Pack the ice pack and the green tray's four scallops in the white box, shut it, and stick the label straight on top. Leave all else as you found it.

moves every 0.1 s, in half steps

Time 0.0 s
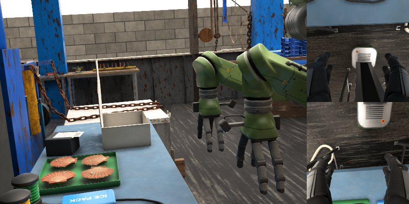C512 R542592517500600500508500400126t518426647i518574647m482574647r482426647e615553515 L556586430500600500492500600126t518574647i518426647m482426647r482574647e627550417

R502498500 L502498500
R502494500 L502494500
R502480500e500482500 L502480500e500482500
R502464500e500466500 L502464500e500466500
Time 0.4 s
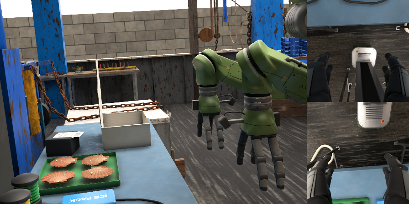C512 R542589517500600500508500400126t518426647i518574647m482574647r482426647e615551515 L555583430500600500492500600126t518574647i518426647m482426647r482574647e626548417

R502452500e500456500 L502452500e498458500
R504450500e500454500 L504452500e498458500
R502454500e500456500 L502454500e500458500
R502462500e500460500 L502460500e502458500
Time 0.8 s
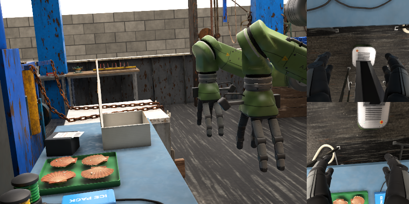C512 R542579517500600500508500400126t518426647i518574647m482574647r482426647e615541515 L556573430500600500492500600126t518574647i518426647m482426647r482574647e626539417

R502474500e502470500 L502474500e504466500
hold
hold
hold
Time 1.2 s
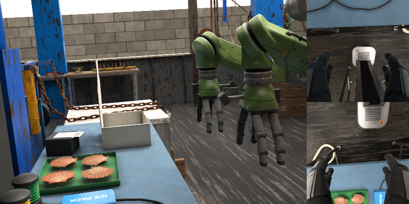C512 R542577517500600500508500400126t518426647i518574647m482574647r482426647e615538515 L556571430500600500492500600126t518574647i518426647m482426647r482574647e627535417

hold
hold
B502498498
B506492492
B512485484
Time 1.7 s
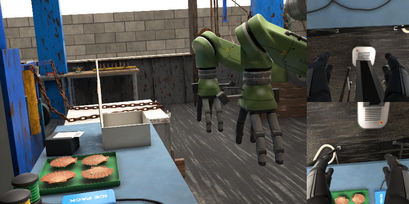C512 R542576519500600500507500400126t518426647i518574647m482574647r482426647e615538517 L555571432500600500493500600126t518574647i518426647m482426647r482574647e625535418

B518478477
B523471470
B528464464
B532459459
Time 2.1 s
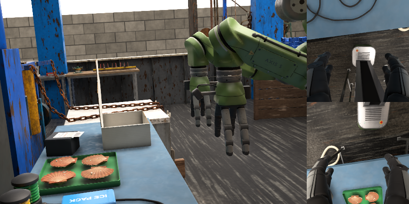C512 R536577539500600500498500400126t518426647i518574647m482574647r482426647e609538531 L541571452500600500502500600126t518574647i518426647m482426647r482574647e610535432

B534455455
B536451451
B539448447
B541446445
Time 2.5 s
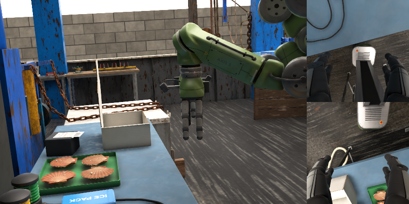C512 R531577575500600500483500401126t518426647i518574647m482574647r482426647e601538556 L523571488500600500517500599126t518574647i518426647m482426647r482574647e588535458

B541445444
B541445445
B540447446
L506496498 B539449448
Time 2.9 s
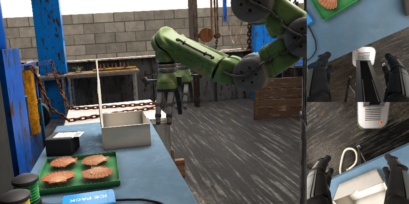C512 R531577612500600500469500405126t518426647i518574647m482574647r482426647e598538585 L510571527500600500531500595126t518574647i518426647m482426647r482574647e569535491

B536452451
B533456455
B530461460
B526466466
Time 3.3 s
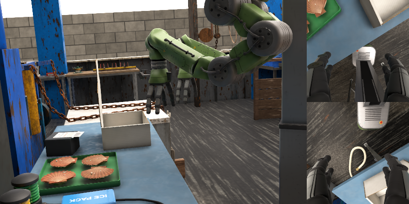C512 R538577651500600500454500411126t518426647i518574647m482574647r482426647e599538610 L504571570500600500546500589126t518574647i518426647m482426647r482574647e557534520

B522473472
B517480479
B511487486
B505493493
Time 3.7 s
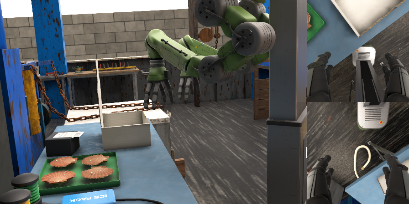C512 R542577666500600499448499415126t518426647i518574647m482574647r482426647e601537622 L502571588500600499552500586126t518574647i518426647m482426647r482574647e553534535

hold
hold
hold
hold
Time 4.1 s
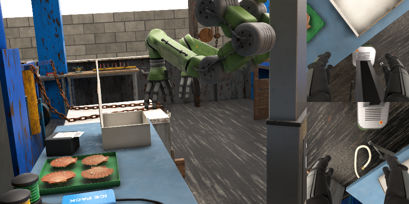C512 R543577666500600500448500415126t518426647i518574647m482574647r482426647e601538622 L503571588500600500552500585126t518574647i518426647m482426647r482574647e552535536

hold
hold
hold
hold
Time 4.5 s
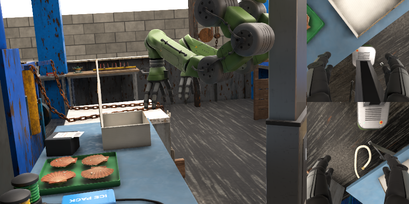C512 R542577667500600500447500415126t518426647i518574647m482574647r482426647e601538622 L502571589500600500552500585126t518574647i518426647m482426647r482574647e552535536

hold
E504500
E523500
E554499
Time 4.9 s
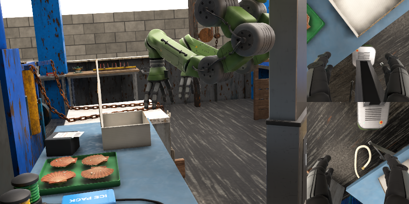C512 R543577667500600500447500415126t518426647i518574647m482574647r482426647e601538622 L503571588500600500552500585126t518574647i518426647m482426647r482574647e552535536

E587498
E608498
E611498
E595498
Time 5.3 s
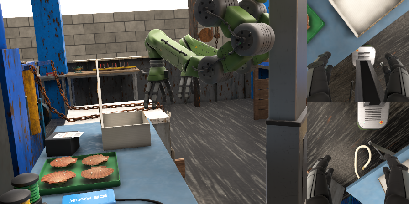C512 R543577667500600500447500415126t518426647i518574647m482574647r482426647e601538622 L502571589500600500552500585126t518574647i518426647m482426647r482574647e552535536

E563499
hold
hold
hold
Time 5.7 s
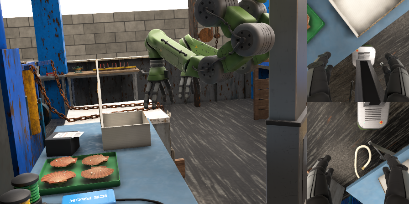C512 R543577667500600500447500415126t518426647i518574647m482574647r482426647e601538622 L503571589500600500552500585126t518574647i518426647m482426647r482574647e552535536

hold
hold
hold
L490498490500480500500
L478498482500458500500
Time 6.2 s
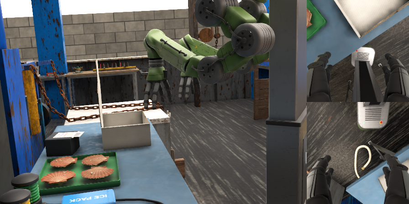C512 R543577667500600500447500415126t518426647i518574647m482574647r482426647e601538622 L501571587500600500543500590126t518574647i518426647m482426647r482574647e552535536

L470498478500446500500
L466498476500438500500
L466500474500434500500
L468498474500434502500t500499500i500501500m500501500r500499500
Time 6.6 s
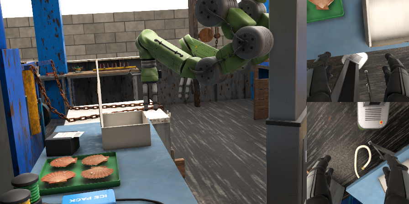C512 R543577667500600500447500415126t518426647i518574647m482574647r482426647e601538622 L493571582501600500497500600126t518574647i518426647m482426647r482574647e550536538

L470498476500436502500t500495502i500507503m500507503r500493503
L470498476500436500500t500499500i500501500m500501500r500499500
L470498476498434500500
L470496476498434502500
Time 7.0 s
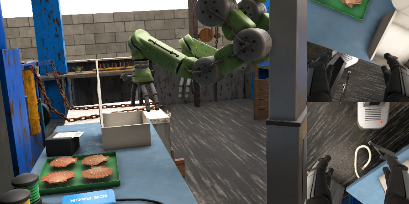C512 R543577667500600500447500415126t518426647i518574647m482574647r482426647e601538622 L486570577501600500449500586126t518572647i518428647m482428647r482572647e547535539

L472498476500436502500t500497501i500505501m500505501r500495501
L474498478500436500500t500499500i500500499m500500499r500500499
L476498478500434500500i500499500m500499500r500501500
L476498478500434502500i500499499m500499499r500501499
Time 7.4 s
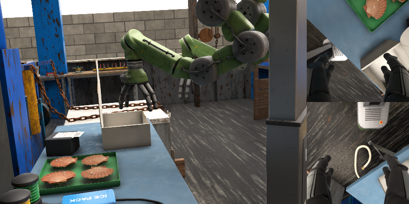C512 R543577667500600500447500415126t518426647i518574647m482574647r482426647e601538622 L480570572500600500414500551126t518571647i518428647m482428647r482572647e544535539

L476500478500434502500i500499500m500499500r500501500
L472498474500436500500i500501500m500501500r500499500
L451498451500446500500
L429496425498454500500t500499500
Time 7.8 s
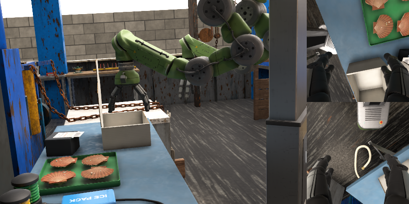C512 R543577667500600500447500415126t518426647i518574647m482574647r482426647e601538622 L471570563500600500400500508126t518572647i518429647m482429647r482571647e540535540

L425500405498452500500t500495501i500506502m500506502r500494502
L433504395500450502500t500499500i500501500m500501500r500499500
L449510391500452502500t500497501i500505502m500505502r500494502e466506478
L463516390498454502500t500501499i500499499m500499499r500501499e474502476
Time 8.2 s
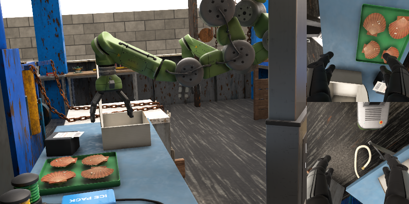C512 R542577667500600500447500415126t518426647i518574647m482574647r482426647e601538622 L458571544501600501403501476121t518569647i518432648m482432648r482568648e530535537

L473518398498448502500t500497501i500504501m500504501r500496501e482502476
L479522404498438502500t500500499i500498498m500498498r500502498e484502476
L483524402498434502500t500497501i500503501m500503501r500497501e484502474
L483528396498434502500t500493501i500509502m500509502r500491502e482508470
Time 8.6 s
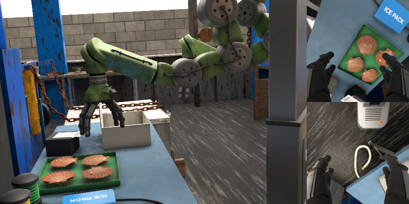C512 R543577667500600500447500415126t518426647i518574647m482574647r482426647e601538622 L452577519501600501428501431117t518567647i518434648m482434648r482566648e526535531

L483530390498436502500t500500499i500499499m500499499r500501499
L485534386498436500500i500498499m500498499r500502499
L485534382500436500500i500495498m500495498r500505498
L485534382498436502500t500501500
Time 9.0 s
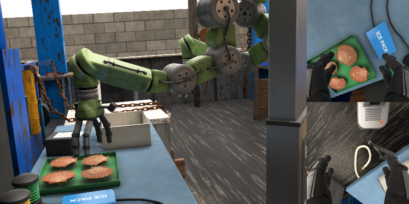C512 R542577667500600500448500415126t518426647i518574647m482574647r482426647e601538622 L448585493501600501469501405117t518567646i518434647m482434647r482566647e519539522

L485534382498436502500t500499500i500500499m500500499r500500499
L487536386498438502500
L489544404498446502500i500501500m500501500
L493552428498458502500t500499500
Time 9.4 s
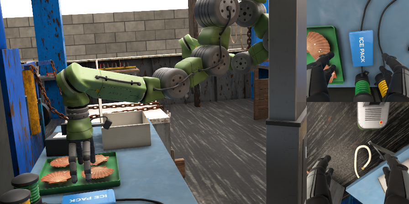C512 R542577667500600500447500415126t518426647i518574647m482574647r482426647e601538622 L445595470501600501512501401115t518566646i518434647m482434647r482566646e511541510

L497554458498476502500i500501500r500499500
L500550482
L502530496
L502508502
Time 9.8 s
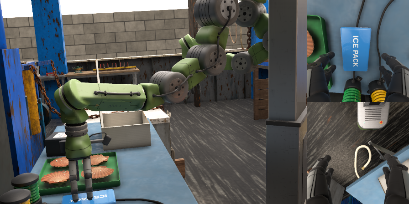C512 R542577667500600500447500415126t518426647i518574647m482574647r482426647e601538622 L444603466500600501519501402114t518565647i518435647m482435647r482565646e510543507

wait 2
L502498500
hold
L504498500
L504496500
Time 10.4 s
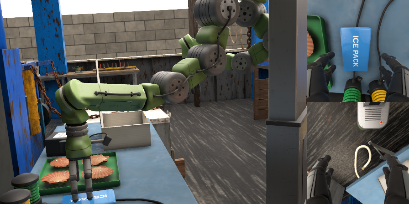C512 R542577667500600500447500415126t518426647i518574647m482574647r482426647e601538622 L445603466500600501519501402114t518565647i518435647m482435647r482565646e510543507

hold
hold
L504498502
hold
L506506504t500496500i500504500m500504500r500496500
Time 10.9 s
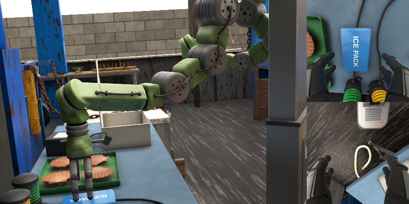C512 R542577667500600500447500415126t518426647i518574647m482574647r482426647e601538622 L445603466500600501519501402114t518565647i518435647m482435647r482565646e510543507

L512520508500498500500t500496501i500506501m500506501r500493501
L514530508t500499500i500502500m500501500r500498500
L510534506i500502500m500501500r500498500
L506534502t500496501i500507501m500507501r500493501
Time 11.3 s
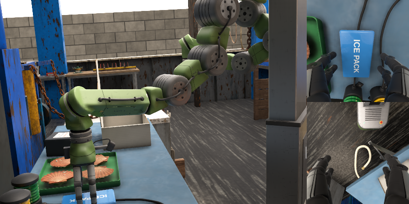C512 R542577667500600500447500415126t518426647i518574647m482574647r482426647e601538622 L447609468500600501520501402107t518563647i518439647m482438647r482561647e512546508

L504532500t500499500i500501500m500501500r500499500
L502524500t500497500i500503500m500502500r500496500
L502510502t500493501i500510501m500509501r500490501
Lt500500499i500498499m500499499r500503499
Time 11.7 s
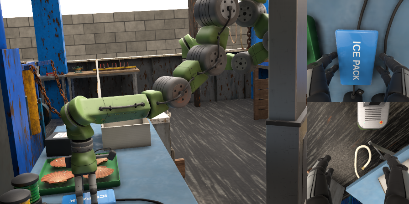C512 R542577667500600500447500415126t518426647i518574647m482574647r482426647e601538622 L447615468500600501520501402099t518559647i518444647m482442648r482555647e512547508

hold
Lt500499499i500496499m500499499r500499499
Lt500491500m500508500r500496500
Lt500489500m500510500r500495500
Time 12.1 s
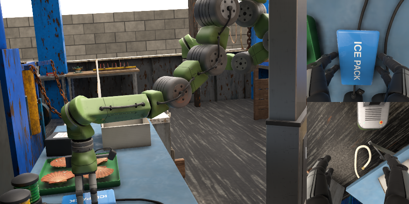C512 R542577667500600500447500415126t518426647i518574647m482574647r482426647e601538622 L447615468500600501520501402098t518556647i518442647m482444647r482554647e512548508

L502498500t500495500m500504500r500495500
Lt500502500m500498500r500495500
Lt500504500i500502500m500501500r500499500
Lt500498500i500510501m500510500r500491500
Lt500490501i500519501m500520500r500483500
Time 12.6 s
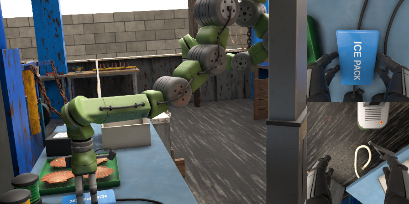C512 R542577667500600500447500415126t518426647i518574647m482574647r482426647e601538622 L447615468500600501520501402093t518553647i518444647m482447647r482551647e512548508

Lt500486500i500522500m500524499r500478499
hold
Lr500478499
Li500517500
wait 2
L504468504
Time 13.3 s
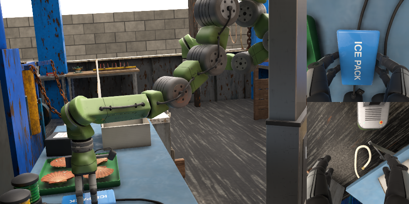C512 R542577667500600500447500415126t518426647i518574647m482574647r482426647e601538622 L447615468500600500520500402085t518550647i518449647m482449647r482550647e512548508

L506438512500502500500
L510432540498512500500
L515440570500522500500
L519452592500528500500
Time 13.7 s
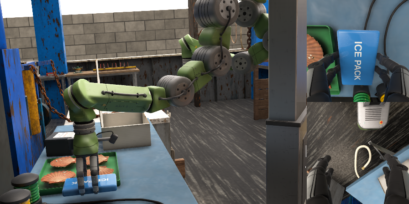C512 R542577667500600500447500415126t518426647i518574647m482574647r482426647e601538622 L448603476500600500511500401085t518550647i518449647m482449647r482550647e516547513

L521464604500532500500
L521474608502534498500
L521474608502534498500
L523474608500532500500
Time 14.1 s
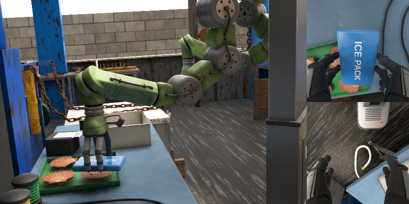C512 R542577667500600500447500415126t518426647i518574647m482574647r482426647e601538622 L452596499500600500486500401085t518550647i518449647m482449647r482550647e524549524

L523472608500532500500
L523472608502534500500
L523472608502534500500
L523474610502532498500
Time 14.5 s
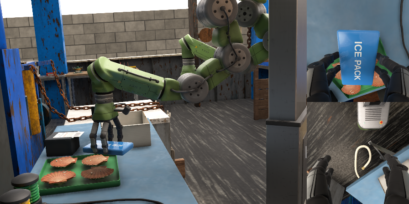C512 R542577667500600500447500415126t518426647i518574647m482574647r482426647e601538622 L457591522499600499463499407085t518550647i518449647m482449647r482550647e531548532

L521474610502532498500
L521474608502534500500e512482524
Re500500500 L521474608502534500500e510480522
L521474608502534500500
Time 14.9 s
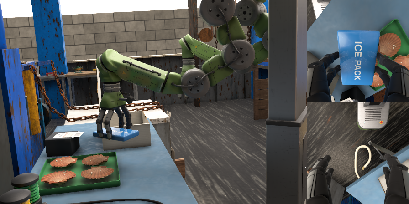C512 R542577667500600500447500415126t518426647i518574647m482574647r482426647e601537622 L461586546500600500441500419085t518550647i518449647m482449647r482550647e534545537

L519476608502534500500
L515480610502536500500
L513482610502538500500
L511484610502534500500
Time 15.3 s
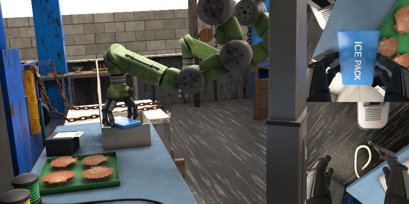C512 R543577667500600500447500415126t518426647i518574647m482574647r482426647e601538622 L464582570500600500421500438085t518550647i518449647m482449647r482550647e532542543

L507486610502530500500
L503492610502530500500
L499494612502530500500
L495498610502530500500
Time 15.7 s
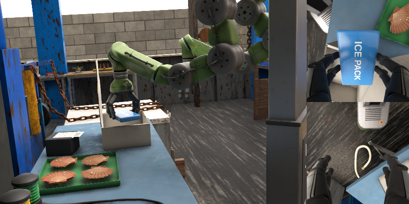C512 R543577667500600500447500415126t518426647i518574647m482574647r482426647e601538622 L464581595500600500409500458085t518550647i518449647m482450647r482550647e525540554

L491504610502532502500
L489510608502534502500
L489518602502534500500
Re498502502 L491544578502524500500e477488548
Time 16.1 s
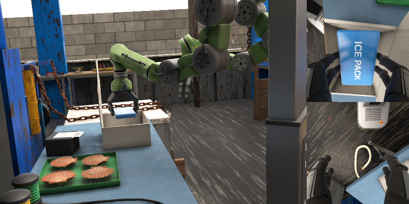C512 R542577667500600500447500415126t518426647i518574647m482574647r482426647e601538622 L462583616501600499402500479085t518550647i518449647m482449647r482550647e517537568

L493570550502512502500e490508528
L498584522
L500586504504502502500
L500576498
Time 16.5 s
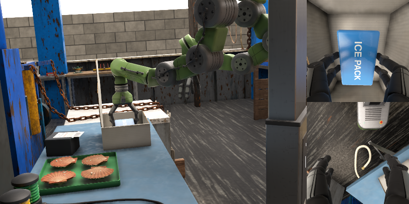C512 R543577667500600500447500415126t518426647i518574647m482574647r482426647e601538622 L461601626501600499401501488085t518550647i518449647m482449647r482550647e516540572

L500566496
L498546496
L500532496t500492500i500513500m500516500r500483500
L500514498t500497500i500504500m500506500r500494500
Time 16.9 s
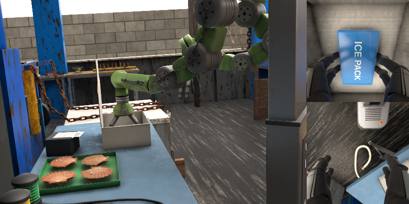C512 R543577667500600500447500415126t518426647i518574647m482574647r482426647e601538622 L461613626501600500401501488085t518550647i518449647m482449647r482550647e516544572

Lt500501500i500499500m500499500r500501500
Lt500501500i500499500m500499500r500501500
Lt500502500i500498500m500498500r500502500
Lt500502500i500498500m500498500r500502500
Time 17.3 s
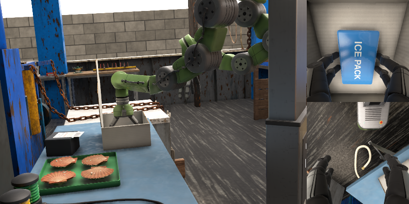C512 R543577667500600500447500415126t518426647i518574647m482574647r482426647e601538622 L461613626500600500401500488089t518552647i518447647m482447647r482552647e516544572

Lt500506500i500494500m500494500r500506500
L502500498
Li500497500m500497500
Lm500499500
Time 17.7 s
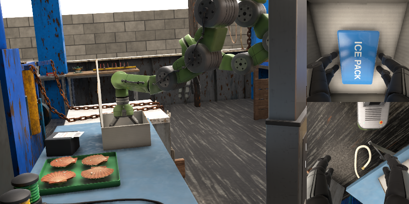C512 R543577667500600500447500415126t518426647i518574647m482574647r482426647e601538622 L461614626500600500401500488100t518558647i518442647m482442647r482558647e516544572

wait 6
L500498496
hold
hold
hold
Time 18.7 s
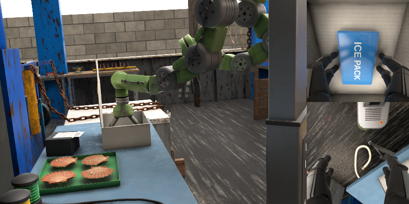C512 R543577667500600500447500415126t518426647i518574647m482574647r482426647e601538622 L460614625500600500401500488100t518558647i518442647m482442647r482558647e516544571

L502468498500498500500
L502436498500494500500t500501500i500499500m500499500r500501500
L502412498500488500500
L502402494500482500500t500502500i500497500m500498500r500502500
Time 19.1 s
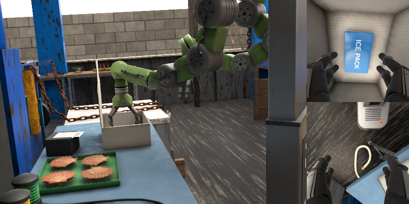C512 R543577667500600500447500415126t518426647i518574647m482574647r482426647e601538622 L461599625500600501402500481101t518559647i518442647m482442647r482558647e516542571

L506402476500478500500r500502500
L513412450498476498500t500503500m500497500r500503500
L519444416498474498500i500498499
L523474390498474500500t500502500m500497500r500503500
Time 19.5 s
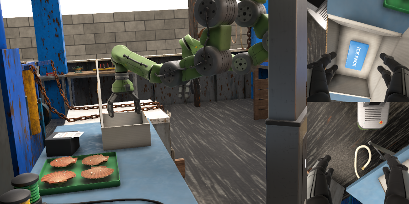C512 R543577667500600500447500415126t518426647i518574647m482574647r482426647e601538622 L463584615499600501406500466106t518561647i518439647m482439647r482561647e520539565

L527490378498474498500
L526496376498476498500t500502500i500497500m500498500r500502500
L520500376498474498500
L512504376498474498500t500502500i500497500m500498500r500502500
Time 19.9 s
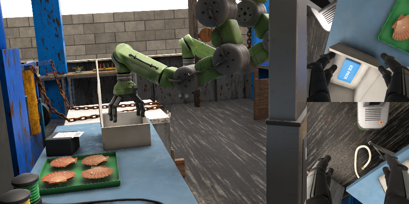C512 R543577667500600500447500415126t518426647i518574647m482574647r482426647e601538622 L468583589499600501414500449111t518563647i518436647m482437647r482563647e531543549

L498510376498472498500t500502500r500502500
L479514378498472500500t500502500i500498500m500497500r500503500
L457520387498472500500
L437526399498474498500t500502500i500498500m500497500r500502500
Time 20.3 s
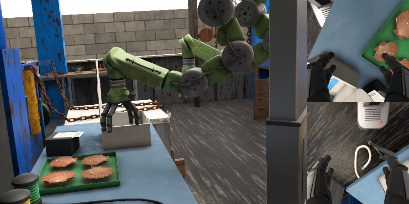C512 R543577667500600500447500415126t518426647i518574647m482574647r482426647e601538622 L462587561500600501428501430116t518566647i518434647m482434647r482566647e534545541

L419530411498476500500e444498489
L411532423498476500500t500502500i500498500r500502500
L417540435498476502500
L431546447498480502500t500501500m500499500
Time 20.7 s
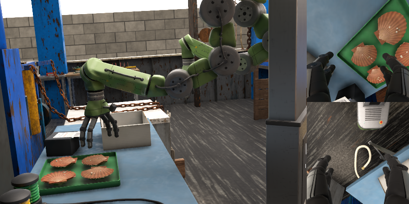C512 R542577667500600500447500415126t518426647i518574647m482574647r482426647e601538622 L445593547501600501440501420120t518568647i518432647m482432647r482568647e520545538

L456550465498488502500i500499500
L480548484
L496532494
hold
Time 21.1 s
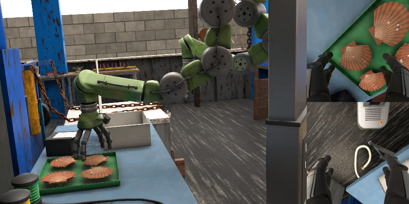C512 R542577667500600500447500415126t518426647i518574647m482574647r482426647e601538622 L439603542501600500444501417122t518569647i518431646m482431647r482569647e515548537

hold
hold
L502518506t500499500i500502500m500501500r500499500
L504538510t500496501i500506502m500505502r500494502
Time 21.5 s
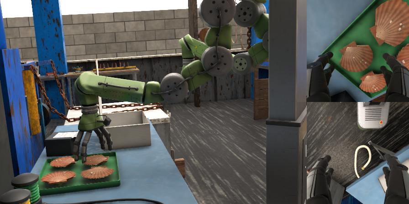C512 R543577667500600500447500415126t518426647i518574647m482574647r482426647e601538622 L439606543500600500444500417120t518568647i518432647m482432647r482568647e516548537

L504544508t500498500i500502500m500501500r500498500
L504540502t500497501i500504501m500503501r500496501
L504524500t500495501i500508502m500507502r500492502
Lt500501499i500499499m500499499r500502499
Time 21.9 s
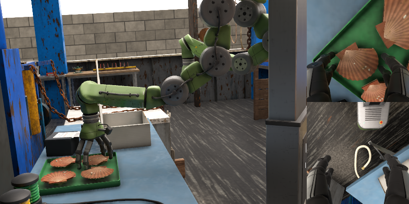C512 R542577667500600500447500415126t518426647i518574647m482574647r482426647e601538622 L439613543501600500444500417112t518565648i518436648m482435648r482564648e516551537

Lt500500499i500502500m500501500r500499500
Lt500501499i500498498m500496498r500503498
Lt500494500i500505499m500504499r500495499
Lt500488500i500510499m500509499r500491499
Lt500488500i500511500m500510500r500489500
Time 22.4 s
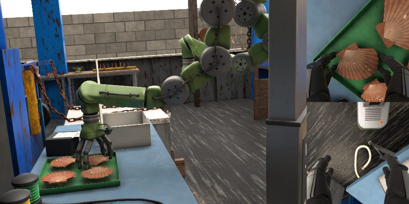C512 R542577667500600500447500415126t518426647i518574647m482574647r482426647e601538622 L439613543500600500444500417102t518559647i518441647m482439647r482559647e516551537

Li500512500m500510500r500489500
Lt500495500i500512500m500496500r500488500
Lt500506500i500502500m500501500r500499500
Lt500502501i500506501m500506501r500495501
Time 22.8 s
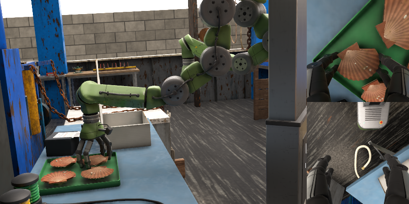C512 R542577667500600500447500415126t518426647i518574647m482574647r482426647e601538622 L440613543500600500444500417090t518554647i518448646m482442647r482552647e516551537

Lt500500501i500509501m500511501r500494501
Lt500496500i500512500m500512500r500488500
Lt500495500i500511500
hold
Lm500507500
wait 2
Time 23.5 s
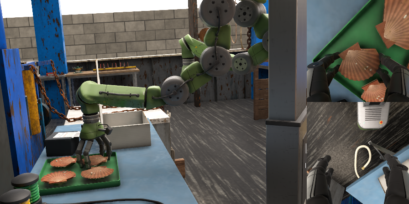C512 R542577667500600500447500415126t518426647i518574647m482574647r482426647e601538622 L439613543500600500444500417087t518554647i518451647m482448647r482552647e516551537

hold
L502496502
hold
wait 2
L506468502
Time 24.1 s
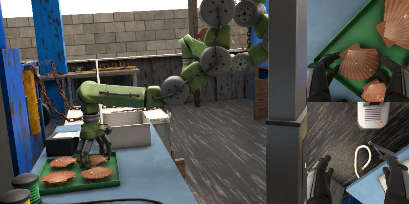C512 R542577667500600500447500415126t518426647i518574647m482574647r482426647e601538622 L439613543500600500444500417086t518554647i518451647m482448647r482551647e516551537

L512438504500502500500
L528428516500508500500
L546430531500514500500
L565438543500518500500
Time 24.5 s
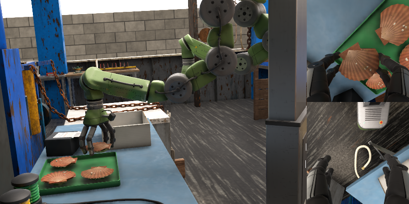C512 R542577667500600500447500415126t518426647i518574647m482574647r482426647e601538622 L443601546500600500441500419086t518554647i518452647m482448647r482551647e521548538

L577446553500520500500
L581452559500522498500
L575454567500524498500
L563460579500524498500i500508500
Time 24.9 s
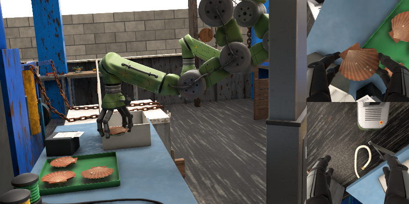C512 R543577667500600500447500415126t518426647i518574647m482574647r482426647e601538622 L461589560499600500428499431086t518554647i518452647m482448647r482551647e533546540

L549466591500524498500
L533474600500526498500
L519480604500528498500
L507486606502528498500
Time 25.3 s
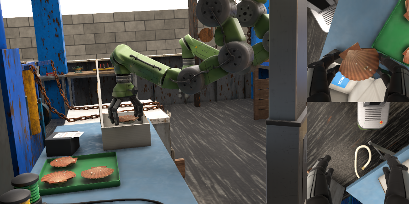C512 R543577667500600500447500415126t518426647i518574647m482574647r482426647e601538622 L468584578500600499417499444086t518554647i518452647m482448647r482551647e533543546

L499490608502526500500
L493494608502526500500
L489496606502524500500
L485498606502522500500
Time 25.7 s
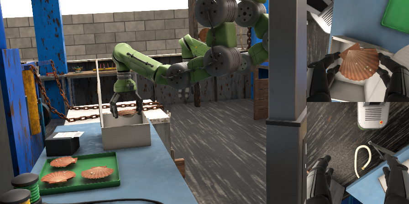C512 R542577667500600500447500415126t518426647i518574647m482574647r482426647e601538622 L467582604501600499407500463086t518554647i518452647m482448647r482551647e524540558

L483498608502524502500
L481498608502524502500
L483502604504522502500
L485520594504520502500e469468562
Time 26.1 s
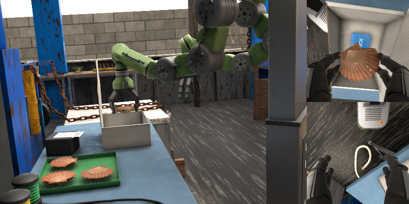C512 R543577667500600500447500415126t518426647i518574647m482574647r482426647e601538622 L462583628501600499402500480086t518554647i518452647m482448647r482551647e515534574

L487542578502518502500
L493566546
L498580518
L500576502
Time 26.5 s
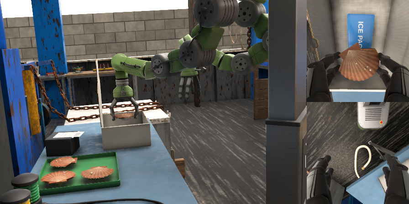C512 R543577667500600500448500415126t518426647i518574647m482574647r482426647e601538622 L460597640500600499401500487086t518554647i518452647m482448647r482551647e512533582

L500560498
L500542496
L500530496502500500500i500506500m500505500r500492500
Lt500499500i500502500m500502500r500497500
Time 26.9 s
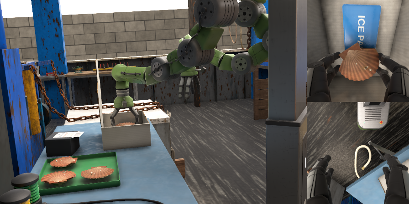C512 R543577667500600500447500415126t518426647i518574647m482574647r482426647e601538622 L460607640500600499401500487086t518554647i518452647m482448647r482551647e511535582

L502502498t500501500i500499500m500499500r500501500
Lt500502500i500499500m500499500r500501500
Lt500502500i500498500m500498500r500502500
Lt500503500i500498500m500498500r500502500
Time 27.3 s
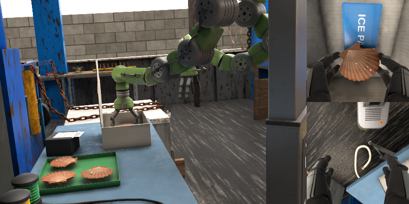C512 R543577667500600500447500415126t518426647i518574647m482574647r482426647e601538622 L460608640500600500401500487090t518556647i518450647m482447647r482554646e511535582

Lt500505500i500493500m500494500r500506500
Lt500507500i500486500m500489500r500510500
Li500489500m500489500
Lt500502499i500494500m500495500r500504500
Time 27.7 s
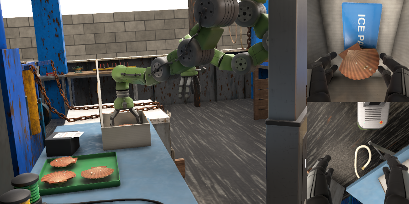C512 R543577667500600500447500415126t518426647i518574647m482574647r482426647e601538622 L460608640500600500401500487105t518562647i518440647m482439647r482561647e511535582

Lm500500499
Lm500502500
hold
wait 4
L500500496
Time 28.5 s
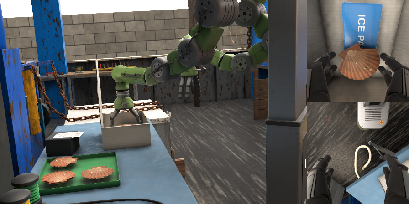C512 R543577667500600500447500415126t518426647i518574647m482574647r482426647e601538622 L460608640500600500401500487109t518562646i518437647m482437647r482563647e511535582

hold
hold
hold
L502468496
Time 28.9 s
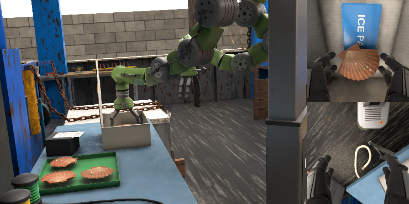C512 R543577667500600500447500415126t518426647i518574647m482574647r482426647e601538622 L460607639500600500401500488109t518562646i518437647m482437647r482563647e511535582

L502434496500496500500t500501500
L502410494500488500500
L502404484500482500500
L503420448500478500500
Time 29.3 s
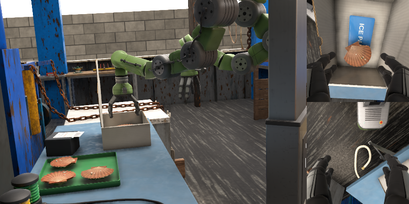C512 R543577667500600500447500415126t518426647i518574647m482574647r482426647e601538622 L460588637499600501402499478110t518563646i518437647m482437647r482563647e512533580

L507444412500474498500
L507470386498474498500
L508490374498476498500t500501500i500499500m500499500r500501500
L508500372498478498500
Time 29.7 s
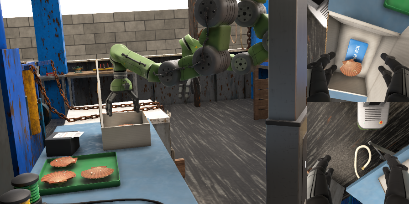C512 R543577667500600500447500415126t518426647i518574647m482574647r482426647e601538622 L461583616499600501408500462110t518563646i518437647m482437647r482563647e518538566

L508500372498478498500
L508500372498478498500
L510500374498478498500
L508500374498476500500
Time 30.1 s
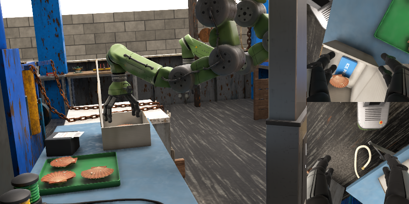C512 R543577667500600500447500415126t518426647i518574647m482574647r482426647e601538622 L463583585500600502416500445112t518564646i518436647m482436647r482564647e527542550

L506502374496476500500t500501500i500499500m500499500r500501500
L502504374498476498500
L498504372498474498500
L492508374498474498500
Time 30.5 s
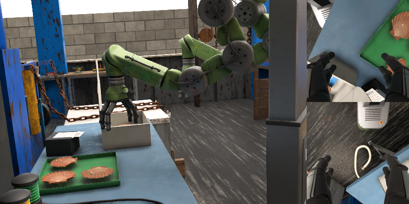C512 R543577667500600500447500415126t518426647i518574647m482574647r482426647e601538622 L463583558500600501428501431114t518565646i518435647m482435647r482565647e534544540

L486514376498476500500i500499500
L475518378498478500500
L465522380496478500500
L455528385496478500500e460500474
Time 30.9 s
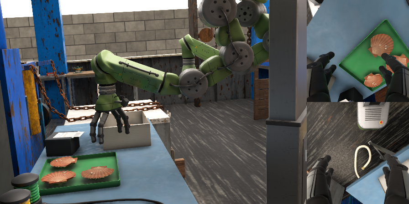C512 R543577667500600500447500415126t518426647i518574647m482574647r482426647e601538622 L456588532500600501441501420115t518565646i518434647m482435647r482565647e531545534

L449534393498478500500t500501500m500499500r500501500
L449540403498480500500
L457546419498482502500
L475552450
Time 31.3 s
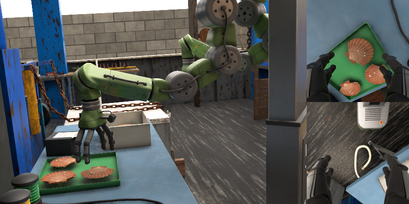C512 R542577667500600500447500415126t518426647i518574647m482574647r482426647e601538622 L446597513501600501452501412116t518566646i518434647m482434647r482566646e521546528

L490552476500496502500
L498532492
hold
L502498502498500502500
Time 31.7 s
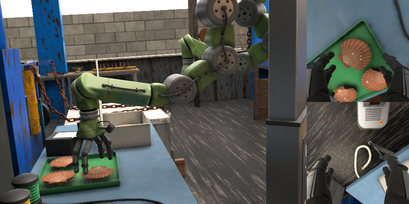C512 R542577667500600500447500415126t518426647i518574647m482574647r482426647e601538622 L445603511500600501453501412116t518566646i518434647m482434647r482566646e519548527

hold
L504502500t500498500i500501500m500501500r500499500
L510518500t500495501i500505501m500506501r500494501
L516536500t500498500i500502500m500502500r500498500
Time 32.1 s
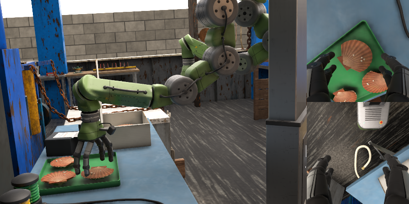C512 R542577667500600500447500415126t518426647i518574647m482574647r482426647e601538622 L446606511500600500453500412111t518563647i518437647m482437647r482563647e520549527

L514544500t500497501i500504501m500504501r500496501
L508540502t500501500i500499500m500499500r500501500
L502524500
L502508500i500498499m500498499
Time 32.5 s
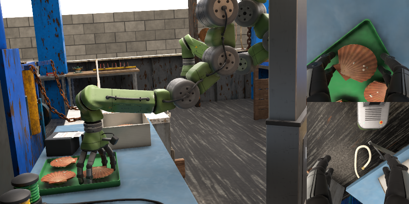C512 R542577667500600500447500415126t518426647i518574647m482574647r482426647e601538622 L447613511500600500453500412110t518563647i518437647m482437647r482563647e522552527

hold
Lt500497499i500501499m500501499r500498499
Lt500492500i500507500m500507500r500493500
Lt500488500i500512500m500512500r500489500
Lt500490500i500512500m500512500r500488500
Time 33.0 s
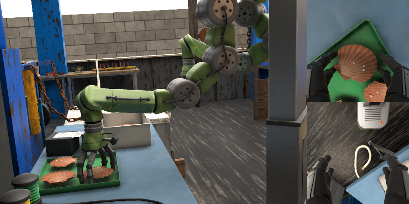C512 R543577667500600500447500415126t518426647i518574647m482574647r482426647e601538622 L447613511500600500453500412098t518556647i518442647m482442647r482557647e522552528

Li500512500m500499500r500489500
Lt500496500i500512500r500496500
Lt500496500i500499500m500495500r500502500
Lt500494500i500499500
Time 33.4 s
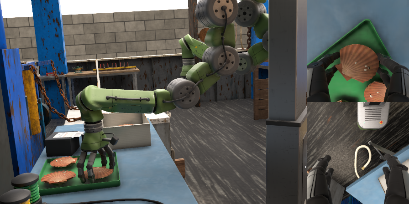C512 R542577667500600500447500415126t518426647i518574647m482574647r482426647e601538622 L447614511500600500453500412084t518550647i518450647m482442647r482552647e522552528

Lt500503500i500505500m500506500r500493500
Lt500501500i500513500m500512501r500488500
Li500514500
Lt500496500m500509500r500489500
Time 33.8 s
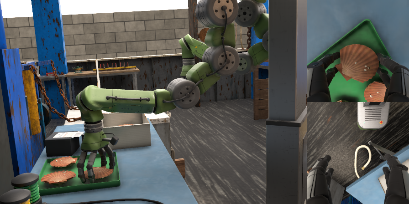C512 R542577667500600500447500415126t518426647i518574647m482574647r482426647e601538622 L447614511500600500453500412083t518551647i518451646m482448647r482551646e522552528

Lm500507500
Lm500506500
hold
hold
Lr500489500
L502496502
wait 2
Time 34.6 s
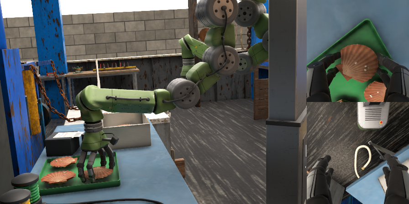C512 R542577667500600500447500415126t518426647i518574647m482574647r482426647e601538622 L447613512500600500453500412081t518549647i518453646m482450647r482550646e522552528

hold
L504466504
L508436512
L516428534500508500500
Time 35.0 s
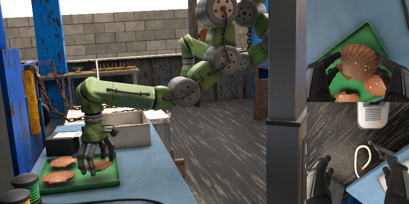C512 R542577667500600500447500415126t518426647i518574647m482574647r482426647e601538622 L447607513500600500453500412080t518549647i518453646m482450647r482550646e523551528

L525434558500516500500
L533444578500522500500
L537452592500524500500
L537458598500524498500
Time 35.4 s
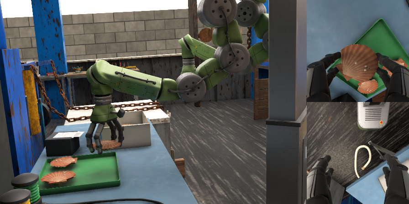C512 R543577667500600500447500415126t518426647i518574647m482574647r482426647e601538622 L453595528499600500441499420080t518549647i518453646m482450647r482550646e529548533

L537460600502524498500
L535462600502526498500
L533466602502526500500
L529470606502526500500
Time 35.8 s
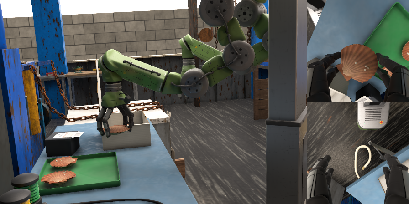C512 R542577667500600500447500415126t518426647i518574647m482574647r482426647e601538622 L460587550499600500426499432080t518549647i518453646m482450647r482550646e534546538

L525474608502526498500
L517480610502526498500
L513484610500526500500
L507488610502524500500
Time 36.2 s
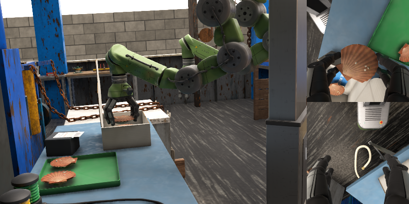C512 R542577667500600500447500415126t518426647i518574647m482574647r482426647e601538622 L464583577500600499413499450080t518549647i518453646m482450647r482550646e532543545

L503494610502524500500
L501498610502524500500e467486550
L501500610502524500500
L499516600502524500500
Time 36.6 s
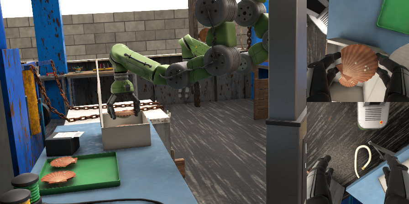C512 R543577667500600500447500415126t518426647i518574647m482574647r482426647e601538622 L464583601500600499406500466080t518549647i518453646m482450647r482550646e525540556

L499540586502522500500
L499564554504512502500
L502580522504504502500
L502578504
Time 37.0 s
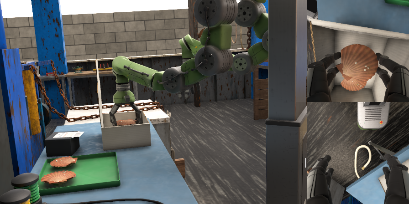C512 R543577667500600500447500415126t518426647i518574647m482574647r482426647e601538622 L464599612501600499403500474080t518549647i518453646m482450647r482550646e522545562

L500564498
L500546496
L502530498t500499500i500507500m500504500r500492500
L502514500i500502500m500501500r500497500
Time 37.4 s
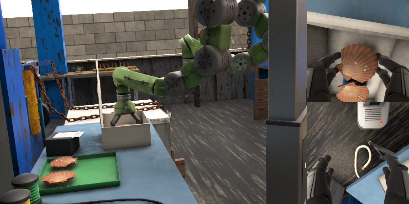C512 R543577667500600500447500415126t518426647i518574647m482574647r482426647e601538622 L464607612500600500403500474080t518549647i518453646m482450647r482550646e522549561

Lt500501500i500499500m500499500r500501500
L500496498t500501500i500499500m500498500r500501500
Lt500502500i500498500m500498500r500502500
Lt500503500i500498500m500497500r500502500
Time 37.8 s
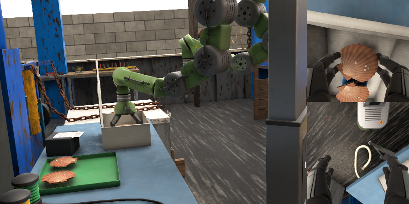C512 R543577667500600500447500415126t518426647i518574647m482574647r482426647e601538622 L464608612500600500403500474085t518551647i518450646m482448647r482552646e523549561

L502498498t500506500i500493500m500494500r500506500
Lt500510500i500486500m500488500r500511500
Li500486500m500491500
Li500492500m500496500r500505500
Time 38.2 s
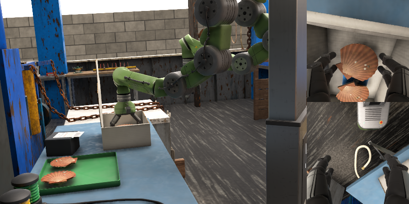C512 R543577667500600500447500415126t518426647i518574647m482574647r482426647e601538622 L464608612500600500403500474105t518560647i518439647m482438647r482561646e523549561

Li500499500
Li500502500r500499500
Li500502500
hold
Li500501500
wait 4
L500500498
hold
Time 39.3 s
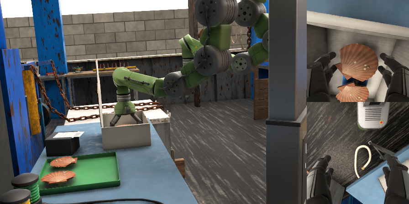C512 R543577667500600500447500415126t518426647i518574647m482574647r482426647e601538622 L464608611500600500403500474107t518561647i518438647m482438647r482562646e522549561

hold
hold
L502466498500496500500
L502434496500488502500
L500412494500474502500
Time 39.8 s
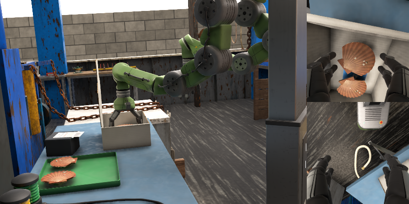C512 R542577667500600500447500415126t518426647i518574647m482574647r482426647e601538622 L463603611500600501404500472107t518561647i518438647m482438647r482562646e523547561

L500404484500460502500
L497422452500448502500
L493454416500440502500
L489484390500440502500
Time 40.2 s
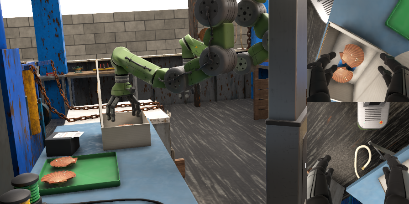C512 R543577667500600500448500415126t518426647i518574647m482574647r482426647e601538622 L463585602497600501422498438107t518561647i518438647m482438647r482562646e524544557

L488502376500444504500t500501500i500499500
L486510372500446504500
L484512372500444502500
L478512374500444502500
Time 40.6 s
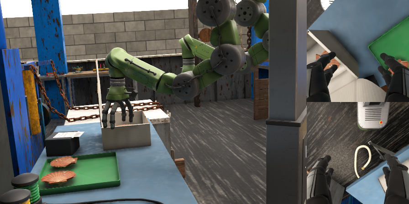C512 R543577667500600500447500415126t518426647i518574647m482574647r482426647e601538622 L459587575494600500454498411108t518562647i518438647m482438647r482562646e530549545

L470512376498444502500m500499500r500501500
L459512380498444504500e488504472
L449512383500442504500
L441512387500442504500
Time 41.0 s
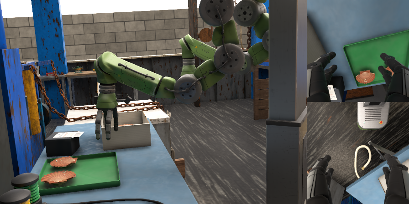C512 R543577667500600500447500415126t518426647i518574647m482574647r482426647e601538622 L450589549493600498495498400109t518562647i518438647m482437647r482563646e527550539

L433510393498444504500t500501500i500499500
L425510397498444504500
L419510403500444506500
L415510407500446506500
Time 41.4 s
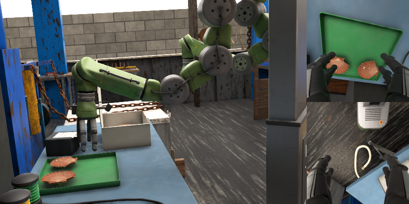C512 R542577667500600500447500415126t518426647i518574647m482574647r482426647e601538622 L436592529492600495532498405110t518563647i518437647m482437647r482563646e513549533

L415510409500446506500m500499500r500501500
L421516415500448506500
L433526427500452506500
L457540451498470504500
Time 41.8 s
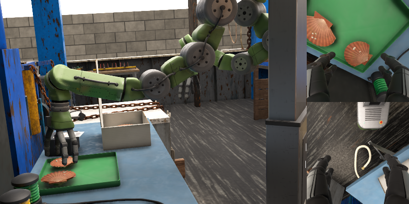C512 R542577667500600500447500415126t518426647i518574647m482574647r482426647e601538622 L416596508492599493569500428111t518563647i518437647m482436647r482564646e497542525

L480546478
L496530494
hold
hold
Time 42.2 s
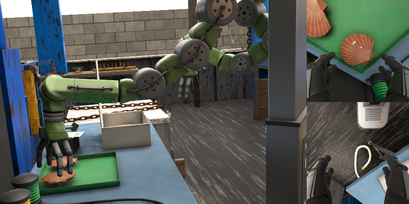C512 R542577667500600500447500415126t518426647i518574647m482574647r482426647e601538622 L413603505492599491572500431111t518563647i518437647m482436647r482564646e495541524

hold
hold
hold
hold
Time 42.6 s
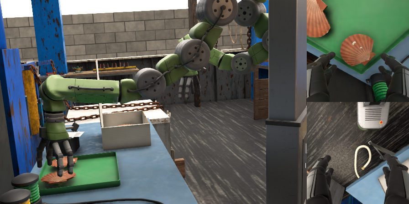C512 R542577667500600500447500415126t518426647i518574647m482574647r482426647e601538622 L414603505492599491572500431111t518563647i518437647m482436647r482564646e495541524

L504498502
hold
hold
hold
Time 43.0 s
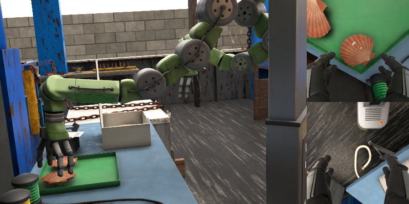C512 R542577667500600500447500415126t518426647i518574647m482574647r482426647e601538622 L414603505492599491572500431111t518563647i518437647m482436647r482564646e495541524

L508508506510500490500t500504500i500496500m500496500r500504500
L516518512518500482500t500503500i500497500m500497500r500503500
L514526510514500488500t500503500i500497500
L510532506
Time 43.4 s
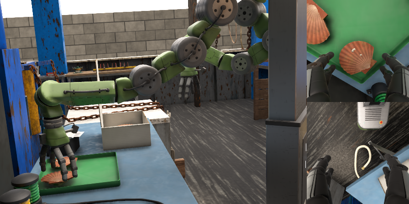C512 R542577667500600500447500415126t518426647i518574647m482574647r482426647e601538622 L416608508500600500572500431118t518567647i518433647m482433647r482567646e492538522

L506532502
L504528502
L504516500t500499500
hold
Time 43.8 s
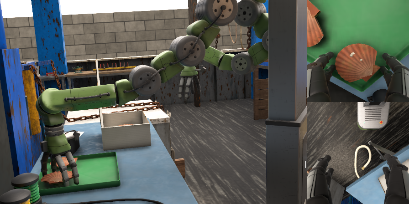C512 R542577667500600500447500415126t518426647i518574647m482574647r482426647e601538622 L416613508500600500572500431117t518567646i518433647m482433647r482567646e491538522

L502498500
Lt500497500i500503500m500502500r500496500
Lt500491500i500508500m500507500r500491500
Lt500488500i500512500m500511500r500487500
Li500512500m500511500r500487500
Lt500494500i500512500m500511499r500487500
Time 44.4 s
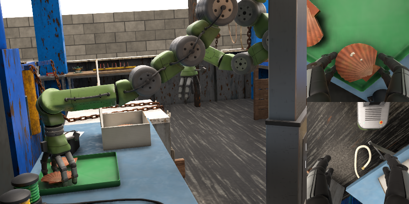C512 R542577667500600500447500415126t518426647i518574647m482574647r482426647e601538622 L416613508500600500572500431096t518555646i518444647m482443647r482555646e491539522

Lt500496500i500512500m500511500r500488500
Lt500496500i500510500m500498500r500500501
Lt500504500i500501500m500502500r500497500
Lt500501501i500506501m500508501r500491501
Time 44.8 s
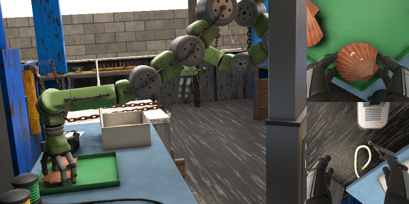C512 R542577667500600500447500415126t518426647i518574647m482574647r482426647e601538622 L416614508500600500572500431089t518555647i518450647m482446647r482551647e491539522

Lt500499501i500507500m500511500r500487500
Li500509500r500489500
hold
hold
hold
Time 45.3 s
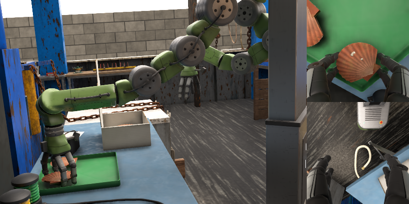C512 R542577667500600500447500415126t518426647i518574647m482574647r482426647e601538622 L416614508500600500572500431086t518554647i518452647m482450647r482550646e491539522

Li500506500
hold
L504494500
hold
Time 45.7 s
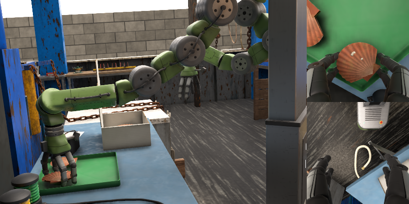C512 R542577667500600500447500415126t518426647i518574647m482574647r482426647e601538622 L416613508500600500572500431085t518554647i518453647m482451647r482549646e491539522

hold
hold
L506466504
L512438510500502500500
L530430528500516500500
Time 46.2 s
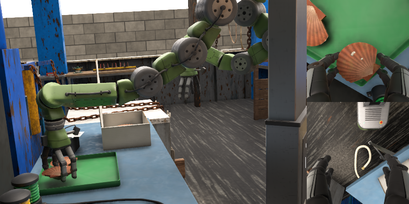C512 R542577667500600500447500415126t518426647i518574647m482574647r482426647e601538622 L417607508500600500572500430085t518554647i518453647m482451647r482549646e493540523

L549438551500532500500
L565452567500540500500
L575464577500544498500
L579470581500548498500
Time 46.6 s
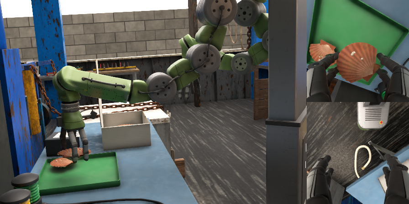C512 R543577667500600500447500415126t518426647i518574647m482574647r482426647e601538622 L430597522499600500550501413085t518554647i518453647m482451647r482549646e506547529

L577470579500548498500
L577470579500548498500
L575470581500548498500
L573472585500548498500
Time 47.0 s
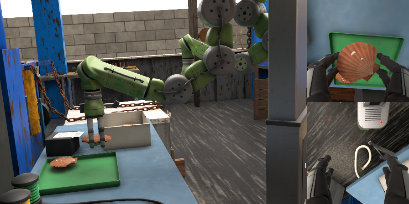C512 R542577667500600500447500415126t518426647i518574647m482574647r482426647e601538622 L444591537499600500520500402085t518554647i518453647m482451647r482549646e520550536

L569474589500550498500
L561476593500552498500
L553478599500552498500
L545482603502552498500
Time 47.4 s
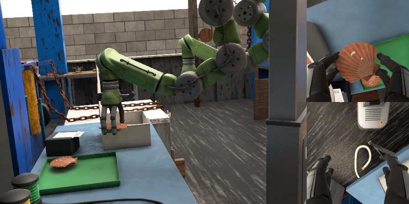C512 R543577667500600500447500415126t518426647i518574647m482574647r482426647e601538622 L459586559499600499478499402085t518554647i518453647m482451647r482549646e530548541

L537484604502552498500
L529486606502552498500
L521488610502552498500
L511490610502550500500
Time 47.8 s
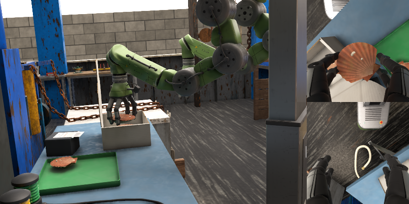C512 R543577667500600500447500415126t518426647i518574647m482574647r482426647e601538622 L464583579500600500446500416085t518554647i518453647m482451647r482549646e529545548

L503492610502548500500
L495496610500548500500
L491496610502548500500
L489496610502546502500
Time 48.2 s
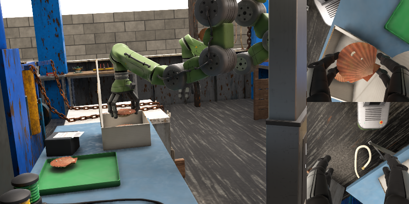C512 R542577667500600500447500415126t518426647i518574647m482574647r482426647e601538622 L464583607501600499417500445085t518554647i518453647m482451647r482549646e521541561

L489498610502546502500
L489500610502548500500
L489506604504548500500
L489530582504536502500e477466552
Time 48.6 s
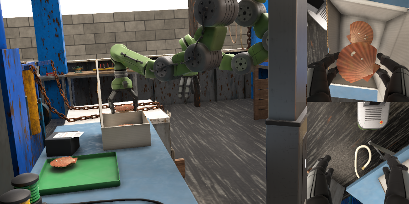C512 R543577667500600500447500415126t518426647i518574647m482574647r482426647e601538622 L461584631501600499402501478085t518554647i518453647m482451647r482549646e513534577

L493556554504522502500
L498564526
L500558506
L498544496
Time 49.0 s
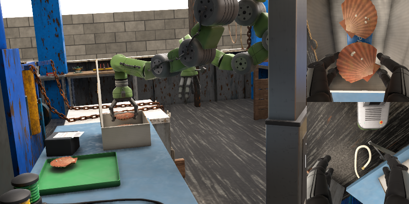C512 R543577667500600500447500415126t518426647i518574647m482574647r482426647e601538622 L460595639501600499401501488085t518554647i518453647m482451647r482549646e512533582

L498530494502500502500t500499500i500504500m500504500r500493500
L500516496i500501500m500501500r500498500
Lt500501500i500499500m500499500r500501500
Lt500502500i500499500m500499500r500501500
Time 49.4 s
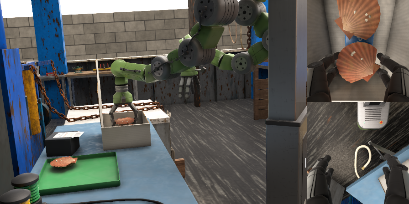C512 R543577667500600500447500415126t518426647i518574647m482574647r482426647e601538622 L460601639500600500401500488086t519554647i518452646m482450646r482550646e512534581

Lt500503500i500498500m500498500r500502500
Lt500503500i500498500m500497500r500502500
Lt500505500i500493500m500493500r500507500
Lt500508499i500485500m500489500r500513500
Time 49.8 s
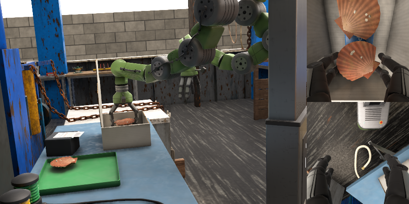C512 R543577667500600500447500415126t518426647i518574647m482574647r482426647e601538622 L460601639500600500401500488094t519558647i518448647m482447647r482553646e512534581

Lt500506499i500484499m500490500
Lt500503500i500491500r500507500
Li500499500r500501500
L502498498t500499500
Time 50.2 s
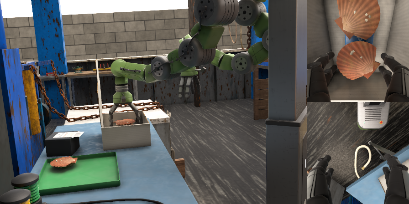C512 R543577667500600500447500415126t518426647i518574647m482574647r482426647e601538622 L460601639500600500401500488113t519564647i518435646m482438647r482564647e512534581

hold
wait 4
L500500496
L500500494
hold
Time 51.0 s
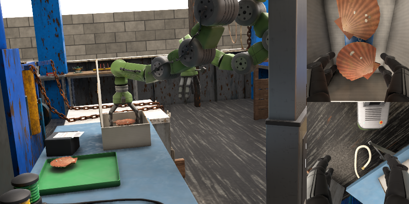C512 R543577667500600500447500415126t518426647i518574647m482574647r482426647e601538622 L460601638500600500401500488110t519563647i518436647m482437647r482564647e512534581

hold
hold
L502468498500498500500
L502436494500496500500
L504420476502490502500
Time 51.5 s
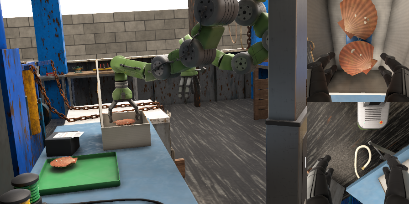C512 R543577667500600500447500415126t518426647i518574647m482574647r482426647e601538622 L460594638500600501401500486110t519563647i518436647m482437647r482564647e512533580

L511424450502484502500i500501500m500501500r500499500
L515448414502482500500m500500499
L517478384502482500500m500500499
L520494372500482500500m500499500
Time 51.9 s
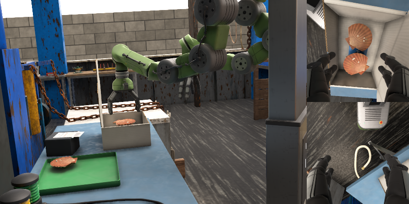C512 R543577667500600500448500415126t518426647i518574647m482574647r482426647e601538622 L462583625498600503403499476110t519563647i518437647m482438646r482563647e519538568

L520498370500482500500
L520500370500480500500m500500501
L520500372500480500500
L516500372500480500500m500501500
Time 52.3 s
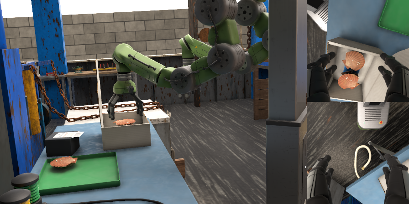C512 R543577667500600500447500415126t518426647i518574647m482574647r482426647e601538622 L466583593496600505408498460109t519563647i518437647m482437647r482563647e530544550

L510500372502480500500
L502500370500480500500
L492500370500482500500t500499500i500501500m500501500r500499500
L471500378500482500500m500501500
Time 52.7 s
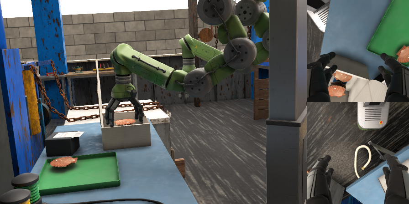C512 R543577667500600500447500415126t518426647i518574647m482574647r482426647e601538622 L467582566495600506415499447109t519563647i518437647m482438647r482563647e539546539

L449504387500482500500m500500501
L421510407500482500500m500499500
L401516429500482502500
Re500502500 L387520453500480502500e408484493
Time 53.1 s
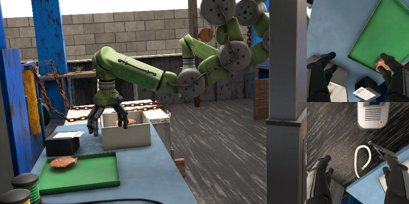C512 R543577667500600500447500415126t518426647i518574647m482574647r482426647e601538622 L451585546494600507423500437108t519562647i518438647m482438647r482562647e527545536

L380524473500480504500r500499500
L378526487502480504500m500501500
L380528495502480504500
L390534499502482506500
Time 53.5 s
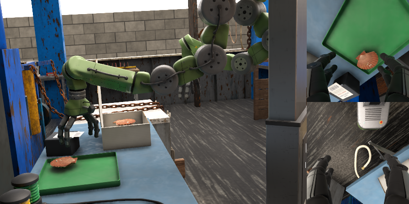C512 R542577667500600500447500415126t518426647i518574647m482574647r482426647e601538622 L424591542494600507433501426108t519562647i518438647m482438647r482561647e505540536

L408542501502484506500
L442550499
L472550500
L492532500
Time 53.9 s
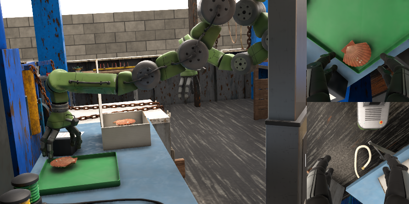C512 R542577667500600500447500415126t518426647i518574647m482574647r482426647e601538622 L410602542492599508438501421108t519562647i518438647m482438647r482561647e493535536

hold
hold
hold
hold
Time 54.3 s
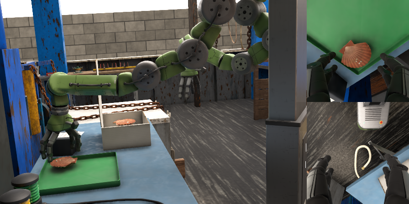C512 R543577667500600500447500415126t518426647i518574647m482574647r482426647e601538622 L410603542491599508438500421108t519562647i518438647m482438647r482561647e493536536

hold
hold
L504500502
L504498502
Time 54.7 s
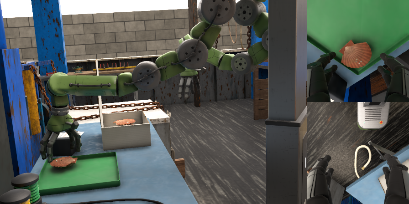C512 R542577667500600500447500415126t518426647i518574647m482574647r482426647e601538622 L410603542491599508438500421108t519562647i518438647m482438647r482561647e493536536

hold
hold
hold
L506506502500516500500
L508514504500530500500
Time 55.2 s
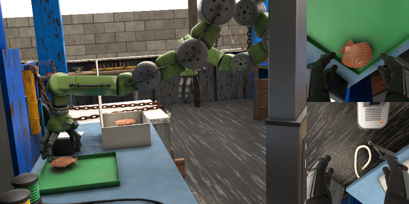C512 R542577667500600500447500415126t518426647i518574647m482574647r482426647e601538622 L410604543491599508435500424108t519562647i518438647m482438647r482561647e493536536

L508522504500524500500
L508528504500512500500i500501500m500501500r500499500
L506532502t500499500r500499500
L504534502500502502500t500498500i500503500m500502500r500497500
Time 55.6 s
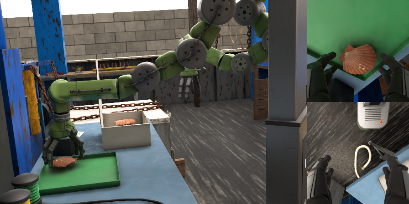C512 R542577667500600500447500415126t518426647i518574647m482574647r482426647e601538622 L411609543492599509426500433107t519562647i518438647m482439647r482561647e492537536

L502520500t500492500i500508500m500508500r500492500
L502504500t500489500i500512500m500512500r500488500
Lt500490500i500512500m500512500r500488500
Lt500493500i500512500m500512500r500488500
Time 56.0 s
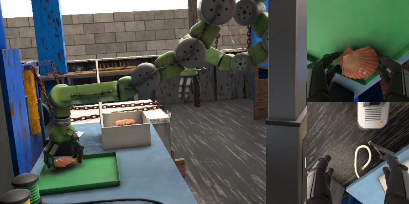C512 R542577667500600500447500415126t518426647i518574647m482574647r482426647e601538622 L411613543492599509426500433086t519551647i518449647m482447646r482552646e492538536

Lt500496500i500511500m500499500r500500501
Lt500506500i500505500m500498500r500501500
Lt500504500i500502500m500505500r500495500
Lt500499501i500505500m500511501r500487500
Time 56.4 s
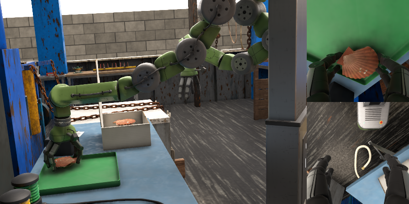C512 R542577667500600500447500415126t518426647i518574647m482574647r482426647e601538622 L411613543492599509426500433082t519553647i518455647m482447646r482552647e492538536

Lt500495500i500508499m500512500
Lt500496500r500488500
Li500507500r500489500
Li500505500
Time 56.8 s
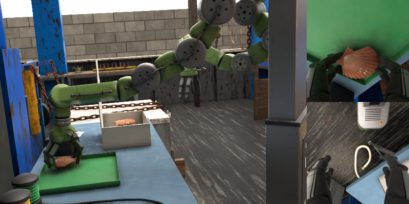C512 R542577667500600500447500415126t518426647i518574647m482574647r482426647e601538622 L411613543492599509426500433076t519551647i518459646m482450646r482551646e492538536

hold
hold
hold
Lr500489500
hold
L504494500
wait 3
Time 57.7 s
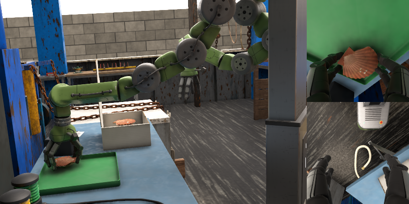C512 R542577667500600500447500415126t518426647i518574647m482574647r482426647e601538622 L411613543492599509426500433075t519550647i518459646m482450646r482551646e493538536

L506468502
L512440504
L534432512500506500500
L560438521500510500500
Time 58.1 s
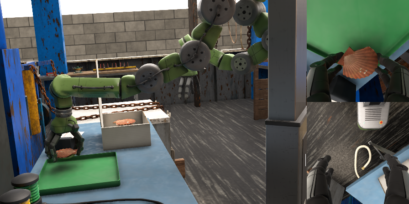C512 R542577667500600500447500415126t518426647i518574647m482574647r482426647e601538622 L412605544491599509425500433075t519550647i518459646m482450646r482551646e497539536

L582448529500514500500
L594460535500516498500
L600468535500516498500
L598468537500516498500
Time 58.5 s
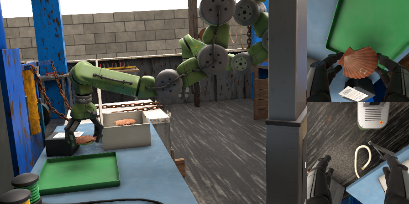C512 R543577667500600500447500415126t518426647i518574647m482574647r482426647e601538622 L433594551492599510418499443075t519550647i518459646m482450646r482551646e514545538

L598468537500518498500
L596468541500518498500
L593470547500520498500
L589472555500522498500
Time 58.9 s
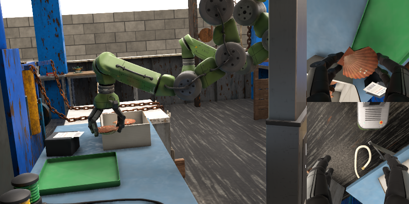C512 R542577667500600500447500415126t518426647i518574647m482574647r482426647e601538622 L451588559493599511412499452075t519550647i518459646m482450646r482551646e530547539

L581474565500522498500
L569476577500522498500
L549480591500520498500
L527486600502520498500
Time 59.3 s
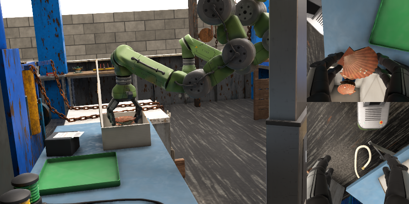C512 R543577667500600500447500415126t518426647i518574647m482574647r482426647e601538622 L468583577495599511405499469075t519550647i518459646m482450646r482551646e537546542

L505492604502518498500
L489498604500516498500
L481504604502518500500
L481512600502518500500
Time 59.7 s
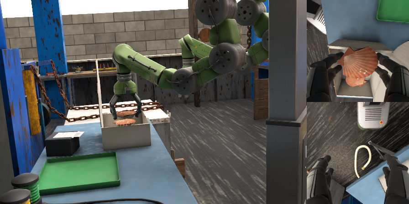C512 R542577667500600500447500415126t518426647i518574647m482574647r482426647e601538622 L466583600498599511402500482075t519550647i518459646m482450646r482551646e528545552

Re500502500 L485534574502512500500e472496540
L491558548502506502500
L498562522
L500552504
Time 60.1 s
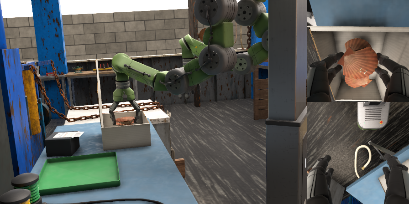C512 R543577667500600500447500415126t518426647i518574647m482574647r482426647e601538622 L464594612499599511401500488075t519550647i518459646m482450646r482551646e524546558

L500540498
L502528498i500502500m500506500r500492500
L502514498i500501500m500502500r500497500
Lt500501500i500499500m500499500r500501500
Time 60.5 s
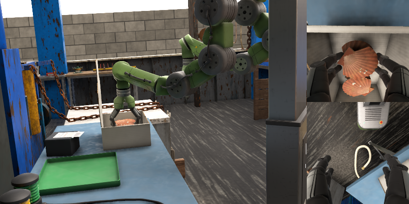C512 R543577667500600500447500415126t518426647i518574647m482574647r482426647e601538622 L464601612499599512401500487075t519550647i518459646m482450646r482551646e525548557

Lt500502500i500499500m500499500r500501500
Lt500503500i500498500m500498500r500502500
Lt500503500i500497500m500498500r500502500
Lt500505500i500492500m500494500r500505500
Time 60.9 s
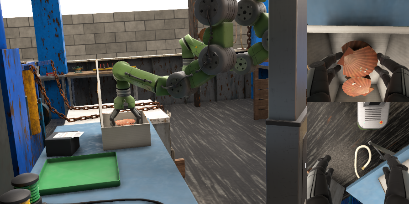C512 R543577667500600500447500415126t518426647i518574647m482574647r482426647e601538622 L464601612498599512401500487080t519553647i518457646m482448646r482553646e525549557

Lt500508500i500483500m500491500r500509500
Lt500506499i500482499
Lt500503500i500488500m500496500r500503500
Li500496500
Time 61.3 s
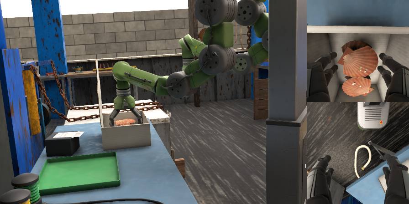C512 R543577667500600500447500415126t518426647i518574647m482574647r482426647e601538622 L464601612498599512401500487104t519560646i518439646m482440646r482561646e525549557

Li500501500
hold
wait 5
L500500498
hold
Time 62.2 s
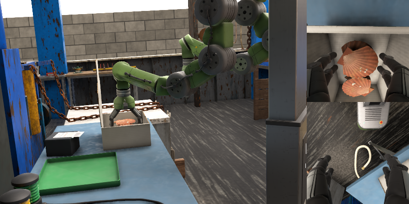C512 R543577667500600500447500415126t518426647i518574647m482574647r482426647e601538622 L464601612498599512401500487103t519560647i518440646m482440646r482560646e525549557

hold
hold
L502476498
L502450498
L504432494
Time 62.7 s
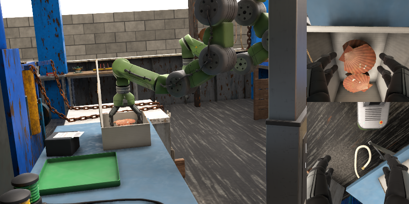C512 R543577667500600500447500415126t518426647i518574647m482574647r482426647e601538622 L464596612498599512401500487103t519560647i518440646m482440646r482560646e525547557

L506426486
L514436464
L521452442
L523468442
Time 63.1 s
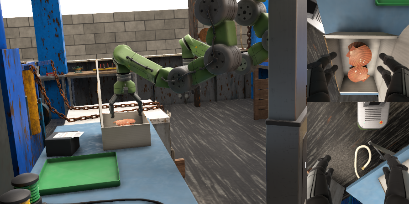C512 R543577667500600500447500415126t518426647i518574647m482574647r482426647e601538622 L466583606498599512401499487103t519560647i518440646m482440646r482560646e527543554

L519482454
L510492474
hold
hold
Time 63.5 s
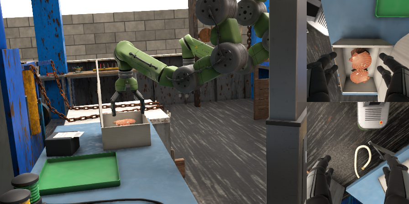C512 R543577667500600500447500415126t518426647i518574647m482574647r482426647e601538622 L468580598498599512401500487103t519560647i518440646m482440646r482560646e530543550

hold
L502500498
B501495506
B504487517
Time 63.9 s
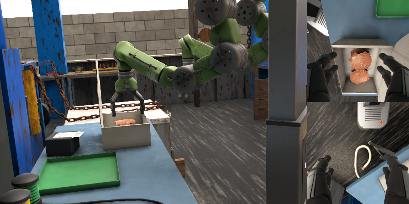C512 R542577667500600500448500415126t518426647i518574647m482574647r482426647e601538623 L468580598498599512401500487103t519560647i518440646m482440646r482560646e530543551

B507477530
B509468541
B512460551
B515454560
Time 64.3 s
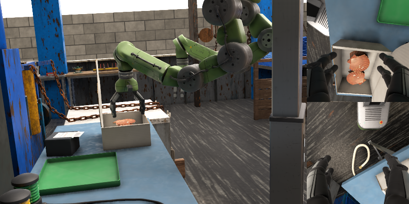C512 R534577673500600500458500409126t518426647i518574647m482574647r482426647e597538636 L469580596497599512403500475103t519560647i518440646m482440646r482560646e536543556

B517449567
B517446572
B518444575
B519443576
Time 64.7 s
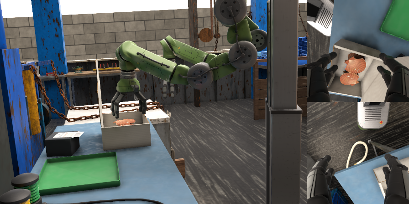C512 R520577681500600500476500403126t518426647i518574647m482574647r482426647e587538659 L470580593495599511410500457103t519560647i518440646m482440646r482560646e544543567

B519443575
B518445572
B517450567
B515455560
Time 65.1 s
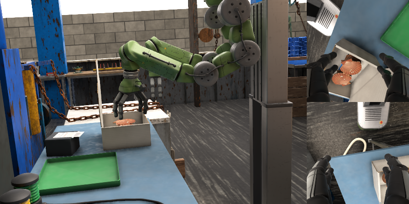C512 R498577687500600500501500400126t518426647i518574647m482574647r482426647e571538679 L472580589492599509423500436103t519560647i518440646m482440646r482560646e550543581

B512461551
B509469541
B506478529
B504487517
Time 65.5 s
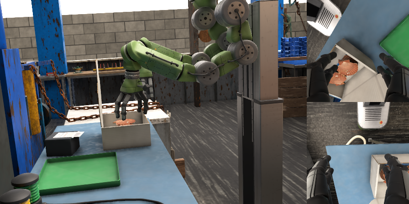C512 R487577687500600500514500401126t518426647i518574647m482574647r482426647e560538689 L473580587491599508432500427103t519560647i518440646m482440646r482560646e552543589

hold
hold
B500500500
hold
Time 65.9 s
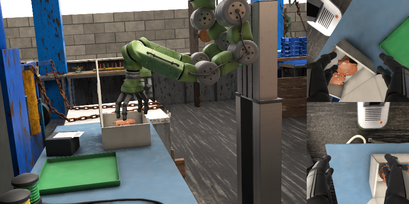C512 R486577686500600500515500401126t518426647i518574647m482574647r482426647e559538690 L474580586491599508433500426103t519560647i518440646m482440646r482560646e552543589

Re494510500
R495498506500496500500t500503500i500498500m500498500r500502500 L500496500500502500500t500498500i500503500m500503500r500497500
R474490512496480502500t500505500i500495500m500495500r500505500 L496488480502508501500i500504501m500504501r500496501
R450480515493460505500t500507500i500493500m500493500r500507500 L489478458503516503500t500495500i500509501m500509501r500491501
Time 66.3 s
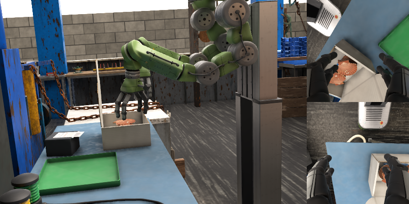C512 R483576688500600499522499402126t518429647i518571647m482571647r482429647e556539690 L473579584491599509431500428100t519559647i518442646m482442647r482558647e551542589

R432474515492446506500t500511500i500489500m500489500r500511500 L484472446504522501500i500505500m500504500r500496500
R422470514492440509500t500505501i500495501m500495501r500505501 L480468440504526501500t500494500i500506500m500506500r500494500
R419470511492438509500t500515503i500476504m500476504r500524504 L475466438505530504500t500491500i500509500m500509500r500491500
R418470508491436508500t500498499i500498499m500498499r500502499 L470464440505532504500t500491500i500506500m500511500r500489500
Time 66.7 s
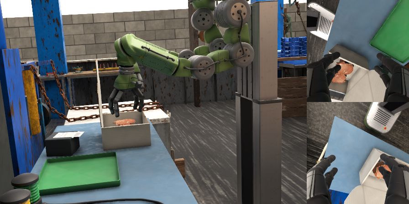C512 R469571690497600493556495417109t518437647i518563647m482563647r482437647e541533692 L469573574492599514420501440089t519553647i518449647m482448647r482552647e544535583

R419468504489436509500t500502498i500495498m500495498r500505498 L465462446505534504500t500492500i500510500m500511500r500489500
R421468500489438509500t500503498i500498497m500498497r500502497 L458460450506534505500t500493500i500511500m500511500r500489500
R420470494491438511500t500509500i500492499m500492499r500508499 L449460461507532504500t500494500i500512500m500512500r500488500
R420470488491438511500t500511500i500489500m500489500r500511500 L443462474505530504500t500494500i500512500m500512500r500488500
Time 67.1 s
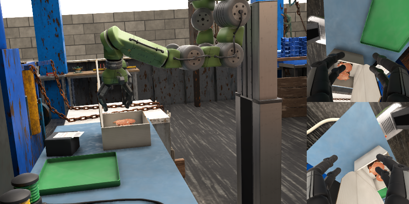C512 R448564690498598483591494459091t518445647i518552647m482552647r482448647e523524694 L459564561494597522406502466064t518542647i518462647m482462647r482537647e532524574

R419470483489438509500t500511500i500488500m500488500r500512500 L442466484503528503500t500492500i500512500m500512500r500489500
R422470480489440509500i500489500m500489500r500511500 L444472494503524503500t500488500i500512500m500506500r500494500
R434474482492448509500t500506500i500488500m500488500r500512500 L452476503503520505500t500488500i500506500m500506500r500494500
R452478485493460508500t500506500i500488500m500488500r500512500 L464480508502516504500t500488500i500505500m500505500r500495500
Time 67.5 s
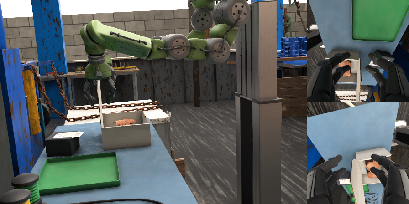C512 R433559686502597476600497498069t518455647i518540647m482540647r482460647e506512695 L447559559497597525402501483043t518532647i518474647m482472647r482528647e519513570

R478486489498478506500t500507500i500488500m500488500r500512500 L482486508t500497499i500507498m500509498r500491498
R497494495499494504500t500510500i500488500m500488500r500512500 L497492503500502503500t500498500i500502500m500503500r500497500
Rt500512500i500494500m500494500r500506500 Lt500498500r500499500
Rt500512500i500495500m500495500r500505500 L506498500
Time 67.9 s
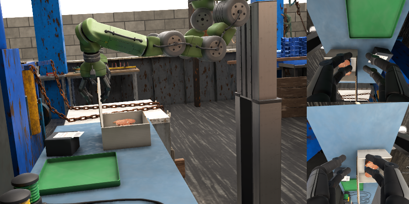C512 R428557684503597474599500512043t518466647i518526647m482526647r482474647e502510695 L443557560497596526401500488031t518525647i518478647m482478647r482522647e517511570

Ri500495499m500495499r500505499 Li500499500m500499500
Rt500512496i500480493m500480493r500520493 L502500501
Rt500502500i500499500m500499500r500501500 L502500501
Rt500506499i500495499m500495499r500505499 L502502501
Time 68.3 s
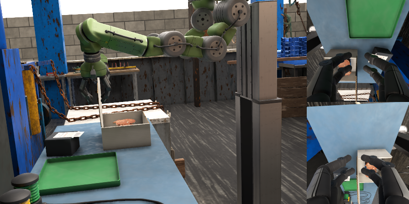C512 R428557684503597474599500512019t518479645i518514643m482514643r482486643e502510695 L443557560497596526401500488030t518523647i518477647m482477647r482522647e517511570

Rt500498502i500509503m500509503r500491503
Rt500500501
R504498501
hold
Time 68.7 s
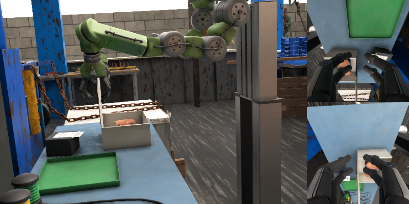C512 R428557684503597474599500512028t518477647i518521646m482521646r482478646e502510695 L443557560497596526401500488030t518523647i518477647m482477647r482522647e517511570

R502500491t500501500 L503498508t500499500i500501500m500501500
R501498474500498500500 L504498522500498500500
R504498461502496501500t500502500i500499500m500499500r500501500 L505498534t500498499i500503499m500503499r500497499
R508498454t500504499i500494499m500494499r500506499 L505498536500498500500t500494499i500508498m500508498r500491498
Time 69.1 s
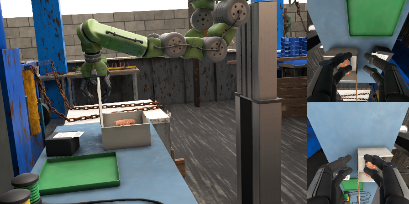C512 R428557679503597475599500514028t518478647i518522646m482522646r482478646e502510693 L443557564497597526401500487028t518522647i518478646m482478647r482522647e518513572

R511498451t500502500i500498500m500498500r500502500 L504498538t500496500i500504500m500504500r500496500
R510498453t500505500i500496500m500496500r500504500 L500498540t500497499i500504499m500504499r500496499
R507498464i500496501m500496501r500504501 L497498540t500500501i500499501m500499501r500501501
Rt500505500 L497498540m500500501r500500501
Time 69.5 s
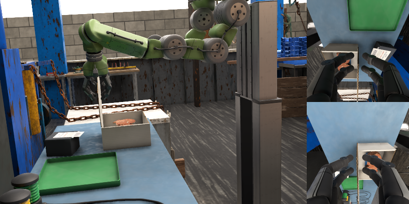C512 R429557670503597475599501514019t518483647i518518646m482518646r482482646e503512688 L443557573496597526401500487019t518518646i518483646m482483646r482517646e518514576

R506500500497508500500t500505500i500495500m500495500r500505500 L499498531t500496499i500505499m500505499r500495499
R513500503497520500500t500505500i500494500m500494500r500506500 Lt500498500i500501500m500501500r500499500
R523498501500534500500t500505500i500494500m500494500r500506500 L507498504500492503500t500495500i500504500m500504500r500495500
R530498499499546502500t500505500i500495500m500495500r500505500 L514498502502478501500i500502501m500503501
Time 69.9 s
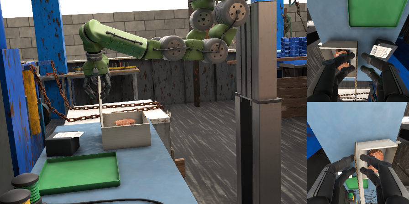C512 R430557670500597474600501503009t518488647i518513647m482513647r482487647e507516688 L442557577496597526401500486015t518516646i518485646m482485646r482515646e519516578

R535498496499554502500t500500499i500494500m500494500r500506500 L523498504502466501500t500496501i500503501r500496501
R535498493499556502500t500499500i500494500m500499500r500506500 L529498507502454501500t500495500i500504500m500504500r500495500
R533500489499556502500t500503499i500499499m500498499r500501499 L532500509500446503500t500495500i500505500m500505500r500495500
R530500487499556502500t500511497i500494497m500493497r500505497 L531500514502444501500t500499499i500505500m500501500r500494500
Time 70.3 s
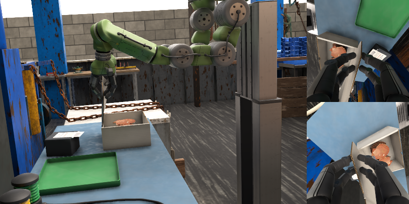C512 R437557669486596476591503458006t519484648i518506647m482511648r482493647e518526688 L447557578485596523412498453007t519512648i518489646m482486647r482510647e527525580

R529502482499554502500t500517494i500489494m500486494r500510494 L527500518502444501500i500504500r500495500
R527500481497554500500t500517493i500486493m500483492r500514493e515516492 L524502521502446501500i500505500r500496500e533530520
R527500478496556502500m500483492 L524502524502446501500t500496498i500501499m500503499r500498499
R524500476497556503500 L523502525503444500500t500491497i500506497m500509497r500493497
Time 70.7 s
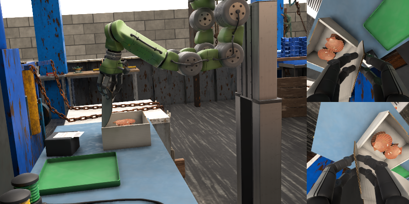C512 R442557666478596482570502429000t519490647i518504645m482509647r482494645e526533685 L451557581477596516435497424006t519515648i518493647m482487647r482506647e535533585

R522498474496556502500 L522500527504444501500t500487495i500511494m500515494r500487493
R519498472496556502500m500486493 L518500529503444503500t500485494i500514493m500517492r500484491
R518500473497550503500 L513500530503444503500r500484491
R520502477495540506500 L511500530503446503500i500511495
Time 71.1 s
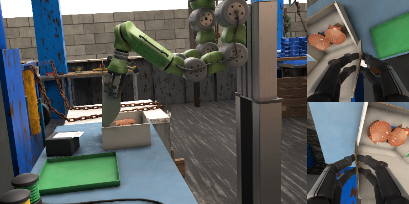C512 R446558661469595492530502405000t519490647i518504645m482506646r482492646e530538682 L455558587469595505477498403000t519511646i518497644m482491646r482505646e540539590

R521506479495534509500 L512500529503450503500t500489495
R521508482495532509500t499512494i500487493m500489495 L513502527502458507500
R522510484495524509500 L513502525502466510500
R524512491496512510500 L511502520504468511500
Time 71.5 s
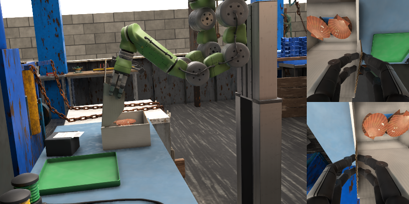C512 R450559658461592497506499400000t519491647i518505645m482505645r482491646e536543681 L458559592465593496511500401000t519511646i518496645m482491646r482505646e544544594

R525516495498504511500 L513504519504474511500
R527520497498500511500 L518506513501486511500
R530524499499498510500 L522508508498496511500
R531528501499496510500 L522510508498500511500i500512493m500513494r500484492
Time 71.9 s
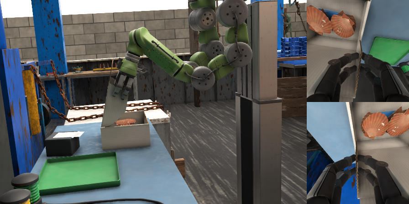C512 R454561658452588497503498400000t518491647i518505645m482505645r482491646e545549683 L461562594458590491524502403000t519510646i518496645m482492646r482506646e551550595

R533534502499496510500i500486493m500491496 L523512507498502511500
R536540502499494510500 L527516505497504513500
R534544503499494510500 L529520507497504513500
R531544504499494510500 L529522507497504513500t499490496i500514492
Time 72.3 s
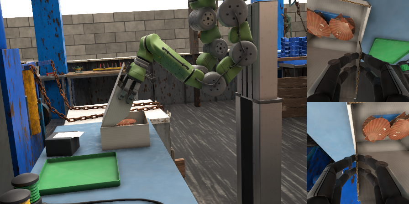C512 R460566659443582495506497400000t518491647i518505645m482506645r482492646e557555687 L467566595449585490523503403000t519510646i518496645m482492645r482506646e562556595

R530546502499494510500 L527524505497506513500
R527548502501494511500 L527528505497506513500
R524548503501494508500e556506525 L524530505497506513500
R519542503502494507500 L522530506497506513500
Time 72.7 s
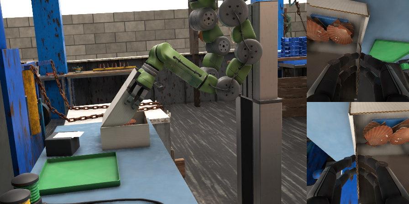C512 R465573660435575493509498400000t518491647i518505645m482506645r482492645e570559693 L472572595440579490520503402000t518510647i518496645m482492645r482506646e576561594

R511534502502496504500 L519530506496506510500
Ri500485492 L516528506496506507500
L512522505498504506500t501491496i500515492m500511496
R497506497
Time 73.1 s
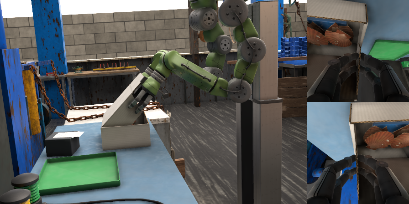C512 R467577661433573492510498400000t518491647i518505645m482506645r482492645e575559695 L475576595434574490518502402000t518510647i518496645m482493645r482506646e586563592

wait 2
Rt500506497i500492496m500495498r500507497
Rt500499500i500499500m500499500r500501500
Ri500501500m500501500r500499500
Rt500499500i500502500m500502500r500499500
Rt500499500i500503500m500503500r500499500 Li500516491m500510496
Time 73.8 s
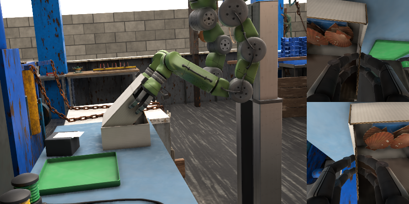C512 R467577660433574492510498401001t518489647i518506645m482507646r482490646e574559694 L476577595433573490518503402000t518510647i518496645m482493645r482506646e587563592

Rt500498500i500503500m500503500r500498500
Rt500495500i500507501m500507501r500495500
Rt500495499i500507501r500494500
Rt501497499i500506501m500505501
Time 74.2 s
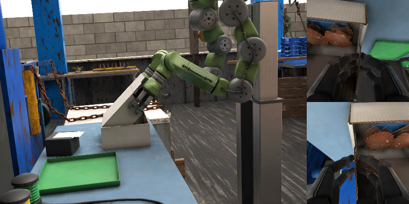C512 R467577660433574492510498401012t518484647i518512646m482513646r482486646e574559694 L476577595433573490518503402000t518510647i518496645m482492645r482506646e587563592

Ri500504500m500503500r500498500
R514490502501500496500t500499500i500505500m500504500r500498500
R536472505501500490500
R553458504503498487500t500496500i500505500m500506500r500496500
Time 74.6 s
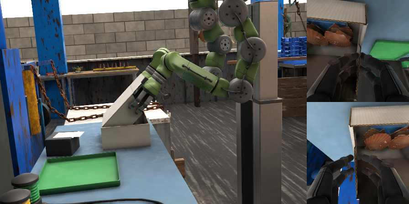C512 R470574660436576492510498401019t518482646i518517646m482517646r482483646e574558695 L476577595433573490518503402000t518510647i518496645m482492645r482506646e587563592

R558452500505498486500i500504500m500504500
R553454494515488492500t500496500i500504500m500504500r500496500
R544456483530472505500 Li500517490
R538458478539460513500t500498500i500502500m500502500r500498500
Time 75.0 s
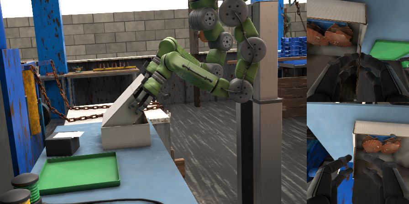C512 R482565659439579496521510403027t518478646i518522646m482521647r482479646e576554697 L476577595433573490518503402000t518510647i518496645m482492645r482506646e587563592

R535458475544458517500
R534460474544458517500t500498500i500502500m500502500r500498500
R532462472544456517500t500499500
R529462473544456517500t500498500i500502500m500502500r500497500e494488522
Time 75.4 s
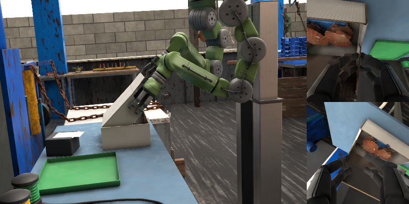C512 R489555653430572499546544423031t518476646i518523646m482523647r482477646e576550703 L476577596433573490518503402000t518510647i518496645m482492645r482506646e587563592

R524464473542458518500e487502512 Le497496500
R518464470541458517500t500498500i500502500m500502500r500496501e485502505
R513460466542456516500e483496498
R503460463544456517500t500498500i500502500m500502500r500498500
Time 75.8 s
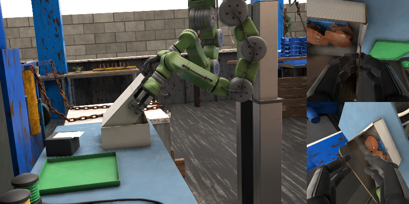C512 R493547646422563497558571460034t518475646i518525647m482525647r482474647e573549705 L476577596433573490518503402000t518510647i518496645m482492645r482506646e587562592

R491462458542458518500t500499500 Lm500509497
R483468461538460517500t500499500
R478480467534464513500m500501500
R474498478523476510500t500501500m500499500r500501500
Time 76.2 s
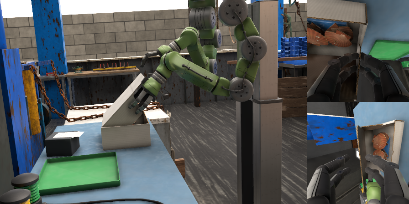C512 R490540637417555490555584501037t518473646i518526647m482526647r482473646e571548701 L476577596433573490518503402000t518510647i518496645m482492646r482506646e587562592

R469518486510490506500t500501500m500499500
R468528494t500505500i500495500m500495500r500505500
R470530498
R479524500t500503499i500494499m500494499r500505499
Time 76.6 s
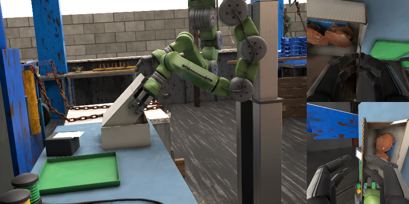C512 R483544635416553489552585508032t518476646i518525647m482524647r482476646e570550699 L476577596433573490518503402000t518510647i518496645m482492646r482506646e587562592

R492510501t500501500i500499500m500498500r500501500
Rt500503499i500496499m500495499r500504499
Rt500507498i500491497m500491497r500509497
Rt500501500i500498500m500499500r500501500
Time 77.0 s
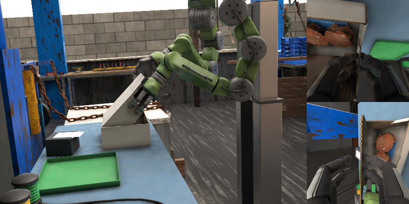C512 R481546635416553489552585507023t518481645i518519646m482519646r482481645e571551698 L476577596433573490518503402000t518510647i518496645m482492646r482506646e587562592

Rt500498501i500502501m500503501r500498501
Ri500505502m500506502r500495502
Rm500504501 L502500501500500500500
hold
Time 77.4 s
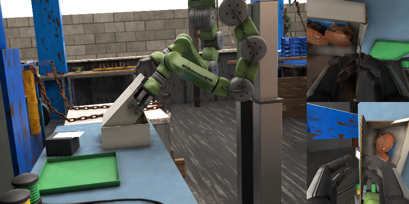C512 R481546635416553489552585507026t518479646i518521647m482522647r482479646e571551698 L476576595432573490518503402000t518510647i518496645m482492646r482506646e588562592

Lt501492496m499509496r499483491
Ri500499500
L502498501500500500500m499509496r499483492
hold
hold
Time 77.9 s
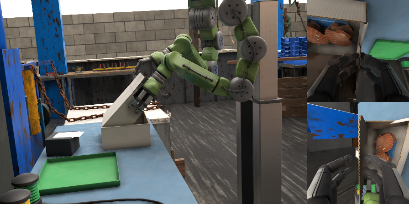C512 R481546635416553489552585507026t518479646i518521647m482522647r482479646e571551698 L476576595432572490519503402000t519510646i518496645m482492646r482506646e588562592

Rm500499500
Ri500499500 Li500516490r499484492
Rt500504500i500494500m500494500r500504500 Lt500496499i500508496m500504499r500492497
Lt500501500i500500501m500500501r500499500
Rt500504500i500494500m500494500r500504500 Li500499500m500499500r500501500
Rt500504500i500494499m500494499r500504500 Lt500502500i500498500m500498500r500502500
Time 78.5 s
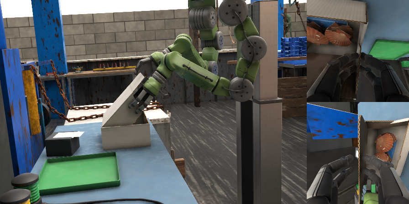C512 R481546635416553489552585507019t518482646i518517647m482517647r482482646e571551698 L476576596432573490518503402000t519511647i518495646m482491647r482507647e588562592

Rt500504500i500499499m500494499r500504500 Lt500502499i500498499m500498499r500502499
Rt500504500m500494499r500504500 Lt500503500i500497500m500497500r500503500
Rt500502500m500495500r500501500 Lt500505500i500492501m500494500r500509500
Rt500499500m500496500r500499500 Lt500504500i500491501r500508500
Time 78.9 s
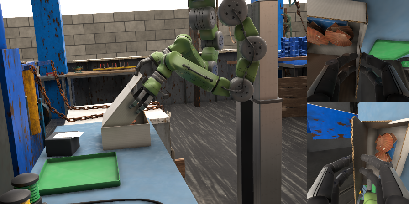C512 R481546635416553489552585507012t518487646i518515646m482510646r482486646e571551698 L476576596432573490518503402007t519515647i518491645m482488646r482511646e588562592

Rm500496500 Lr500506500
Rm500496500
Rt500499500m500496500 Lm500499500
Rt500505499i500494498m500495498r500507498
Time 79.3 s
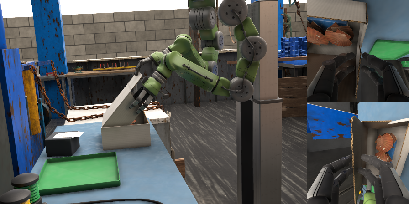C512 R481546635416553489552585507014t518485646i518516646m482506646r482484646e571551698 L476576596432573490518503402017t519517646i518484646m482484646r482517646e588562592

Rt500511496i500485494m500487493r500516494
Rt500504500i500496500m500499500r500501500
Rt500498501i500500502m500503501r500497501 L503500500i500499500
Ri500503503
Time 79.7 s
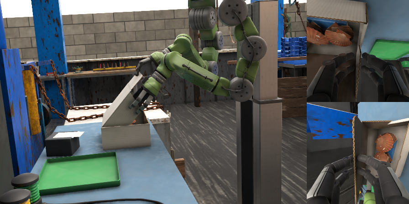C512 R481546635416553489552585507002t518489646i518507644m482505646r482488646e571551698 L476576596432573490518503402017t519517646i518484646m482484646r482517646e588562592

Ri500499502m500502501
Rt500499500i500497501
Ri500496500
Rt500503499i500497499m500497499r500503499
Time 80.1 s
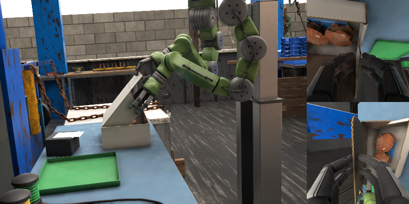C512 R481546635416553489552585507005t518486647i518507647m482507647r482485647e571551698 L476576596432573490518503402018t519517646i518483646m482484646r482517646e588562592

Rt500509496i500489494m500488494r500512495
Rt500503500i500498500m500497500r500502500
Rt500502499i500497499m500498499r500503499
Rt500508497i500489495m500489495r500511496
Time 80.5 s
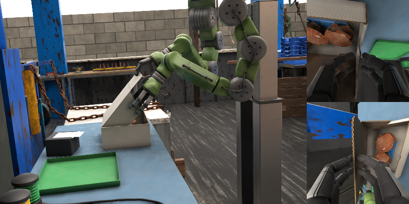C512 R481546635416553489552585507001t518488646i518505646m482504646r482487646e571551698 L476576596432573490518503402018t519517646i518483646m482484646r482517646e588562592

Rt500515493i500480489m500480489r500521490
Rt500516492i500479487m500479487r500523488 Lt500501500i500499500m500498500r500501500
Ri500480488m500480488r500522489 L514490502499502492500t500502500i500498500m500497500r500502500
L537478506500504484500t500501500m500498500
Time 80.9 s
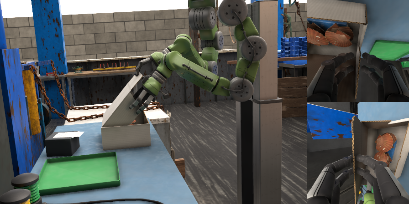C512 R481547635416553489552585507000t518489646i518503645m482502645r482489646e570551698 L476576596433573490518503402019t519518646i518483646m482483646r482517646e587562592

Ri500481489m500481489 L553466504501502480500t500503500i500497500m500497500r500504500
L555460495501500477500r500503500
R503500500500500503500 L541468475503500466500
R506502500498500509500 L519484450505500454500
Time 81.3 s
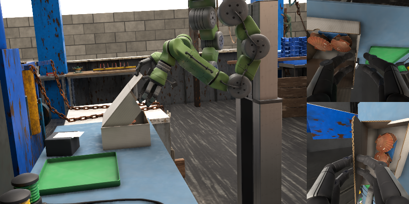C512 R481547635416552489552585507000t518489646i518503645m482502645r482489646e571551699 L488569594449586492517501401025t519521646i518480646m482480646r482521646e583558593

R507502501498500511500 L497494442507500450500
R506502500499498513500 L485498442507500450500
R506502500498500514500e505506512 L465500446506500463500t500503500i500497500m500497500r500503500e412430485
R507504501497500513500 L441506452504500480500e416452480
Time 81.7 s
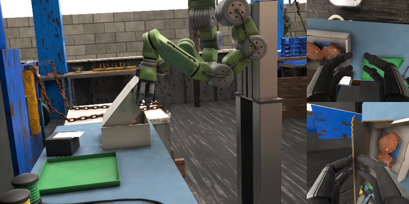C512 R482547635411544488544590506000t518489646i518503645m482502645r482489646e572553703 L484569581480598497517500401026t519521646i518479646m482479646r482521646e564545591

R507504501497498513500 L418514460t500505500i500494500m500494500r500505500e414474483
R507504501499500513500e508502521 L399518470498500499500t500504500r500504500e404490482
R507504501499500513500 L389518478499502502500t500505500i500495500m500494500r500505500
R507504501498500514500 L385520482t500504500i500495500m500495500r500505500
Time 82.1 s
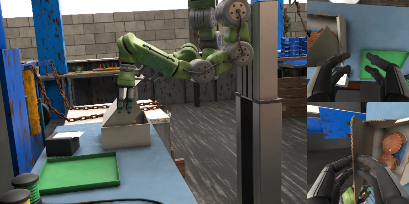C512 R482548635408537488537593505000t518489646i518503645m482502645r482488646e574554707 L467572575485599498517500401036t519526646i518474646m482474646r482526647e543540587

R507504501498500514500 L386522494t500505500i500495500m500495500r500505500
R507504501497500513500 L389522512499502504500t500506500i500494500m500494500r500506500
R507504501497498513500 L399522539
R504504501498498514500 L415524570t500506500i500493500m500493500r500507500
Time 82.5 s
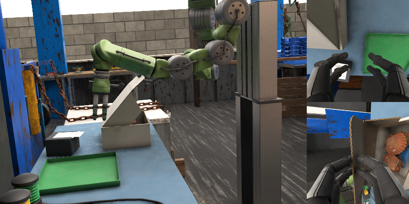C512 R483549635405527487527596503000t518489646i518503644m482502645r482488646e575554711 L439578576486599498515500401049t519533646i518468646m482467646r482532647e523534586

R504504501498500514500t500516492i500482490m500482490r500523488 L438524595500502506500i500495500m500495500r500505500
R507504501499500513500 L464520612t500506500i500493500m500493500r500507500
R506504500499500510500 L481520616i500496500m500496500r500504500
R504502501498500509500 L486520613t500506500i500493500m500494500r500506500
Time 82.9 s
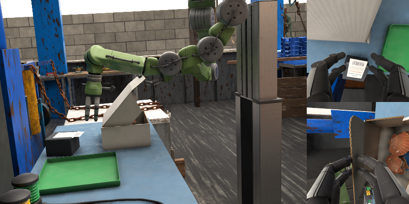C512 R484550635403519487519598503000t518488646i518503644m482502645r482488646e575555713 L430583598485599498514500401062t519539646i518461646m482461646r482539647e516531596

R504502501499498507500 L492526591i500496500
L502540555500502503500t500504500i500496500m500496500r500504500
R503500500500500506500 L512544526
R503502500 L515534510
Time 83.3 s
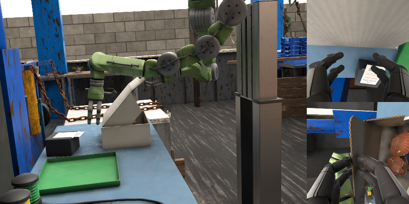C512 R484550636402516486516599502000t518489646i518503644m482502645r482488646e575555714 L429590612484599497514500401070t519543646i518457646m482457646r482543647e516533602

R504502498499500510500 L514524502
R504504498497500516500 L511514499
R503506500496500520500
R501510498497500521500
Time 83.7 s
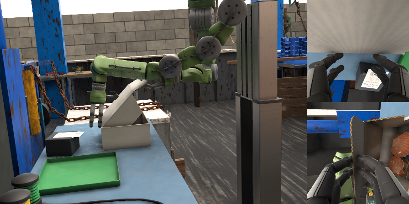C512 R485553636401507486507600501000t518489646i518504645m482503645r482489646e575556716 L430593613483599498514500401071t519544646i518457646m482456646r482543647e517535603

R501516498497502521500
R501520498497502521500
R500526497499500520500 Li500499501
R498534499498500517500i500483491
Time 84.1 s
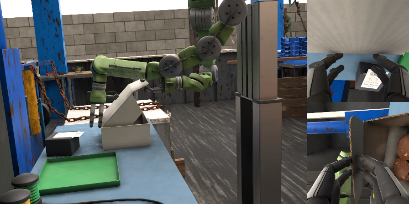C512 R485556636401491486491600499000t518488646i518502644m482502644r482488646e575558716 L431593613483598498514500401072t518544646i518456646m482456646r482543647e517535603

R494540498498500514500
R490544496498500511500t500517491i500485492m500484491
R486542495499500510500
R484540497499500510500 L503502500500500500500
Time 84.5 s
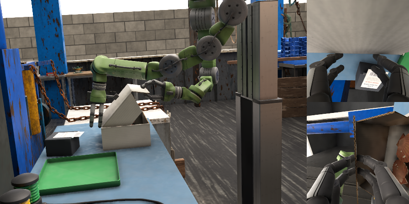C512 R485563636403482486482598497000t518489645i518503645m482503645r482489645e575561714 L431593613483598498514500401072t518544646i518456647m482456646r482543647e517535602

R483536496498500511500i500482490m500481489r500521489
R480532496498502511500
R483524496501500508500t500514493i500480488m500479488r500519490
R490514496500500503500 Li500500499
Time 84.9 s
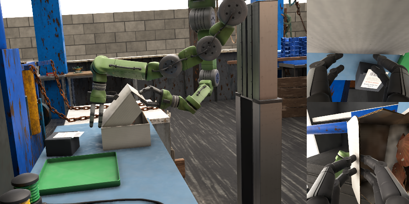C512 R481569635405472486472596496000t518491645i518504646m482504646r482490644e575563708 L430593613483598498514500401072t518544646i518456647m482456646r482543647e517535603

hold
hold
R513496501502500491500t500510496i500484491m500483491r500515494 L503500497
R528490501503500484500t500504498i500494497m500494497r500505498
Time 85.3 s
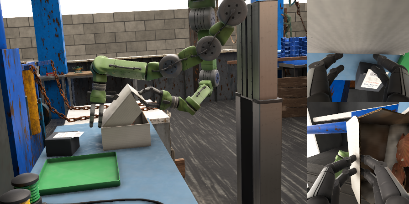C512 R482569635405473486473596496000t518490645i518504646m482504646r482490644e575563709 L430593613483598498514500401072t518544646i518456646m482456646r482543647e517535603

R536486502502500483500t500499500i500501500m500501500r500499500
R537482503502500483500
R536472505503502481500i500501500m500501500r500499500
R534462503504502477500
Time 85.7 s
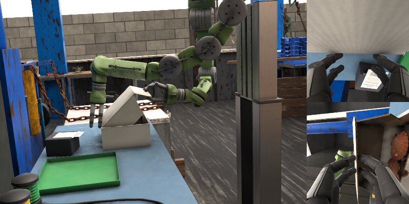C512 R489566636402486486486599498001t518488645i518506646m482506646r482488645e574560717 L430594612483599498514500401072t518544646i518456646m482456646r482543647e518535602

R531452504504500471500t500497500i500503500m500503500r500497500 Lt500500501i500500501
R526442504503500466500i500505500m500504500
R513434501506502463500t500490501i500514500m500513500r500490501 Li500501501
R498430499506502460500t500496501i500509500m500509500r500495501
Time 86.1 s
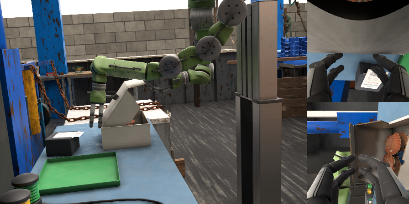C512 R493554637402512487512599502010t518485645i518511646m482510646r482485645e572555720 L430593612483599498514500401073t518544647i518455647m482456646r482543647e518535602

R484430497506500460500t500492501i500511500m500512500r500490502
R471432493507500461500i500505500m500506500r500494501 Lt500499499i500501500
R464436493507500461500t500490500i500509500m500510500r500490501
R460444491506500463500t500497500i500504500m500504500r500496500
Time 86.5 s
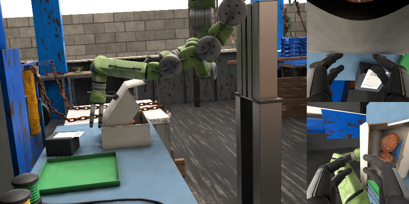C512 R488541636410542488541591505029t519476646i518521646m482521646r482475646e572553705 L430593612483599498514500401072t518544647i518456647m482456646r482543647e517535602

R455470490505500467500t500494500i500508500m500508500r500493500
R454496492504498474500t500498500i500505500m500505500r500497500
R461514496504498480500t500496500i500506500m500506500r500496500 Lt501500500
R474526499502500483500 Li500502499
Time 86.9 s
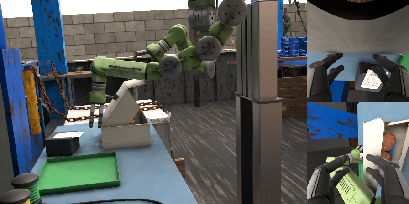C512 R479538635420558489558581508040t518471646i518528646m482528646r482470646e565549689 L430594612483599498514500401072t518543646i518456647m482456646r482543647e518535602

R494534500502500486500t500496500i500504500m500504500r500497500
R511538502502500489500i500503500m500503500
R517538502501500490500t500497500i500504500m500504500r500497500 Lt500501500
R517536502501500490500t500497500i500504500m500504500
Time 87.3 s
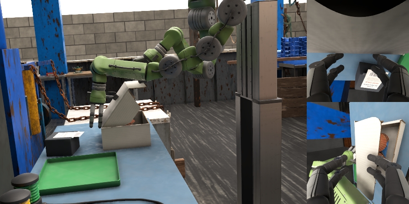C512 R478547635427568489567574509048t518467646i518531646m482531646r482467646e564550689 L430594612483599498514500401070t519544646i518457646m482456646r482543647e518535602

R510532501502500489500t500497500i500506500m500506500r500497500 Li500499500
R500528500502500489500i500506500m500506500
R496526499502500489500t500496500i500508500m500508500r500496500 Lt499500500
R493524499502500489500m500507500
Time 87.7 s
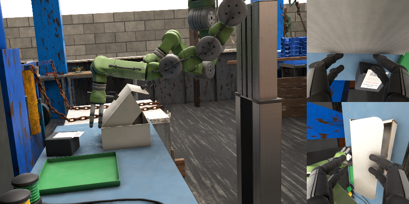C512 R479554635433574491573567510056t518464646i518536646m482536646r482465646e564550689 L430594612483598498514500401071t519544646i518457646m482456646r482543647e518535602

R491524498502500489500t500496500i500508500m500509500r500495500
R489524498502500489500i500507500
R489524498502500489500t500497500i500507500m500507500r500497500 Li500499501
R490524499502500489500t500497501i500505501m500506501r500497501
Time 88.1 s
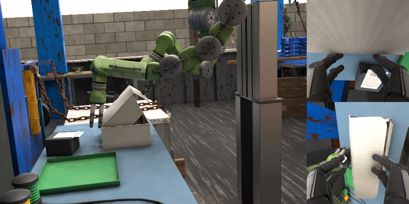C512 R477559634440579492579561511066t519461646i518543646m482543646r482461646e561549686 L430594612483598498514500401071t518544646i518457646m482456646r482543647e518535602

R489524498502500489500m500504501 Lt501500500
R486524498501500490500t500498500i500502501r500497500 Li500499500
R486522498501500490500
R486522498501500490500i500499500m500499500
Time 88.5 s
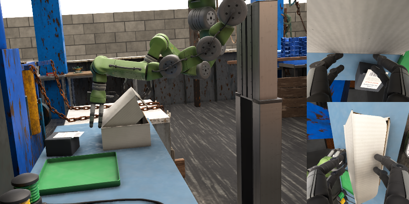C512 R474565634448585493584552512074t519458647i518548647m482548647r482457647e557549683 L430593612483598498514500401072t519544646i518456647m482456646r482543647e518535602

R486522498502500491500i500497500m500497500
R490522499502500491500i500496500m500496500
R491522498501500493500i500496500m500496500
R493524499500500494500i500495500m500495500
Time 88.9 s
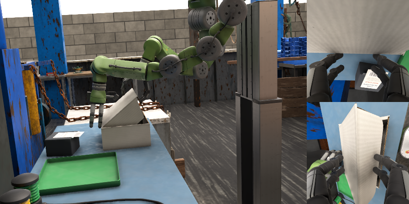C512 R471570634455589494588545512073t519458646i518546646m482546646r482457647e553548681 L430593612483598498514500401072t519544646i518456647m482456646r482543647e518535602

R497524500500500497500
R504524501i500495500m500495500
R507526501i500496501
R507526501
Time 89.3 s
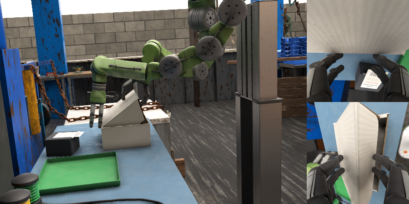C512 R472575634457590494589543512070t519458646i518543646m482543646r482457647e554550681 L430593612483598498514500401072t519544646i518456647m482456646r482543647e518535602

R509524502i500497501m500497501
R510522501499500504500 Li500499499
R508522499
R507520501500500503500r500501500
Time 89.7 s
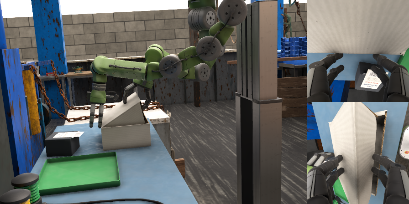C512 R473580634456590494589545512071t519456646i518543647m482543647r482456646e557552683 L430594612483598498514500401072t519544646i518456646m482456646r482543647e518535602

R504514501 Lt500501501
Rt500501501
Rr500503501
Rt500504500i500495499m500495499r500505500 Li500499500
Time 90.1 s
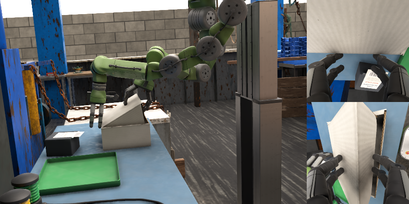C512 R474581634455589494588545512072t519455647i518544647m482544647r482456646e557553684 L430593612483598498514500401072t519544647i518456646m482456646r482543647e518535602

R503504500500500500500t500508500i500491499m500491499r500510500
R509510502500500503500t500508499 Lt500500499
R514514502 Li500499501
R516514503500500494500
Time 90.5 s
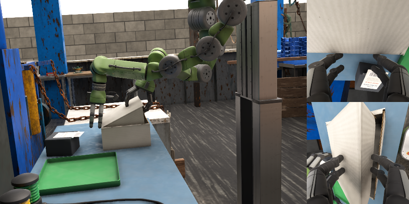C512 R475583634454589494588546512064t518459646i518539647m482539647r482458647e559553685 L430594612483599498514500401073t519544647i518456646m482456646r482543647e518535602

R516510503502500486500i500496500m500496500 Li500499501
R513506501503500479500t500503500i500498500m500498500r500505500
R511506499503500476500t500501500i500501500m500501500r500503500
R510508501504500474500r500502500
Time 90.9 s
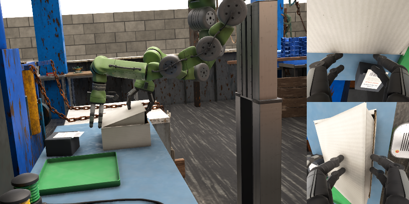C512 R478585635469595496594532513063t519459646i518539647m482539647r482458647e556551683 L430594612483598498514500401073t518544646i518455647m482456646r482543647e518535602

R510508501504500474500t500504500i500498500m500498500r500505500
R510510501503500481500t500503500i500498500m500498500r500505500
R510512501502500489500t500499500i500501500m500501500r500502500
R509512502501500490500i500503500m500503500 Li500500499
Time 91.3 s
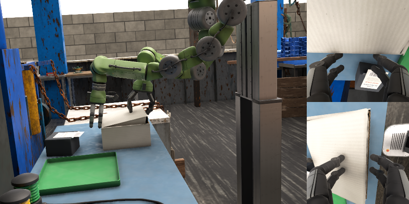C512 R479587635481598497597519513062t519460646i518538647m482538647r482457647e551549680 L430594612483598498514500401073t518544646i518455647m482456646r482543647e518535602

R509512502501500490500r500501500
R504514501
R504518501501500496500
R504518501i500501500m500501500 Lt499499500
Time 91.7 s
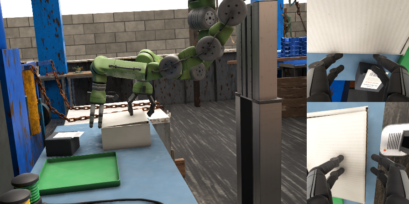C512 R480591635485599498598515513066t519459646i518541647m482541647r482456647e550549680 L430594612483598498514500401073t518544646i518456646m482456646r482543647e518535602

R504516501501500498500t500498500i500502500m500502500r500501500 Li500501500
R503514500
R503510500i500502500m500502500r500502500 Lt501500500
Lt501500500
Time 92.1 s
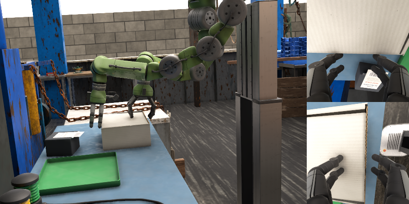C512 R480593635486599498598515513069t519457646i518542647m482542647r482455646e551550680 L430594612483598498514500401072t518544646i518456646m482456646r482543647e518535602

Rr500503500
hold
Rr500504500
hold
R503498500 Li500500501
Rr500505500
R502500501
R502504501 Li500501500
R502508504r500503501
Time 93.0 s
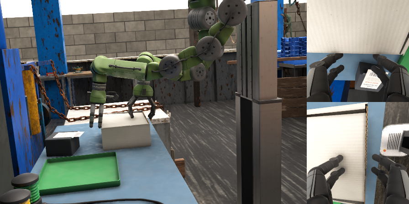C512 R480593635485599498598515514070t519457646i518543647m482543647r482457646e551550680 L430594612483598498514500401072t518544646i518456647m482456646r482543647e518535602

Lt500501500
hold
Rr500502501
hold
R506506502 L506498500
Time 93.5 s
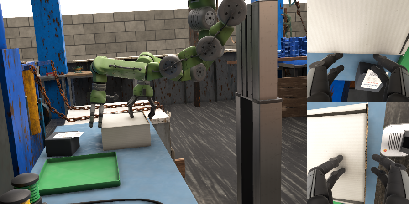C512 R480593635485599497598516514070t519457646i518543647m482543647r482458647e551550680 L431594612483598498514500401072t518544646i518456647m482456646r482543647e518535602

R516506503r500501501 L514498502
R524506505 L524498503i500501499
R529504507501500496500 L530498505
R530504505 L533500505
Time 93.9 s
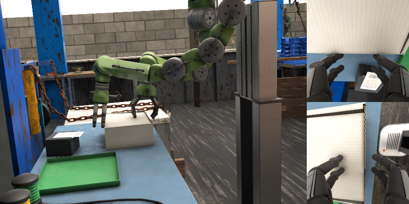C512 R484593636485599497598515514070t519457646i518543647m482543647r482456647e554551682 L434593613483598498514500401072t518545646i518457646m482456646r482543647e521538602

R530506505r500503500 L530498505t500499501
R524506505r500503500 L526498504i500499500
R514506502 L516500503
hold
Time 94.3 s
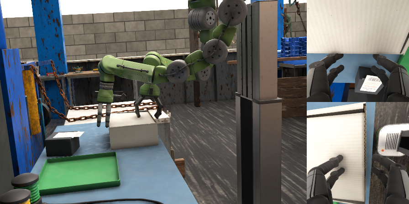C512 R488593637485599497598515514070t519457646i518543647m482543647r482457647e557551684 L438593613482598497514500401071t518544647i518457646m482456646r482543647e525541602

Rr500503500
Lt500500499
R504498501 L503492500
R504474501 L498468499i500498500
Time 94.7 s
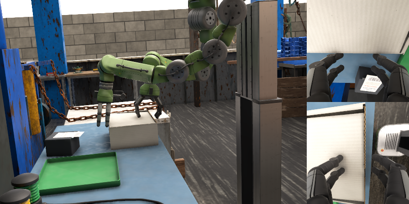C512 R488593637486599498598514514070t519457646i518543647m482543647r482458647e557551684 L438592613483599498514500401071t518544647i518457646m482456646r482543647e525541602

R503450500 L497446500
R503440500r500499500 L503442500
R503450500 L510454501i500500501
R503472500r500498500 L507474501
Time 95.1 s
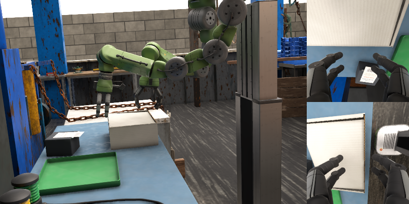C512 R488582637486599498598514514070t519457646i518543647m482543647r482458647e555546682 L439582613483598498514500401073t518544646i518455647m482456646r482543647e524537603

L503492500i500501500
hold
hold
hold
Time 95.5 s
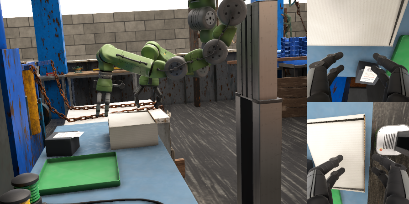C512 R488582637487599498598514514070t519457646i518543647m482543647r482457647e555546682 L438582613483599498514500401071t518544646i518456647m482456646r482543647e524537603

hold
L503496500
L504496498
R503498500
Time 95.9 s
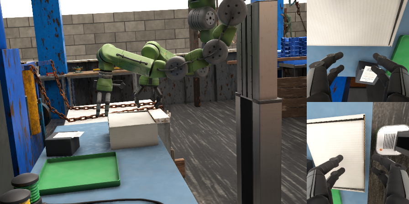C512 R488582637487599498598514514070t519457646i518543647m482543647r482457647e555546682 L439581613483598498514500401071t518544646i518456647m482456646r482543647e524537603

hold
hold
hold
B500504495
B500514485
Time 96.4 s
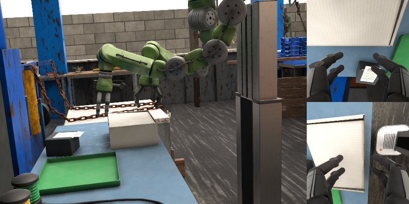C512 R489581637487599498598514513070t519457646i518543647m482543647r482457647e555546682 L438581614483598498513500401071t518544646i518456647m482456646r482543647e524537602

B499527472
B499539460
B500548450
B501554444
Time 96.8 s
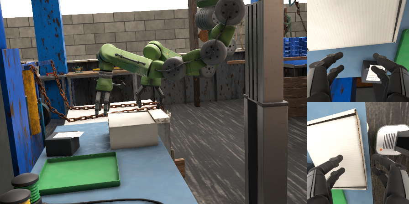C512 R491581634486599499599514502070t519457646i518543647m482543647r482457647e561546670 L438581616483598500502500400071t518544646i518456647m482456646r482543647e522537595

B501557441
B501556442
B501551446
B501544453
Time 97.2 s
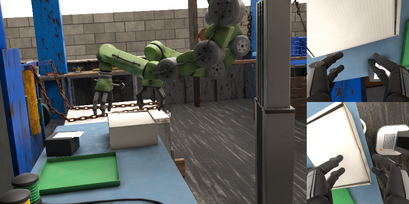C512 R492581626487599503598514483070t519457646i518543647m482543647r482457647e569546651 L438581619483599503482500402071t518544646i518456647m482456646r482543647e516537584

B500534463
B499523475
B499510489
hold
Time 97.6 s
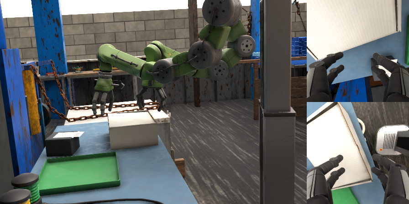C512 R493581624487599503596514477070t519457646i518543647m482543647r482457647e572546642 L438581620483598505476500403071t518544646i518456647m482456646r482543647e513537580

hold
hold
hold
L500498494
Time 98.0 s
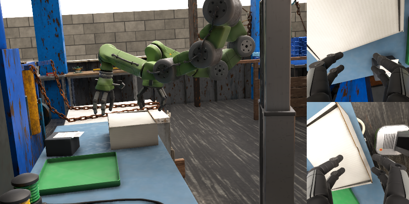C512 R493581626487599503596514477070t519457646i518543647m482543647r482457647e571546643 L438581622483598504476500403071t518544646i518456647m482456646r482543647e513537580

hold
hold
hold
hold
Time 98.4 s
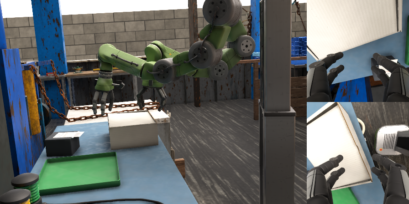C512 R493581624487599503596514477070t519457646i518543647m482543647r482457647e571546643 L438581621483598504476500403071t518544646i518456647m482456646r482543647e513537580

R473496510500498506500t500502500i500499500m500499500r500501500 L511496474496514501500t500498500i500502500m500502500r500498500
R439494516502496513500t500504500i500495500m500495500r500505500 L521494442493530502500t500497500i500505500m500505500r500495500
R410490521503496520500t500502500i500498500m500498500r500502500 L528494416491540501500t500491499i500514499m500514499r500486499
R393488521504496525500t500505500i500495500m500495500r500505500 L530492404489548500500t500496500i500504500m500504500r500496500
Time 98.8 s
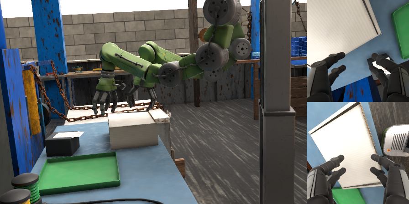C512 R481581628478598504595522479064t519460646i518540647m482540647r482460647e565547642 L442580610483598503459496409063t518541646i518461646m482461646r482539646e518540574

R385490514505494527500t500505500i500495500m500495500r500505500 L533492401487552502500t500495500i500504500m500504500r500496500
R383496505504492529500 L535492402485552501500t500497500i500504500m500504500r500496500
R384502491505492534500t500505500i500495500m500495500r500505500 L535492402485550501500t500491499i500513498m500513498r500487498
R389508473504492536500t500505500i500495500m500495500r500505500 L535492402485550501500t500497500i500504500m500504500r500496500
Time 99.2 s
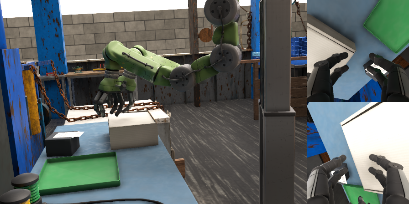C512 R451580628456590506589544486053t519465646i518535647m482535647r482465647e552548640 L449578586482598500425486436045t518532646i518471646m482471645r482529646e528543563

R397516449504492536500t500505500i500495500m500495500r500505500 L535492402485552501500t500496501i500504501m500504501r500496501
R408520429504492536500t500507500i500495500m500493500r500505500 L533492401487552502500t500497501i500502501m500503501r500498501
R420526414503492533500t500505500i500495500m500495500r500505500 L533492401487550502500i500504501m500504501r500496501
R432530404502492530500t500505500i500495500m500495500r500505500 L533492408487546500500t500495500i500505500m500505500r500495500
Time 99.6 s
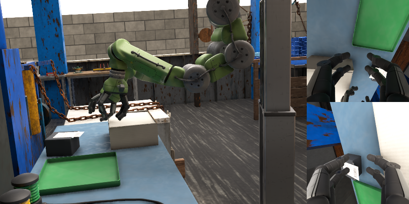C512 R431585612437577505577563492041t519472646i518529647m482528647r482471647e544549634 L456576565480598499407480470039t518529647i518474647m482474647r482526647e539544555

R444532401503494529500t500505500i500495500m500495500r500505500 L526494428487536500500t500495500
R453530405503494527500t500505500i500495500m500495500r500505500 L519496452491526501500t500495500
R466524422501494522500t500505500i500495500m500495500r500505500 L511498476496514501500t500495499i500508498m500507498r500492498
R480516448499496515500t500504500i500495500m500495500r500505500 L504498495498504499500t500498500i500501500m500501500r500499500
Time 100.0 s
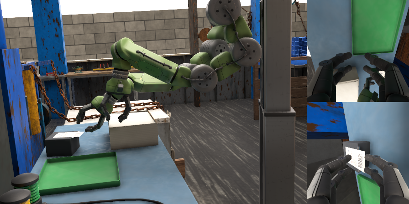C512 R421591595426567505567574496031t519478646i518524647m482524647r482476647e538547625 L459576556479598498403479486030t518523647i518477646m482477646r482522647e544543552

R492508474499498508500i500495499m500495499r500505499
Rt500508497i500487496m500487496r500513496
Rt500502499i500497499m500497499r500503499
R502498501t500499501i500501501m500502501r500499501 Lr500501500
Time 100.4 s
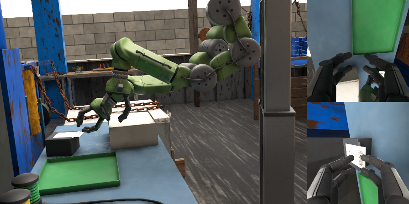C512 R420592592424564504564577496016t519484645i518515645m482515645r482485645e538547623 L459576556479598497403479487029t518523647i518478647m482478646r482522647e544543552

Rt500496502
hold
L502498501
hold
R503496503
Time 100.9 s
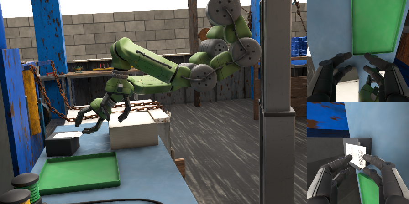C512 R420592592424564504564577496023t519480647i518520647m482520647r482481647e537546623 L459576556479598497403479487029t518523647i518478647m482478646r482523647e544543552

L503498503
R503498503
hold
hold
R499516502
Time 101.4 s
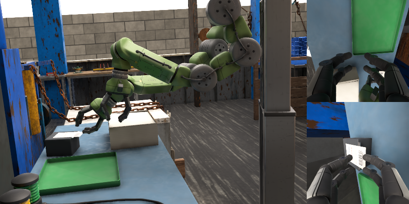C512 R420592592424564504564577496023t519480647i518520647m482520647r482481647e537546623 L459576556479598497403479487029t518523647i518478647m482478646r482523647e544543552

R497534503
R490534505
R483524505
R478510503
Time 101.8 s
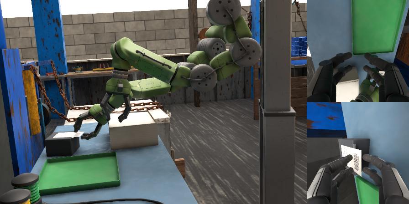C512 R417599593424564504564577496023t519480647i518520647m482520647r482480647e534545623 L459576556479598497403479487029t518523647i518478647m482478646r482523647e544543552

R476502502t500503500i500497500m500497500r500503500
Rt500503499i500496499m500496499r500504499
Rt500507498i500491497m500491497r500509497
R508496501t500504500i500496500m500496500r500504500
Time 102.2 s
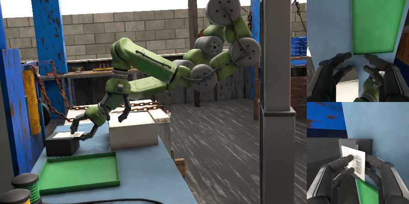C512 R414599593424564504564576496016t519484646i518516646m482516646r482484646e531542622 L459576556479598497403479487029t518523647i518478647m482478646r482523647e544543552

R508494501t500501500i500498500m500498500r500502500
Rt500503499i500495499m500495499r500505499
R506498502t500503501i500498501m500498501r500502501
R508498501t500503501i500497501m500497501r500503501
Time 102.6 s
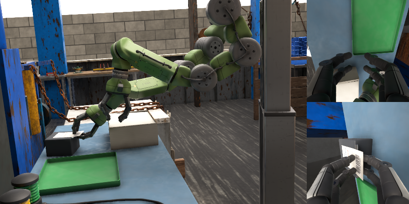C512 R415599593423564504564577496007t519488645i518511645m482511645r482489645e531543622 L459576556479598497403479487029t518523647i518478647m482478646r482523647e544543552

R508496501t500502501i500498501m500498501r500502501
Rt500504500i500496500m500496500r500504500
Rt500505500i500495500m500495500r500505500
hold
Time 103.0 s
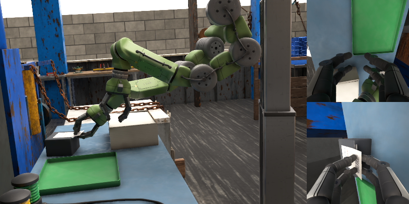C512 R415599593424564504564577496001t519491647i518509647m482509646r482491647e532544622 L459576556479598497403479487029t518523647i518478647m482478646r482523647e544543552

Rt500501500i500499500m500499500r500501500
Rt500503498i500495497m500495497r500505497
Rt500507497i500490495m500490495r500510495
R501496503t500509495i500487493m500487493r500513493
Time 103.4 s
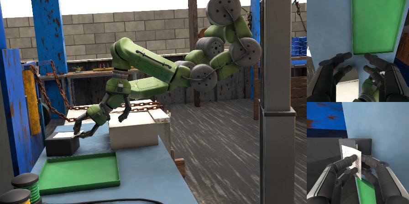C512 R415598593423564504564577496000t519492646i518507646m482507646r482493646e532543622 L459576556479598497403479487029t518523647i518478647m482478646r482523647e544543552

R501486503i500488495m500489495
R497472501t500508496i500489495
R497464503i500490496m500491496r500512495
R495458502i500491496
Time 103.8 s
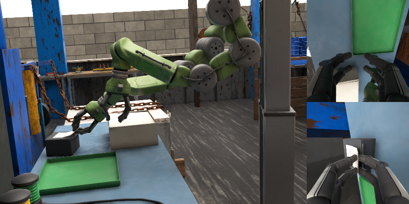C512 R414595593423564504564577496000t519493646i518505645m482505645r482493645e532543622 L459576556479598497403479487029t518523647i518478647m482478646r482523647e544543552

R493450502
R490442503
R488438504
R493438508
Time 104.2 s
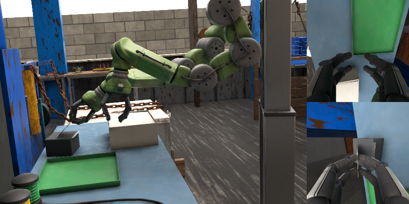C512 R412582593423564504564577496000t519493646i518505645m482506645r482494646e530540622 L459576556479598497403479487029t518523647i518478647m482478646r482523647e544543552

R520448522500498500500
R550460537500496500500
R578474549500492500500
R592488556500492500500
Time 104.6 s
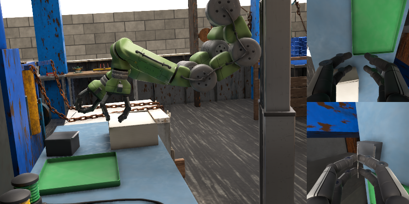C512 R421573599424564501564576499000t519493646i518505645m482506645r482494646e539546628 L459576556479598497403479487029t518523647i518478647m482478646r482523647e544543552

R597496560502492501500
R597496560500492500500
R598498558500490500500
R598498558500492500500
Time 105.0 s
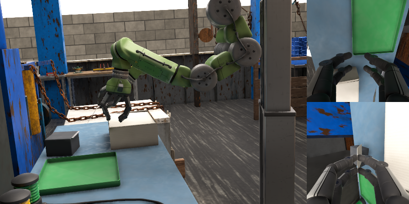C512 R442572612423564496564577503000t519493646i518505645m482506645r482494646e560555638 L459576556479598497403479487029t518523647i518478647m482478646r482523647e543543552

R598498558500492500500
R596496558500492500500 L502498507
R594500557500492500500 L499498532
R586504552502492501500 L495498562
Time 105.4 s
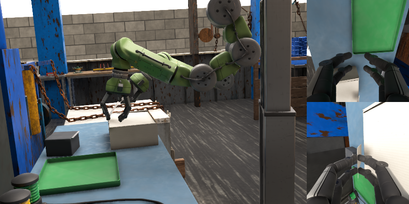C512 R460571623424564491564577506000t519493646i518505645m482506645r482494646e581558646 L459576557479598497403479486029t518523647i518478647m482478646r482523647e543543553

R564514535 L489500590
R540526519501498498500 L486500610
R526534509 L484500617
R521538506 L484498617
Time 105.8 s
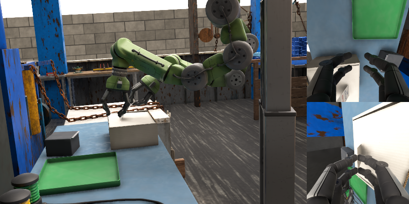C512 R473576629424564489564577509000t519493646i518505645m482506645r482494646e593558648 L456576581480598497403479487029t518523647i518478647m482478646r482523647e536542560

R520538503 L487496614
R521534501 L490496605
R521534501 L492498582502500501500
R518532502 L494498557
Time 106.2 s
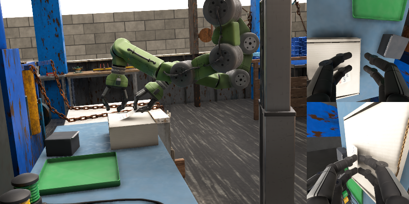C512 R477584630424564489564576509000t519493646i518505645m482506645r482494646e599559649 L453576604480598496403479486029t518523647i518478647m482478646r482523647e529540570

R513520500 L499498527
L500498506
hold
hold
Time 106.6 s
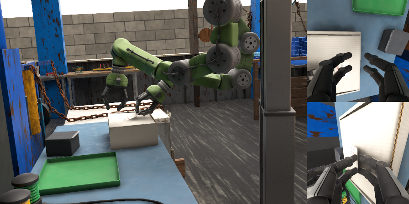C512 R478587630424564489564576509000t519493646i518505645m482506645r482494646e601559649 L452576608480598497403479486029t518523647i518478647m482478646r482523647e527539572

hold
L503498499
L503498499
R501500498 L501498496
hold
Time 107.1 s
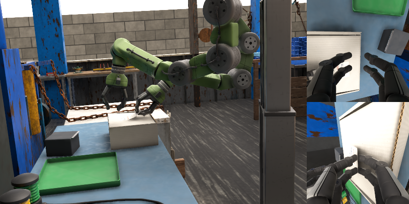C512 R478587630424564489564576509000t519493646i518505645m482506645r482494646e601559649 L452576608480598497403479486029t518523647i518478647m482478646r482523647e528539572

hold
Ri500492497m500492497r500512494
hold
L505506517
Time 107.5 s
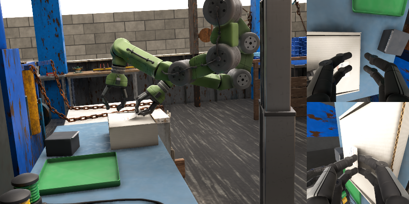C512 R478587630424564489564576509000t519493646i518505645m482506645r482494646e600559649 L452576607480598497403479486029t518523647i518478647m482478646r482523647e527539571

L508516543
L510524567
L510530578
L511530565
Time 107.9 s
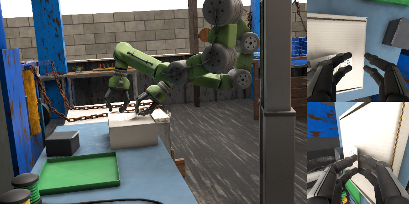C512 R478587630424564489564576509000t519493646i518505645m482506645r482494646e600559649 L453580618480598497403480486029t518523647i518478647m482478646r482523647e526540578

L509528541
L508524520
L506522506
L504522501
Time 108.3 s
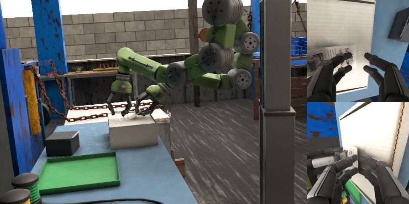C512 R478587630424564489564576509000t519493646i518505645m482506645r482494646e601559649 L455587627480598497403479486029t518523647i518478647m482478646r482523647e526541580

L504522499
L504518499
hold
hold
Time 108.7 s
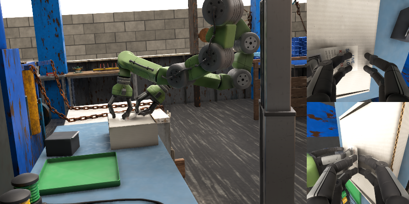C512 R478587630424564489564577509000t519493646i518506646m482506645r482494646e600559649 L455590627479598497403479486028t518523647i518478646m482478646r482523647e527543580

Li500498501m500498501
hold
Rt500504498i500496498m500496498r500506497
Rt500499500i500499500m500499500r500501500
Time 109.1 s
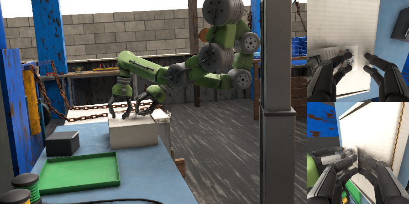C512 R478587630424564489564576509000t519493646i518506646m482506645r482494646e600559649 L455590627480598497403479486028t518523647i518478646m482478646r482523647e526543580

Ri500501500m500501500r500499500 Li500497501m500498501
Rt500498500i500502500m500502500r500498500 Lm500497501
Rt500498500i500503500m500502500r500498500
Rt500497500i500503500m500503500r500497500
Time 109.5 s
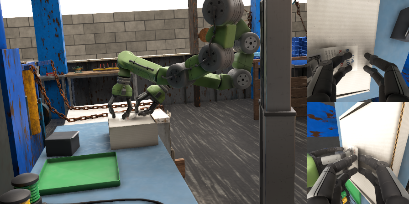C512 R478587630424564489564576509000t519491646i518507646m482508646r482492646e600559649 L455590627480598497403479486029t518523647i518478646m482478646r482523647e526543580

Rt500492500i500511500m500509500r500492500 Li500497501m500497501
Ri500512500r500492500
Rt500494501i500513501m500507501 Li500496501
Ri500509501m500504501r500496501 Lm500497501
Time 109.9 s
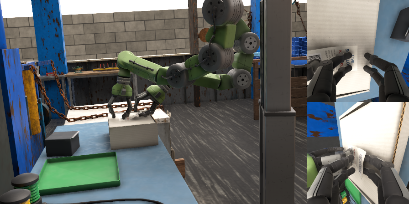C512 R478587630424564489564577509018t519484646i518518646m482516646r482484646e600559649 L455590627480598497403479486029t518523647i518478646m482477646r482523647e526542580

R506498500 Lm500497501
R510498501t500499500i500503500 Lm500497501
R512500502r500499500
R514500503i500501499
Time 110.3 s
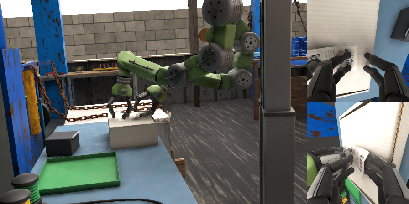C512 R478587630424564489564577509023t519482647i518522647m482518646r482482647e601559649 L455590627480598498403480486030t518523647i518476646m482476647r482523647e526542580

R516498502i500500499 Li500498501
R516498502i500499499
R512500502
R506500500i500498500 Li500499501m500500501
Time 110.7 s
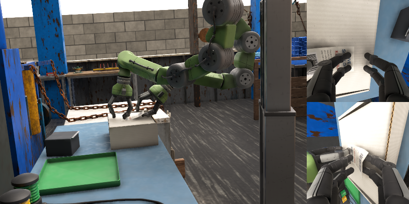C512 R481587630424564489563577509022t519482647i518521646m482518646r482482647e604558650 L455590627480598498403480486031t518523647i518476647m482476647r482523647e526542580

hold
Ri500498500 Li500499501
Ri500498500
Li500499501
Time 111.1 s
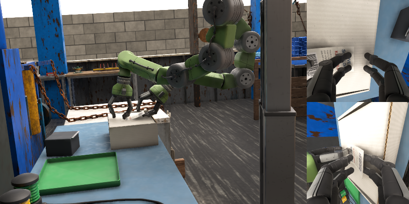C512 R481587631424564489564577509021t519482647i518519646m482518646r482482647e604558650 L455590627480598498403479486030t518523647i518477647m482476647r482523647e526542580

hold
R499500497
hold
hold
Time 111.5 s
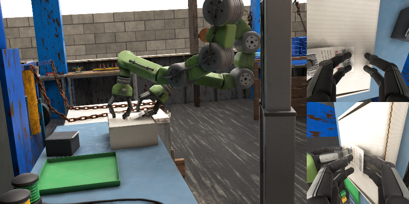C512 R481587630424564489564577509020t519482647i518518646m482518646r482482647e604558650 L455590627480598498403480486030t518523647i518477647m482477647r482523647e526542580

Lm500499500
Lm500499500
R503498499 Li500499501m500500499
R513490505501500498500 Lm500501500
R520482516500500494500t500498500i500502500m500503500r500498500
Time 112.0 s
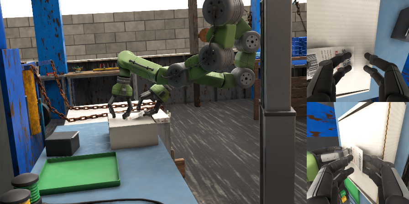C512 R482586631425565489564576509020t519482647i518518646m482518646r482482647e605558650 L455590627480598497403480486030t518523647i518477647m482477646r482523647e526542580

R506478543504500476500
R488474570507500456500t500497500i500503500m500503500r500497500 L503506497
R475468589508500448500t500496500i500504500m500504500r500496500 L522508499i500499500
R470466596508500448500t500497500i500503500m500502500r500497500 L542508502m500499500
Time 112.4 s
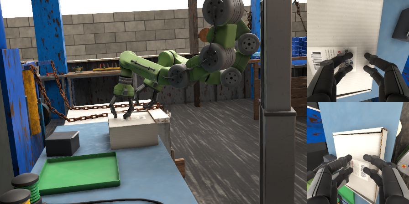C512 R481582645444583492582556512026t519479647i518521646m482521647r482479647e589556646 L457590627479598497403479486027t518523647i518480646m482479646r482523647e528543580

R471464598506500453500t500494500i500506500m500506500r500494500 L554506504i500496501
R476464598505502462500t500498500i500503500m500503500r500497500 L558506504m500496501
R483470583504502470500t500495500i500506500m500506500r500494500e438472518 L558506504i500494502m500495501e534506489
R488478564506500479500 L559506506i500493502
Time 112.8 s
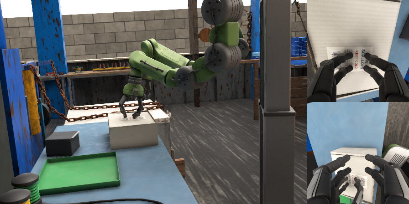C512 R476576665470595495594530513035t519474647i518526646m482525647r482474647e564547651 L468591629479598497403479486026t518523647i518481646m482480646r482523647e535546577

R492488535503500486500 L557506508i500492502m500494501
L548506509i500492502
Rt500499500 L517506512i500492502m500495502
L483504511i500492502
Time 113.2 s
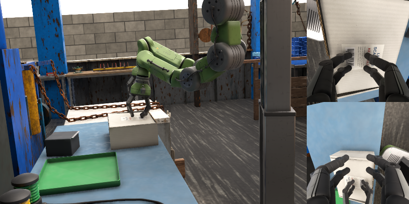C512 R476574670476597496596524514041t519471647i518529646m482529647r482471647e559544654 L475591632479598497403479486030t518523647i518477646m482476646r482523647e539546577

L460504505i500492502
L448504496
L444506491i500498501
L445506489i500501501m500501500
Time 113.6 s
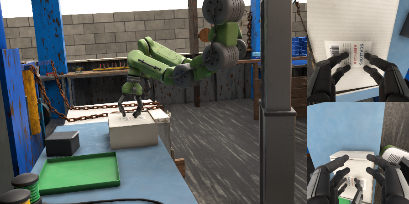C512 R476574670476597496596524514042t519471647i518529646m482529647r482471647e559544653 L466590632480598497403480486037t518523647i518470647m482473648r482523647e532543580

L446508485i500504501m500502500
L447506483i500505500m500503499
L460508475i500506500
L474508465i500506500m500502499
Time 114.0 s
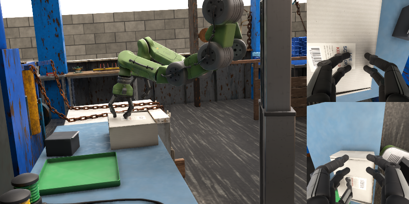C512 R475574670476597496596524514042t519471647i518529646m482529647r482471647e559544653 L455590628480598497403480486032t518523647i518475647m482476647r482523647e526541582

L501506467
L526506473i500503501m500501500
L545506486i500500501
L554506496
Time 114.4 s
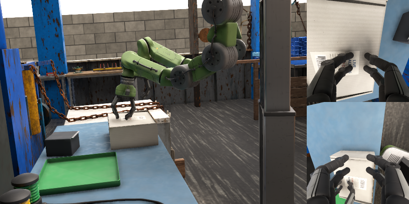C512 R475574670476597496596524514042t519471647i518529646m482529647r482471647e559544653 L461590625479598498403479486025t518523647i518482646m482479646r482523647e530544577

L556506503i500496501
L556506505i500494501m500497501
L555506507i500493501
L553504506t500501500i500492502m500495502r500501500
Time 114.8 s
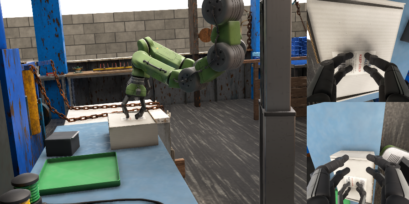C512 R475574670476597496596524514042t519471647i518529646m482529647r482471647e559544653 L472591626479598497403479486026t518523647i518480646m482479646r482523647e538547575

L545490503i500492502
L537472498t500502500i500491502m500493502r500502500
L519452483499500496500i500496500m500497500
L503438463501500492500t500502500i500499499r500502500
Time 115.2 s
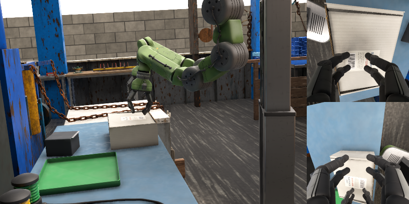C512 R475574670476597496596524514042t519471647i518529646m482529647r482471647e559544653 L478584624481598497403481486036t518525647i518472648m482474648r482524647e541546573

L494438434502498488500t500502500r500502500
L489442411502498484500t500503500i500500499m500499499r500503500
L488444402501500479500i500499500m500498500r500503500
L489446405500500481500t500502500m500498500
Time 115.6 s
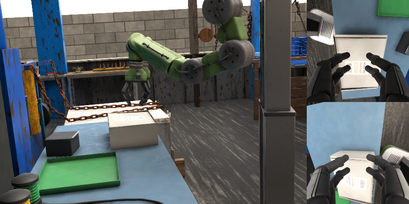C512 R475574670476597496596524514042t519471647i518529646m482529647r482471647e559544653 L476573609491600499401491486038t518527647i518473647m482473647r482527647e540538567

L492456421501500485500t500502500i500498500m500498500r500502500
L495468443500500487500
L498482470
L501494490
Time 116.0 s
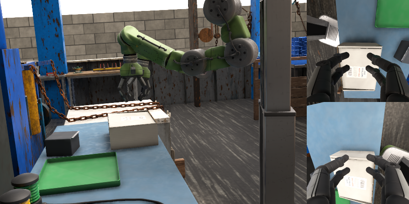C512 R475574670476597496596524514042t519471647i518529646m482529647r482471647e559544653 L475565596500600500401500486042t518529647i518471647m482471647r482529647e539529563

hold
hold
L501498498
hold
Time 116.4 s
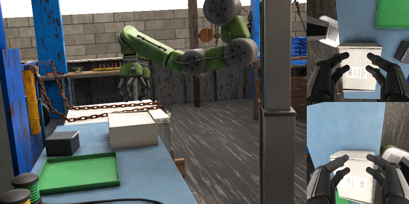C512 R475574670476597496596524514042t519471647i518529646m482529647r482471647e559544653 L475565596500600500401500486042t518529647i518471647m482471647r482529647e539529563

hold
hold
hold
hold
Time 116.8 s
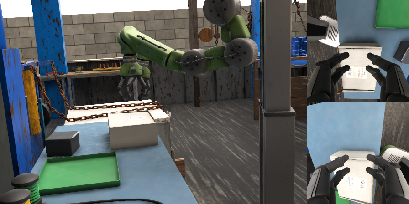C512 R475574670476597496596524514042t519471647i518529646m482529647r482471647e559544653 L475565596500600500401500486042t518529647i518471647m482471647r482529647e539529563

hold
hold
hold
hold
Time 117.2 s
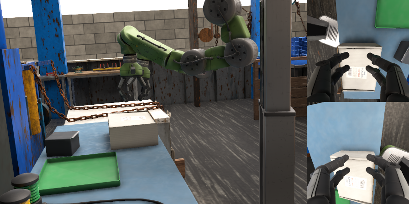C512 R475574670476597496596524514042t519471647i518529646m482529647r482471647e559544653 L475565596500600500401500486042t518529647i518471647m482471647r482529647e539529563

done
